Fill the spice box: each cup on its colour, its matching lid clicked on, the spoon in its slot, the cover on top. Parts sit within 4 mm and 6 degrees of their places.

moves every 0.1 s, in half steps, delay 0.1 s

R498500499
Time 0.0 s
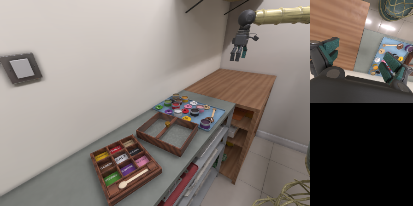C528 R633552489499600500431500428112e752498468

B499500505
B498500517
B496500534
R494498498 B493500548
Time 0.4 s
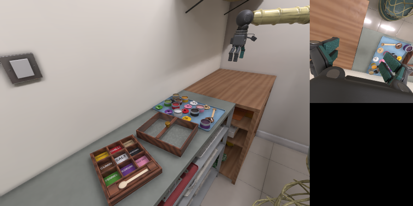C528 R628552488499600500433499426112e749498469

B491500559
B491499565
R498498496 B491499566
B492499563
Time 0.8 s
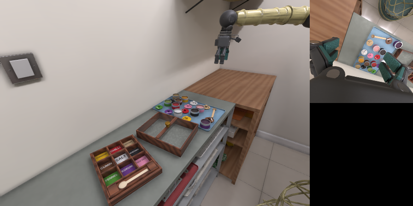C528 R598552475499600500448500415112e722498479

B493500554
B494500541
R504498501 B496500527
hold
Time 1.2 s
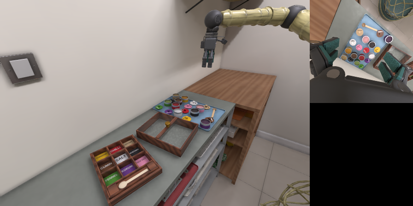C528 R575552462500600500461500408112e695497484

R503500502
hold
R501500498
hold
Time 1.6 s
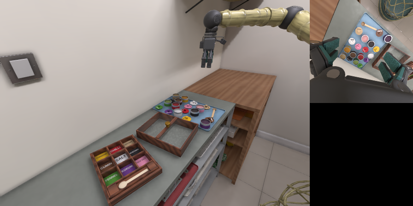C528 R575552461499600500462500407112e693498485

hold
hold
R499506492
R496514482
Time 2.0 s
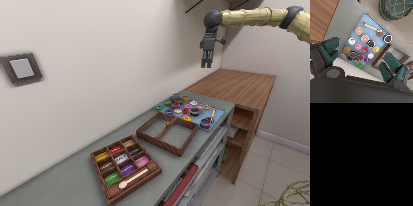C528 R575553461499600500462500408112e693498485

R494526468501498498500
R492538454500496500489
R488550439500492500500
R487562428500486500478
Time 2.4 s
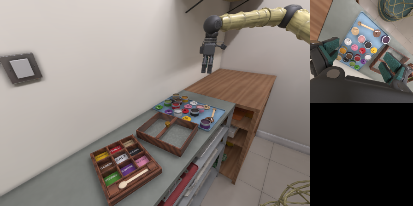C528 R573560453500600500464500407108e690496485

R484568421500484500500e450490500
R484570418499484502489
R484572418499484502500
R485572419497484500488
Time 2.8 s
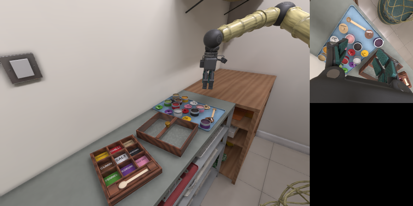C528 R570575436500600501475501403077e679493484

R486574422497482500500e425492494
R487576428499482502500e422500494
R489576437499484502500e423504493
R490572450499484502500e430508493
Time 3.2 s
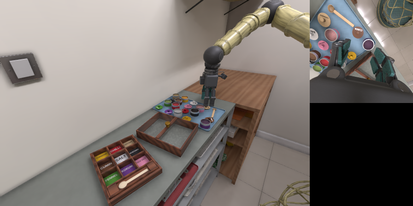C528 R567592420501600500488500401067e662490482

R492562464499488502500e445514497
R496550479499492502500e464514498
R499534492e480512500
R500520497e492510501
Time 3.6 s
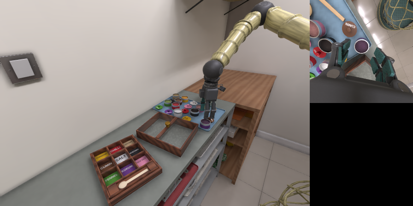C528 R566605413500600500496500400067e649492481

R501508498
R501504498
R498500499
hold
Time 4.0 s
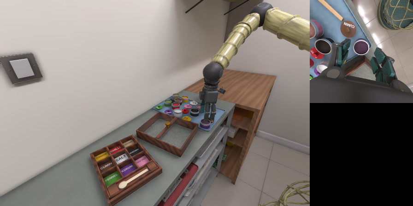C528 R566607413500600500496500400067e648493481

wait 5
R500498497
hold
hold
R500500500
R500502500
R498508499
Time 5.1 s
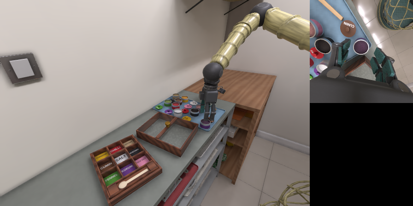C528 R566607413500600500496500400067e647493481

R497514498
R498520499
R500522500
R500524500
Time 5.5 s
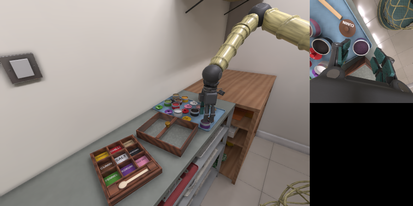C528 R565610413500600500496500400067e645493481

R500524497e488516503
R500522497
R500518500
R500510500
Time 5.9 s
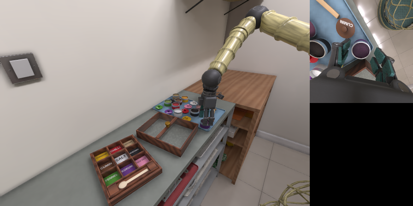C528 R565615413500600500496500400067e643496481

R500504500
hold
R501500498500500500479
hold
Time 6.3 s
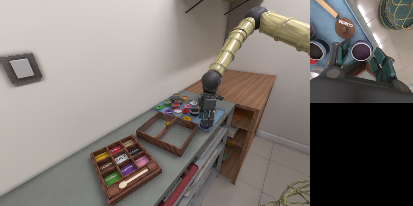C528 R565617413500600500496500400067e642497481

hold
hold
hold
R498498499500500500494
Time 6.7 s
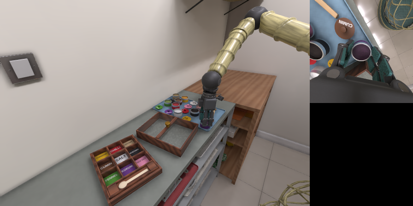C528 R565617413500600500496500400051e642497481

hold
hold
hold
R500490500
R500478500
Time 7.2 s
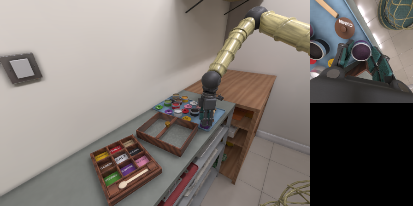C528 R565616413500600500496500400051e642497481

R501458498
R498440496e522478497
R484428488501498498500e509472492
R468430476
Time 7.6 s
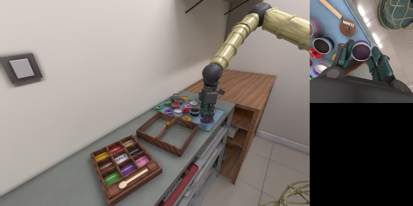C528 R565606412500600500496500400051e646493481

R438442456500496500500
R415460439500492500500e409464455
R400476430500492500500e388476446
R395490427500492500500e383488443
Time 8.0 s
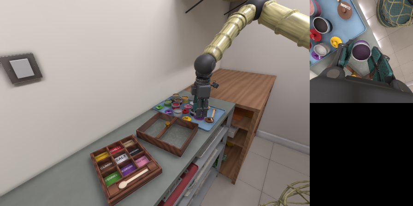C528 R550595402501600500501500400051e634484474

R392496424499492502500e383492436
R392500424500492503500e389502435
R392502424500492503500e395510434
R392502424499492502500e401514431
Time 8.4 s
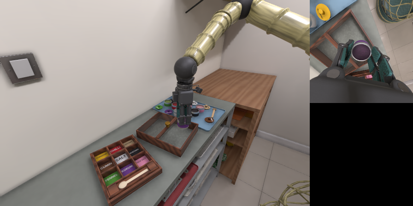C528 R527594385501600501507501400051e609483459

R390500423499492502500e405518427
R392500424500492503500e411520426
R393502426500492503500e415526424
R393502426500492503500e420530420
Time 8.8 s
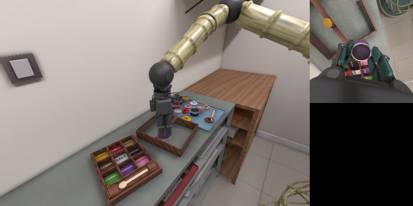C528 R503594368501600501513500401051e587486443

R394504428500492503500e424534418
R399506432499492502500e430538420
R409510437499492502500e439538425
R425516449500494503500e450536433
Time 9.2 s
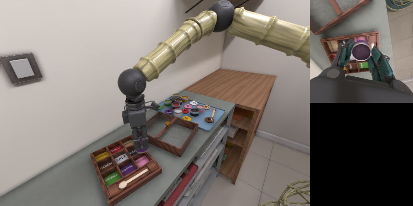C528 R480595352502600500519500402051e570494425

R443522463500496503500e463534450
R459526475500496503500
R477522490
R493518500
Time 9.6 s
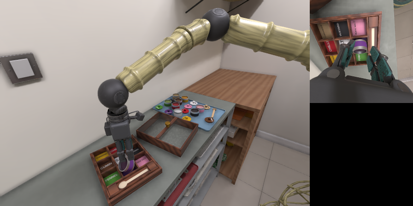C528 R469599343501600500523500403045e561502412

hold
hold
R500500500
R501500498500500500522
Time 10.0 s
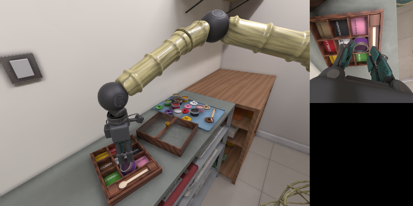C528 R469601344500600500523500403045e560503411

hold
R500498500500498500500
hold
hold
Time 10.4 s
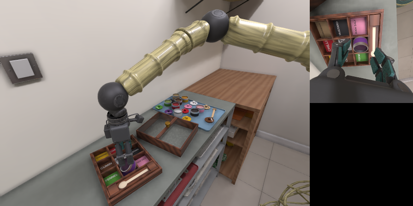C528 R469601344500600500524500403067e560503411

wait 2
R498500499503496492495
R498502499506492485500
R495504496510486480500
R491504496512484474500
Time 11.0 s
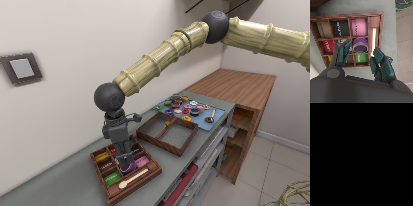C528 R469601344506600502527501404062e558504408

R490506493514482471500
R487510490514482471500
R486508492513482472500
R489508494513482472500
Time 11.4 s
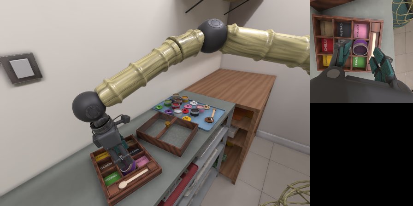C528 R466602342525596514540503408062e551512393

R491506496514482471500
R494504495513482472500
R496502495511484478500
R498500499510488483500
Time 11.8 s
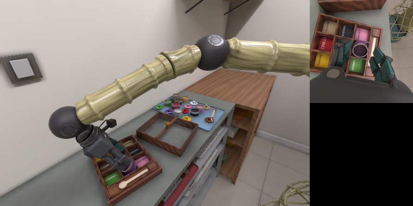C528 R464604341542587526552500415062e546523374

hold
R500500500502498497500
hold
hold
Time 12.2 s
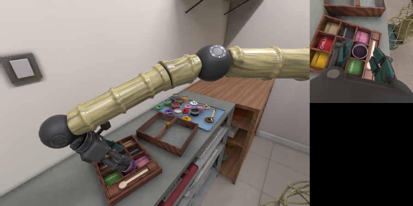C528 R464604341548582532557500418062e545528366

hold
R504506501
R508512503
R510516507e502504521
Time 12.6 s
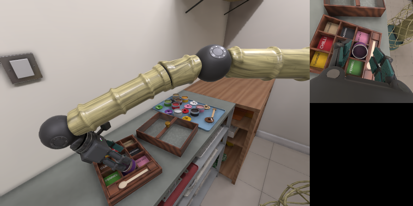C528 R464604341548582533557500418062e545528366

R511518508
R513520510
R512520507
R508516506
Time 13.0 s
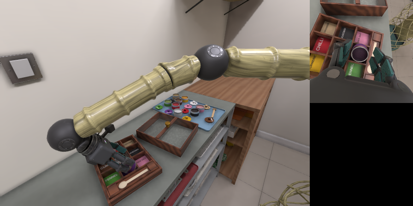C528 R467609343548582533557500418062e545529370

R506510505
R503504502
R502500501
R500500500500500500484
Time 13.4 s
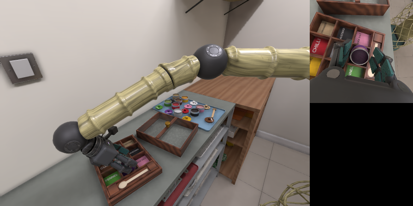C528 R468611344548582533557500418062e546529372

hold
hold
hold
hold
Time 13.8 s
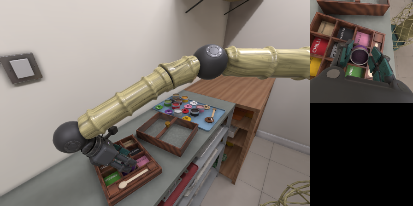C528 R468611344548582533557500418052e546529372

R501500498500500500492
hold
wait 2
R498494499
R495488496
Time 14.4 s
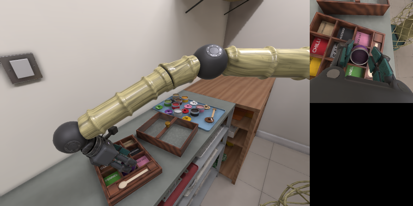C528 R468611344548582533557500418052e546529372

R490482493
R489480492
R488478493
R489478492
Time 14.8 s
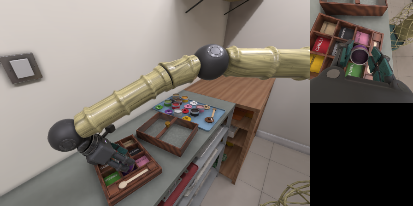C528 R466608343548582533557500418052e545528370

R490482493
R494490495
R497496498
hold
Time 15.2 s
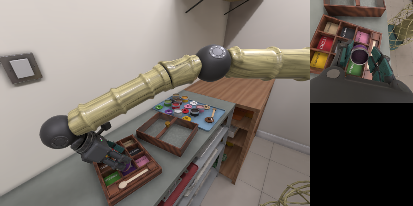C528 R464604341548582533557500418052e545529366

hold
R502498501496500509500
R503498502490500517500e510458567
R508494509482500524500
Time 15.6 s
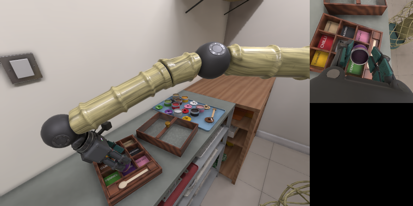C528 R464604341544584531557501418052e546527368

R513494510478500529500
R516492509476500532500
R517492510476500532500
R514492511477502530500e538462606
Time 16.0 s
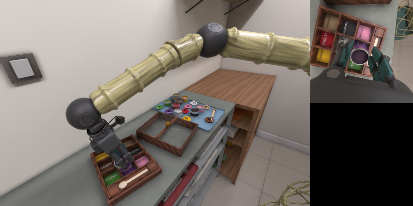C528 R467603343524595518557501418052e550514390

R511492508478502529500e537478597
R508494503479500524500e534482578
R504496501484500521500e527486558
R503498500492500511500
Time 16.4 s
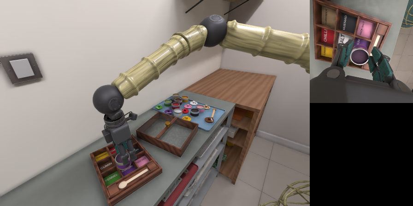C528 R469602345504600503557500418052e558507409

hold
hold
hold
R500498500499500502500
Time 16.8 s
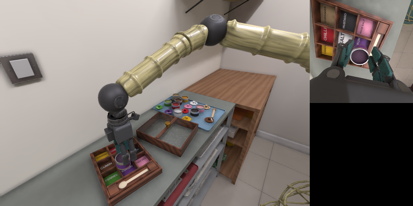C528 R469602344501600500557500418052e560506414

hold
hold
R509508504500512500500
R517516508500522500500
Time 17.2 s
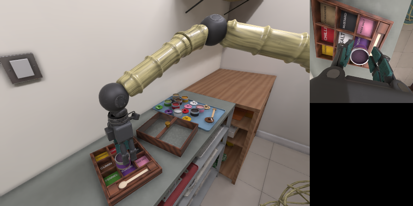C528 R469602345500600500556500417052e560506414

R514524505500516500500
R504530501
R500536500501502498500
R500534500
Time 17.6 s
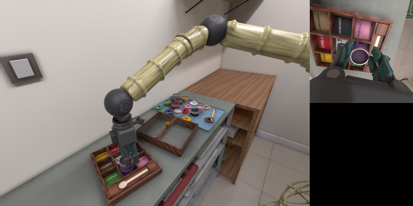C528 R471608346501600500547500412052e560507415

R500528500e494520498
R500522500e498518503
R500516500
R501508498500500500510
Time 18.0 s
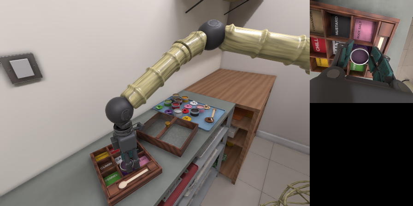C528 R471614346501600500547500412052e559511414

R503504500500500500506
hold
hold
hold
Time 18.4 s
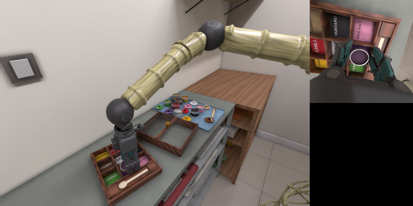C528 R471615346501600500547500412058e559511414

hold
R498490499
R500478500
R505462504
R512450511502500501505e517470518
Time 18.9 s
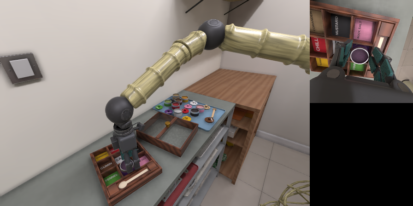C528 R471613346501600500547500412058e559510414

R529448532
R548454553500502500500
R567466575e557464580
R578480586498502499500e567472590
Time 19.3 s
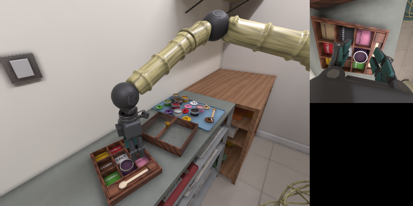C528 R477603353500600501546501411063e566501422

R582492591498504499500e573474589
R585498593e577478587
R587498595501504498500e581484585
R585500593500504497500e583488579
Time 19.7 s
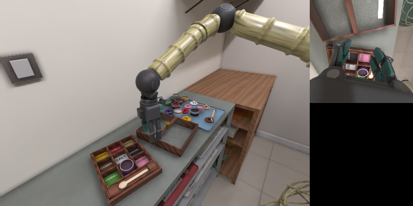C528 R495600372499600500545500410063e582495442

R585500593500504497500e588488576
R585500593e592492574
R585500593501504498500e596500572
R587502595501504498500e601502568
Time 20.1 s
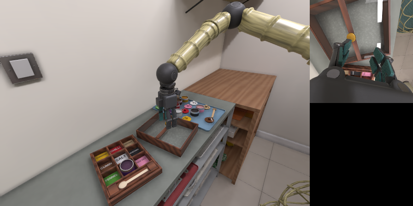C528 R513599393500600500542500409063e601492459

R587502595500504497500e605504563
R585500593e609508558
R585500593501504498500e612512554
R585500593e617518550
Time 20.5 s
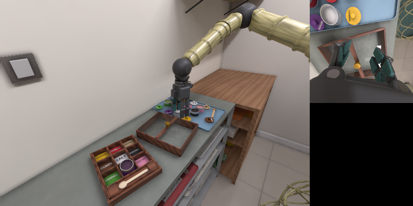C528 R532599414500600500540500408063e625494474

R585500593501504498500e621522545
R583502592501504498500e620528540
R581504588e619534534
R578508583501504498500e611536525
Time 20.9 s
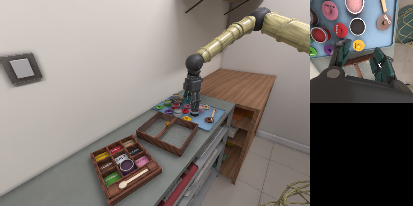C528 R550600434499600500537500407063e652499484

R568512573e596538519
R556516562e578536513
R541522545501502498500e554530508
R529526532e534524505
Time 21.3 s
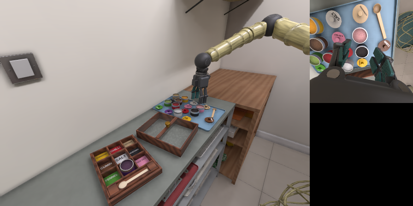C528 R565602451499600500536500407063e674507489

R514520515e513514502
R504514505
R500508500
hold
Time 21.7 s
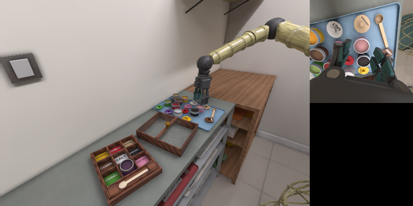C528 R569606455500600500535500406063e678511490

hold
hold
R501508498
R503516500
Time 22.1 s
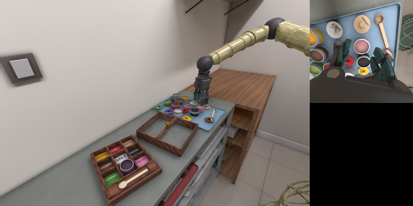C528 R569607455500600500535500406063e678511490

R503522500
R501524498
R500524497
R500524500
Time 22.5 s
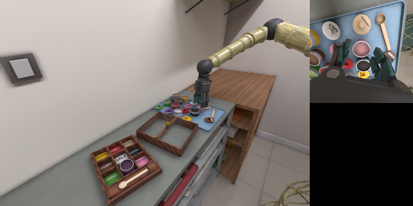C528 R570612455500600500535500406063e677512490

R500522500
R501518498
R501510498
R500504497
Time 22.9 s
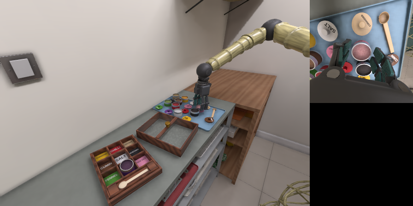C528 R570617455500600500535500406063e675513490

hold
R500500500
R500500500500500500483
hold
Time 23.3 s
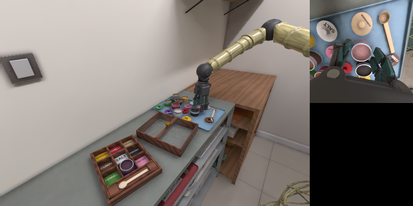C528 R570617455500600500535500406063e675513490

hold
hold
hold
R500498497500500500494
hold
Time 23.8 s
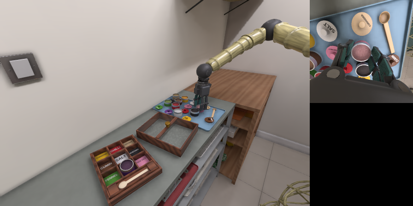C528 R570617455500600500535500406051e675513490

hold
R500500500
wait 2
R500490500
R500478500
R500458497e513498500
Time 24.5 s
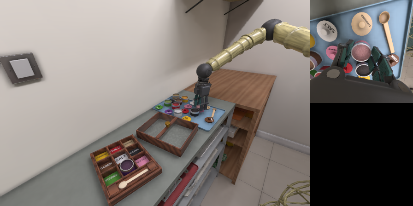C528 R570617455500600500535500406051e675512490

R498440496e514494498
R492426491e506480495
R484422481e493472492
R467434463500502497500e466462492
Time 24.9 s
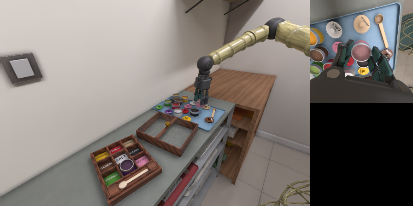C528 R569604455500600500535500406051e678510489

R452454444
R435476427500504500500
R423492413e388456476
R418498406500504500500e377464471
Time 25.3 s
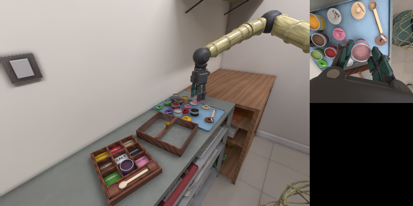C528 R559594443501600500533500406051e665500486

R416500402e376464462
R415500404499502502500e381468456
R416500402500504503500e383478453
R416500402
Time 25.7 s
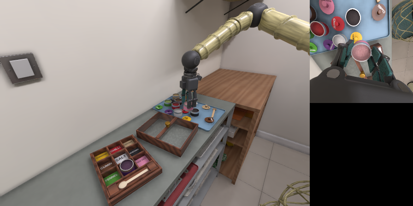C528 R541594422501600500531500405051e637492478

R415500404499504502500
R415498404e394492438
R416498405499504502500e399500438
R416500405e401502431
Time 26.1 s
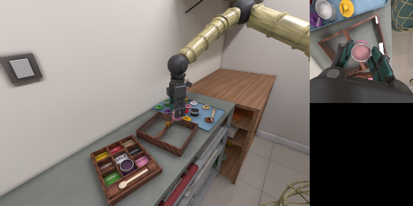C528 R522594400501600501528500404051e612488464

R415500404500502503500e405504427
R415500404500504503500e409508422
R415500404499504502500e414508418
R417500408499504502500e418516419
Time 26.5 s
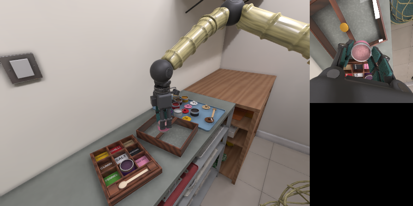C528 R504594379501600501525500403051e590489448

R421502411e427518421
R432510424500502503500e438520429
R444520438500504503500e450522440
R461530459e463528460
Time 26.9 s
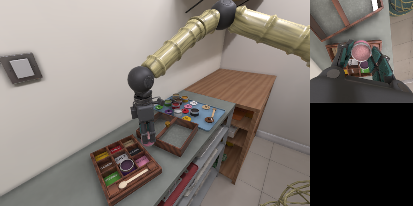C528 R487595360501600500523500403051e573493430

R475536476
R489530492
R498518499
R502508501
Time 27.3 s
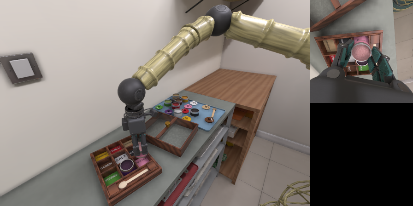C528 R481602353501600500522500402051e567498423

hold
hold
R500500500
hold
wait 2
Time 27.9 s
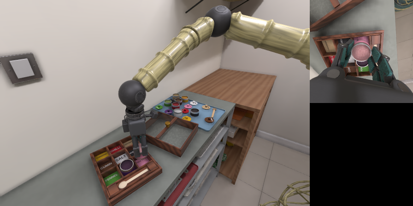C528 R481603353500600500522500402051e567499423

R503506500
R503516500
R500526500
R500530500
R502532501e493522502
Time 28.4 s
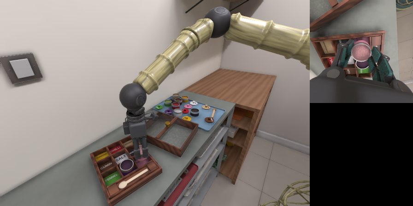C528 R481607353500600500522500402051e566500423

R502532501
R500530500
R501524498
R501514498
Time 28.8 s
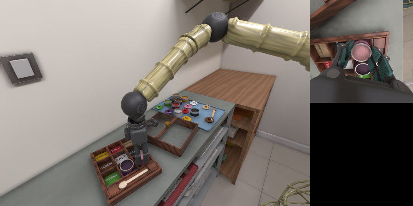C528 R482614354500600500522500402051e565504423

R500506500500500500510
R500504500500500500507
hold
hold
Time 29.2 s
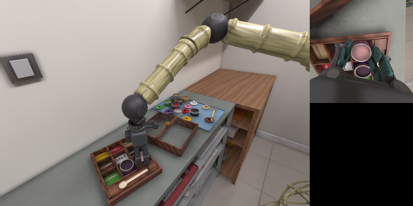C528 R482616353500600500522500402061e564505422

hold
hold
R500490500
R500478500
R500458503e511482508
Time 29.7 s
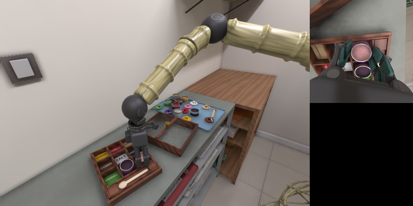C528 R482616353500600500522500402058e565505422

R504442508500502500506e518474516
R513440530500504500500
R521450553500506500500
R530468580498508499500e549476559
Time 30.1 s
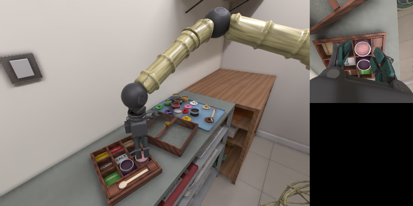C528 R483605357500600501520501402064e569499426

R539486601498510499500e558486573
R546496616500512500500e564490578
R546498619500512500500e568492576
R548498620501512498500e571498575
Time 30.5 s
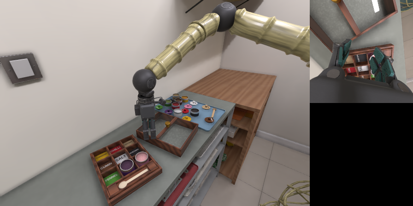C528 R491600377500600500513500401064e581494441

R546500619501512498500e573498569
R546502622501512498500e575500566
R548500620501512498500e576504562
R548498620501512498500e577504557
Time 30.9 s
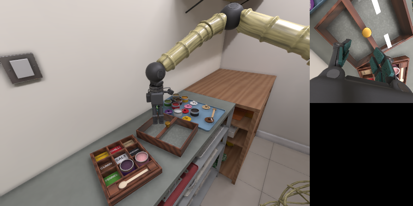C528 R501600405500600500504500400064e598494457

R547500617500512500500e577508555
R546500616500512500500e576508549
R548500620501512498500e575510546
R546498619501510498500e573514542
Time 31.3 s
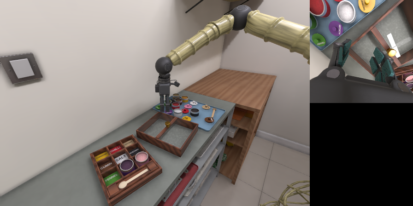C528 R511600431500600500495500400064e616496470

R546498619501510498500e570516537
R546500619501512498500e570514533
R546500619502512501500e566514529
R546498619502512501500e562516527
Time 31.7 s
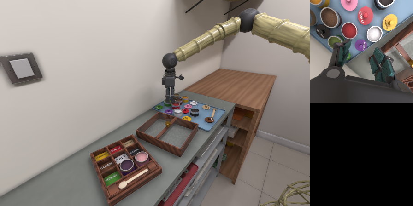C528 R521600459500600499486499401064e632499479

R546498619501512498500e558518523
R544500615501512498500e553520519
R542504608503512500500e545520516
R538512593503510500500
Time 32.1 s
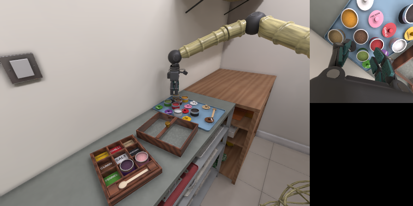C528 R531600485500600499477499403064e645503484

R530522577500508500500
R519534549500506500500
R511540528
R504532511
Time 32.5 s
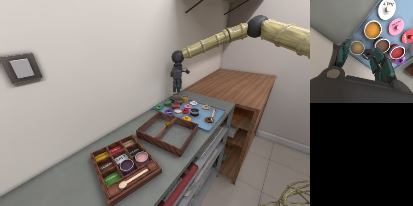C528 R538605502500600499471499404064e650507486

R500518500
R500506497e499508502
R500502497
hold
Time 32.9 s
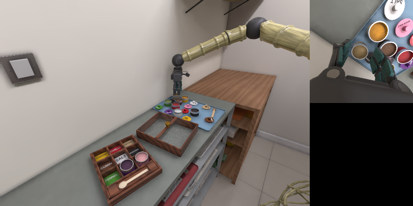C528 R539610504500600500471500404064e650509487

hold
hold
hold
hold
R501506498
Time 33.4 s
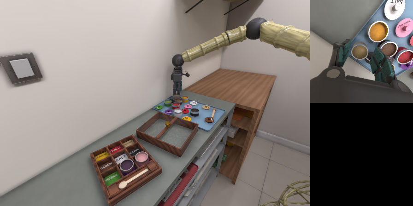C528 R539611504500600500471500404064e650510487

R501512498
R500516500
R500516500
R501516498
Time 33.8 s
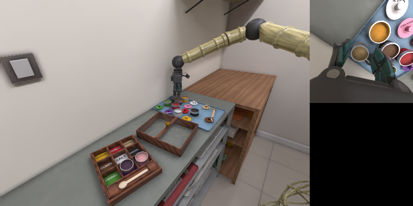C528 R539614504500600500471500404064e649511487

R501514498
R501508498
R498504499
R498502499501500498482
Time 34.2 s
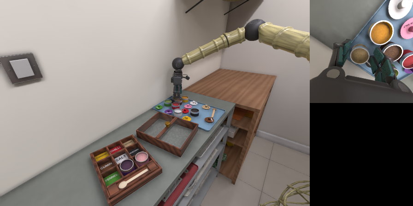C528 R539616504500600500471500404064e648511487

hold
R501498498
hold
hold
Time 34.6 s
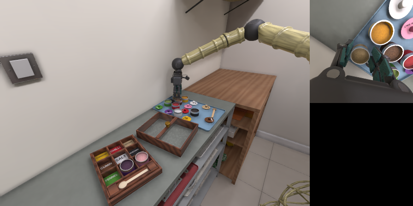C528 R539617504501600500471500404053e648511487

R500498497500500500492
hold
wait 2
R498488499
R498476499
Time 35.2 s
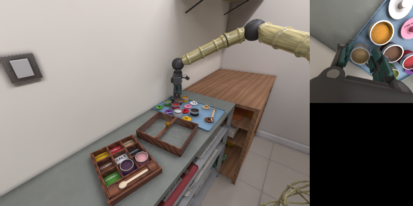C528 R539616504501600500471500404053e648511487

R501458498e514490501
R498440496e517486500
R490432483
R477436463
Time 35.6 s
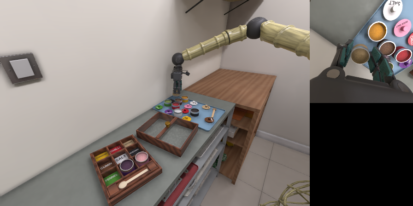C528 R538606504500600500470500404053e650509487

R462448434500500500500
R449464412e460474483
R438478396e446478479
R434490391e434480475
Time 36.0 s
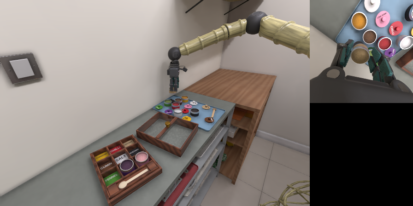C528 R529596488500600500471500404053e645502484

R432496387e427480471
R435498389e427482468
R435498389e425484464
R434498388e424488461
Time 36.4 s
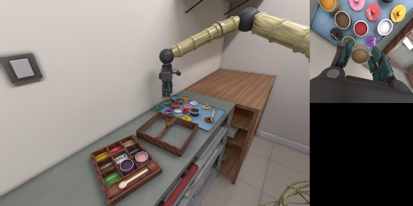C528 R515596464501600500470500404053e629498477

R434500388e422490457
R434498388e420490453
R435498389e421492449
R434498388e423494445
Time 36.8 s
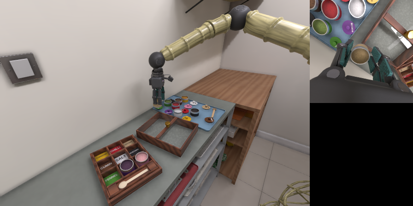C528 R500596439501600500471500404053e611495467

R435498389e423498443
R434498388e422500437
R435500389e423502433
R434500388500500503500e425506429
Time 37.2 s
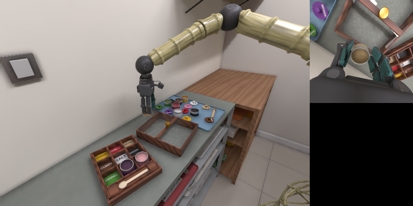C528 R486596414501600500470500404053e593495454

R437502393e430510430
R441504399e434512428
R447508413e443514435
R456514425e450520443
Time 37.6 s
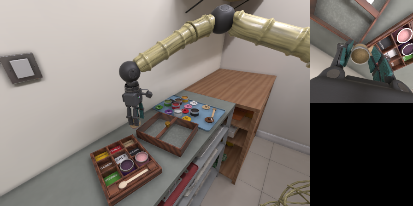C528 R472597391501600500470500404053e577497438

R467518443e462520457
R477522460e473520470
R488522479
R495514494
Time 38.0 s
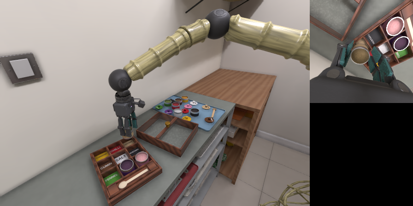C528 R466601379500600500471500404053e569501427

R500508500
hold
hold
hold
R500506503
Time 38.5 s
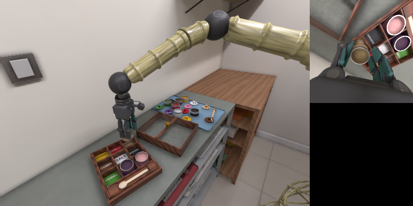C528 R465603379500600500470500404053e568502427

R500516503
R499526502
R500532500
R500534500e493522500
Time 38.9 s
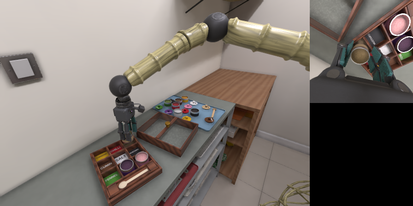C528 R465608380500600500470500404053e567504426

R500534500e494522501
R502530501e496518502
R501524498
R501514498
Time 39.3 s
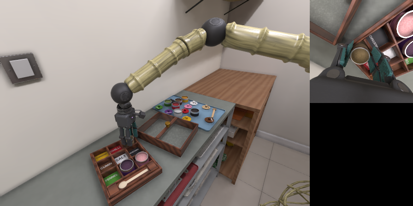C528 R465615380500600500470500404053e566509426

R501508498500500500510
R501508498501500498505
hold
hold
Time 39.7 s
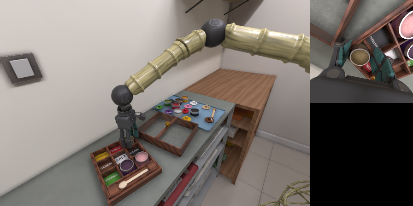C528 R465616380500600500470500404060e565510426

hold
hold
hold
R500492500
R500480500
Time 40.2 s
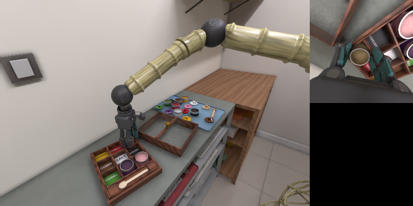C528 R466616380500600500470500404058e565510426

R502460501
R508446506500502500509e518470513
R525444516e527466528
R544450531500502500500
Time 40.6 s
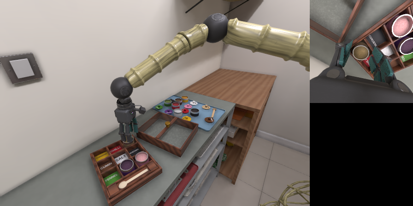C528 R467607381500600500470500405061e567505427

R568466546500502500500
R586484559500504500500e569462571
R595494566498504499500e577470577
R602500571498504499500e583474577
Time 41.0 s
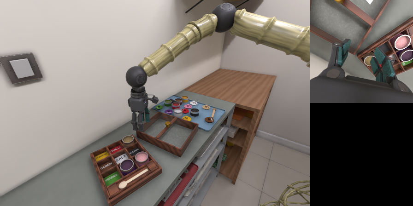C528 R483601391499600501468500405067e579495439

R605500570498504499500e588476576
R607498570500504497500e591482573
R606500572501504498500e594484568
R605502570501504498500e596486562
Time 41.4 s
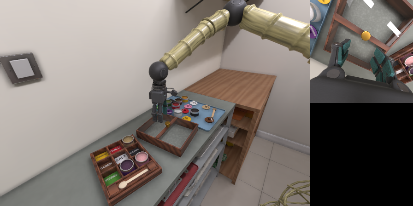C528 R506601407499600500465500406067e599490456

R603500569500504497500e600492560
R605498570500504497500e604498558
R606500572500504497500e611502555
R605500570501504498500e615504550
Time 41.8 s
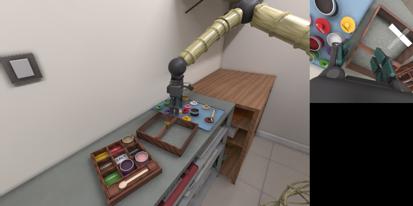C528 R528601423499600500462500408067e621488469

R600502570501504498500e615510546
R592504564e607518540
R579512554500504497500e593522532
R567524545e572526524
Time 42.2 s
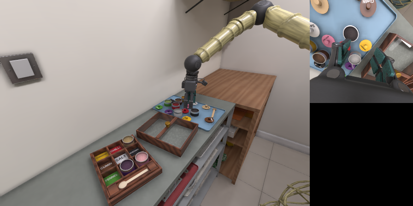C528 R549602438499600500460499409067e646490480

R544534531501502498500e542524517
R526538519e517520510
R511528506
R504518501
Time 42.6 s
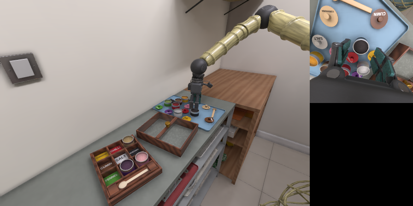C528 R558609444500600500458500409067e657496484

R500508500
hold
R498500499
hold
hold
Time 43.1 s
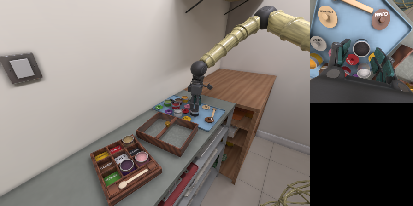C528 R558611444500600500458500409067e657496484

R500506497
R497514498
R498518499
R500518500
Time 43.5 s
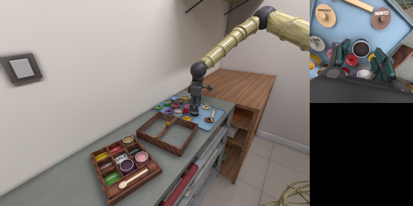C528 R558613444500600500458500409067e655497484

R501516498
R500514497
R498510499
R500504500
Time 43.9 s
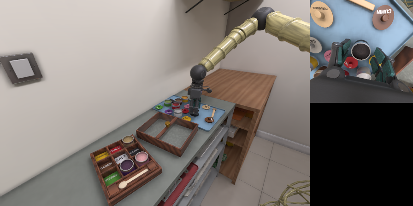C528 R558616444500600500458500409067e654498484

hold
R501500498500502500479
hold
hold
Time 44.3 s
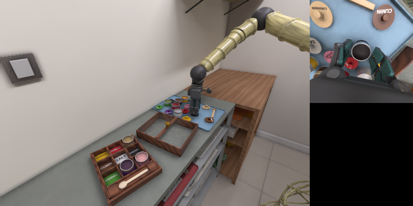C528 R558617444500600500458500409052e653498484

hold
hold
R498500499500500500495
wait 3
R500490500e506504502
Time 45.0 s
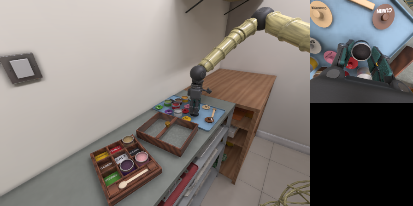C528 R558617444500600500457500409051e653498484

R500476500e512500501
R501456498e518488499
R498436496e521478496
R488426489e512472491
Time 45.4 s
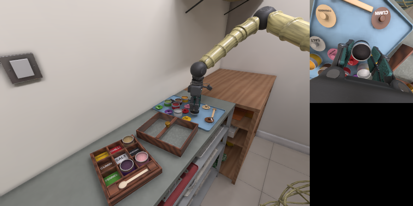C528 R558610444500600500457500410051e656497484

R475424476e491468486
R454442458501502498500e458460479
R433464443501504498500e420462470
R417486428500504500500e394468461
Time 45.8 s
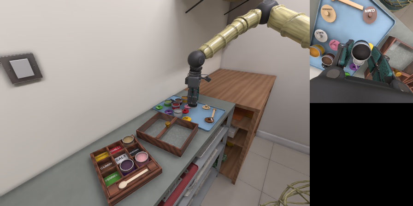C528 R550596437500600500457500410051e653490481

R405496417e383474453
R403500413499504502500e381480446
R401498411e383490443
R399498412500504503500e387496441
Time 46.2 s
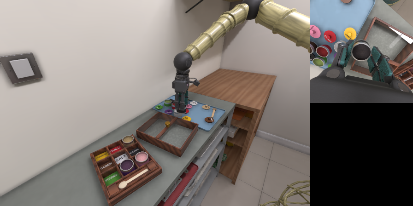C528 R530595419501600500454500411051e628483470

R400500413500504503500e391500436
R401500411499504502500e395502430
R400500410499504502500e398510426
R399500412500504503500e403516425
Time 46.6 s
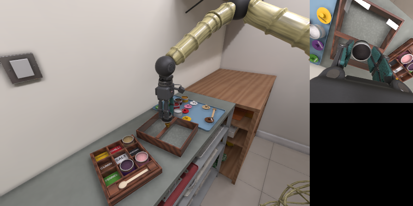C528 R508595399501600500451500413051e603483456

R400500413500504503500e410518423
R402500414499504502500e414522418
R405502419499504502500e421526421
R417508428500504503500e431530429
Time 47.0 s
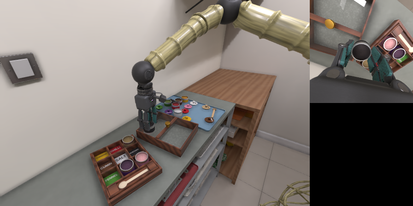C528 R486595380501600500449500414051e583487438

R431518441500504503500e442530437
R451530459500504503500e457530453
R470536477e470530473
R486530492
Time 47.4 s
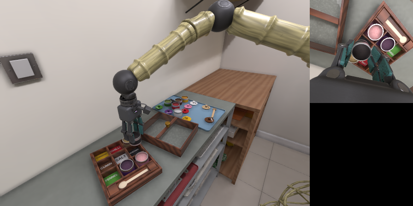C528 R473600367501600500446500416051e569494424

R496518499
R499508502
R500502500
hold
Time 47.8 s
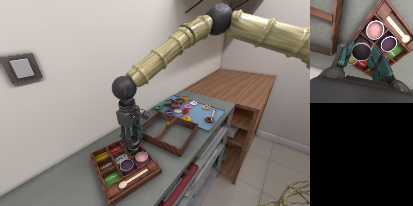C528 R472604367500600500446500416051e567497422

R502500501
hold
hold
R500506500
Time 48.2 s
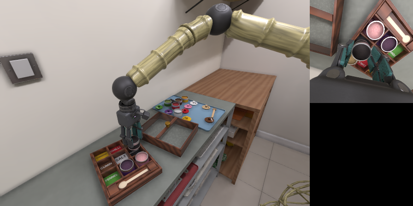C528 R472604367500600500446500416051e567497422

R500514500
R500524500
R500528500
R501532498e493520500
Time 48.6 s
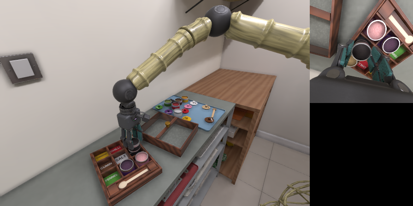C528 R472608367500600500446500416051e566498422

R501532498e494520501
R501528498e494518501
R500520500
R500512500
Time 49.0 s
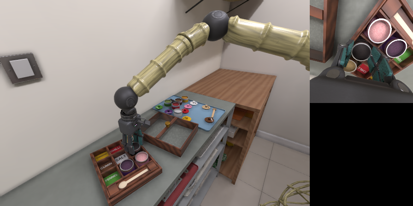C528 R472614367500600500446500416051e565502422

R501506498500500500510
R501504498500500500507
hold
hold
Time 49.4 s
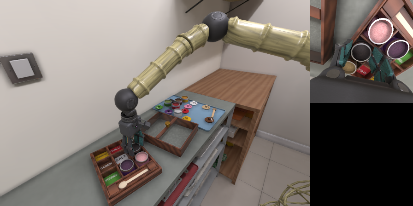C528 R472616367500600500446500416058e565503422

hold
hold
R500490500
R500480500
R503462502
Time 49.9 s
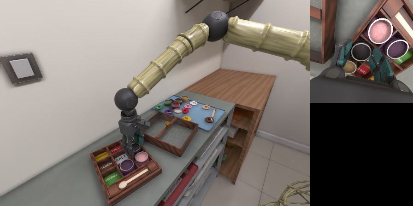C528 R472614367500600500446500416058e565503422

R507448508500498500509e516472512
R515442524e526468525
R529450542500496500500e536468539
R545466561500494500500e547472555
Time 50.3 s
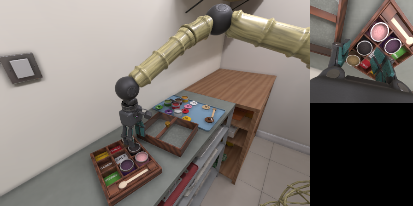C528 R475604371500600500447500415067e568497425

R555484573500492500500e554478565
R559496581498492499500e559484569
R561500583500492497500e560490567
R562500584501492498500e563492567
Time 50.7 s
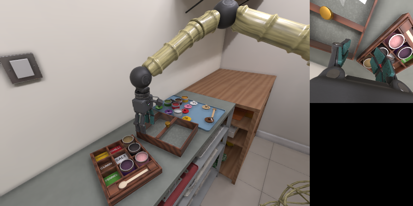C528 R487601387500600500453500412067e580491438

R561498583501492498500e565492563
R562500584501492498500e567494560
R561500583500492500500e569498559
R559498581498494499500e570502557
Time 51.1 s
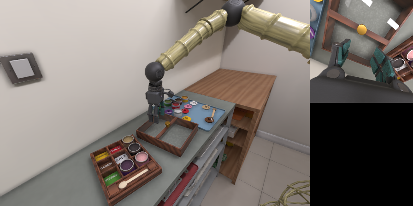C528 R500601406499600500458500409067e595490453

R561500583500494497500e571502553
R561500583501492498500e573504549
R561498583501492498500e576506549
R561500583501492498500e575508546
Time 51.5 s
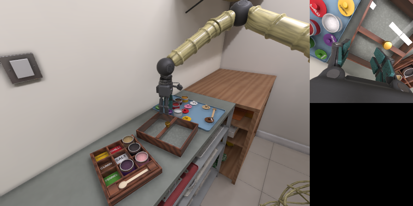C528 R513601425500600500463500407067e612490465

R557504580500492500500e575508541
R552516571500494500500e564516535
R544526558501494498500e548522529
R527534538501496498500
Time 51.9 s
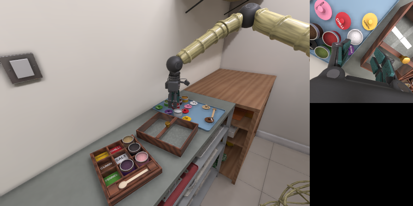C528 R525603442499600500469500405067e628493475

R513538520
R505528506
R503518500
R501508498500498500500
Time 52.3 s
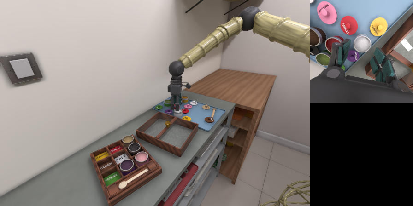C528 R528610446500600500470500405067e631497477

hold
hold
hold
R500506500
R500514500
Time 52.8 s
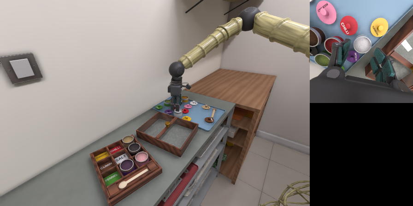C528 R529611446500600500471500404067e631497477

R500520500
R501520498e496510502
R501518498e498512503
R501514498e496510502
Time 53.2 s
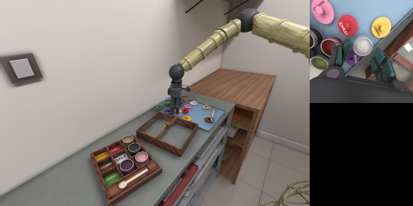C528 R529615446500600500471500404067e629499478

R500510500e497506500
R498506499e497504500
hold
hold
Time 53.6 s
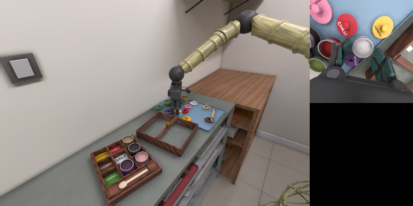C528 R528617446500600500471500404067e629500478

R501500498500500500479
hold
hold
hold
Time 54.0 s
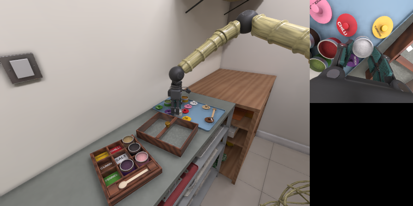C528 R529617446500600500471500404052e629500478

hold
R500500500500500500493
R500500500500500500504
hold
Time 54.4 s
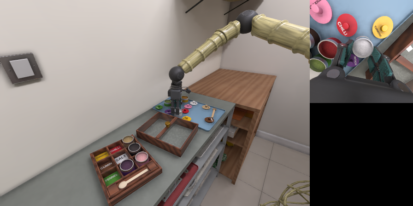C528 R529617446500600500471500404052e629500478

hold
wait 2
R501490498
R501476498
R500454497
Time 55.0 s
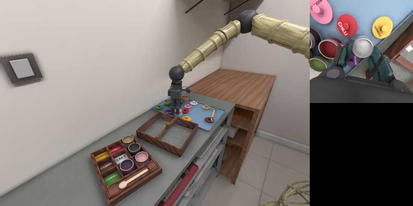C528 R529616446500600500471500404052e629500478

R498436496e517474498
R491424488e512472494
R480422477e498468486
R461438456501498498500e468470476
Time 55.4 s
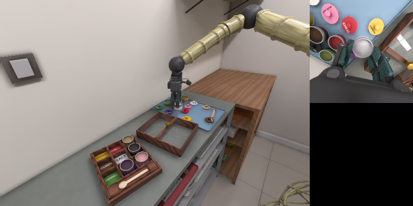C528 R528602445500600500471500404052e632495477

R445460434501496498500e441476466
R429482415e416484455
R419496405500496500500e405492447
R414500398e400498440
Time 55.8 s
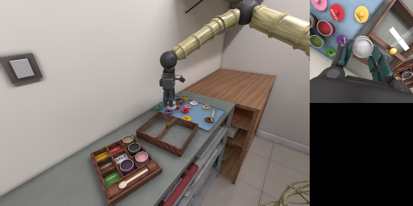C528 R514594429501600500473501404052e620489470

R414500398500496503500e402504437
R412498397500494503500e406504432
R415500397e408506426
R414500398499496502500e410512423
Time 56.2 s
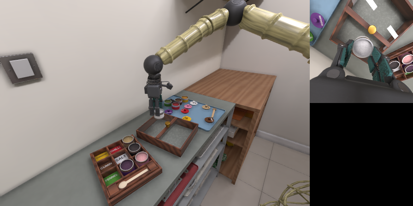C528 R496594406501600500476501403052e598489455

R414500398499496502500e414518421
R414500398500496503500e418520416
R415500399500496503500e422524414
R416500402499496502500e425526409
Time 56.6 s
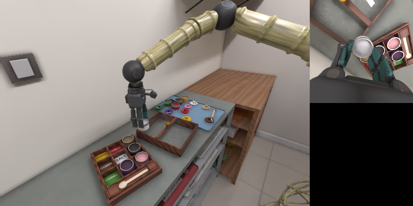C528 R477595384501600500479500402052e579493437

R419500407500496503500e431528409
R428508416500496503500e441536419
R440516430500496503500e453536430
R459528452e464536448
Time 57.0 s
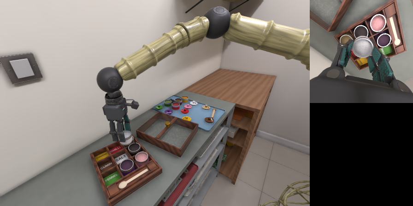C528 R460596364501600500482500402052e564500417

R473536472
R487530490
R497518498
R502508501500500500500
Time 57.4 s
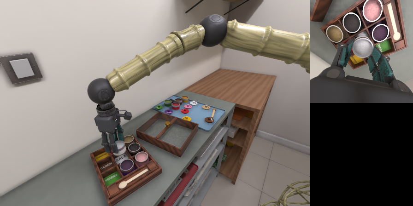C528 R455602358500600500483500402052e558507409

R502504501
hold
hold
hold
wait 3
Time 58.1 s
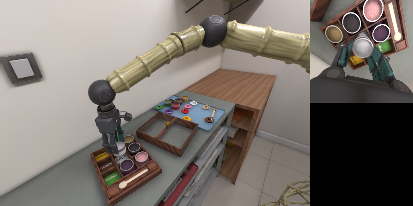C528 R455603358500600500483500402052e558507409

R502498501
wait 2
R500500500
hold
R501508498
R501516498
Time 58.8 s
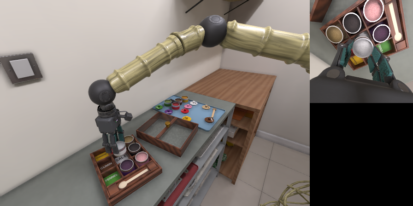C528 R455603358500600500483500402052e558507409

R501524498
R500530500
R500534500e496522502
R500532500e496522502
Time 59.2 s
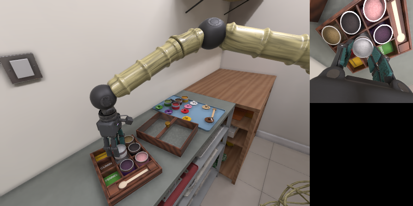C528 R455609358500600500483500402052e557510408

R503530500e496520502
R501522498e497514500
R501514498e498508499
R500508500500498500510
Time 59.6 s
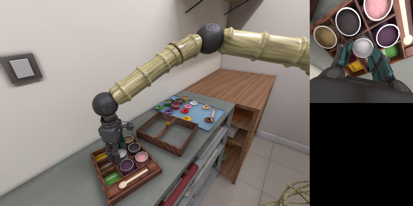C528 R456615358500600500483500402052e556514409

R500504500500498500506
hold
hold
hold
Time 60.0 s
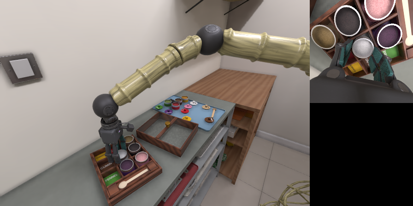C528 R455616358500600500483500401058e556515409

hold
R500490500
R502480501
R505464506
R510452517500500500505
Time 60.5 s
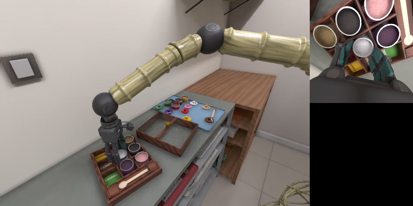C528 R456614358500600500483500401058e556513409

R522452541
R535464566e536468562
R546476589e547474580
R555486603e557474587
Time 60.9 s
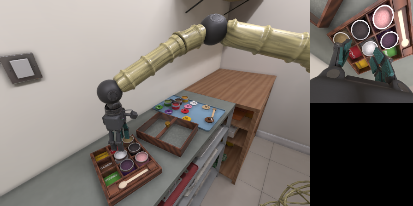C528 R460605367500600501483500401063e562505417

R558492610e561478588
R559496611e562484584
R559500611e565490581
R559500611e567494577
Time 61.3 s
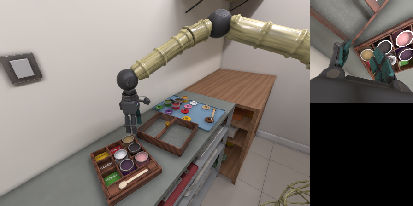C528 R472603391499600500483500401063e575500436

R560500614e571492573
R559498611e570494567
R559500611e571498565
R559500611e572500561
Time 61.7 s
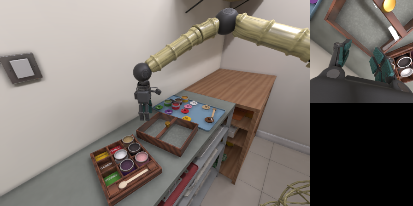C528 R485603416499600500483500401063e591499453

R559500611e573502557
R559500611e572508554
R558498610e573508549
R559500609e571510545
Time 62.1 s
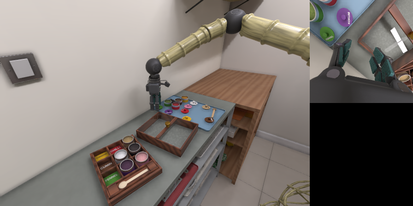C528 R498603441499600500483500401063e607499467

R557502607e569512541
R553504599e562510534
R547510587e550512527
R539514574e539514521
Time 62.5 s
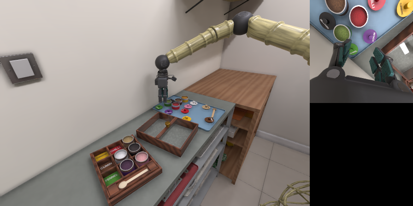C528 R511604465500600500483500401063e623502476

R529520554e524516515
R521524538e516518512
R510522517e508512506
R502514504
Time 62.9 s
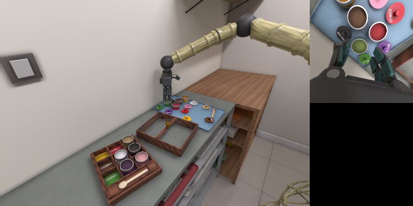C528 R518608478500600500483500401063e630506480

R500506500
R501502498
hold
hold
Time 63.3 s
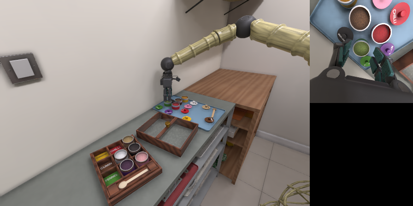C528 R518610479500600500483500401063e630506480

R498500499
hold
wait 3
R500498497
hold
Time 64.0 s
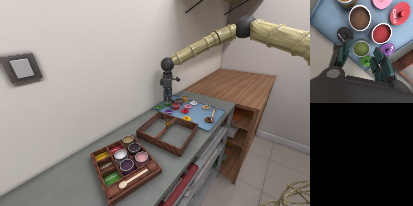C528 R518611479500600500483500401063e629506480

hold
hold
R500506497
R498514499
R498518499
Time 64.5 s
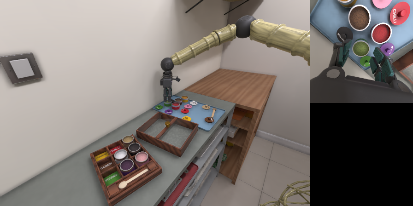C528 R518611479500600500483500401063e629507480

R498516499
R501514498
R501512498
R500510497
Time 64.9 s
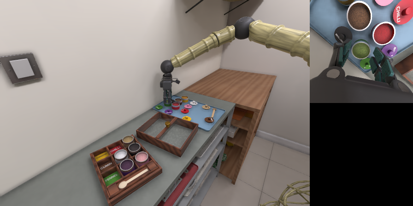C528 R518615479500600500483500401063e628508480

hold
hold
R501500498500500500483
hold
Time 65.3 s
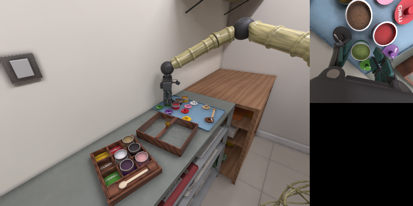C528 R518616479500600500483500401063e627508480

hold
hold
hold
R498498499500500500494
hold
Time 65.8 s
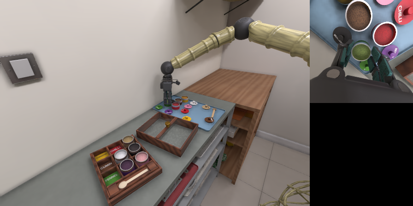C528 R518616479500600500483500401051e627509480

hold
hold
R501490498
R501478498
R500458500e512488501
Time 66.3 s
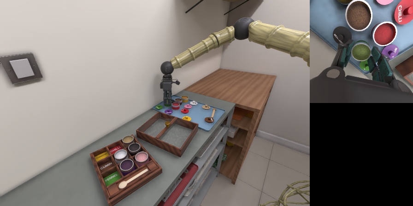C528 R518616479500600500483500401051e628508480

R498440496e514482501
R492432481500498500500
R485434464
R470448433500496500500
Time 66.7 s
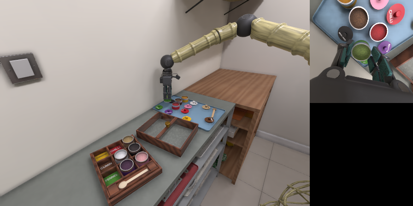C528 R517604478500600500484500401051e630504479

R459462407500494500500e459474475
R451478391500492497500e444482468
R448490386498490499500e436488465
R447498381500490500500e433490460
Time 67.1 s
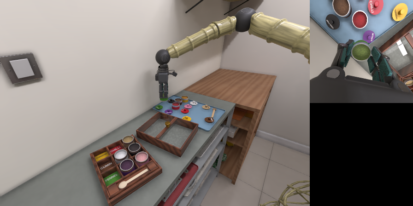C528 R509596459500600500488500401051e622498474

R448498382500492500500e432490457
R448498382499490502500e430492453
R447498383499490502500e433490450
R450500383500492500500e429496445
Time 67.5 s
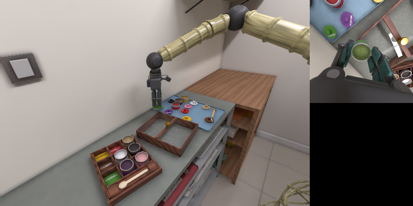C528 R498595433500600500496500400051e606495464

R448498382500490500500e429500442
R448500382499490502500e430504440
R447498383499492502500e432500434
R448498382499490502500e431502429
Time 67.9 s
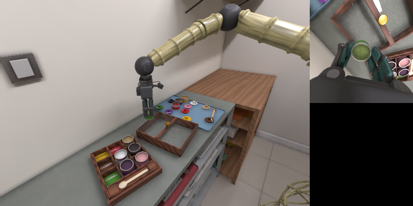C528 R486596407500600500503500400051e590495451

R449500385500490500500e434510428
R448498382500490500500e435512424
R448498382499492502500e438510419
R449500385500492503500e442514417
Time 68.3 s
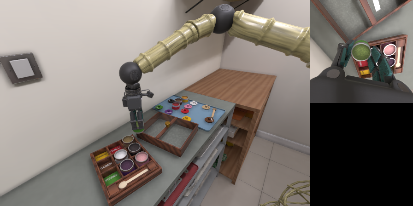C528 R475595381501600500510500401051e574497434

R449500385500490503500e443518413
R451502389499490502500e447522413
R453506393500490500500e450528413
R458510406500492500500e458528419
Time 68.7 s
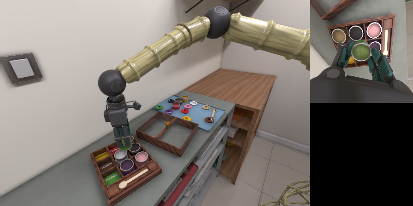C528 R464596355500600500517500401051e562501414

R464514421499494502500e467526430
R475518439e477524448
R484522458500498503500e483524465
R490520480
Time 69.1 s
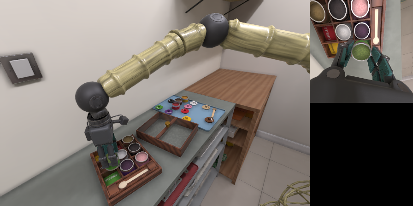C528 R456599337501600500522500402051e554507398

R496514495
R500508500
R502504501
hold
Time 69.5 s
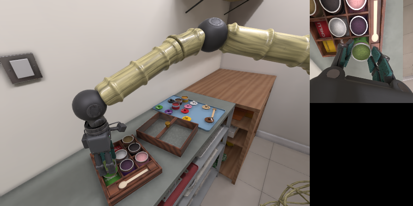C528 R455603334500600500522500403051e553510396

R500500500
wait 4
R502500501
hold
hold
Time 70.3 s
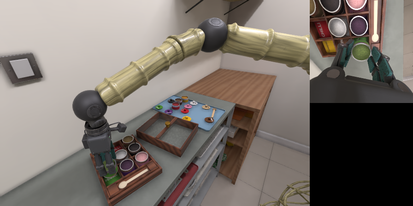C528 R455603335500600500522500403051e553510396

hold
R500506500
R501514498
R501524498
R500530500
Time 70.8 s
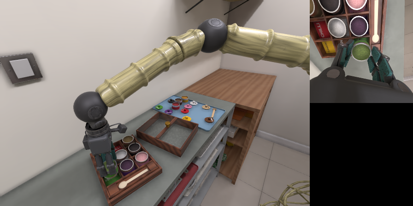C528 R455605335500600500522500403051e552511396

R500534500
R500534500
R500528500
R501522498e496520502
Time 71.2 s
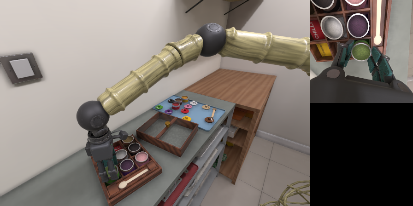C528 R455612335500600500522500403051e551514395

R501514498e498516503
R500508500500500500510e500504500
R500502500500500500507
hold
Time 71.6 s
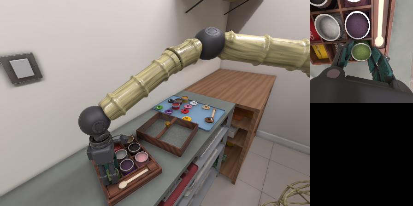C528 R455615335500600500522500403056e551517395

hold
hold
hold
R500490500
R502478501
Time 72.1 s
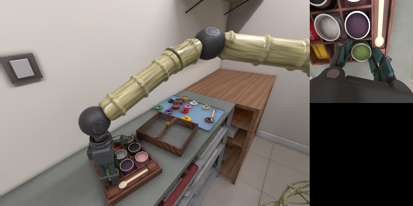C528 R455615334500600500522500402058e551517395

R504458505
R506444512500498500508
R517444530e520462537
R531454556e529462562
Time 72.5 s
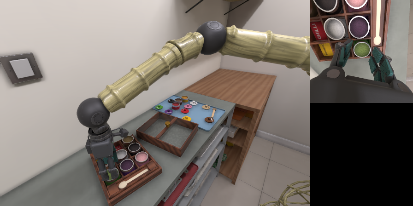C528 R456607336500600500523500403059e552511397

R545474583498498499500e538466583
R555488601498496499500e548468596
R563498609e555474601
R565500613501498498500e560480600
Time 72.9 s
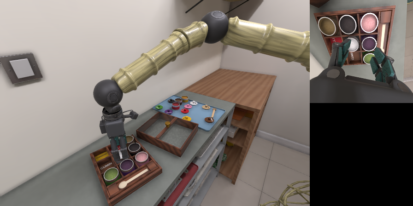C528 R465601352499600500525500403066e561503414

R565500613501496498500e563484597
R564500615e568484593
R564500615500498497500e571486588
R564502615500496497500e574494585
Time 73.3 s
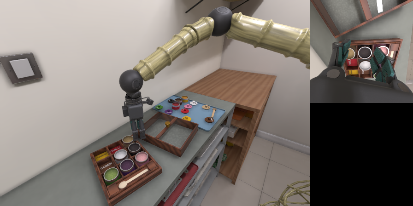C528 R479601378499600500527500404066e575498435

R564498615e577492580
R565500613501498498500e581492575
R564500612501496498500e582498571
R564500615501496498500e584502568
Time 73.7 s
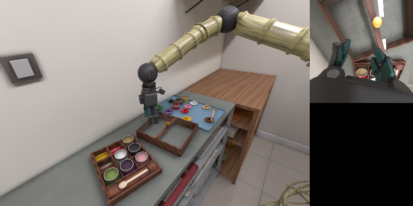C528 R493601403500600500529500404066e592497454

R562500614e585504563
R564500612500498500500e586506559
R564498612500496500500e587508555
R564498612501496498500e586510549
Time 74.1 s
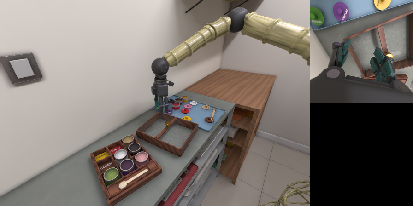C528 R507601429499600500531500405066e612498468

R563500609e582514544
R558502603501498498500e577516537
R550512590501496498500e564518531
R542522574e548520523
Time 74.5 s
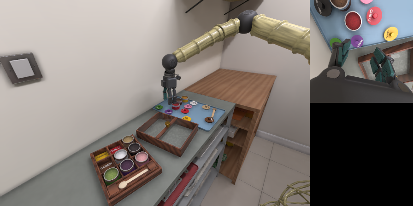C528 R520601453499600500533500406066e631501479

R529532549
R517540528
R507532510
R500518503500498500500
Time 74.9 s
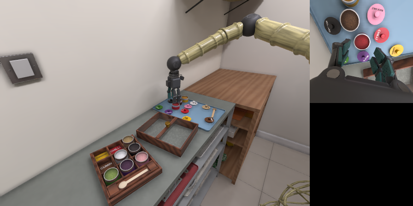C528 R527608465500600500534500406066e638505482

R498506499
R500502497
hold
hold
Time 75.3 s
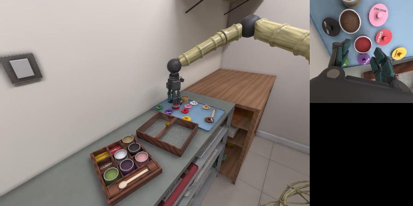C528 R527611466500600500535500406066e637506483

hold
hold
hold
R500498497
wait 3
R500506497
R500514497
R501518498
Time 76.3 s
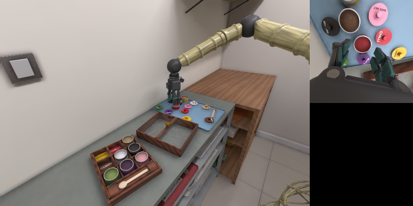C528 R527611466500600500535500406066e637506482

R501518498
R501516498
R498514499
R498510499e499508502
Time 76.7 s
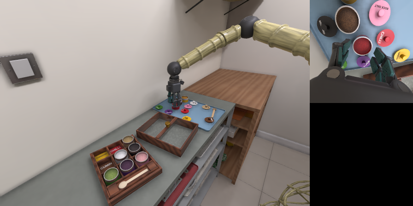C528 R527615466500600500535500406066e636507482

R501504498e500510503
hold
hold
R498500499500500500480
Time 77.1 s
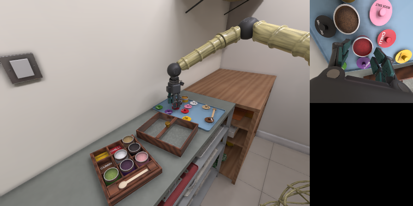C528 R527617466500600500535500406066e636509483

hold
hold
hold
hold
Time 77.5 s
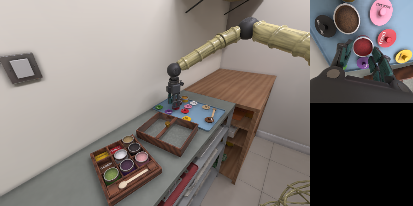C528 R527617466500600500535500406053e635509483

R501498498500500500491
hold
hold
R500490497
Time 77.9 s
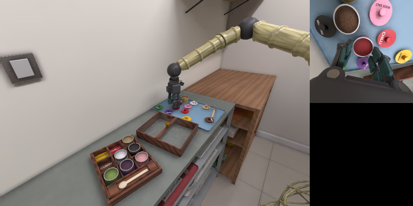C528 R527617466500600500535500406053e636509483

R500478497
R498460499
R497444498500502500500
R490436487e504478495
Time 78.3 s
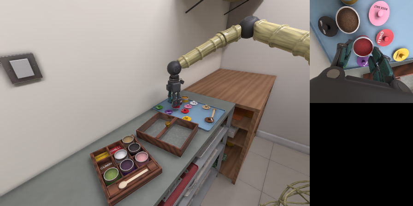C528 R527612466500600500535500406053e637507483

R478438473500504500500
R457448451501508498500
R437462428501512498500e435470467
R423476413502514501500e417482461
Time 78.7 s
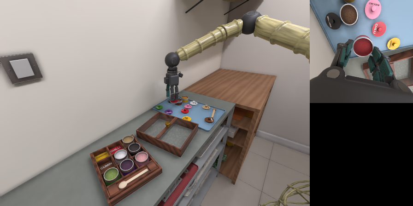C528 R522599460500600500532500405053e633500480

R419488407502514501500e409488455
R419496407500514500500e407490448
R418500406499514502500e409494445
R416500405499514502500e410496440
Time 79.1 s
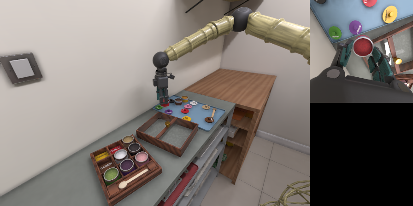C528 R505596440501600500521500402053e614497469

R417498403499514502500e409502437
R419498405502516501500e413504433
R419500407502516501500e417504428
R418500406500514503500e417508423
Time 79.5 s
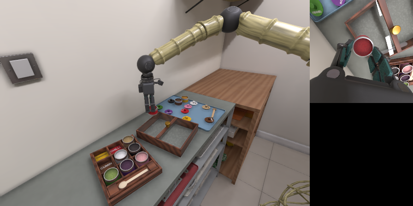C528 R487596419501600500510500400053e594497455

R416498405500514503500e421512421
R418500406500514500500e423518415
R419500407499514502500e427520413
R421502411500516503500e433524413
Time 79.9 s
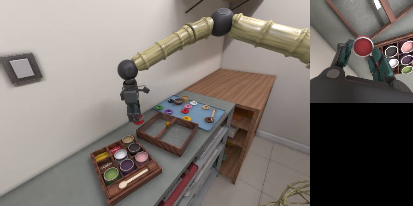C528 R468596398501600500499500400053e575500437

R425504417502516501500e439530412
R435510427502514501500e448532419
R445514439500510503500e459530432
R459518455500508503500e469528447
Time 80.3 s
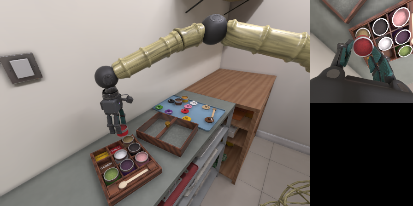C528 R452598379501600500487500401053e561507417

R473522470
R486522485
R497516498
R500506503
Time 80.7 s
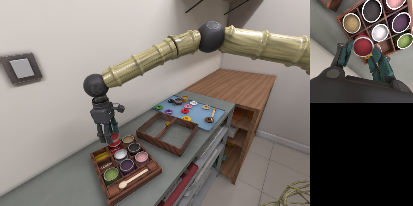C528 R446602371500600500483500401053e556512408

hold
R500500500
hold
hold
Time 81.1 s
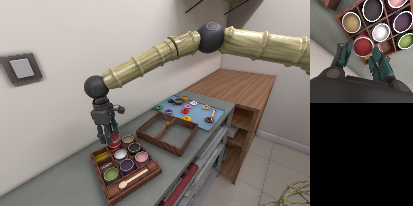C528 R446603371500600500484500401053e556513408

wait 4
R502500501
hold
hold
hold
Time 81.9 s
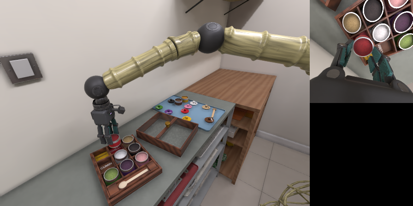C528 R446604372500600500484500401053e556513408

R500506500
R500514500
R500524500
R500530500
R500532500
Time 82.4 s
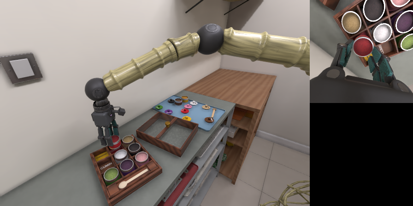C528 R446607372500600500484500401053e555514408

R500530500
R500526500e498522503
R500520500
R500512500
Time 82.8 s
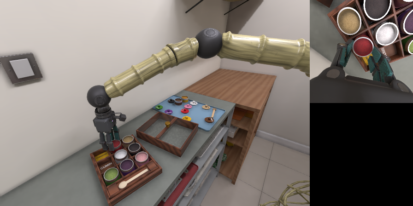C528 R446613372500600500484500401053e555519408

R500506500500500500510
R501504498500500500505
hold
hold
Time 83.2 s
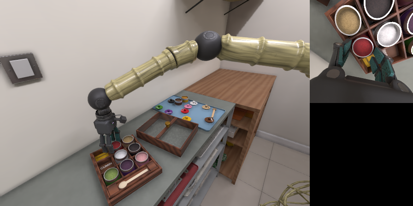C528 R446616372500600500484500401060e554520408

hold
hold
R500488500
R502478501
R507462508
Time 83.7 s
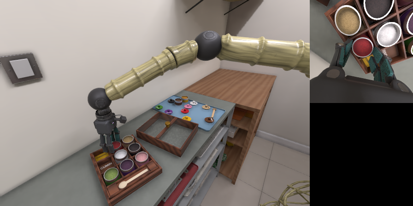C528 R446615372500600500484500401058e554520408

R515454516500502500505
R533456540
R552466564e542458574
R567478585e556462592
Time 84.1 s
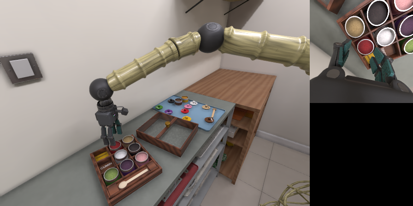C528 R449606376500600501483500402063e558511413

R577488597e564466598
R582494601e571470598
R586498602e575474593
R585500603e578474586
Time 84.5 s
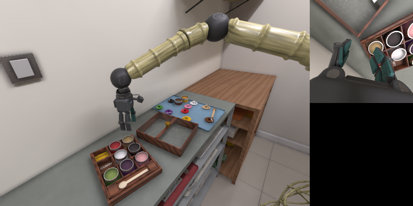C528 R465603396499600500483500402063e572503434

R584500605e579482581
R585500603e581488578
R584500602e585488573
R584500602e586492569
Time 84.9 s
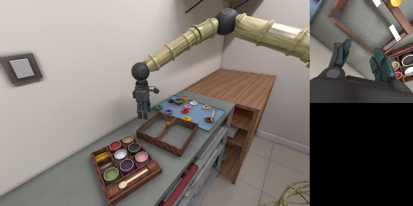C528 R484603419499600500483500402063e590499453

R584500602e587496565
R584500602e587500560
R581500603e591502555
R580498600e590504550
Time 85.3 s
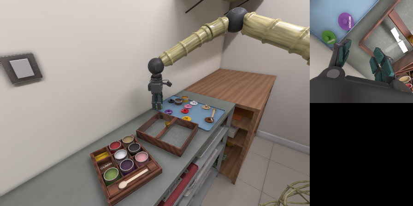C528 R502603442499600500483500402063e610498468

R583500599500500497500e593506547
R579500599e589510541
R577506595e584516538
R566510582e573516529
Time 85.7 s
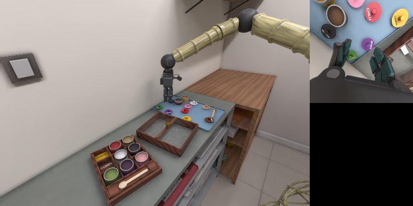C528 R520603465500600500483500401063e631499478

R557514567e556516522
R543520549
R528522536
R514522518
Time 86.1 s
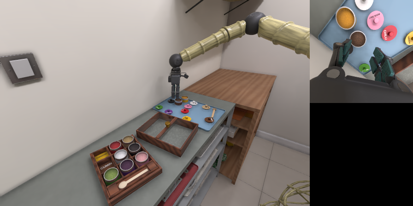C528 R532606480500600500483500401063e644503484

R504516505
R500508497
R500502497
hold
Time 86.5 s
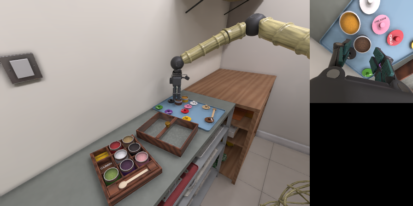C528 R534610483500600500483500402063e645504484

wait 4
R500498497
hold
hold
R500500497
hold
hold
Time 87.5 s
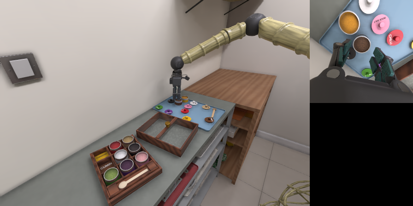C528 R534610483500600500483500401063e645504484

R499506502
R499512502
R500516500
R500518500
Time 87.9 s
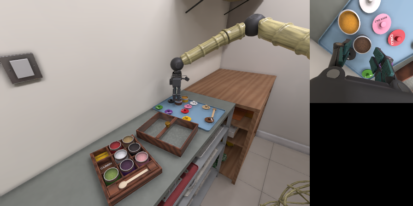C528 R534612483500600500483500402063e644505484

R501516498
R501514498e500512503
R500510497
R500506500
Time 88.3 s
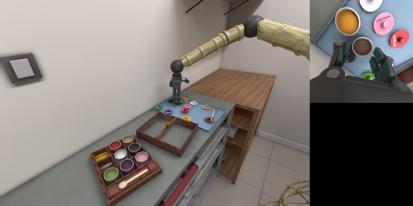C528 R534616483500600500483500402063e643507484

hold
hold
R500498497500500500483
hold
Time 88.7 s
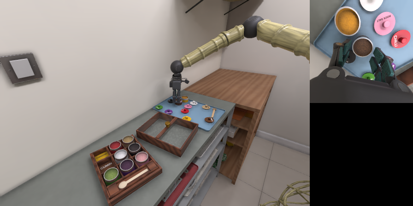C528 R534617483500600500483500402063e643507485

hold
hold
hold
R501498498500500500492
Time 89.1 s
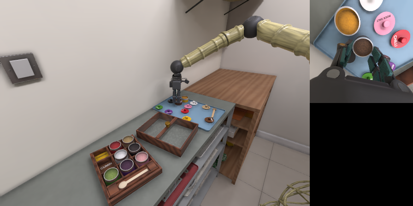C528 R534617483500600500483500402053e643507485

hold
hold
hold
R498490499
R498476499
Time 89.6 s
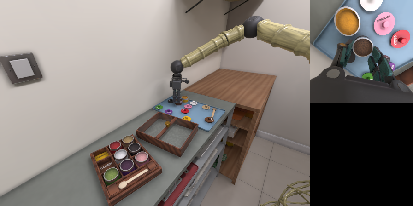C528 R534616483500600500483500402052e643507485

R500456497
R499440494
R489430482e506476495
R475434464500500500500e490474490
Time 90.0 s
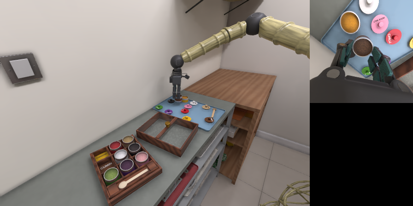C528 R534606482500600500483500402053e645503484

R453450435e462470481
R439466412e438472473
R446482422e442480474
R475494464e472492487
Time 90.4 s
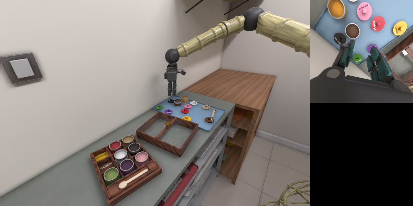C528 R523596467500600500483500401045e637497480

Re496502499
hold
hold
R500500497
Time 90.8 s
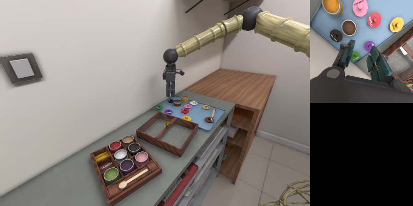C528 R522596466500600500483500402045e634497479

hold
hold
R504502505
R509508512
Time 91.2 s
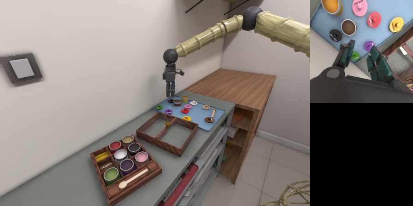C528 R522596465500600500483500401045e634497479

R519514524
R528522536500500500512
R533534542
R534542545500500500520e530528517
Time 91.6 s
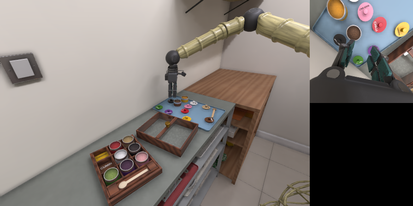C528 R527600472500600500483500401054e638498480

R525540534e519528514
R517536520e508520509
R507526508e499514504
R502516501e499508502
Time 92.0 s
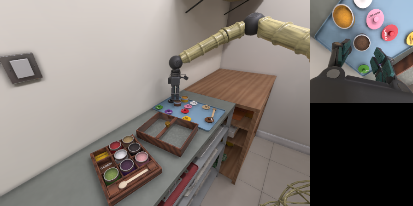C528 R531609479500600500483500401067e642503483

R498506499
R498502499
hold
hold
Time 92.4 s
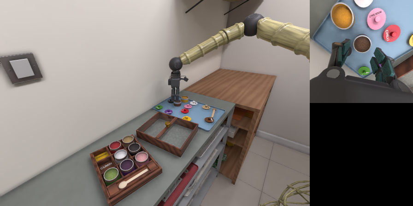C528 R531611479500600500483500401067e642505484

hold
R503506500
R503512500
R503516500
R500516500
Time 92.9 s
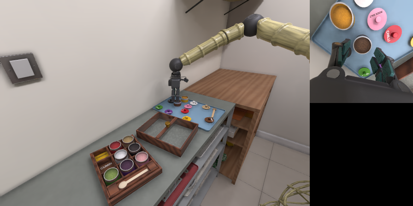C528 R532613479500600500483500401067e642505484

R500516500
R501514498
R501510498
R500504497
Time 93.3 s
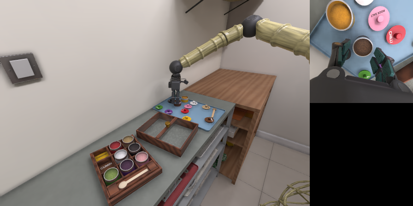C528 R532616479500600500483500401067e641506484

hold
R498500499500500500479
R500500500
hold
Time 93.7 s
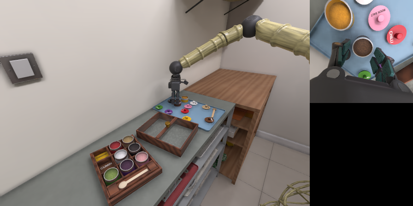C528 R532617479500600500483500401062e640506484

R501498498
hold
R500498497500500500492
hold
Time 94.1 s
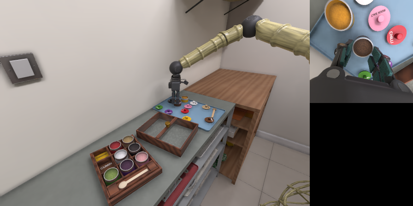C528 R532617479500600500483500401052e640507484

hold
R500498500
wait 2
R500490497
R500476497
R501456498e514488501
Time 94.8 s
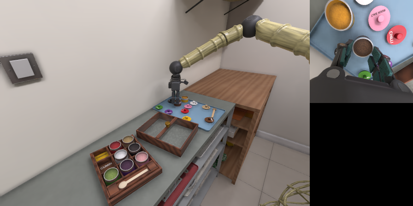C528 R532616479500600500483500401052e640506484

R498442496e516482499
R489434484e502476494
R475434466e487470488
R458446439e463468480
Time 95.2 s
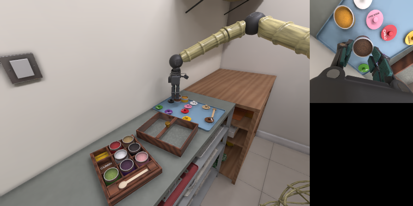C528 R531605478500600500483500401052e643502483

R442460417e439472472
R433478403e423476465
R427490393e415482459
R426496392e411488456
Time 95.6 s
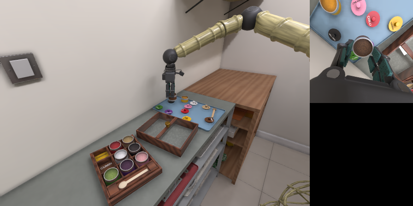C528 R519596461500600500483500401052e631496477

R426498395e413490453
R426498395e413494450
R427500393e415496447
R426498392e414498441
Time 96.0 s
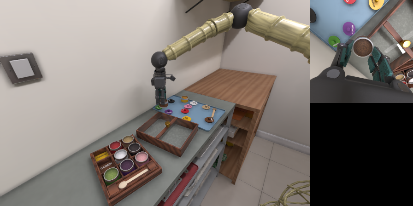C528 R503596438501600500483500402052e611493466

R426500395502500501500e415502437
R426498395e420504433
R428498396e423506430
R426498395e423510425
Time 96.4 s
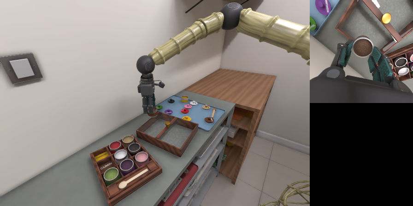C528 R487596414501600500483500402052e592494452

R427498393e426512422
R427500393e428518419
R428498396e431520416
R428500396e433524410
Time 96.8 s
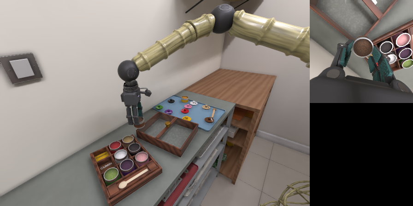C528 R471595390501600500483500401052e575497434

R426500398e437530408
R430504400e441536406
R432506404e447536403
R441508416e455536409
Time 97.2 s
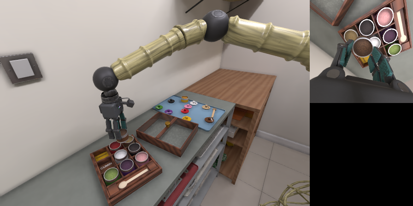C528 R455596367501600500483500401052e560504413

R451512429e463536420
R464520448e474536441
R473524465
R485522484
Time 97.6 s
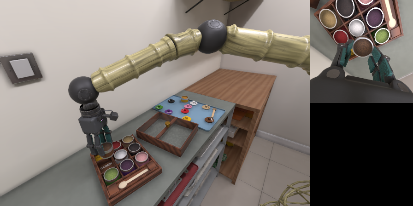C528 R444599351501600500483500401052e552512395

R495514496
R502508501
hold
hold
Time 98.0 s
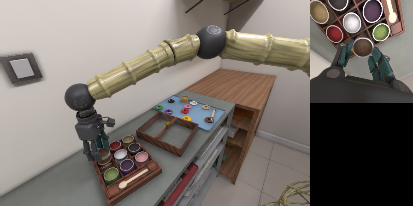C528 R442603349500600500483500401052e550515392

R501500498
hold
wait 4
R502500501
hold
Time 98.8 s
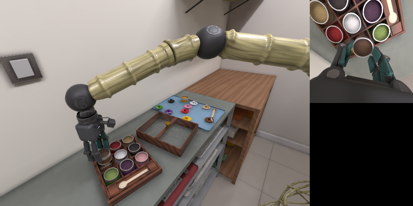C528 R442603349500600500483500401052e550515392

hold
R500498500
hold
R500502500
R498510499
R498520499
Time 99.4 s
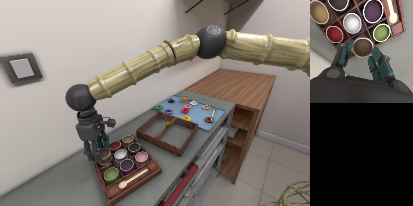C528 R442603349500600500483500401052e550516392

R498528499
R500532500
R500534500
R500532500
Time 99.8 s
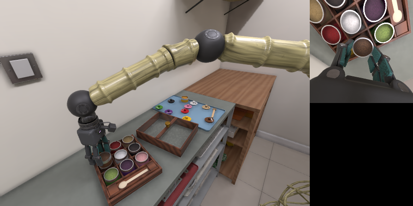C528 R442609349500600500483500401052e550519391

R500526500
R500516500e501516506
R500508500e501512506
R502506501500500500510
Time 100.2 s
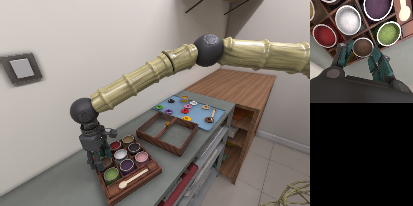C528 R442615349500600500483500401052e549523391

R501502498500500500506
R501502498
R500500500
hold
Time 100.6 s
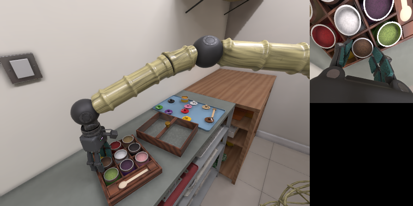C528 R442616349500600500483500401059e549523391

hold
R500490500
R502480501
R505464506
R514454515500500500508
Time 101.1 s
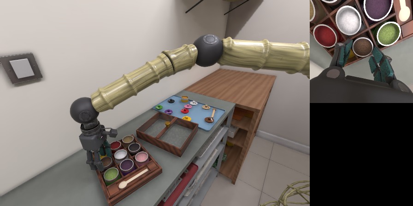C528 R442614349500600500483500401059e549522392

R529454539
R545464561e533452577
R561476583e543454597
R569488594e552454601
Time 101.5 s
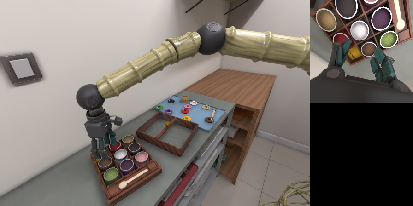C528 R448605357500600500483500401067e554512402

R575494601e560460604
R576496602e562468601
R578500603e565472596
R580500604e569474591
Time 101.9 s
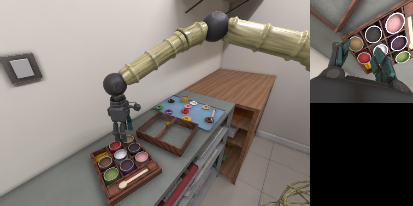C528 R463603378499600500483500401067e566503425

R578500606e573478587
R576500602e575482581
R576500602e577484577
R576500602e578488573
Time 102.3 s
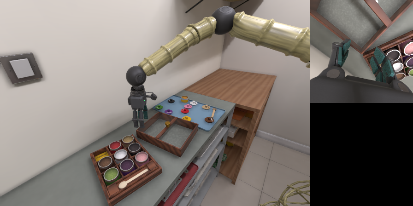C528 R480603401499600500483500401067e583497444

R577500605e582492571
R576500602e583496567
R575500601e585500563
R575500601e586502559
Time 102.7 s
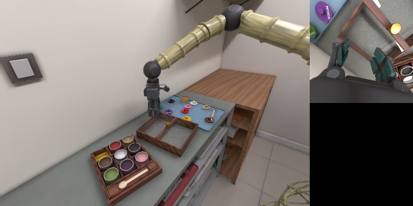C528 R497603424499600500483500401067e601495460

R576500602e589502554
R576498602e590504550
R576500599e590510547
R575500601e589510541
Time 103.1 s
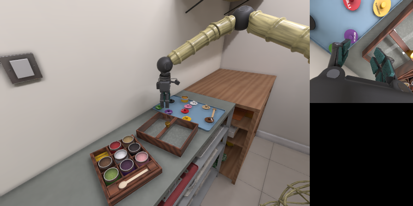C528 R514603447499600500483500401067e621496473

R575500601e591514538
R576500602e589518534
R573502597e583518529
R569506591e576520525
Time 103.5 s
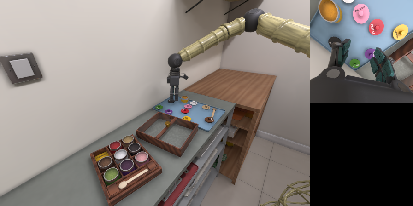C528 R530603470499600500483500401067e641499482

R559508579e561520518
R551514565e549520514
R539520549e534518511
R525524534
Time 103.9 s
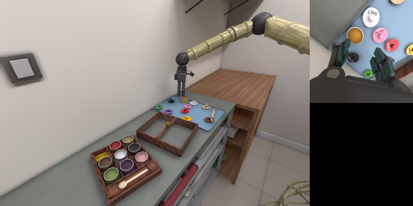C528 R544605488500600500483500401067e657504487

R511522516
R502514504
R500506500
R501502498
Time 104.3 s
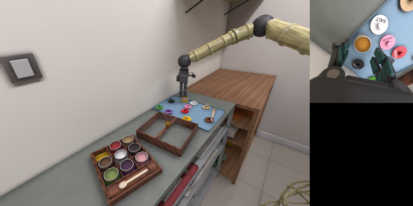C528 R547610493500600500483500401067e659506488

hold
R500500497
hold
hold
hold
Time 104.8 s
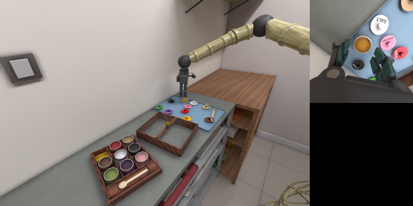C528 R547611493500600500483500401067e659507488

hold
hold
R498498499
hold
R500498497
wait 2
R501506498
R501514498
R500516500
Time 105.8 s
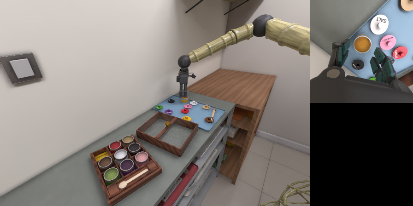C528 R547611493500600500483500401067e658507488

R498516499
R500514497
R500514497
R500510497
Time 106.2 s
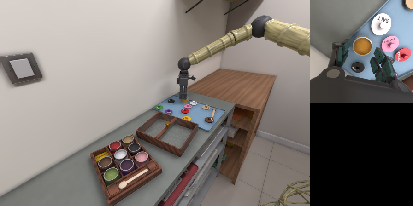C528 R547615493500600500483500401067e657507488

hold
R500500500
R500498500500500500480
hold
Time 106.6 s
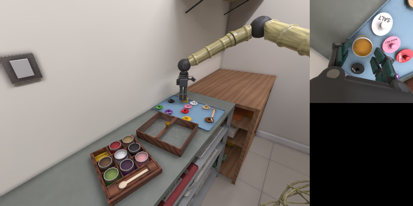C528 R547616493500600500483500401067e657508488

hold
hold
hold
R500500497500500500491
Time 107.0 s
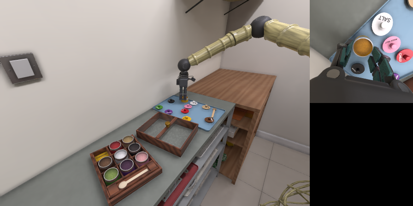C528 R547616493500600500483500401053e656508488

hold
hold
hold
R501490498
R501478498e512500501
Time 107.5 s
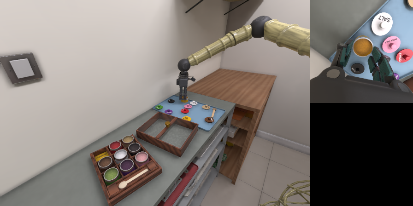C528 R547616493500600500483500401053e656508488

R500458500
R497440498
R486432485
R472436467e484474491
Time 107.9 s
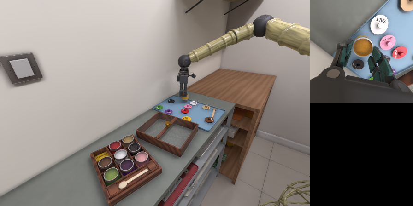C528 R547608493500600500483500401053e659506487

R450448443e458474486
R430464423e433470480
R420480410e415472474
R416490402e408476469
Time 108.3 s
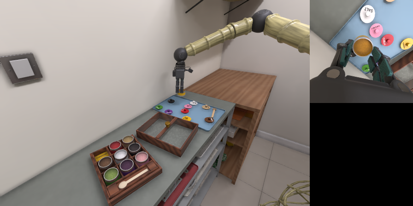C528 R537597481500600500483500401053e651499484

R416496402e402482464
R413498403e404486461
R413500403e404490458
R415500404e405494454
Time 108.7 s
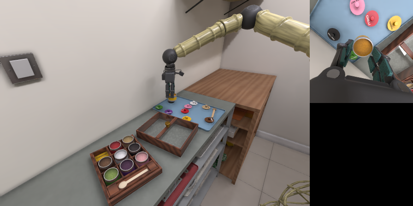C528 R518596460500600500483500401053e629495476

R413498403e407494448
R416498402e409498445
R415498404e411500441
R415500404e411506439
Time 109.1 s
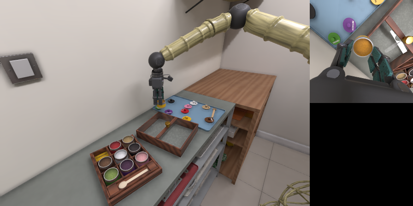C528 R499596438501600500483500401053e608494464

R413498403e413508433
R415498404e415512429
R415498404e418518426
R415500404e420520420
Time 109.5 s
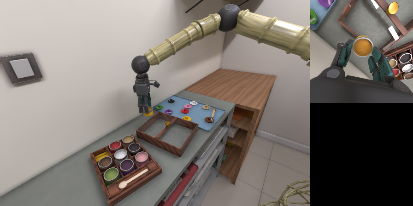C528 R480596417501600500483500402053e588496449

R415500404e423522415
R415500404e426528412
R415498404e428532406
R413500405e432538400
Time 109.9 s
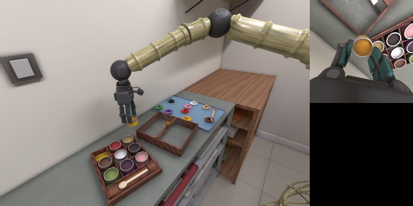C528 R462596395501600500483500401053e570501430

R417502408e436542395
R421504411e440548393
R430508423e451550399
R441514436e459554407
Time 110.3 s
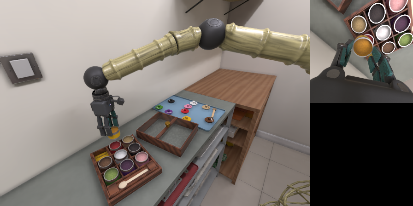C528 R443596374501600499483500401053e556511407

R454520451
R470524467
R484520485
R494514498
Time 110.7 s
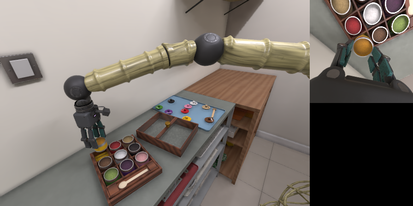C528 R433601362501600500483500401053e549522389

R499508502
hold
R500500500
hold
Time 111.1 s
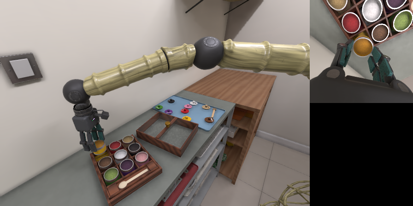C528 R432603362500600500483500401053e548524387

hold
hold
hold
R502498501
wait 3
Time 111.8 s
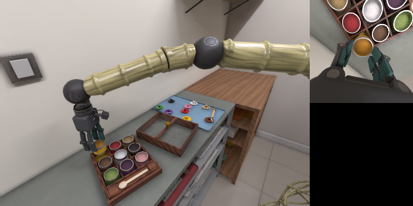C528 R432603362500600500483500401053e548524388

R500508503
R500516503
R499524502
R500528500
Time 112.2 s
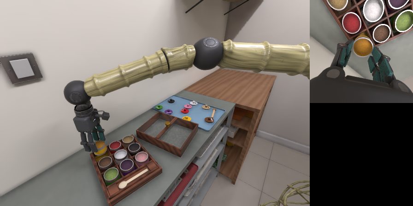C528 R432605363500600500483500401053e548525388

R501532498
R501532498
R500528500
R500520500
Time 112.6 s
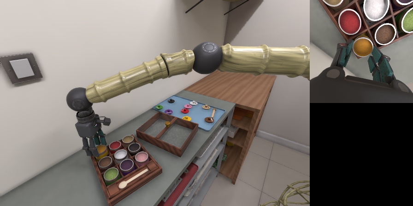C528 R432612362500600500483500401053e548529387

R500512500
R501508498500500500510
R501504498500500500505
hold
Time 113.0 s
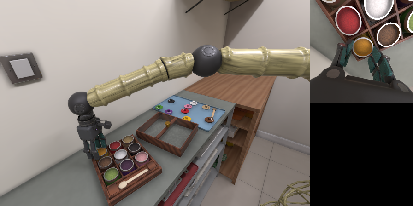C528 R432615363500600500483500401054e547531386

hold
R502498501
hold
hold
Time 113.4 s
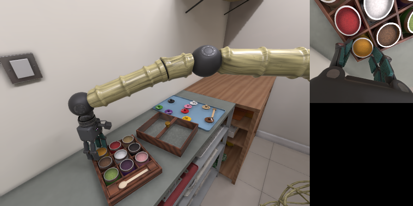C528 R432615362500600500483500401058e547531387

hold
R500490500
R500478500
R505464506500498500500e506480519
R514454518500496500484
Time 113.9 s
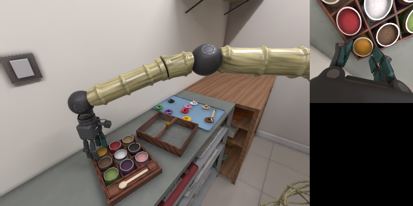C528 R432613363500600500483500401058e548529387

R528458546500490500500
R546468569500484500500
R560480590500478500500
R570488604498474499500e555458621
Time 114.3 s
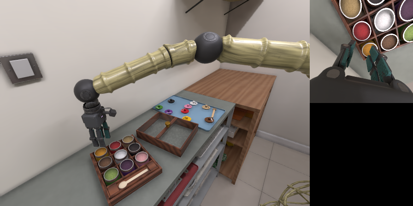C528 R438605372500600501490500400042e552519401

R575496611498472499500e561472623
R575500613498472499500e564474612
R575500613500472497500e566478602
R575500611500472497500e571482595
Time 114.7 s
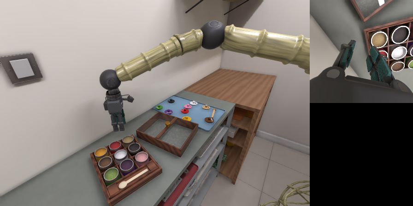C528 R454603395499600500511500401042e565510427

R575500611500472497500e575486591
R575498611498472499500e575488586
R576500612500472500500e576492582
R578500610501472498500e580496577
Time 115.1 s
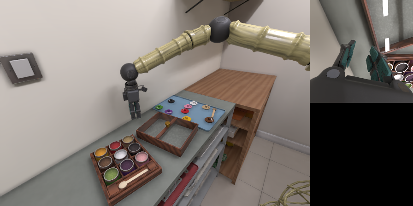C528 R470603420500600500532500405042e581507447

R577500607501472498500e581502573
R578502606500472497500e584504568
R577504605500472497500e582506561
R570508600500472500500e575508553
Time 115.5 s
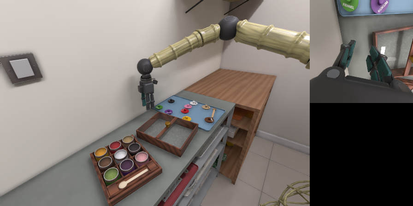C528 R487604444500600500552500414042e600507464

R561514588500474500500e562514544
R549522574501478498500e552520534
R533530557501484498500
R517534540500490500500
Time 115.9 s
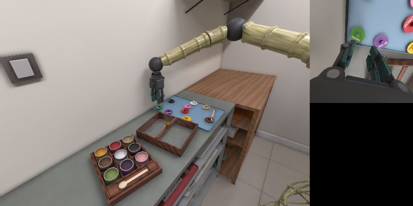C528 R501607464500600500568500426042e615510474

R506528519
R502520507
R500508500
R500502497
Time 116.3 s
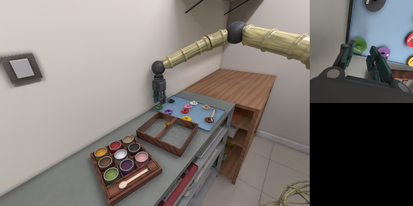C528 R503613470500600500571500429042e616513476

hold
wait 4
R500498497
hold
hold
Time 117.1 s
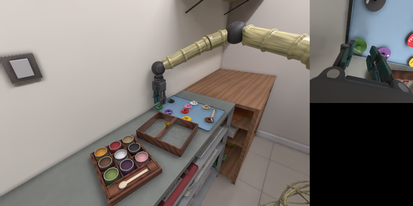C528 R503614470500600500571500429042e616513476

hold
R494506505502500501484
R488514509503500502500
R491520506
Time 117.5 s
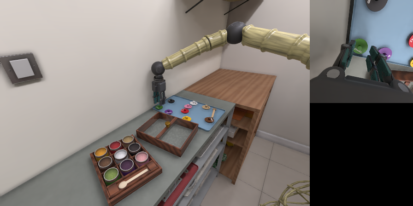C528 R502615471499600501571501429034e615513475

R496520499
R500518497
R501516498
R500512500
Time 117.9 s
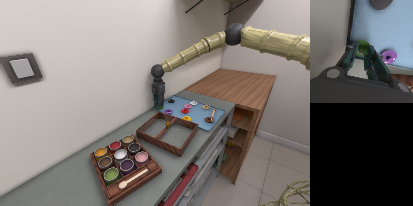C528 R501619471499600501571502429026e614515475

R498506499
hold
hold
R501498498500500500474
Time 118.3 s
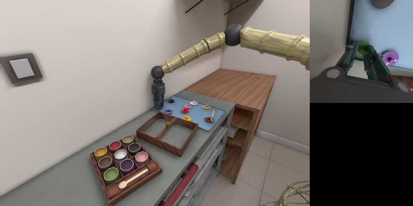C528 R501621471499600501571502429026e613516475

hold
hold
hold
hold
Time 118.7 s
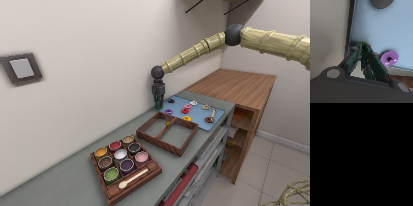C528 R501621471499600501571502429010e613516475

hold
hold
hold
R498490499e503502502
R498478499e508498503
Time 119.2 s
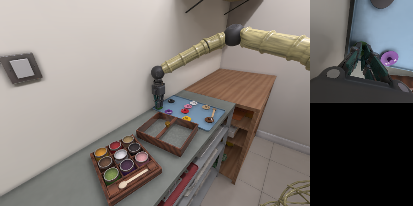C528 R501621471499600501571502429009e613516475

R500456497
R499438492
R492426477500500497500
R484426458498500496500e488468486
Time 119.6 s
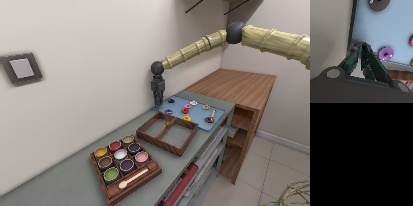C528 R501612471498600501571502429009e615512475

R475436434e479474482
R467452410e468472473
R461472391e453478465
R455484379e444482458
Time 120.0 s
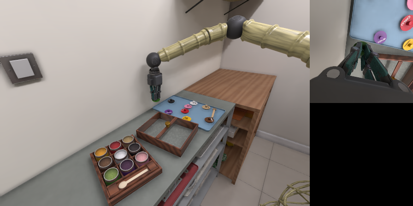C528 R496598457500600500571500429009e611505471

R455494377e440484453
R453498375e435492449
R456500375e435496447
R456500378e436494442
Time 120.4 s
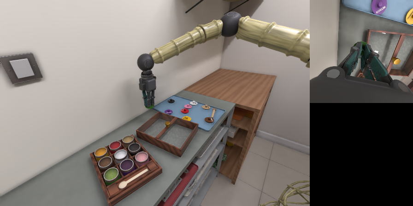C528 R486596430500600500571500429009e597502460

R453498375e435496437
R453498375e435500434
R456500375e437502431
R456500378e438502426
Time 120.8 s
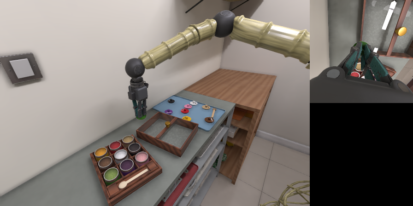C528 R477596402501600500571500429009e582501446

R456500378e440504423
R453498375e443510420
R455500377e445512414
R456502378e447514411
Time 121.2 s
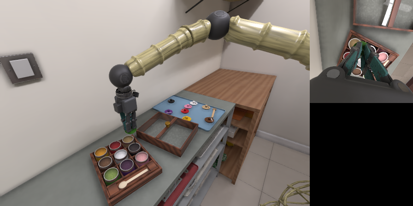C528 R467596375501600500571500429009e569503428

R457502381e451514409
R459504385e453518405
R464508398e462522414
R469512414e469524427
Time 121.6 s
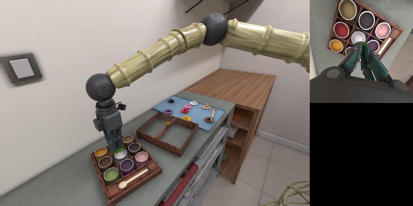C528 R457597349501600500571499429009e557506407

R476516435e477524443
R483520452e485522459
R490520473
R496514492
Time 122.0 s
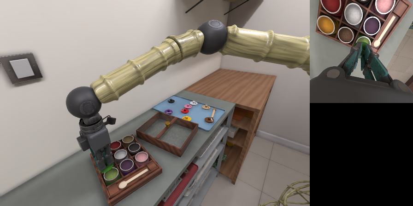C528 R452601333501600500571499429009e551512393

R501510498
hold
hold
hold
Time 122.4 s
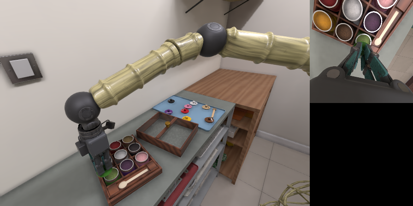C528 R451603332500600500571500429009e551513392

hold
hold
R502500501
hold
hold
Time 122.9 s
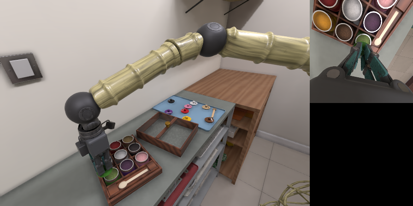C528 R452603332500600500571500429009e551513392

hold
R503504502
R508508506
R511512508
R513514510
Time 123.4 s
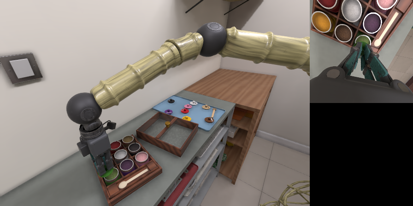C528 R452604332500600500571500429009e551513393

R513518510
R510520507
R503518502
R501516498
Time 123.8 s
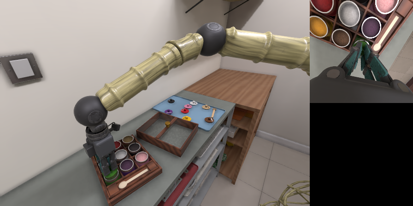C528 R455608335500600500571500429009e552514396

R501514498
R500514500e499512502
R500518500e499514502
R500522500e497516500
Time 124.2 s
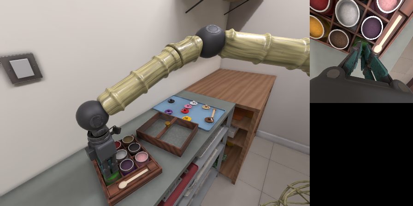C528 R455611334500600500571500429009e551516396

R500524500
hold
hold
R500534500
R500540500
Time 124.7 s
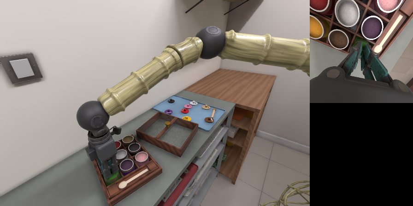C528 R455611334500600500571500429009e551516396

R500542500
hold
hold
R500520500
R500502500501498498515
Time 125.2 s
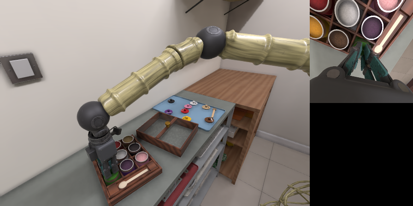C528 R455611334500600500570500429009e551517396

R500498500
hold
hold
hold
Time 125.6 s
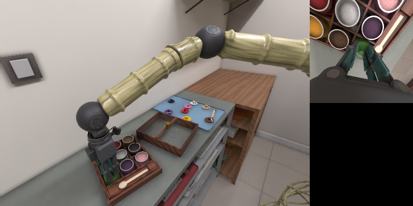C528 R455611334500600500571500430024e551516396

R500490500
R502480501
R509472504e506486515
R517472510500500500509
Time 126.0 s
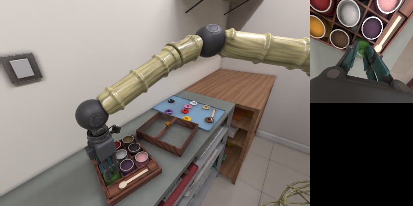C528 R455609335500600500571500430024e552514396

R532478527
R553486542500500500516
R575492556e542462584
R589494569e553462597
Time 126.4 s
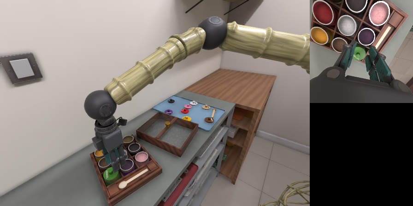C528 R462604340500600501571501430042e556507405

R600498577e560460600
R604498578e565462596
R607500580e572464594
R604498578e574468588
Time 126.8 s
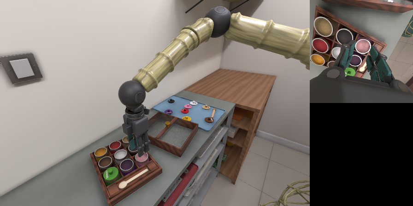C528 R483604356499600501571501430041e569498426

R605500580e580472587
R607500580e584478585
R606500579e587480580
R604500578e591486578
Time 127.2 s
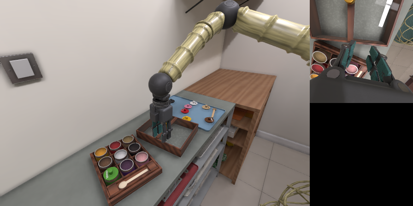C528 R506604374499600500571501430041e587492446

R605500580e597488575
R606500582e603490572
R606500579e607496567
R606500579e615504566
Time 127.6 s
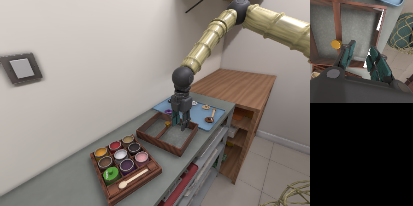C528 R529604392499600500571501430041e608489463

R605500580e622510564
R605502580e626514559
R601506578e628522553
R596510572e627534547
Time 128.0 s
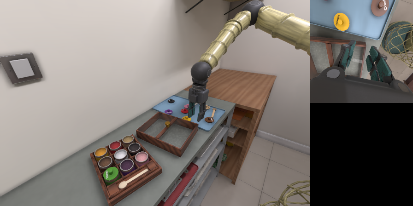C528 R553604409499600500571501430041e636491477

R585516563e614538538
R569524554
R550530540
R534534525
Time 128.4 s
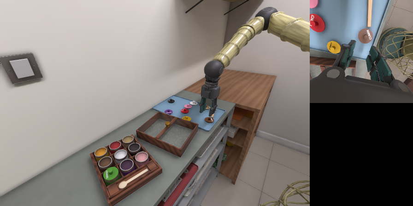C528 R571607423499600500571501430041e661499486

R518528513
R506520505
hold
R498502499
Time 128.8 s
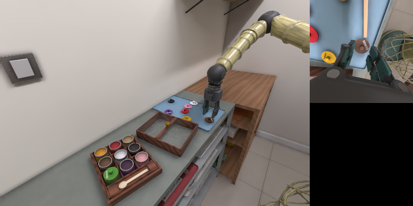C528 R576613427500600500571500430041e666502487

hold
R500502500
hold
hold
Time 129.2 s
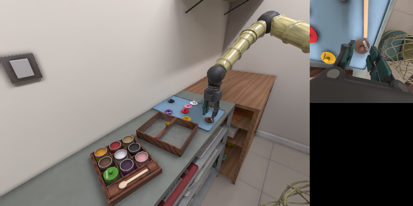C528 R576614427500600501571500430041e665502487

hold
hold
R500498497
hold
hold
R498500499
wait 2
R501506498498500499484
R503514500
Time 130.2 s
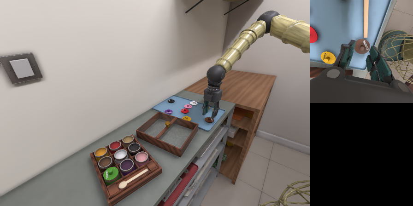C528 R576614427500600501571500430041e665502487

R503520500
R501520498
R498518499
R498516499e499510504
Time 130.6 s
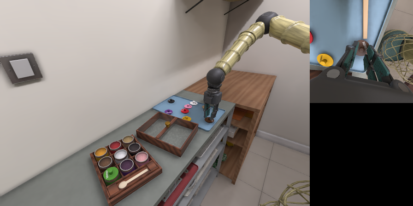C528 R576618427501600500571499430025e663503487

R500512500
R502508501
hold
R500500497
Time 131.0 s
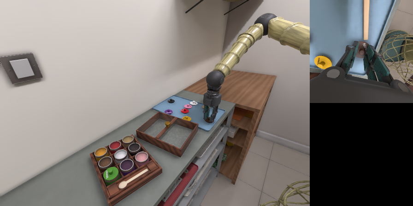C528 R576621427501600500571499430025e662505487

R500498497502500501474
hold
hold
hold
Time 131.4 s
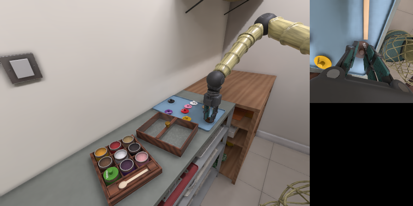C528 R576621427500600501571500430025e662505487

hold
hold
hold
hold
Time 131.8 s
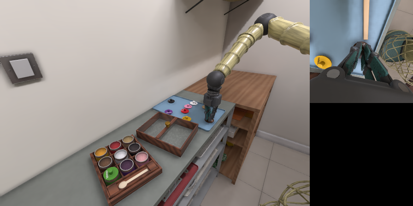C528 R576621427500600501571500430010e662505487

hold
hold
R500490500
R500478500
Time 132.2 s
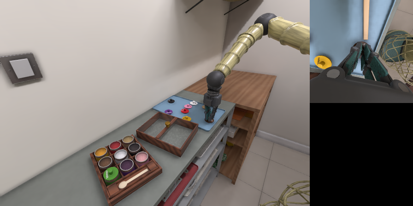C528 R576621427500600501571500430009e662505487

R500460497
R495444494498502499500
R480430487e506472495
R464424478500500500500e481466488
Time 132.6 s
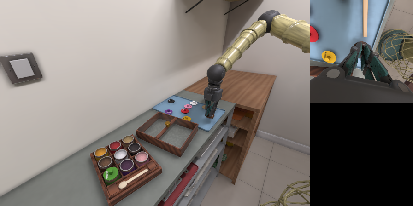C528 R575611427500600500570500429009e665502487

R443436465e444454478
R422450454e413450470
R406470442e386458462
R395484437e373464456
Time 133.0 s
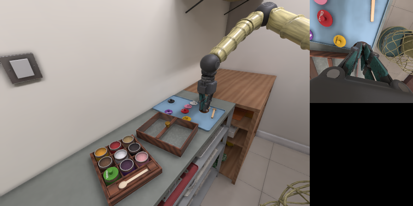C528 R561597418500600500571500429009e654492482

R390494433e373474450
R390498433e376486445
R390502433e385494444
R389502435e388500439
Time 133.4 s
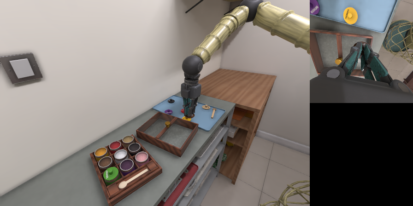C528 R537596403501600500571499429009e626486471

R389500435e395504437
R389500435e399510435
R390502433e403514433
R390500433e408518429
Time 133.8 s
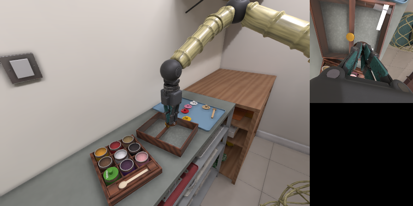C528 R513596388501600500571499429009e602487456

R389500435e412522427
R389502435e415528424
R388500436e418530419
R388502436e423534415
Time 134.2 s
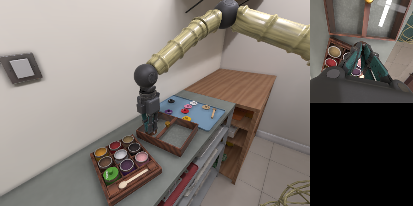C528 R489596373501600500571499429009e581492440

R391500436e426538412
R391502436e429542407
R394504438e435544404
R399508442e439552402
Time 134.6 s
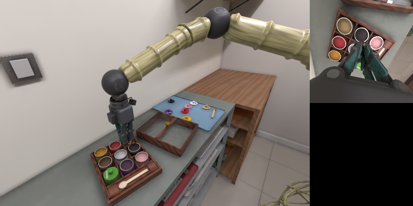C528 R465596358501600499571499429009e565500420

R410510450e450552410
R424514458e461548419
R442518471e470542433
R457522481e480538450
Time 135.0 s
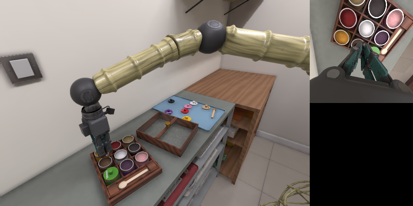C528 R446599347501600499571499429009e553512399

R474520491e487528470
R490516500
R499508502
hold
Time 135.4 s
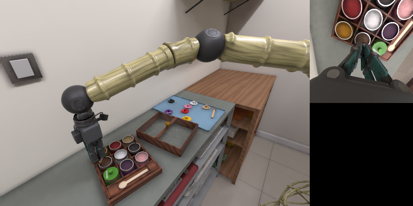C528 R442603344500600500571500429009e550518391

R499500502
hold
hold
hold
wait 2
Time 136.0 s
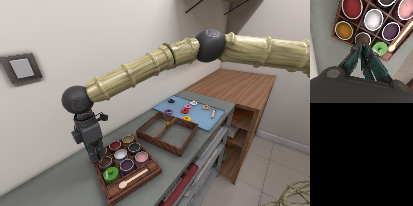C528 R442603345500600500571500429009e550518391

R505504504
R510508507
R513512512
R515514514
R512518511
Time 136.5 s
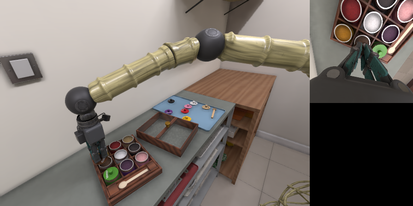C528 R443605346500600500571500429009e550518394

R508518509
R505518504
R502516501
R501514498
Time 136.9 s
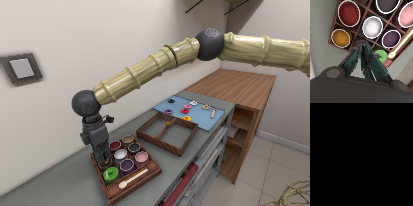C528 R445608348500600500571500429009e551518396

R501514498
R500518500
R500522500
R500532500e496524502
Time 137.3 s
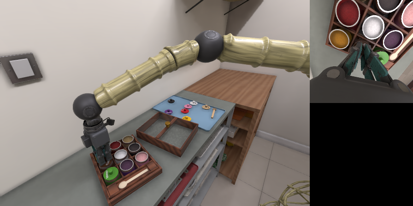C528 R445611348500600500571500429009e551520396

R500540500
R500542500
hold
hold
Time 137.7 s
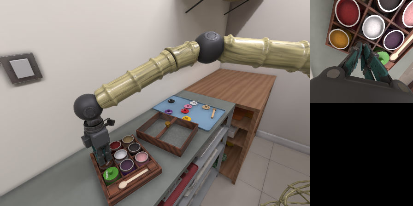C528 R445611348499600500571500429009e551521396

R500520500
R500502500501500498515
R500498500
hold
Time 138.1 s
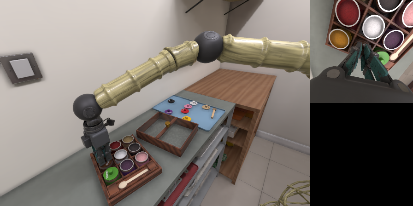C528 R445611348500600500571500429014e551520396

hold
R502496501
R500490500
R500480500
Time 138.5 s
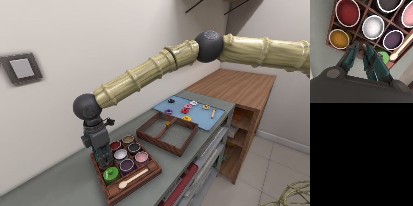C528 R445611348500600500571500429024e551520396

R505466504
R514458511500500500509e510472523
R532462527e521466548
R553474547498500499512
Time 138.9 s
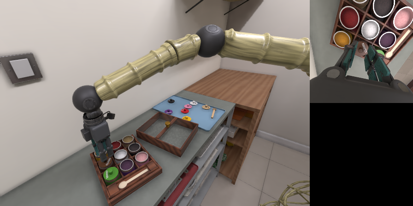C528 R447603350500600500571500429034e552515398

R572486564
R587494575e556454602
R596498579e564460605
R599500581e569464601
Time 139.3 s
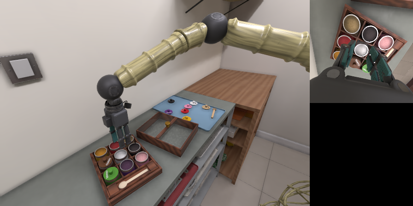C528 R464601364499600500571500429042e562505417

R598500583e572466594
R598500583e576472592
R599500581e578476586
R598500583e582478581
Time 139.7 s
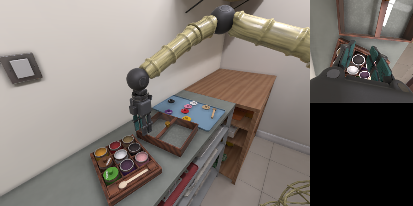C528 R485601382499600500571500429042e578497438

R598502583e585480576
R599500584e591484575
R599500584e595490573
R598500583e599494569
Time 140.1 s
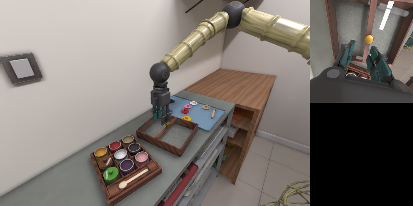C528 R506601401499600500571500429042e597492456

R596500582e602498564
R597502580e605502560
R596504579e605508556
R589510574e599514549
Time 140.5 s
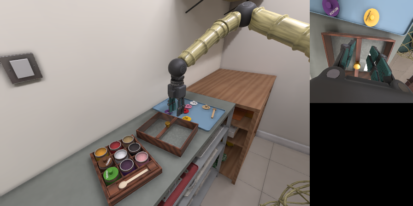C528 R528601419499600500571500429042e620492471

R572526561e577520537
R554540545e552524527
R534548528e525524516
R515544514e501522508
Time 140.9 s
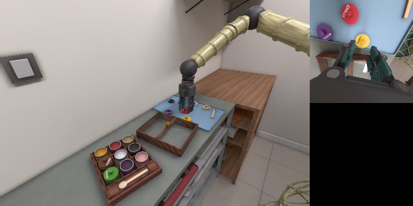C528 R542607431500600499571500429042e638496480

R506532505e493512502
R502518501
R501508498
hold
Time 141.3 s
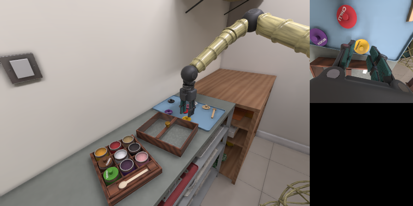C528 R543613432500600500571500429042e638499481

R498502499
R498500499
hold
hold
R500506500500500500484
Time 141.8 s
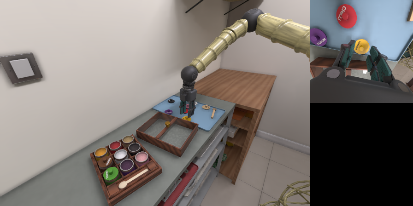C528 R543614432500600500571500429042e637499481

R498516499
R498520499
R500520500
R501518498
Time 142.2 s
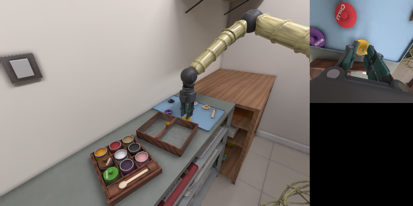C528 R543617432500600500571500429026e636500480

R501516498
R498512499
R498506499
hold
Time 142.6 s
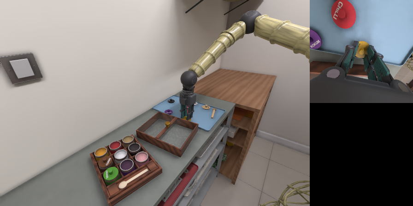C528 R543620432500600500571500429026e634501480

R501500498500500500474
Re505504504
hold
hold
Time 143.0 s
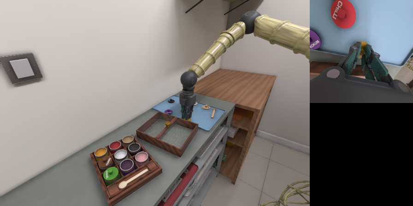C528 R543621432500600500571500429011e635502480

hold
hold
R501488498
R498476499
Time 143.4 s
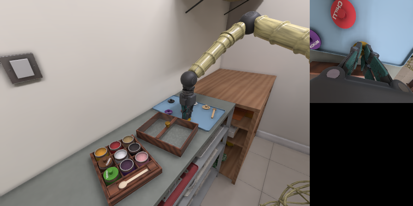C528 R543621432500600500571500429009e635502481

R497458498
R494442495e516480499
R481428486e505474494
R465424477e483468482
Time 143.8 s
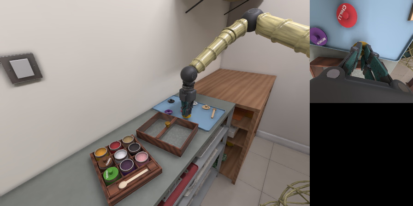C528 R542612432500600500571500429009e637498480

R441436461e454466471
R421450446e425472459
R405472437e404480451
R393486430e393490443
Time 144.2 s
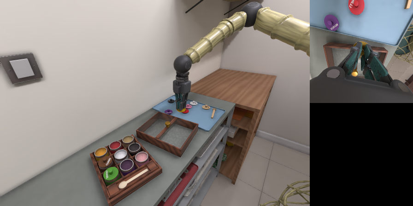C528 R530598424501600500571499429009e628491474

R391494429e391500439
R392500427e395508437
R391500429500500503500e399512432
R389502428e402518427
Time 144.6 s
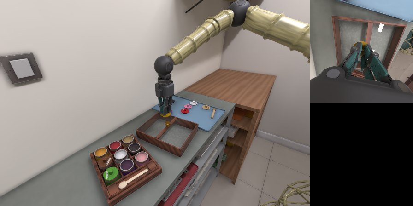C528 R507596408501600500570499429009e604491460

R389502428e406524425
R389500428e410524420
R389500428e413528415
R391500429e417534411
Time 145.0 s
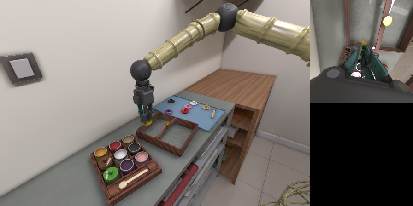C528 R483596392501600500571499429009e582496443

R391502429e419540405
R391502429e424544398
R391504432e428548392
R397506434e434556388
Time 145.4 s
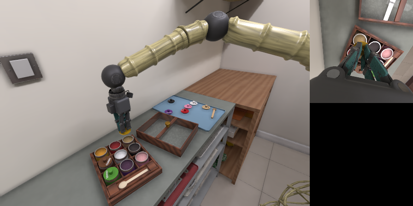C528 R459596375501600499571499429009e564504422

R409510442e444560394
R421514451e455560399
R439518465
R458522473
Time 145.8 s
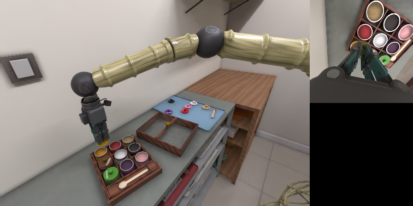C528 R439598362501600499571498429009e551518397

R475520486
R490516497
R496508502
R500504503502500501500
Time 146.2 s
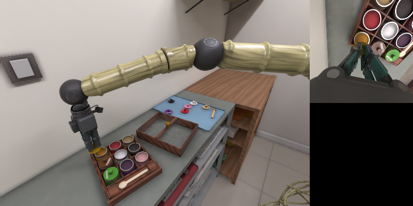C528 R433602358500600500571499429009e548525387

hold
hold
R499498502
hold
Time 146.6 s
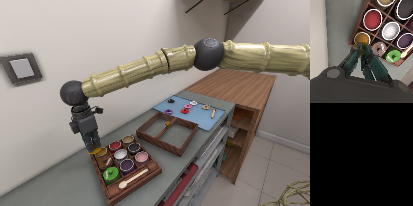C528 R433603358500600500571500429009e548525387

hold
R505502504
R508506509
R512512514
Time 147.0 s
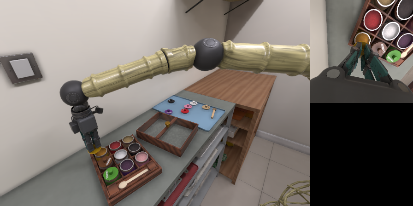C528 R433603358500600500571500429009e548525387

R514516515
R510516513
R506516509
R503516502
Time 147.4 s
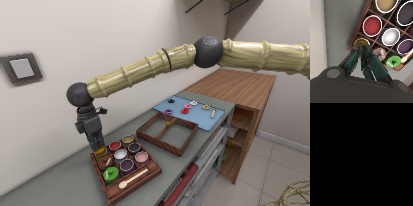C528 R435606362500600500571500429009e549524392

R503514500
R500514500
R500514500
R501518498
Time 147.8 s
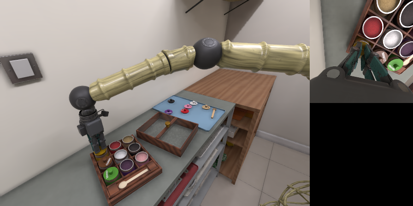C528 R436610362500600500571500429009e549526393

R501522498
R500526500
R500536500e498524499
Re497524500
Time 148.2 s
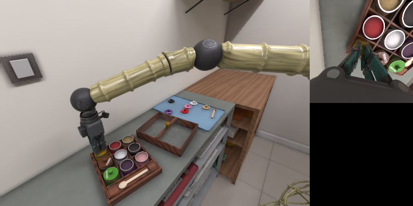C528 R436611362499600500571500429009e549527392

R501536498
hold
hold
R501516498
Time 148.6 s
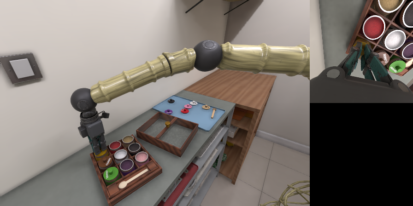C528 R436611362499600500570501429009e549528393

R501500498500498497514
R501498498
R501494498500500500500
hold
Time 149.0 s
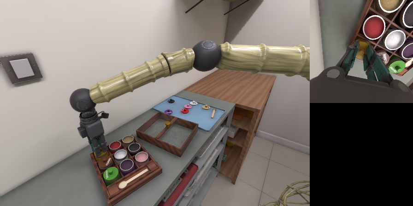C528 R435611362500600500571500430023e549527393

hold
R500492500
R502480501
R505470506
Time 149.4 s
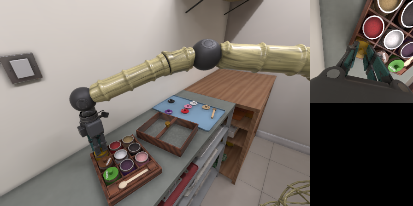C528 R436610362500600500571500429023e549526393

R514470515500500500509
R529476534
R548484553500500500512e532462584
R563490572
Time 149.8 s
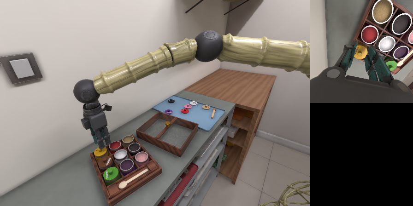C528 R440604367500600501571501429036e552520399

R574494585
R584496595e564458612
R588498596e569466609
R590500600e574470605
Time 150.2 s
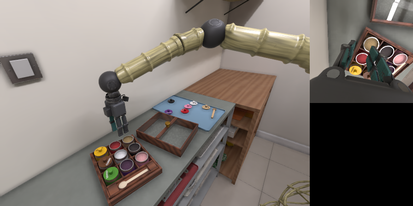C528 R457603386499600501571501429041e563510422

R589500599e575474596
R589500599e577480590
R589500601e582478584
R589500601e585484581
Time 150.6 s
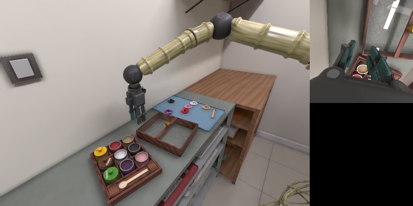C528 R476603408499600500571501430041e580504444

R587498597e588488576
R587502597500500497500e589490569
R587502597e591496565
R585506596e592500561
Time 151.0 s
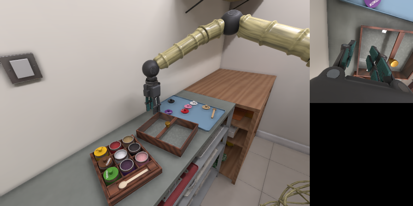C528 R495603430499600500571501429041e600500462

R582508591e587506555
R573518579e574512545
R558524563e558514533
R540532547
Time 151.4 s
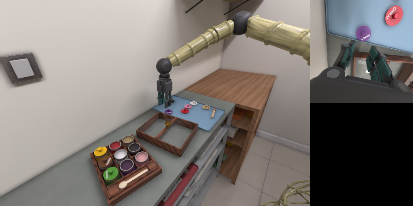C528 R512606449500600500571500429041e619502474

R526536529
R512528514
R503518502
R501508498
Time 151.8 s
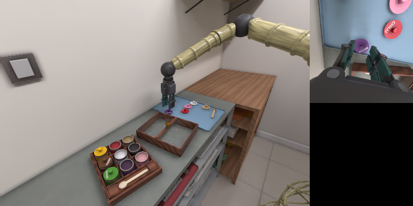C528 R517613455500600500571500429041e624505477

R501504498
hold
hold
hold
R498506499500500500484
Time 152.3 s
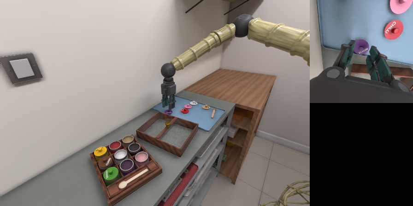C528 R517614455500600500571500429041e624505477

R498514499
R498520499
R498520499
R501518498
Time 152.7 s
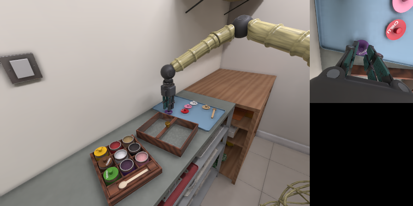C528 R517617455500600500571500429025e623506477

R501516498e498514503
R500512500
R500506500
hold
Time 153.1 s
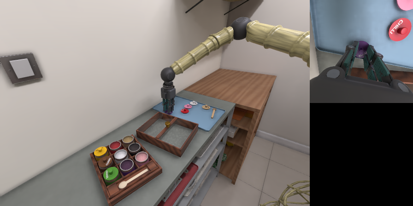C528 R517620455500600500571500429025e622508477

R501500498500500500474
hold
R500500500
hold
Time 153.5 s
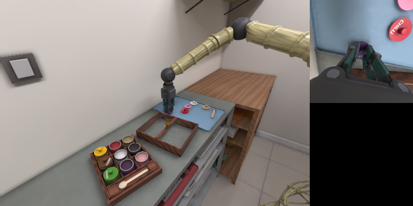C528 R517621455500600500571500429011e622509477

hold
hold
R498490499
R498478499
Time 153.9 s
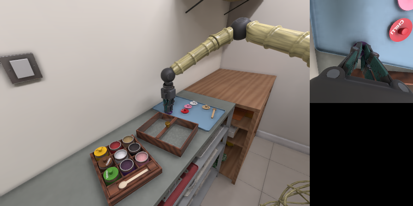C528 R517621455500600500571500429009e622509477

R500460497
R500444493
R492428481e511470496
R483424465e498468489
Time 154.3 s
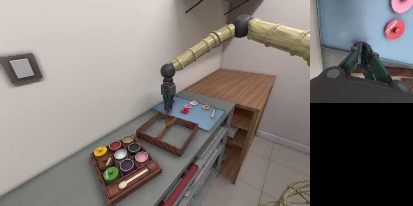C528 R517613455500600500571500429009e624504477

R472434444e478468479
R463448423e462470471
R455466404e443476463
R448480392e432480454
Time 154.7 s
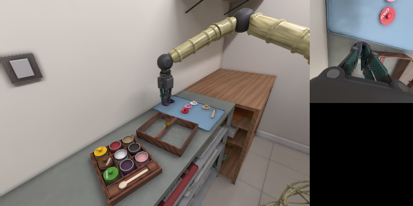C528 R511598443500600500571500429009e620498473

R448492386e424486448
R446498385e423490445
R444500384e423494443
R446500385e425498439
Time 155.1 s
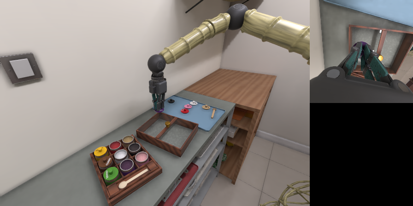C528 R500596418501600500571500429009e603494461

R446500385e427496433
R446498385e429502432
R448498386e431504429
R448500386e432506424
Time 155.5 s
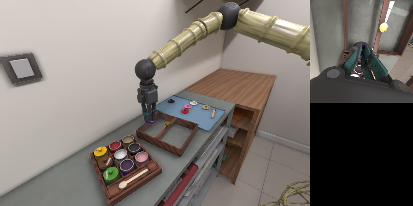C528 R488596393501600500571500429009e586494446

R446500385e434510421
R448500386e438508416
R450502390e442514417
R452504397e447520421
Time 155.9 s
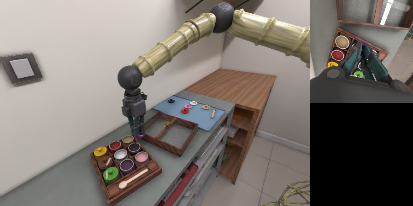C528 R477596367501600500571499429009e571496428

R459510412e455522429
R465512424e462520437
R473518442e471520451
R481520458500500503500e479518464
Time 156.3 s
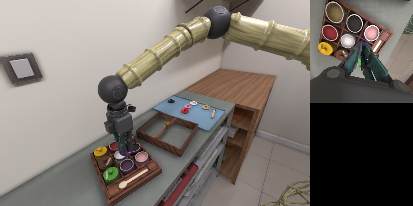C528 R467598347501600500571499429009e561500411

R490520477
R496514492
R500506500
R500502500
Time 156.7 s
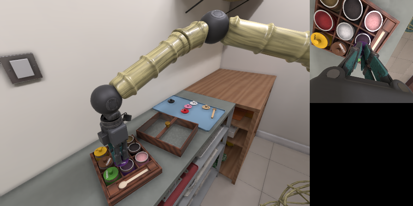C528 R465602341500600500571500429009e557504406

R500500500
hold
hold
hold
hold
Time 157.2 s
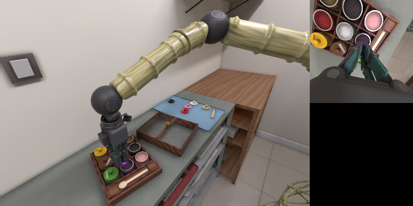C528 R465602341500600500571500429009e557504406

hold
R502500501
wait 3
R503502502
R508506506
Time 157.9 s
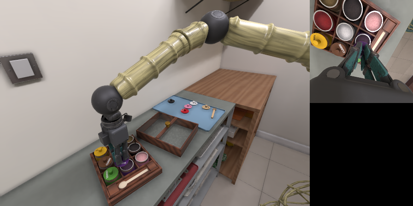C528 R465602341500600500571500429009e557504406

R513512510
R514518511
R511520508
R507522508
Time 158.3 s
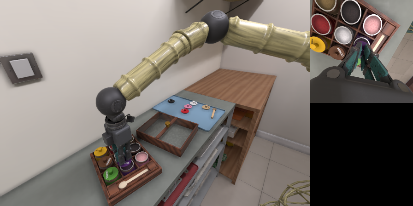C528 R467605343500600500571500429009e558504408

R503520502
R502516501
R500514500
R500514500e498514503
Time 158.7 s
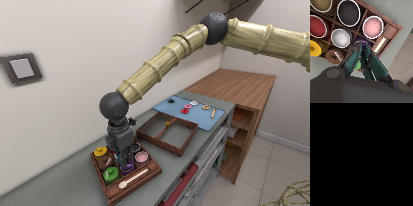C528 R468609344500600500571500429009e558505409

R500518500
R500522500
R500532500
R500540500
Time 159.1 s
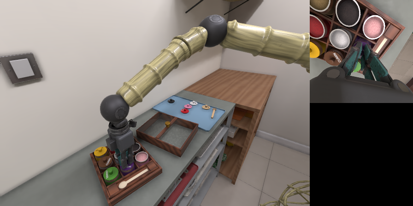C528 R468611344500600500571500429009e558507409

hold
R503540500
hold
hold
R502518501
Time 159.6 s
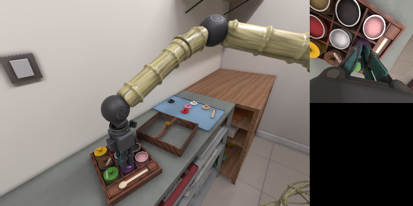C528 R468611344499600500571501429009e558507409

R502502501500500497515
R503498500e500502503
R501494498
hold
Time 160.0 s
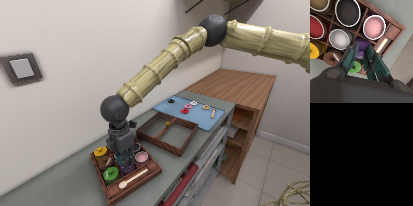C528 R468612344500600500571500429024e558507409

R500496500
R500490500
R502480501
R505464506
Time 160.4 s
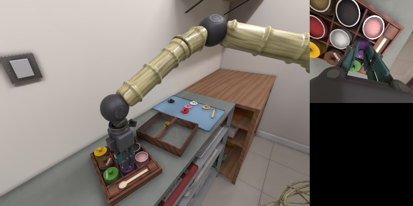C528 R468610344500600500571500429024e558506409

R511456516500500500509
R527462540e528472543
R548476563500500500517e540474567
R561488588e553472582
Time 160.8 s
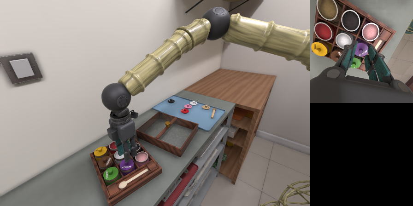C528 R471602348500600500571500429033e562500414

R572496601e565472591
R577500605e571478593
R577498607e576480592
R579500609e579486589
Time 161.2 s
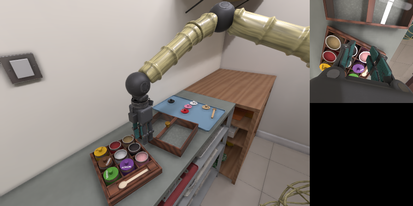C528 R486601370499600500571501429042e576494434

R579500609e582490584
R577500607e586492579
R579500609e590498577
R579500609e593500572
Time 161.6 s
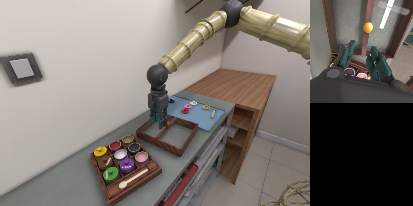C528 R503601393499600500571501429042e595491453

R578500606e595502566
R577502607e599506564
R577500607e603510559
R579500609e607514554
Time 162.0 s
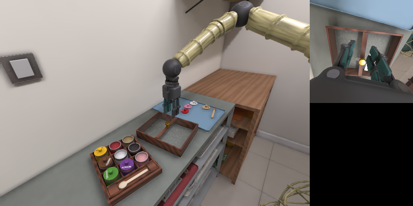C528 R520601417499600500571501429042e617492469

R577500607e606518549
R577500607e605522543
R579500609e609524538
R578500606e608528533
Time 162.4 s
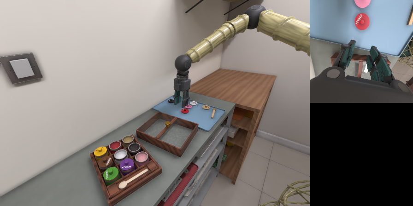C528 R537601442499600500571501429042e641496481

R577500607e607532527
R574500605e599536521
R570506600e594540518
R561520585501500498500e573538512
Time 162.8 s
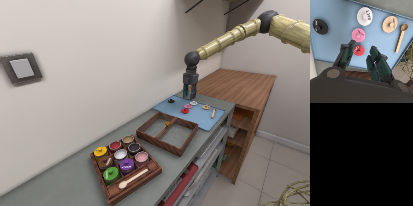C528 R554601465499600500571500429042e666503487

R548536566e551534508
R528546543e525528506
R514546521501500498500
R507534508
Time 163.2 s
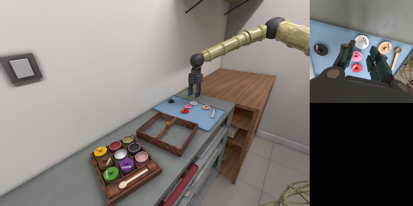C528 R565608480499600499571500429042e678511490

R502520501
R498508499
R498502499
hold
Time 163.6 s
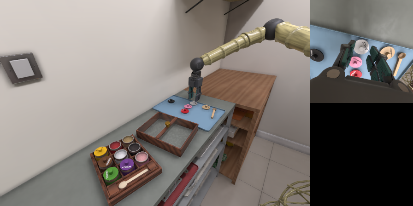C528 R565614481500600500571500429042e677512490

hold
hold
hold
R500498497
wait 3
R498508496500500500484
R498516496
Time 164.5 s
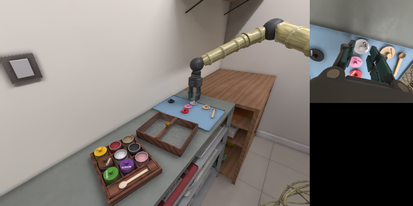C528 R565614481500600500571500429042e677512490

R500518497
R501518498
R501520498
R498518499
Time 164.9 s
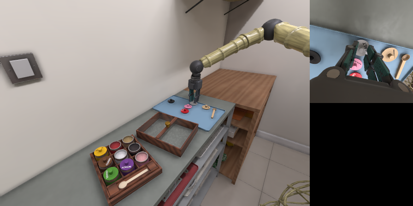C528 R565618481500600500571500429026e676512490

R498510499
R501504498
R501502498
R500500497500500500474
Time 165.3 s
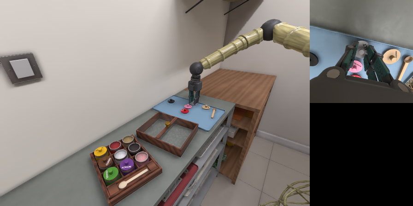C528 R565621481500600500571500429026e674513490

hold
hold
hold
R500500500
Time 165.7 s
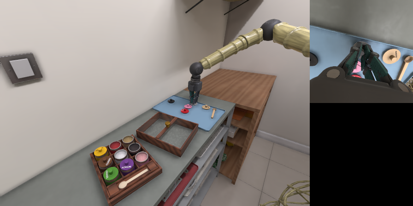C528 R565621481500600500571500429009e674513490

hold
hold
hold
R501490498
R500478497
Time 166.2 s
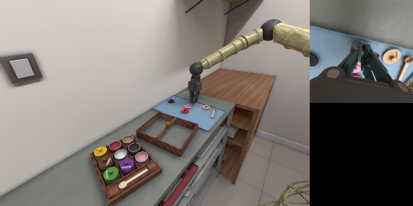C528 R565621481500600500571500429009e674513490

R498460496e513498500
R496442495
R486430485
R474426471
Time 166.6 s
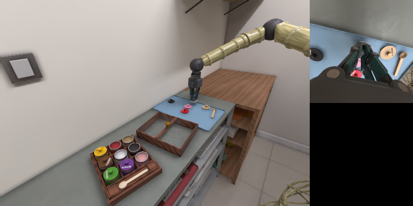C528 R565613480500600500571500429009e677512490

R457436451
R442448434e441460489
R430468420e415462484
R423484410e401462479
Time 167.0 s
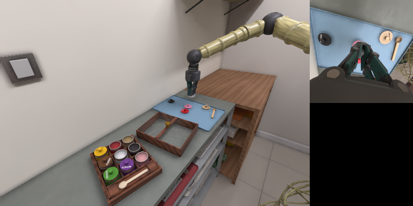C528 R556599471500600500571500429009e669503488

R416492405e393464473
R417496403e393472470
R417498403e392476464
R416500405e393478460
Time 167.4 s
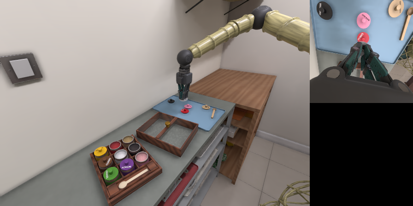C528 R539596450501600500571499429009e646495482

R416500405e393484456
R416498405e397488451
R416500405e399494448
R416500405e400496443
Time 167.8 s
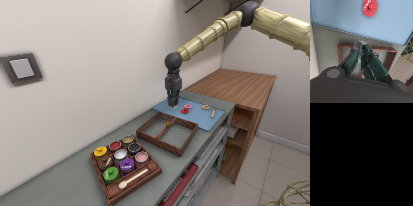C528 R520596429501600500571499429009e622491471

R415500404e404498438
R416500405e406504435
R418498406e410506433
R418498406e413510430
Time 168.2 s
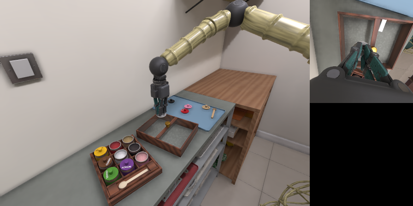C528 R502597408501600500571499429009e600491457

R416500405500500503500e416514425
R415502407e419520422
R415498407e422520417
R417498408e425522414
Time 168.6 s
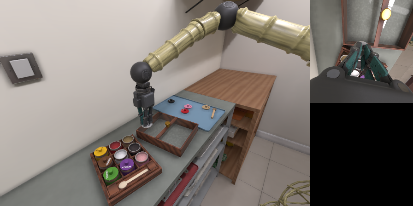C528 R484597386501600500571499429009e581494441

R420502410e430526413
R425506417e438530416
R433508425e446532422
R442512437e456532432
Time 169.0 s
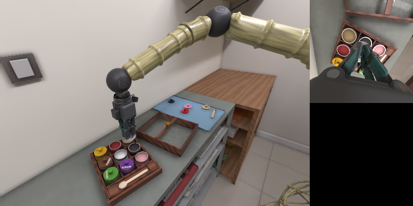C528 R466597366501600500571499429009e566500421

R455518454
R468520469
R482516484
R494514495
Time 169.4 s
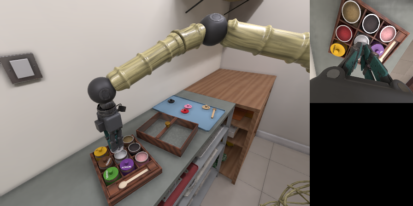C528 R456601355500600500571500429009e558506409

R499508502
R500502500
R500500500
hold
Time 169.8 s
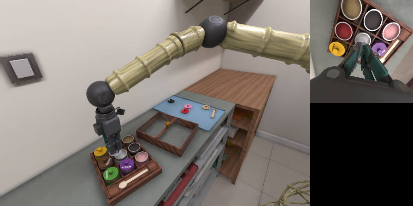C528 R455603354500600500571500429009e557508407

hold
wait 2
R502500501
hold
hold
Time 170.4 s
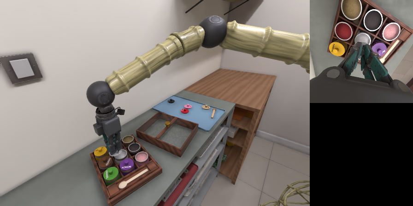C528 R456603354500600500571500429009e557508407

hold
R503502502
R507506508
R513512512
R515516514
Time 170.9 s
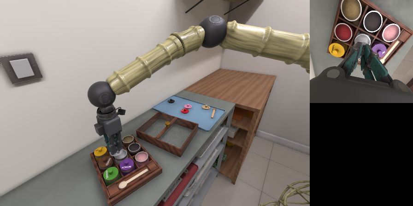C528 R456604355500600500571500429009e557507408

R512516511
R507516508e502512511
R505518504
R502516501
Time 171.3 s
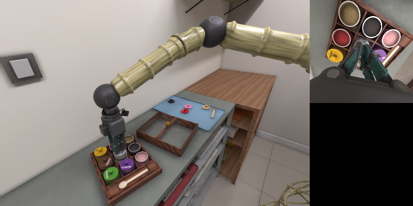C528 R459607358500600500571500429009e558508412

R501512498
R501514498
R500518500
R500522500
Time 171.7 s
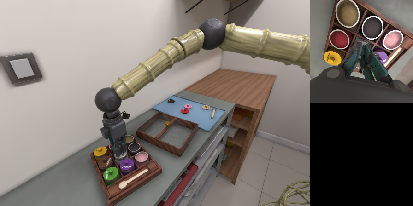C528 R459611358500600500571500429009e558510412

R501530498
R501538498
R500540500
hold
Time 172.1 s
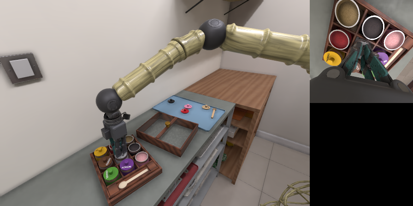C528 R459611358499600500571501429009e558510411

R500538500
hold
R500534500
R500518500
R500502500501500498515e500502503
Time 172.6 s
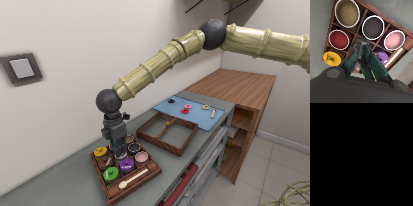C528 R459612358499600500571500429009e558511411

R500498500
hold
hold
R501496498
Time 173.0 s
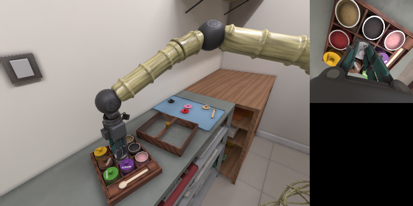C528 R459611358500600500571500429024e558511411

R501492498
R500482500
R505464504
R512454511500500500509
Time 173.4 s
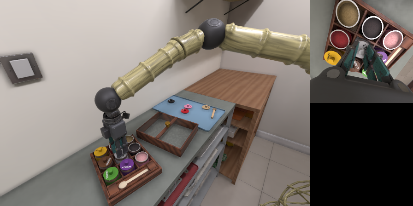C528 R459609358500600500571500429024e558509412

R526460532e526472539
R547474555498500499516
R564486575
R577494585e561466583
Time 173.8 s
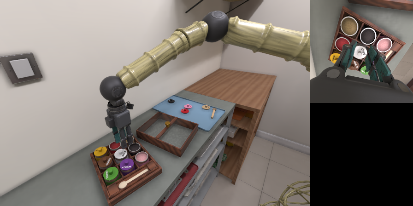C528 R465601365500600500571500429043e564502420

R582498591e569474589
R585500596e573478589
R584500595e577480585
R585500593e580484580
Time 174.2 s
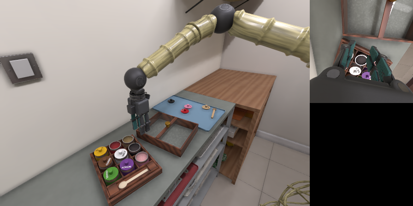C528 R482600384499600500571500429042e579495439

R585500596e584488578
R585500596e588490573
R584500595e589494569
R584500595e593500567
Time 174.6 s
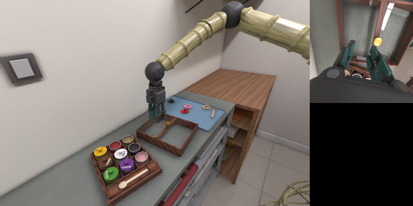C528 R501600406499600500571500429042e598492456

R584498595e596500562
R585500596e601502558
R584500595e602508554
R582502594e603512549
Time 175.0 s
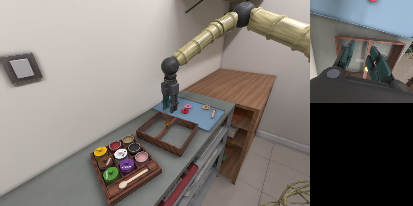C528 R519600427499600500571500429042e620492471

R580504590e599516544
R577508585e594520538
R563524569e571524528
R546538552e547526520
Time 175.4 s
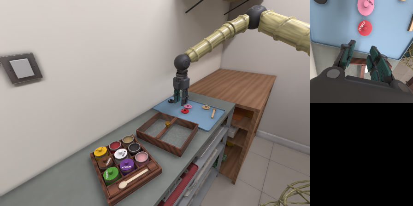C528 R537601447499600499571500429042e643496481

R528546533e519524512
R514544515e501518506
R505532504e493512502
R502520501
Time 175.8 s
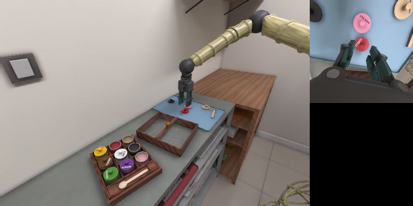C528 R544611455500600500571500429042e649501484

R500508500
R501502498
R500500497
hold
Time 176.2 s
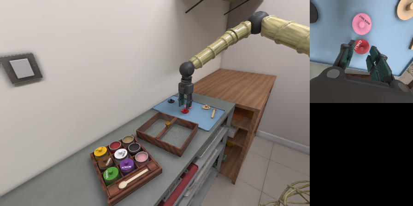C528 R545614455500600500571500429042e648502485

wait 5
R500498497
hold
hold
hold
R501508498500500500484
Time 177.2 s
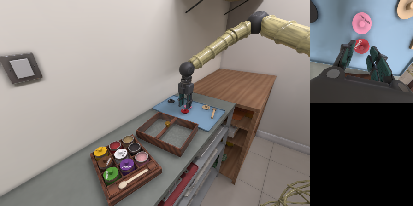C528 R544614455500600500571500429042e648502484

R501516498
R500520500
R500520500
R500520497
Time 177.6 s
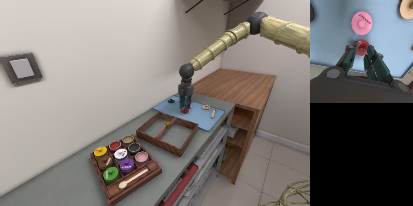C528 R544617455500600500571500429026e647503484

R500516497
R500510500
R500506500
hold
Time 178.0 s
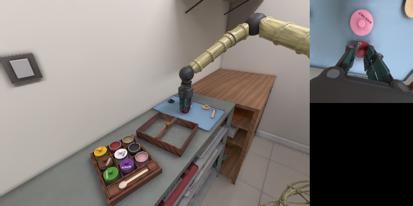C528 R544620455500600500571500429026e645504484

hold
R498498499500500500474
hold
hold
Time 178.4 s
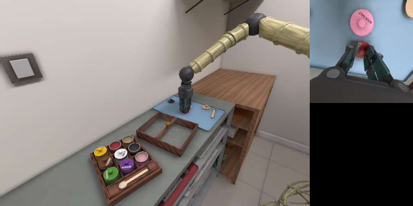C528 R544621455500600500571500429022e645504484

R501500498
hold
hold
hold
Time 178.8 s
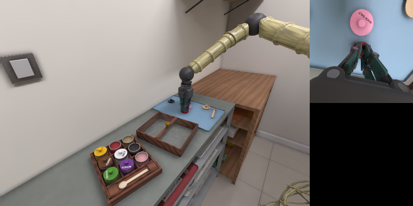C528 R544621455500600500571500429009e645504484

R498490499e506502502
R498478499e509498502
R500458497e511488498
R496440495e515478496
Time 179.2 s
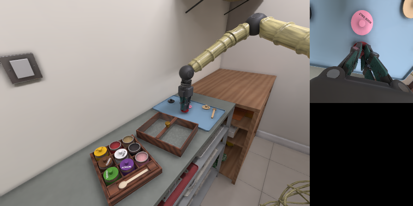C528 R544618455500600500571500429009e646504485

R483428482e502470491
R467424470e479466484
R447436453e452466477
R429452437e427468468
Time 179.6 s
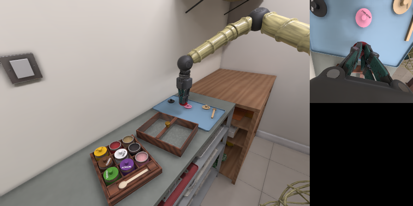C528 R539602451500600500571500429009e647498483

R415472427e405474459
R405484417e393480453
R402494414e389488448
R403500415e395494444
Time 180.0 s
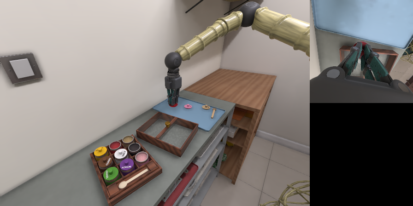C528 R520596434501600500571499429009e627492474

R402500414e395502440
R402498414e399508438
R402500414e403510433
R402502414e404514428
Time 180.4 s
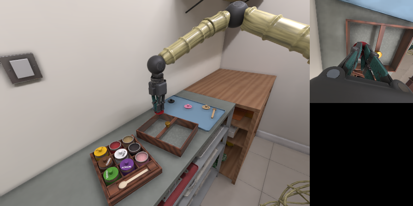C528 R499596415501600500571499429009e603492460

R402500414e409518425
R402500414e413520420
R403500415e415526417
R402500414e419530412
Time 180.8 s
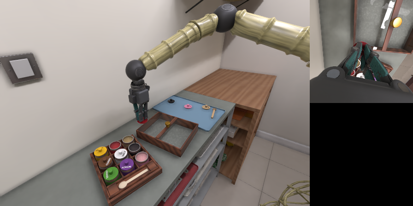C528 R477596395501600499571499429009e582496443

R404504418e423538410
R407506423e431538409
R420510433e441540416
R433512443e452540427
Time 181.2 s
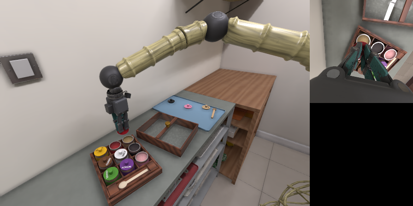C528 R457597377501600499571499429009e565503423

R448518456e463536440
R462522471e473532455
R478520486502500501500e485524474
R492514497
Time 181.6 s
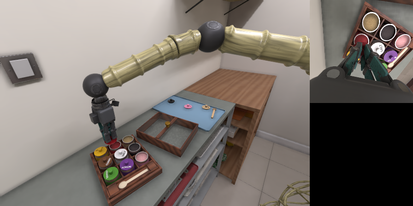C528 R447602368501600499571499429009e556512408

R498508499
hold
hold
hold
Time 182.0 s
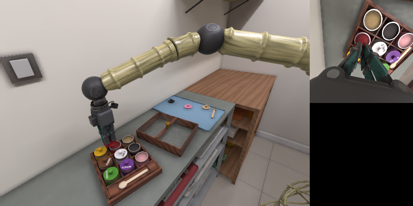C528 R446603367500600500571500429009e555514407

hold
hold
R500500503
hold
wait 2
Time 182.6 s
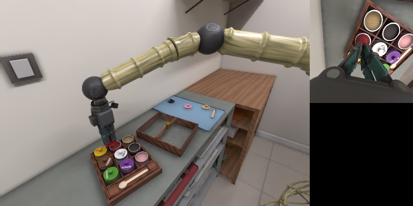C528 R446603368500600500571500429009e555514407

R505502504
R510506507
R512512511
R512516514
R510518513
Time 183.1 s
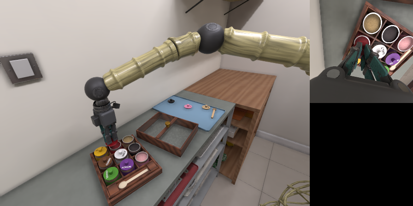C528 R448605369500600500571500429009e556513409

R508518509
R505516504
R500516500
R498514499
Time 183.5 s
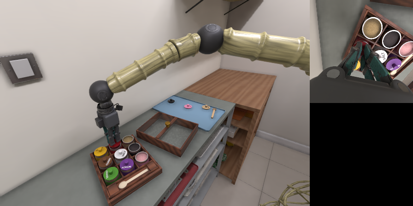C528 R449609372501600500571500429009e557514411

R501514498
R502518501
R502524501
R500534500500500500500e496524502
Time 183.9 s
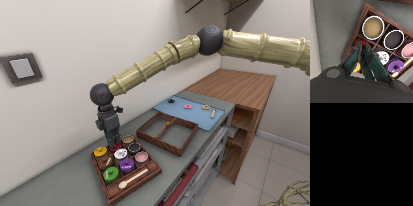C528 R449611371500600500571500429009e556516411

R500540500
R502540501
hold
hold
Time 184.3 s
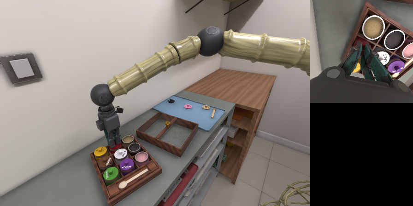C528 R449611371499600500571501429009e556517411

R502520501
R502502501501500498515
R502498501
hold
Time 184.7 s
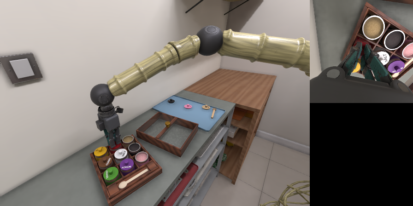C528 R449611371500600500571500429016e557516411

R501496498
hold
R498492499
R500482500
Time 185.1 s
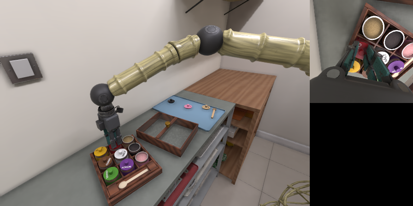C528 R449611371500600500571500429024e557515411

R506472505
R514470511500500500509
R528478526e525478541
R543486542498500499518
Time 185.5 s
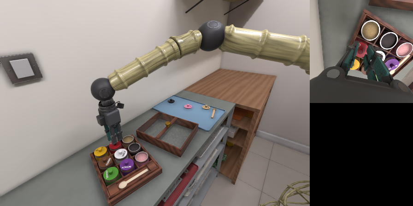C528 R451605373500600501571501429024e558511413

R561492558498500499500
R575492571e556464582
R584494578e567468590
R589498584e573470589
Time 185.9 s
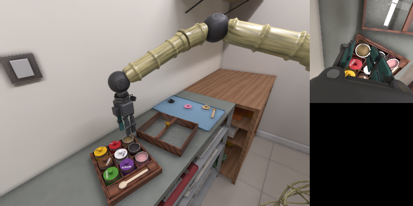C528 R466604387500600500571501429042e568505428

R591500585e577474585
R593500587e581478583
R594500585e584480578
R593498587e587484575
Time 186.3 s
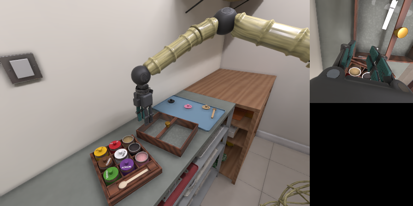C528 R486604406499600500571501429042e585498447

R591500585e589486569
R591500588e591490565
R593500587e593496562
R593500587e599498559
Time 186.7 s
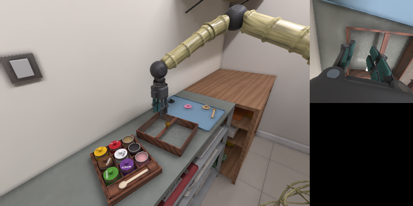C528 R506604425499600500571501429042e605495463

R593498587e601502555
R591500585e603508552
R591500585e605510546
R591502585e605514540
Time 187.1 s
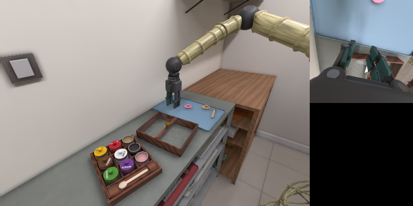C528 R526604444499600500571500429042e628496476

R588504583e603518536
R581508578e593522529
R571518568e582526524
R558524553
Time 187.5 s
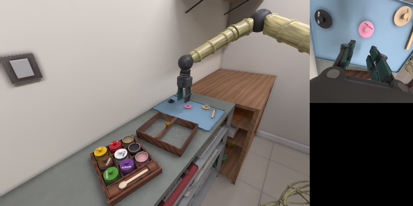C528 R545605462499600500571500429042e651500484

R541530538
R525530524
R512526511
R503518502
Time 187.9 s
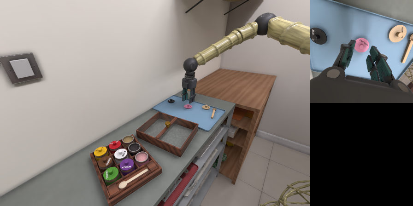C528 R553612470500600500571500429042e661504487

R500508500
hold
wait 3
R500500497
R498500496
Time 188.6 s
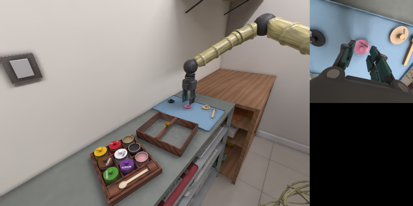C528 R553614470500600500571500429042e661505487

hold
hold
hold
R500506497500500500484
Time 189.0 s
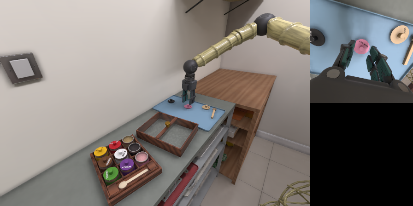C528 R553614470500600500571500429042e660505487

R498514496
R500520497
R500520497e498512503
R500518497
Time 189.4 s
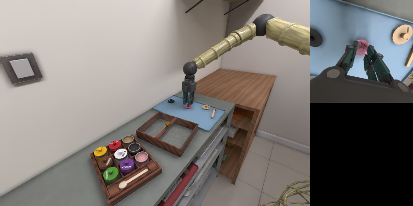C528 R553617470500600500571500429026e659506487

R500516500
R500510500
R500504497
R500502497
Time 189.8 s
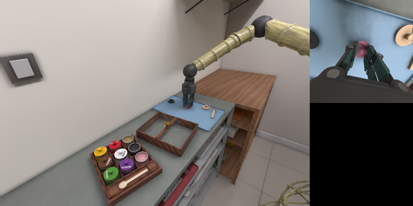C528 R553620470500600500571500429026e658507488

hold
hold
R500498500500500500474
hold
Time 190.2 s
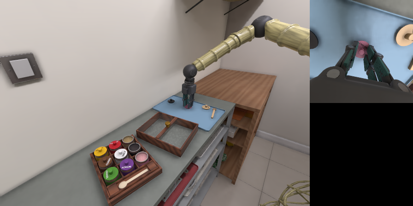C528 R552621470500600500571500429026e658508488

hold
hold
hold
R500498497
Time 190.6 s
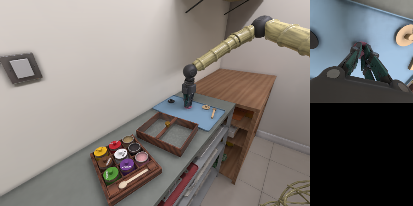C528 R553621470500600500571500429009e658508488

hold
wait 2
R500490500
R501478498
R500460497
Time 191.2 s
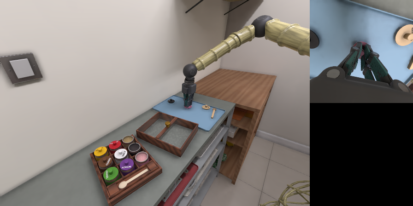C528 R552619470500600500571500429009e658507488

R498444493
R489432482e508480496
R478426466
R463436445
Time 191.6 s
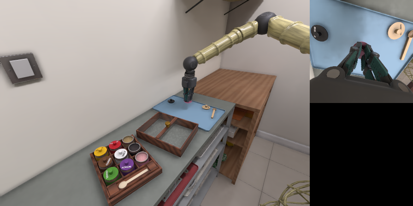C528 R551606467500600500571500429011e661503487

R452450427e447464481
R442468407e426468475
R436484398e411468469
R433494393e402472464
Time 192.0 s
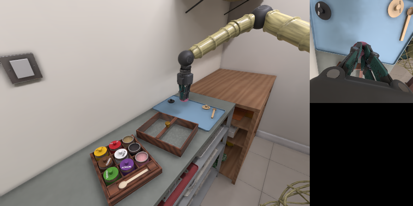C528 R540597450500600501571500429009e650495483

R431498391e401478461
R431498391e403478455
R433500393e403484450
R433500393e405488447
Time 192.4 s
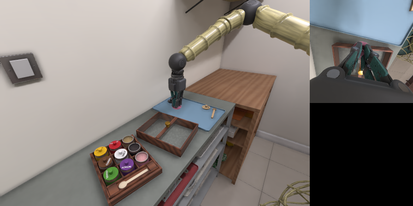C528 R525597426501600501571500429009e627490473

R430500393e406490442
R432500394e408494439
R433500393e411498436
R433500393e414498431
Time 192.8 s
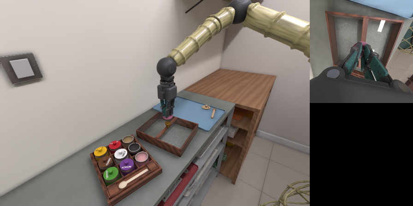C528 R511597402501600500571500429009e606487460

R433500393e417504428
R432498394e421508426
R432500394e423510423
R434502398e429514422
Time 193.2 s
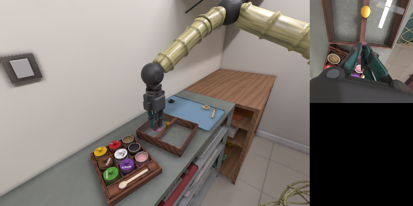C528 R496597378501600500571499429009e587488443

R437506403e435516424
R448510416e444518431
R456512432e456518442
R467518448e465522457
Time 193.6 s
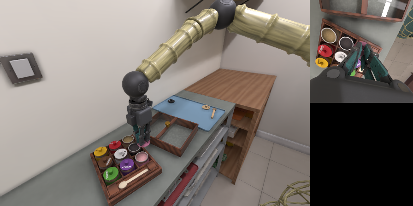C528 R483598358501600500571499429009e572492426

R475518464e476520469
R486518479
R496514492
R498506499
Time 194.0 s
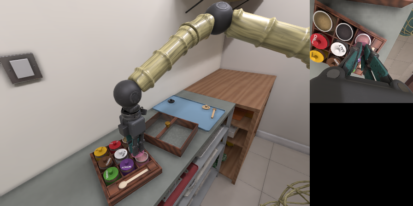C528 R478603350501600500571500429009e565496418

R500502500
hold
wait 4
R502500501
hold
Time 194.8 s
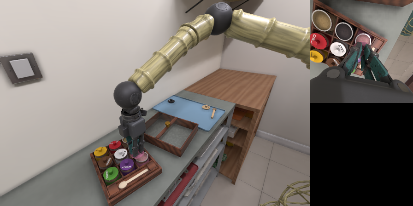C528 R478603350500600500571500429009e565496418

hold
hold
R503502502
R508506506
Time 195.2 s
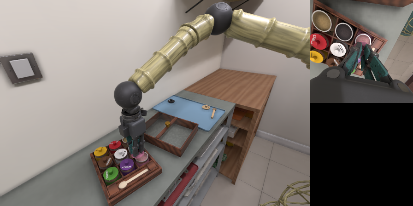C528 R478603351500600500571500429009e565496418

R513512510
R514516511
R510518510
R507518508
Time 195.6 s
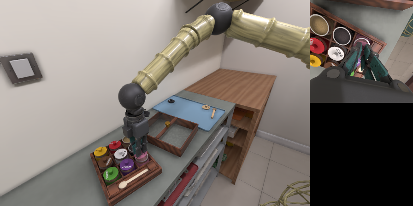C528 R481606353500600500571500429009e566496420

R505516504
R503514500e498510503
R500514497e496512502
R498514499e497510500
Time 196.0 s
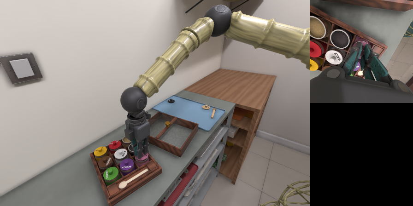C528 R482610354500600500571500429009e566498421

R500518500e496510499
R501522498e496512499
R501530498e494516498
R501538498e494518498
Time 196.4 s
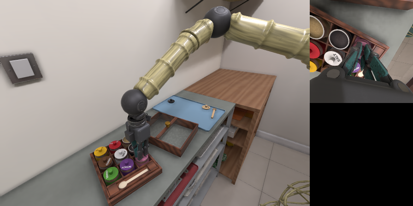C528 R482611353500600500571500429009e565500421

R500540500e493522500
R502538501
hold
hold
R502518501
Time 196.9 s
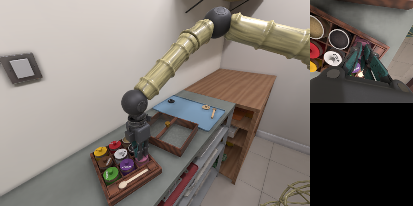C528 R482612353499600500571500429009e565500421

R502502501501500498515
R502498501
R501494498
hold
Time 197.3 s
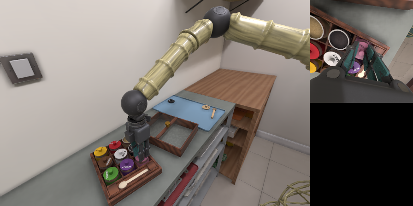C528 R482612354500600500571500429024e565499420

hold
R500492500
R500480500
R502464507e512484511
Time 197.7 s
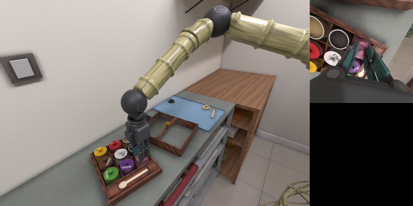C528 R482611353500600500571500429024e566498420

R505454516500500500509e520478520
R513460542e529478534
R521472568500500500517e541482553
R531488593e550488567
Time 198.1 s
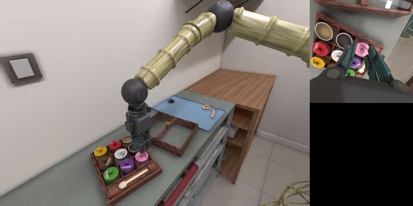C528 R483602358500600501571501429033e570494425

R536496612e558492576
R539500619e563498579
R538500623e567500577
R538500623e568502573
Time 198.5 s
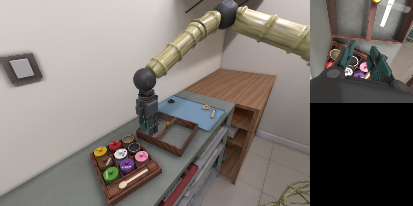C528 R490600381499600500571501429042e582492441

R539500621e570504570
R539500621e569506564
R539500621e570508560
R539500621e570512557
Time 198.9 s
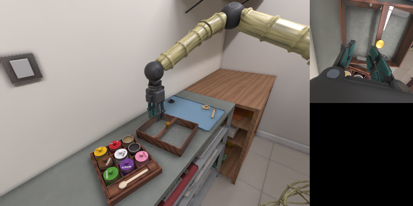C528 R499600409499600500571501429042e598493457

R541500623e571512553
R539498621e570510547
R539498621e563514542
R539500621e565516541
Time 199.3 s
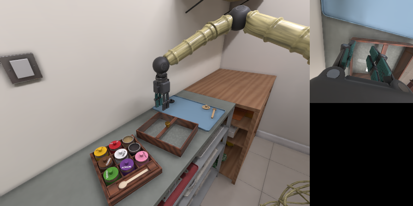C528 R507600436499600500571500429042e614496469

R539500619e561518535
R540500620e559518531
R539500619e554518528
R537502617500500500500e546520525
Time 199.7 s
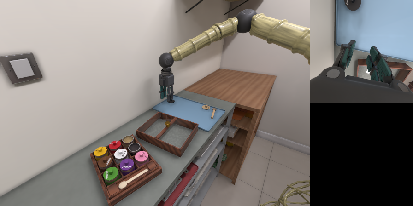C528 R516600463500600500571500429042e628500477

R534508608e539522521
R530524590501500498500e525524516
R523540570e512526511
R512548541e501524506
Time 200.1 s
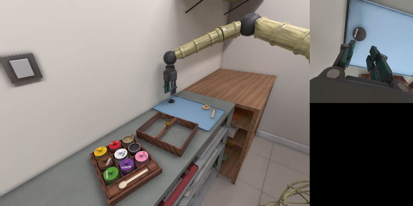C528 R524603487500600499571500429042e637505482

R506546519e495522504
R502532504
R500516500
R500508497
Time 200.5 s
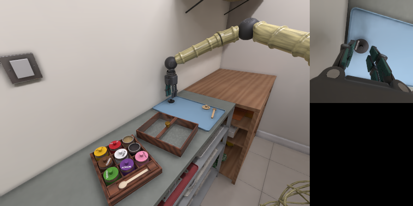C528 R525612494500600500571500429042e636510483

hold
hold
hold
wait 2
R500498497
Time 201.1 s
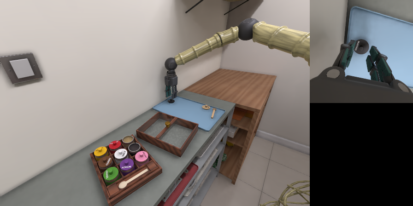C528 R525614494500600500571500429042e636510483

hold
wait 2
R498508499500500500484
R497516498
R498520499
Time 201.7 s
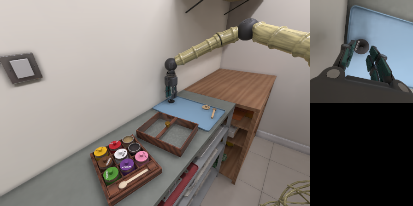C528 R525615493500600500571500429034e636510483

R498518499
R501518498
R501516498
R500512500
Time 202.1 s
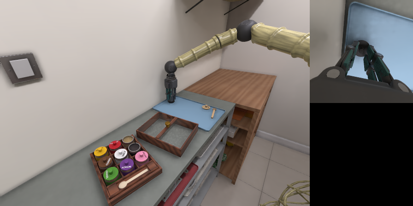C528 R525619493500600500571500429026e634512483

R498506499
hold
hold
R501498498500500500474
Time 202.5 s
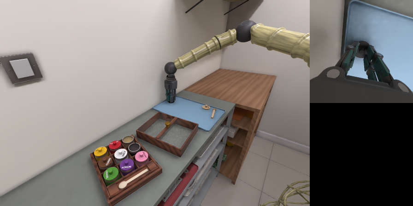C528 R525621493500600500571500429026e634512483

hold
hold
hold
hold
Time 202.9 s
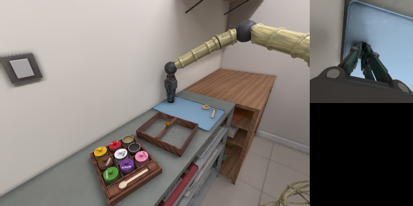C528 R525620493500600500571500429010e634512483

hold
hold
R500490497
R500478497
R500458497e512488501
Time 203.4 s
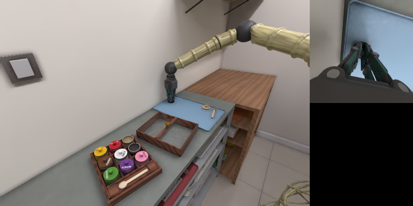C528 R525620493500600500571500429009e634512483

R499442494e514482501
R492428481e510474497
R483424462
R473436440
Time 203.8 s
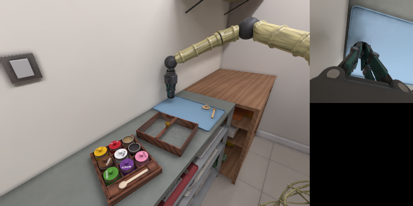C528 R524608492500600500571500429009e637508483

R464450418
R455468399500500500500e458472476
R451482389e448482473
R450492383e440486470
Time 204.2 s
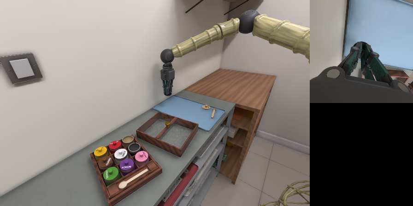C528 R517597475500600500571500429009e631500479

R447498383e435482464
R448500382e431486461
R448498382e431488459
R449498385e430488453
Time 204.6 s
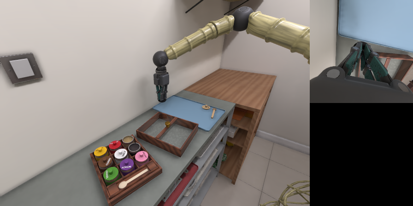C528 R506596449500600500571500429009e616496471

R449500385e430490450
R450500383e429494447
R448498382e429494442
R449500385e429496437
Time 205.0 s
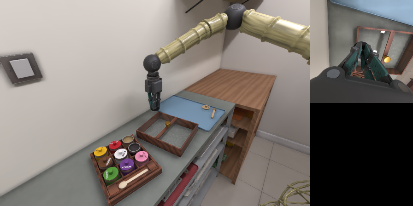C528 R494596423500600500571500429009e600494459

R449498385e431500436
R448498382e431502431
R449500385e432504427
R451502389e437508428
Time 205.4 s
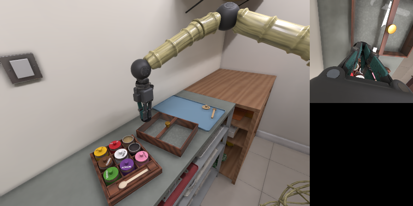C528 R483596397500600500571500429009e584494444

R454504394e443510430
R459508407e449514435
R466512422e459516445
R474518441e467518458
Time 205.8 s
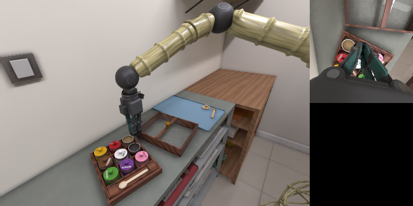C528 R473597374501600500571500429009e571496428

R481520458e476516469
R488518476e484512481
R497514490e493508492
R501508498e498504499
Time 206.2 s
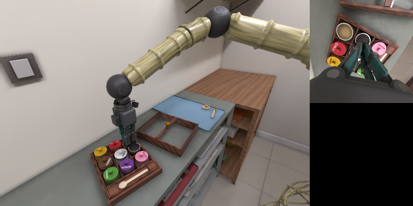C528 R469602364500600500571500429009e565500420

Re500504503
R500500500
hold
hold
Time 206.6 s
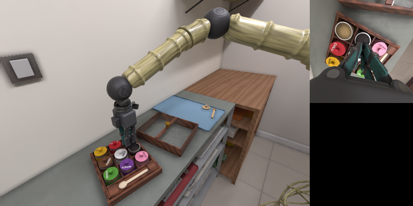C528 R469603363500600500571500429009e565500421

hold
hold
hold
R502500501
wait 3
R503504502
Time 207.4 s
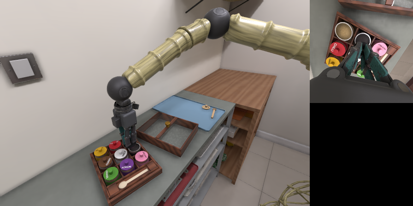C528 R469603364500600500571500429009e565500421

R507508508
R513512512
R515514514
R512516511
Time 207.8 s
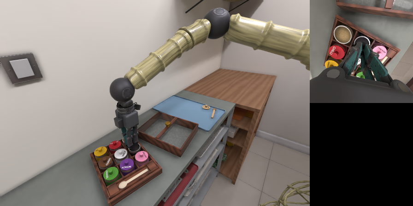C528 R471605366500600500571500429009e566500422

R507518508
R505518504
R502514501
R500514500502500501500
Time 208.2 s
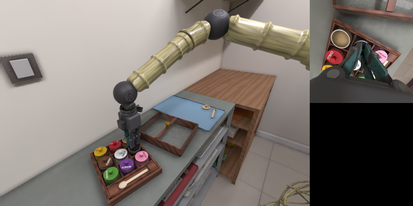C528 R472609367500600500571500429009e566501424

R500514500
R501518498e496514502
R501522498
R500532500
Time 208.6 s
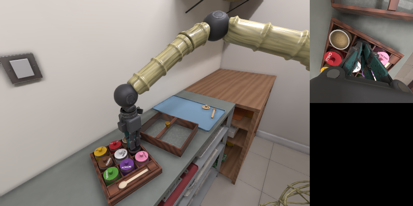C528 R472611367500600500571501429009e566503424

R500540500
R500540500
hold
hold
R502518501
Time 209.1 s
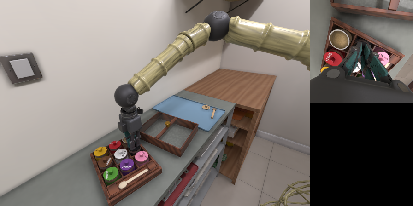C528 R472611367499600500571501429009e565503423

R502502501500500497515
R500498500
R501498498
hold
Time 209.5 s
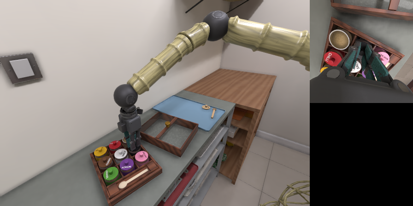C528 R472612367500600500571500429024e566503423

R500496500
R500490500
R502480501e505494506
R506466505e512486511
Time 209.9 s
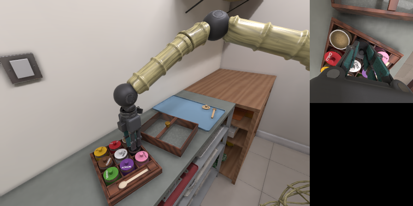C528 R472610367500600500571500429024e566502423

R513456512500500500509e520474517
R534460528e534468535
R555472546500500500518e548466553
R575486566e561468568
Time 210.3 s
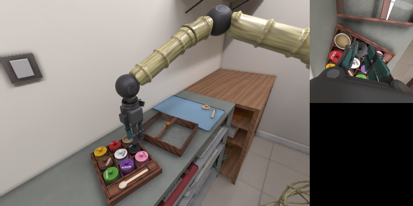C528 R476602370500600500571500429034e571497428

R589496579e574470578
R595500581e580476580
R598500583e586480579
R598500586e591484578
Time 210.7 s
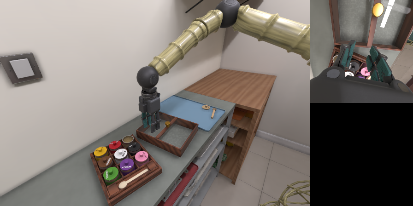C528 R494600387499600500571501429042e586490444

R598498586e595488573
R598500586e597494570
R597500585e603496566
R597500585e606500562
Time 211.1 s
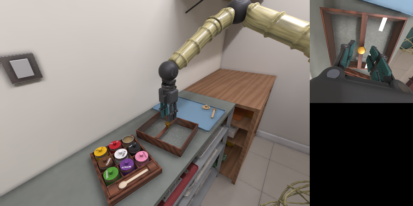C528 R516600406499600500571501429042e608487461

R599502584e612508561
R600500587
R598500586
R597500585e623526546
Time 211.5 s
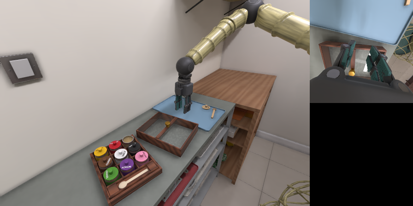C528 R537600425499600500571501429042e633488475

R597500585e631538545
R598502586
R598502586
R596502582e638558523
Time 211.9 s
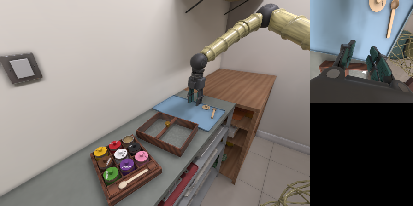C528 R559601444499600500571501429042e662495485

R590508577e631572518
R575526566
R556540552
R533548532
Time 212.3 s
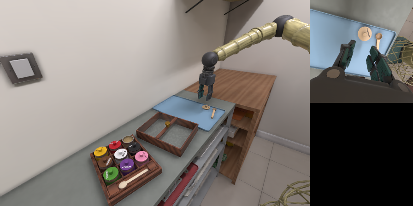C528 R578603460499600500571501429042e690510489

R516546515501500498500
R506534505
R502520501
R500508500
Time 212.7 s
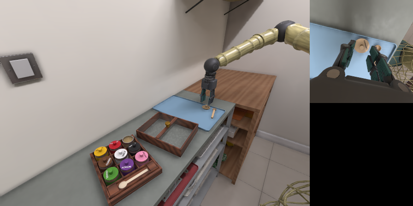C528 R583613465500600500571500429042e694515489

R500502500
hold
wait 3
R500500497
hold
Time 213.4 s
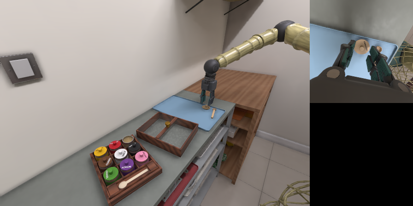C528 R583614465500600500571500429042e694515489

hold
R498498499
hold
R500500500500500500484
R501506498
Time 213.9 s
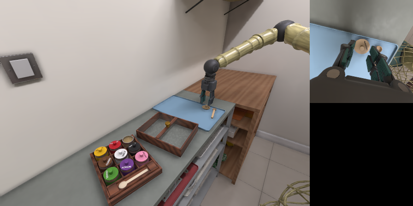C528 R583614465500600500571500429042e693515489

R502514497
R501518498
R498520499
R500520497
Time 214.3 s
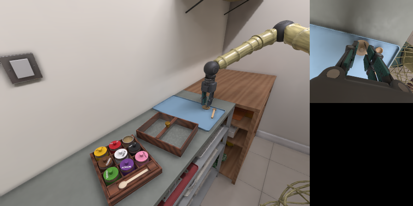C528 R583617465500600500571500429026e693515489

R501516498e494504501
R501510498e499510502
R501506498
R498502499
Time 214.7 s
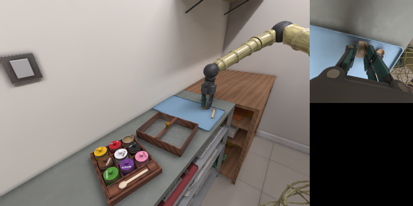C528 R583621465500600500571500429026e691516490

hold
hold
R501498498500500500474
hold
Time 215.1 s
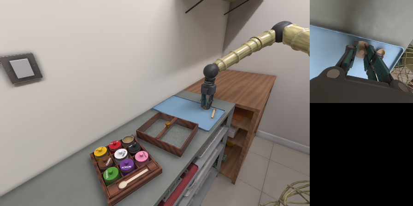C528 R583621465500600500571500429026e691516490

hold
hold
hold
hold
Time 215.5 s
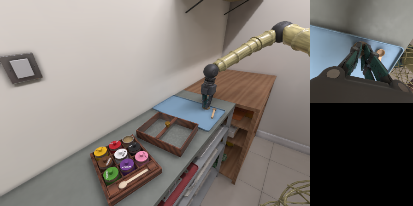C528 R583621465500600500571500429009e691516490

R498490499
R498476499
R497456498
R495438494
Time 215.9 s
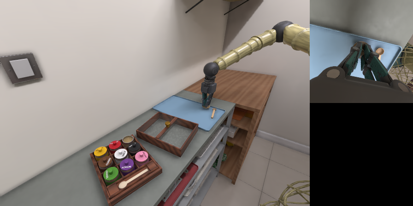C528 R583617465499600500571500429009e692516489

R479426484
R463424473
R438436456e430436493
R416452442e397428488
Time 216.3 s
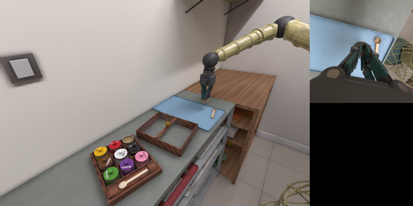C528 R577601460499600500571501429009e690509488

R403474433e370430480
R393488426e362436474
R390496423e360448468
R389498422e361464462
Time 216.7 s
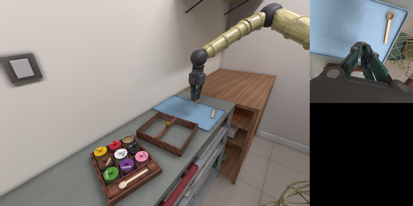C528 R555596445501600500571500429009e663494484

R390500423e367476458
R390500423e371480452
R390500423e377488448
R389500422e382496444
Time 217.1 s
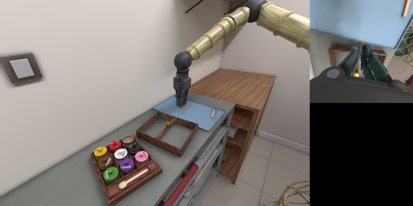C528 R531596428501600500571500429009e633487474

R390500423e387502441
R390500423e389510438
R389502425e393514433
R389502425e398516429
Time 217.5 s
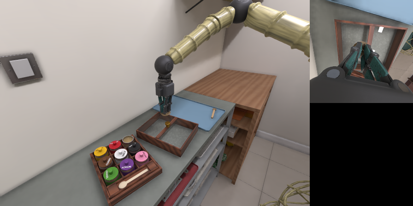C528 R507596411501600500571499429009e607487461

R387500424e402520424
R389500425e406526422
R394504428e411532421
R397506428e417534418
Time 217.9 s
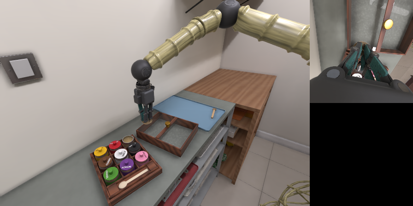C528 R483596394501600500571499429009e585491444

R408510436e429536425
R422512447e440536433
R439518462e455532447
R455522474e467532463
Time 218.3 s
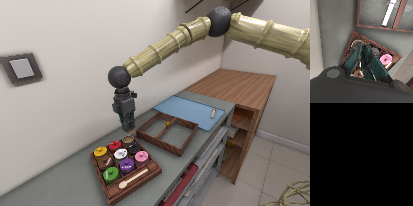C528 R464598380501600500571499429009e569499427

R474520485502500501500
R491516496
R497508500
hold
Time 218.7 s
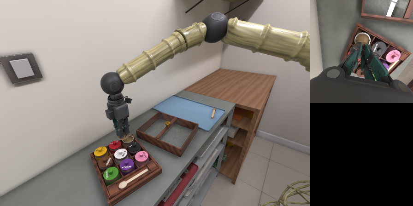C528 R459603377500600500571500429009e564504421

hold
R500500500
R500500500
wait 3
R502500501
hold
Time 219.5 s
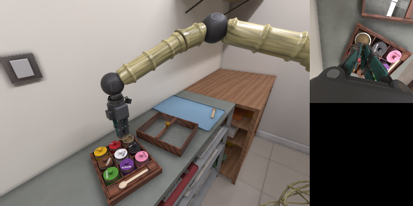C528 R459603377500600500571500429009e564505421

hold
hold
R505502504
R510506507
R512512511
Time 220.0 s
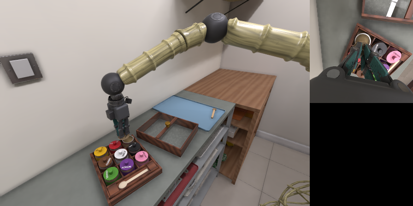C528 R460603378500600500571500429009e564504421

R513516512
R513520510
R510520507
R504516505
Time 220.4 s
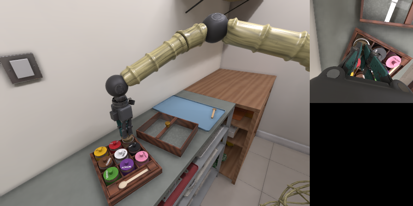C528 R462607380500600500571500429009e565505424

R500514500
R500514500
R500514500
R500516500e501514506
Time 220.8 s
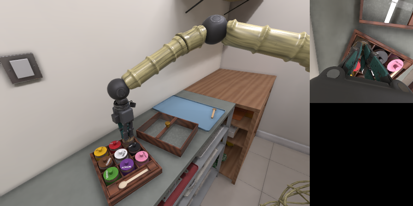C528 R463610381500600500571500429009e565506424

R501522498
R501532498
R501540498
R501540498
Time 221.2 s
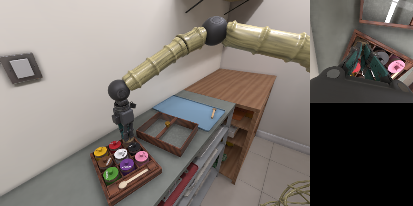C528 R463611381499600500571501429009e565508424

hold
hold
R503520500
R503502500498500499515
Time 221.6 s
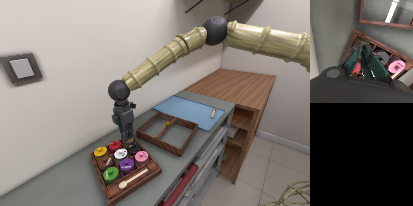C528 R463611381499600500571501429009e565508424

R501498498
R501498498
hold
hold
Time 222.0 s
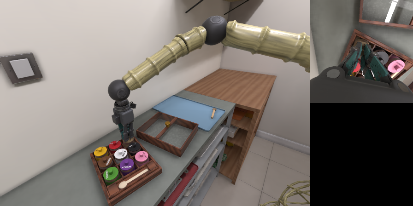C528 R463611380500600500571500429011e565507424

hold
R500498500
R500490500
R500482500
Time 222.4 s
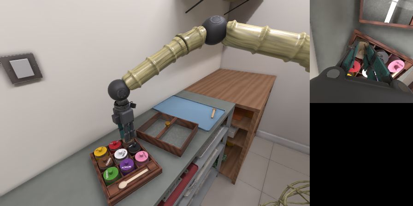C528 R463611381500600500571500429024e565507424

R506468502e510482507
R515456506500506500512e516474515
R537458517500518500500e530462530
R560472530501532498500e543452539
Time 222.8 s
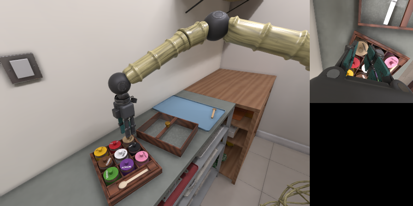C528 R465603382500600500568500427036e567503426

R583484542500550500500e559442551
R599494549500562500500e568442556
R608498553500568500500e572442554
R613500556500572497500e577440550
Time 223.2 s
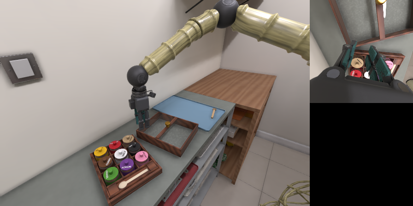C528 R484600391499600500534501406036e580491437

R613500556500572497500e578442546
R614500555500570497500e580444540
R615500556500570497500e582444534
R614500558501572498500e583446529
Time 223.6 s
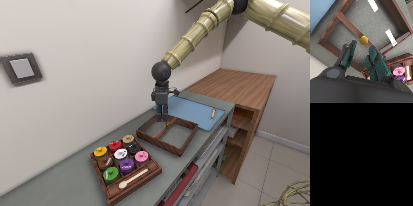C528 R509601404499600500481500402036e597478447

R613498556501572498500e581448525
R613500556500572497500e582450521
R611500555500570497500e582452514
R613500556501570498500e583454509
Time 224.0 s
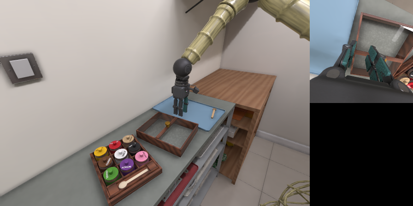C528 R533601417499600500433499426036e615466453

R613498556501570498500e582454507
R614498555501572498500e582454501
R613500556501572498500
R613502556500570497500
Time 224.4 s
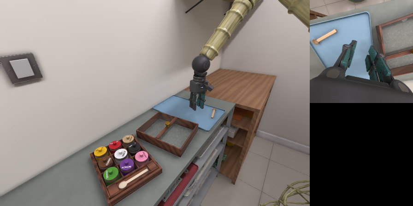C528 R558601429499600500404499471036e634456455

R608504556500572497500e567460487
R599508551501570498500e552464481
R582524541502562497500e518474479
R562540531502552497500e483488482
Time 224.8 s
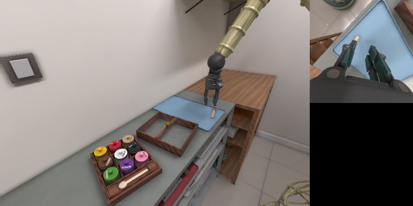C528 R581602441499600499403499524036e650448453

R536546519501534498500
R517544510501518498500
R508532503501508498500
R502518501
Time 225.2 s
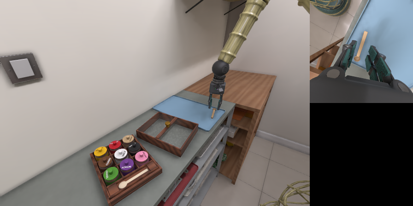C528 R588612445500600500411500545036e644447450

R500508500
hold
hold
hold
hold
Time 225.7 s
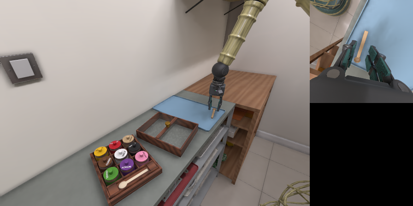C528 R588614445500600500411500545036e640448450

hold
R498500499
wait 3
R500506500500500500488
R500514503
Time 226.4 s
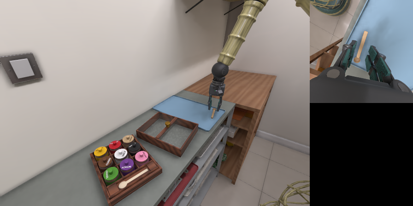C528 R588614445500600500411500545036e640448450

R500520503e482512504
R500522500e478514503
R500522500e473512500
R498522499e471510498
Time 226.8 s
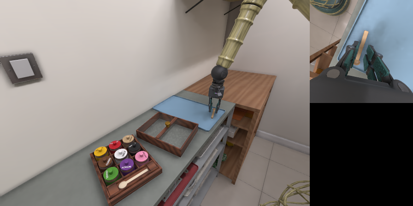C528 R588618445500600500411500545024e636450450

R500520497e474510498
R501516498e481508498
Re490504497
R500504500
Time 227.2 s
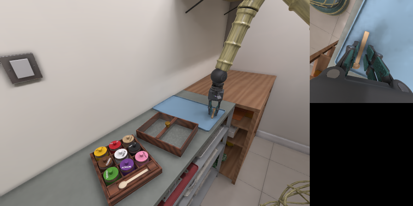C528 R588623445500600500411500545024e631453450

hold
hold
R500498500500500500476
hold
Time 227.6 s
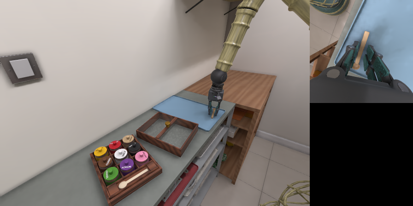C528 R588623445500600500411500545024e630453450

hold
hold
hold
hold
R501490498
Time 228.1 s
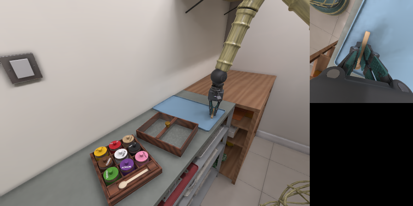C528 R588623445500600500411500545011e630453450

R500478497e524490501
R498460496500498500500e546482505
R495444494500494500500e562476504
R485432484500484500500e569476501
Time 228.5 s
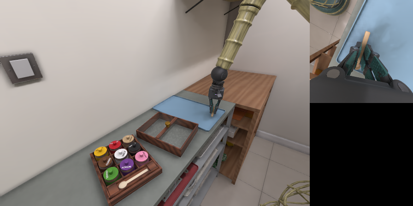C528 R588618445500600500410500545011e636450450

R472428471500470500500e563480502
R452436454500456500500e535492503
R437450438500446500500e500502503
R422470424500442500500e464512501
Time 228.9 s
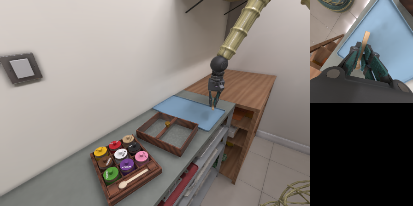C528 R581603438500600500403499524011e648446450

R412484414498440499500e438520496
R409494412498440499500e423526493
R407500408499440502500e417530491
R408502409499440502500e414530488
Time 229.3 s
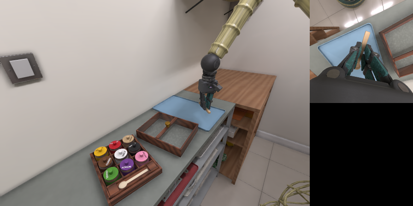C528 R563598421501600501402501479011e635449448

R408502409499440502500e415534484
R408502409497440500500e416536479
R408502409497440500500e417538478
R407500408498440503500e416540475
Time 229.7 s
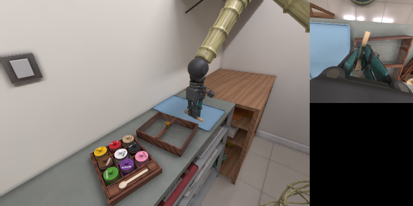C528 R543598400501600501422501438011e616456444

R408502409499440502500e417542471
R408502409499438502500e416546465
R408504409499440502500e421548461
R408502409499440502500e424548458
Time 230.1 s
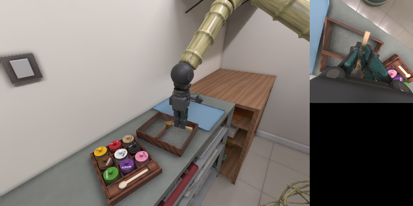C528 R523598380501600501459501409011e597465437

R410502410499440502500e423552455
R407502411499440502500e424554451
R407504411499440502500e426558445
R412506414499440502500e433556443
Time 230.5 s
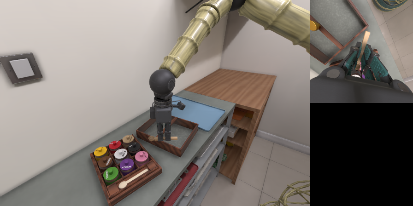C528 R503598360501600501504501400011e580476426

R417508418499442502500e436558442
R425512427499448502500e443556445
R438516439499458502500e454550451
R452520454500472503500e467540460
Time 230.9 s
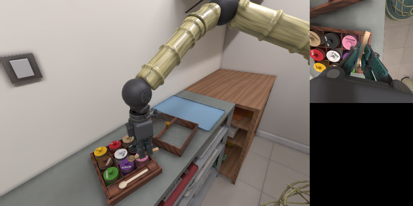C528 R485600342501600500546500411011e566489414

R467524468500486503500
R482522481499494502500
R492516494
R498508499
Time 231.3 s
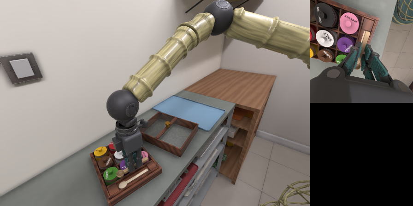C528 R477604334500600500558500418011e560496406

R500504500
hold
hold
hold
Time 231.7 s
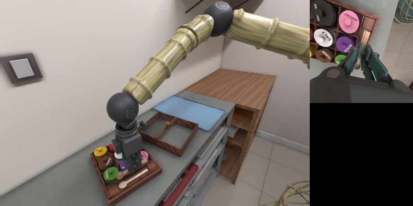C528 R477605334500600500558500418011e560497406

hold
hold
R502506501
R505516504
R506524502
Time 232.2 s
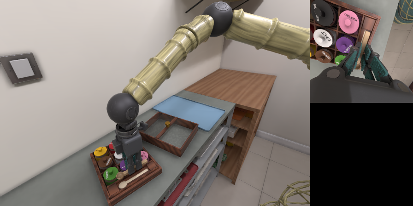C528 R477606334500600500558500418011e559497406

R503526500
R500528500
R500530500e492518497
R500526500e494516498
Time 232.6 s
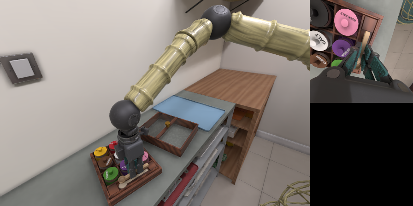C528 R478613335500600500558500418011e559500406

R500518500e496514499
R500510500e497510500
R500506500500500500510e499506502
R500502500500500500505
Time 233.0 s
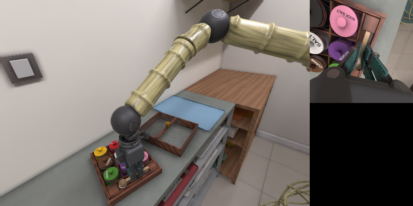C528 R478616335500600500558500418011e558503406

hold
hold
hold
hold
R500494500
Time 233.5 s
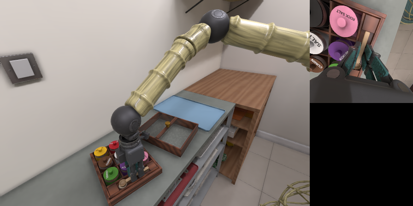C528 R478616335500600500558500418016e558503406

R500482500
R500460500
R503442502500500500510e512468507
R510432517e522462521
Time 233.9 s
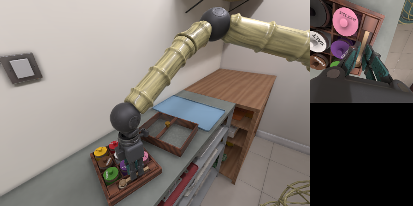C528 R478612335500600500558500418016e558500406

R518430533500498500519e531456536
R530438557e541456553
R539454574501498498509e548464566
R545472586e552474574
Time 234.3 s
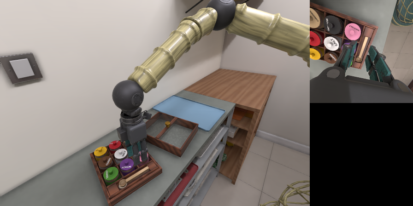C528 R481598342499600500558500419036e565491414

R546486592500498500510e554480575
R548494593e555486576
R549500591e556490572
R549500594501498498500e557494570
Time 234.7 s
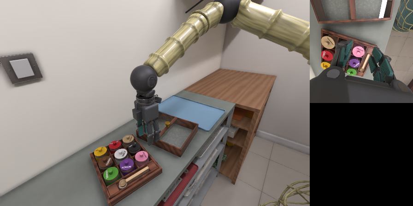C528 R491593362499600500559501420056e577486430

R549502594
R549504594500498497500
R547504590e561504563
R543508582e557508557
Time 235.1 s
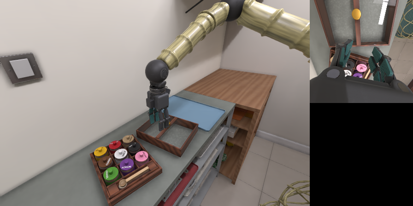C528 R502594383500600500561500420056e591484446

R539514571501498498500e548508546
R529520554e535510533
R520522537
R510520520
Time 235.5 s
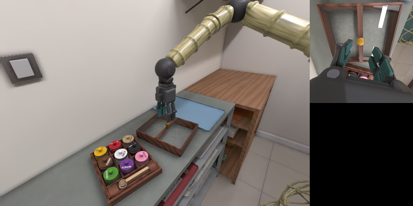C528 R511597399500600500561500421056e602486457

R502514507
R500508500
R501504498
hold
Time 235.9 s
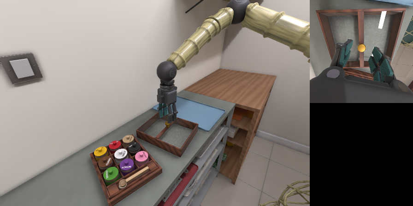C528 R512600402500600500561500421056e603487458

R500500500
hold
hold
R500508497500500500488
R498516496
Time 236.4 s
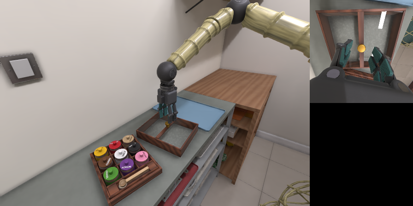C528 R512601402500600500561500421056e603487458

R498520499
R500520500
R501522498
R500522497e495514504
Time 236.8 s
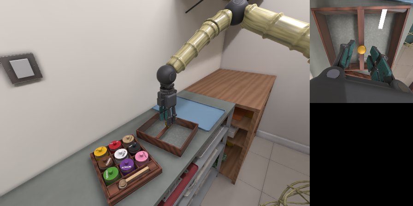C528 R512605402501600500561500421044e601489457

R498518499
R500516500
R500510500
R500504500
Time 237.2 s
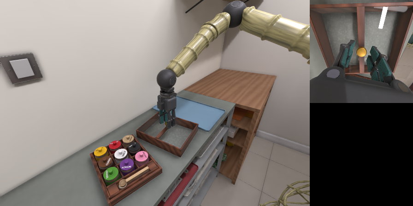C528 R512609401500600500561500421044e600492458

hold
R500500500500500500460
R500500500500500500460
R501500498500500500460
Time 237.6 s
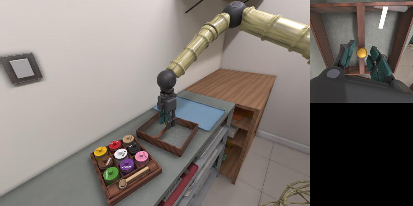C528 R512610401500600500561500421040e599492457

hold
hold
hold
R500490500
R500480500
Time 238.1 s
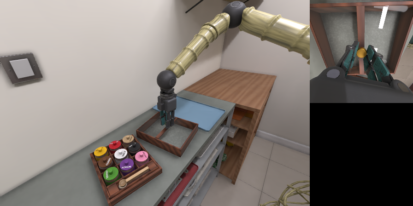C528 R512610401500600500561500421025e599492457

R500460500
R500440497e519474502
R494422491e518472499
R485416484502504501500e512466491
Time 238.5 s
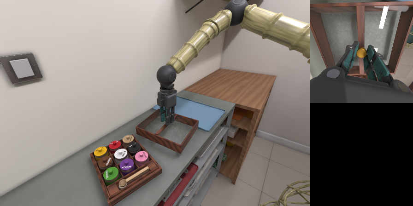C528 R512603402500600500561500421025e602488458

R468426469502508501500
R450438453499512502500
R440458440500514500500
R430472433500514500500e438494439
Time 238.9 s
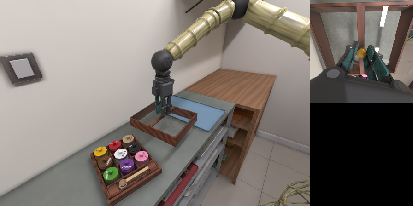C528 R505587395500600500556500417025e600482452

R427484428502512501500e432506437
R425492429502512501500
R425494429500514503500
R427498428499514502500e437518431
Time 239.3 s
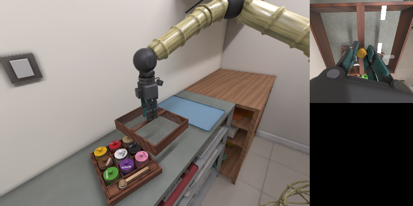C528 R489584380501600501547500412025e585482438

R427500428499514502500e438524429
R429504432500514503500e442522427
R435506439500514503500e449524432
R445508447502512501500e455526439
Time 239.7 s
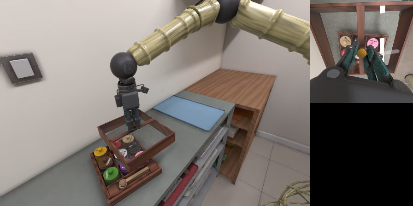C528 R473584364501600500537500407025e571487421

R458514459502508501500e464526451
R469518472499504502500e473522465
R484516485499502502500
R495508496
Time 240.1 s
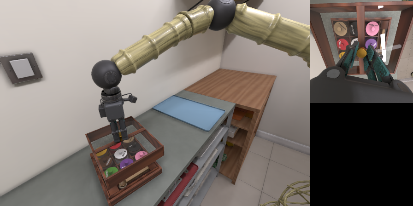C528 R463588354501600500530500405025e563492410

R500504500
hold
hold
hold
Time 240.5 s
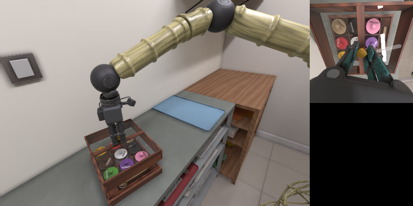C528 R462590354500600500530500405025e562494409

hold
hold
hold
R503496500
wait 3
R506496505
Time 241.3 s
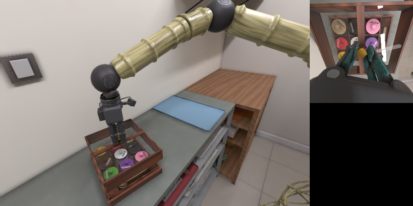C528 R462590354500600500530500405025e562493409

R516494512
R529494524
R541494538
R555494551e539480559
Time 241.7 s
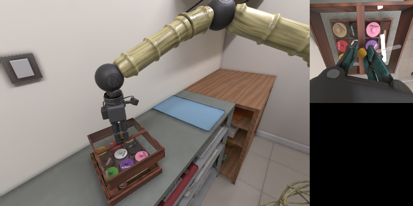C528 R466590357500600500530500405025e565491413

R565494561e549478569
R571494568e555474571
R575496571e559474569
R576496569e561476568
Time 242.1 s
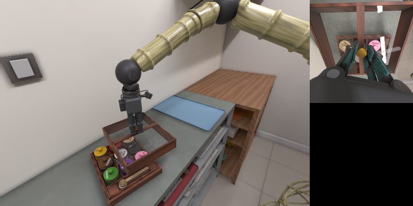C528 R479590370499600500530500405025e575486427

R576496569e564478565
R576494569e566480562
R573498567e564486558
R561510558e551496548
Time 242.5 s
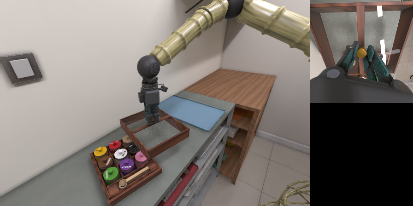C528 R495590385499600500530500405025e589481442

R549526544e536506539
R530546527e512516521
R515556514e493524510
R505552504
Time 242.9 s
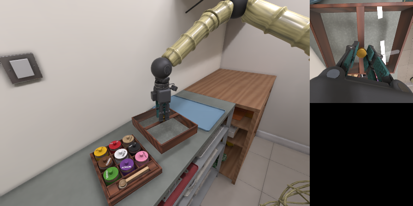C528 R506597396500600500530500405025e597482450

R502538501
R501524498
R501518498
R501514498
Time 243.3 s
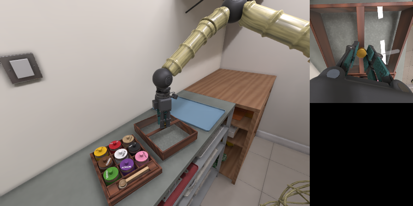C528 R507607396500600500530500405025e594486450

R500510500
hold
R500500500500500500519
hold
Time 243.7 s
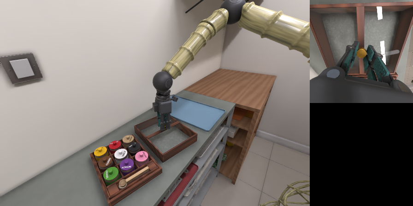C528 R507610396500600500530500405025e593487450

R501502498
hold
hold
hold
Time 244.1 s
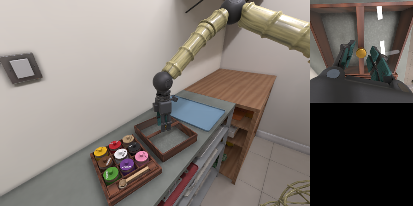C528 R507610396500600500530500405044e593487450

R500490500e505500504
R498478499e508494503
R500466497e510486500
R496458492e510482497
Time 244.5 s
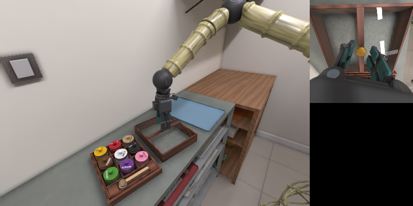C528 R507607396500600500530500405044e594487450

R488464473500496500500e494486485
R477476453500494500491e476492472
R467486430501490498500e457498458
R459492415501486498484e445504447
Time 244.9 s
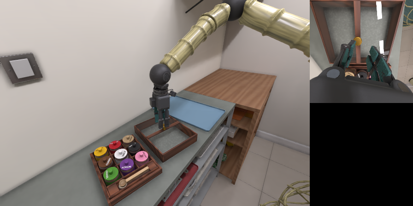C528 R503600389500600500533500406035e593484447

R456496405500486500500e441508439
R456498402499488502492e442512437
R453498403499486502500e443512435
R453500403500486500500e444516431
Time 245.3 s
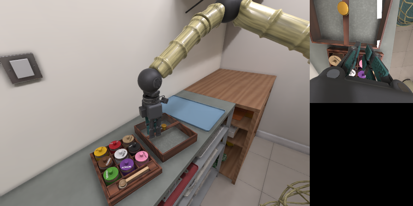C528 R494599368500600500543500409017e580485434

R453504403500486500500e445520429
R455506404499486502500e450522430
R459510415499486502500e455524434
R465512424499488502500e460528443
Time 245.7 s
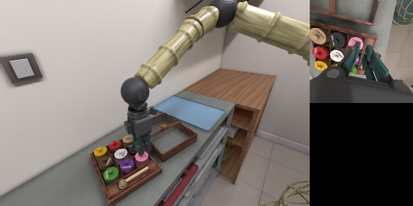C528 R484600347501600500552500415017e568490418

R471518438499492502500e467526453
R479524457500494503500e475524464
R490520477
R496514492
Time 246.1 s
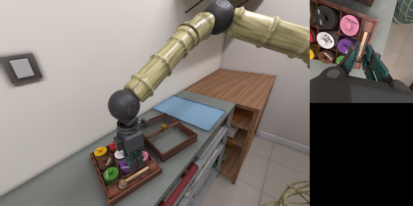C528 R478605335500600500557500418017e561495407

R500508500500500500500
hold
hold
hold
R500506500
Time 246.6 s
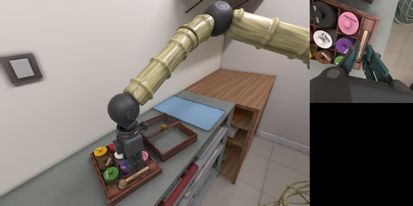C528 R478606334500600500557500418017e560497406

R500516500500498500500
R500522500
R500524500
R501526498
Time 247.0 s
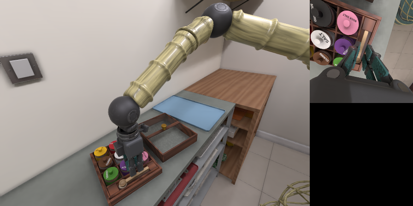C528 R478609335500600500558500419017e559498406

R501526498
R500522500
R500516500
R500510500e500512507
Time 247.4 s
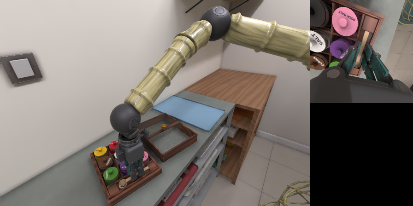C528 R478615334500600500558500419017e558501405

R500506500e500510507
Re500502503
hold
R500500500500500500492
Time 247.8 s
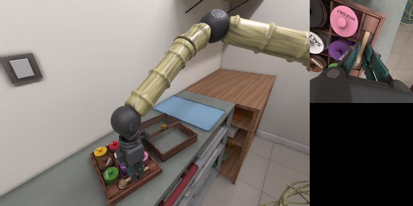C528 R478616335500600500558500419017e557503405

hold
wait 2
R501500498500500500497
hold
R500500500
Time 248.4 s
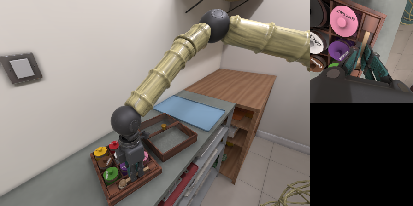C528 R478616334500600500558500419011e557503405

R498500499
R497500498
R497500498
R497500498
hold
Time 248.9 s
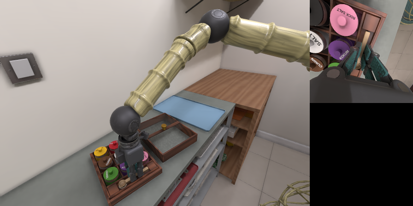C528 R477616334500600500558500419011e557503405

R498500499500500500504
hold
hold
hold
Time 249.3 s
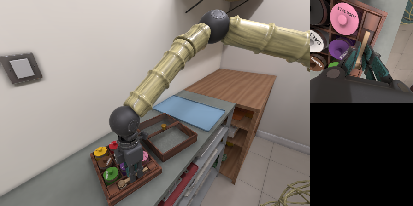C528 R477616334500600500558500419015e557503405

hold
hold
R501490498
R501478498
R502456501
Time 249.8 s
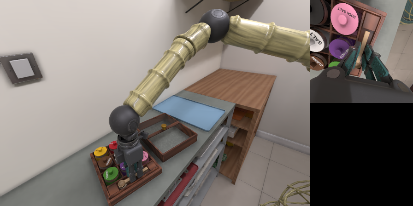C528 R477615334500600500558500419015e557503405

R502440507500500500510e516468512
R510430523500502500500e525460526
R521432543500504500518e535454541
R531442566500504500500e544454558
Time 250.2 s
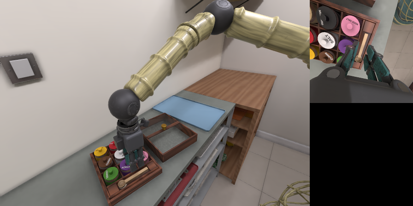C528 R479602337500600500557500418029e561495408

R541460583500504500510e550464570
R546478592498506499500e554472578
R549488599500506497510e557478577
R550496600501504498500e557486575
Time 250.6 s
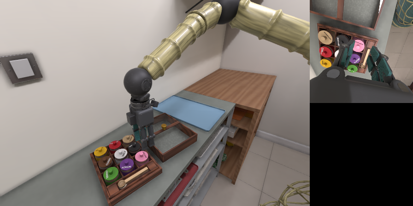C528 R487594356499600500554500416049e572487423

R549500599501504498500e559490574
R547502597501506498500e559492569
R547506597501506498500e560496567
R544510588500504500500e556500559
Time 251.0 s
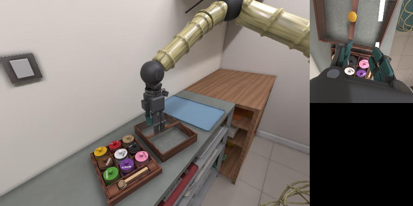C528 R498594378499600500551500414056e585484439

R539514579500504500500e550502550
R529518562501504498500e534506535
R522522544e522510527
R512522524
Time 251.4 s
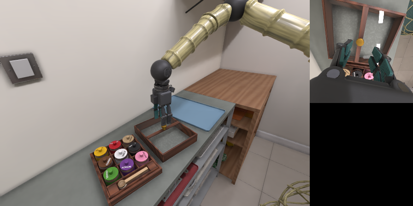C528 R506597394499600500548500412056e596484451

R504518508
R500510500
hold
R500500500
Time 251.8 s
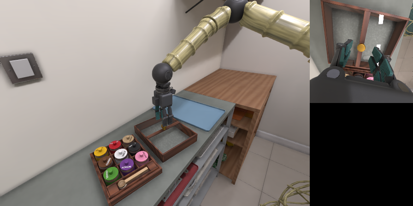C528 R507601396500600500548500412056e597486452

hold
hold
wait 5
R500508497500502500488
R500516497
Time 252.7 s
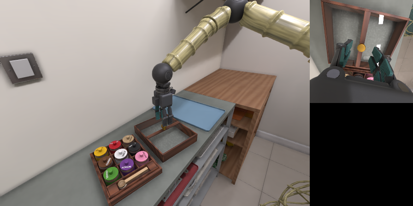C528 R507601396500600500548500412056e597486452

R500520500
R500520500
R501520498
R501522498
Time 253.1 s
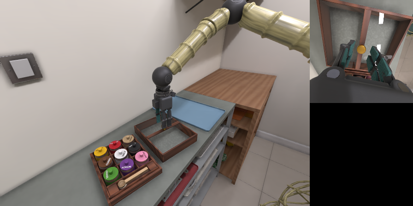C528 R507605396500600500547500412044e595488452

R500520500
R500516500
R500510500e498514506
Re501510506
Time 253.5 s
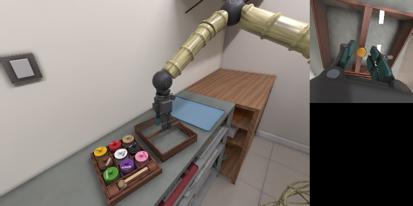C528 R507609396500600500547500412044e594489451

hold
R501500498500498500460
R501500498500498500460
R500500500500500500460
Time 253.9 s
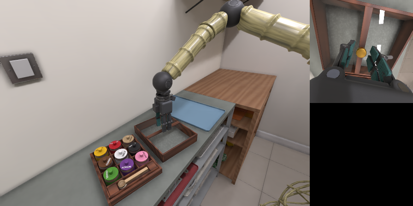C528 R507610396500600500548500412040e594491452

hold
hold
hold
R498490499
R498478499
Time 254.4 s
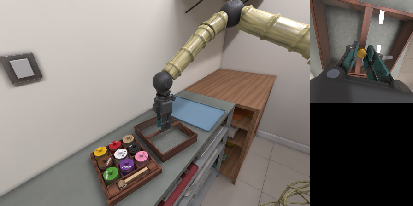C528 R507610396500600500548500412025e594491452

R498454499
R500436497
R494418491e518468499
R482414481
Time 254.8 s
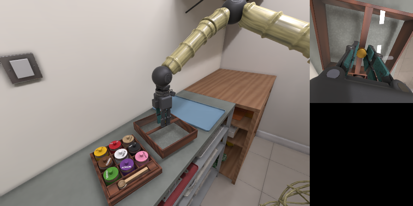C528 R507602396500600500548500412025e596486452

R462428464
R443444445e462486454
R430462433e445502447
R425476429
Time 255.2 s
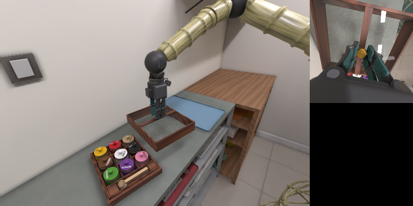C528 R499586389500600500548500412025e593481446

R423488430
R422496427e434520431
R423500425e435528429
R424502428e438528426
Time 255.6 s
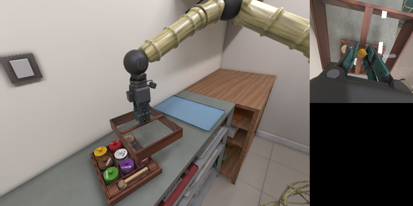C528 R482584373501600500548500412025e579484431

R429506435e445528429
R437508441e451532436
R452514454e463530450
R467518468
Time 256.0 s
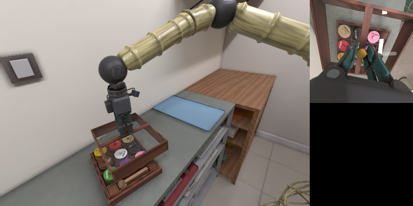C528 R466586358501600500548500412025e566491415

R482516484
R494512495
R498504499
hold
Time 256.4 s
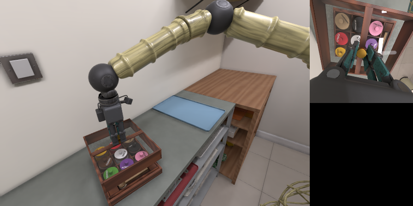C528 R461590353500600500548500412025e562496409

R501496498
hold
hold
hold
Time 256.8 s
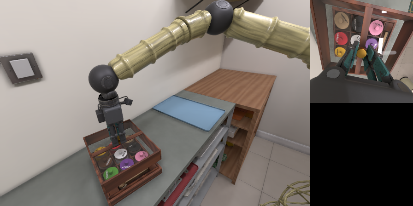C528 R461590353500600500548500412025e561496409

hold
hold
R502494501
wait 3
R503504500500502500500
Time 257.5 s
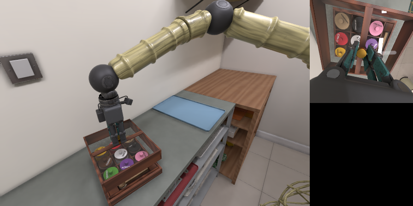C528 R461590354500600500548500412025e562496409

R503512500
R502522501
R500526500
R500530500
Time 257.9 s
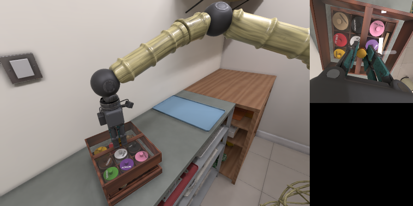C528 R462595354500600500547500412025e561497409

R501530498
R503526500e495520504
R502518501
R502510501
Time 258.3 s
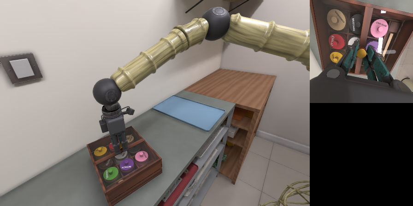C528 R462602354500600500547500412025e560501409

R501502498
R501498498
hold
hold
R500496500
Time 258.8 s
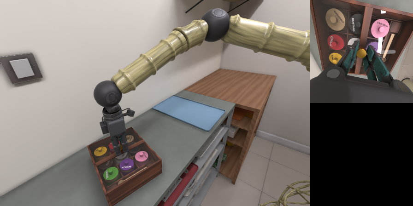C528 R462603354500600500547500412025e559502409

R500498500500500500521
hold
hold
hold
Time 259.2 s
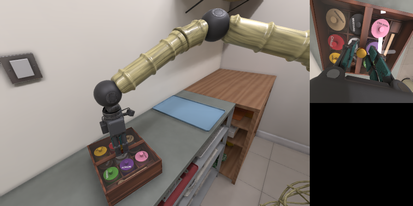C528 R462603354500600500547500412046e559502409

hold
R501492498
R501480498
R500460500
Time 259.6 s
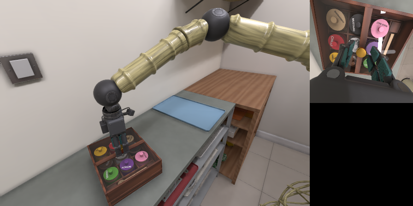C528 R462601354500600500547500412046e559501409

R500444500500500500511
R506424499e517462508
R515412496500500500522e522454511
R532410491e531444516
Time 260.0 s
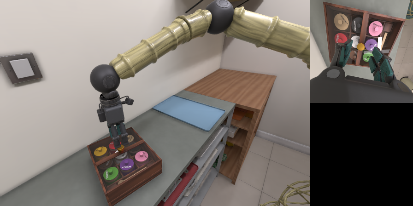C528 R462588354500600500547500412060e562495410

R551418485500500500512
R562434484
R566454485
R558472486e529468522
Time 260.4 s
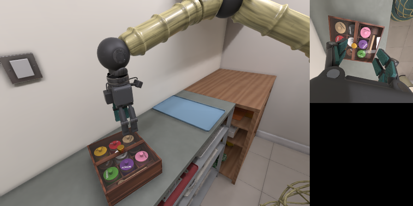C528 R474571351499600500547501412080e570481414

R547482487
R532490491
R519496494
R510498497
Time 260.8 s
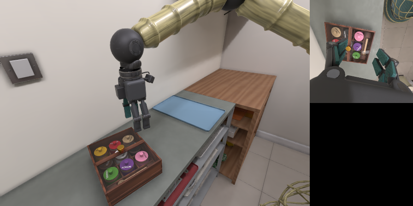C528 R483568349499600500547501412080e575475417

hold
hold
hold
hold
hold
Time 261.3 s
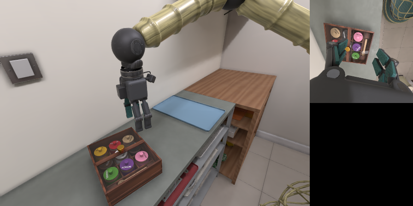C528 R484568349500600500547500412080e576474418

R498502499
hold
hold
hold
hold
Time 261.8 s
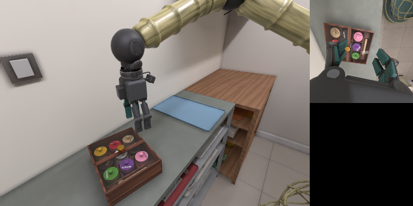C528 R483568348500600500547500412080e576475417

hold
hold
hold
hold
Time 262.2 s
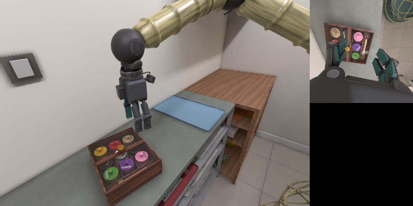C528 R483568348500600500547500412080e576475417

hold
hold
hold
hold
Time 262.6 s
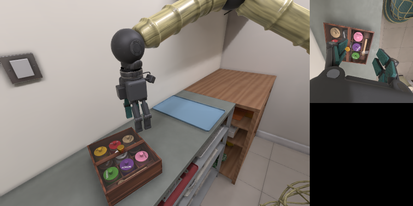C528 R483568348500600500547500412080e576475417

done
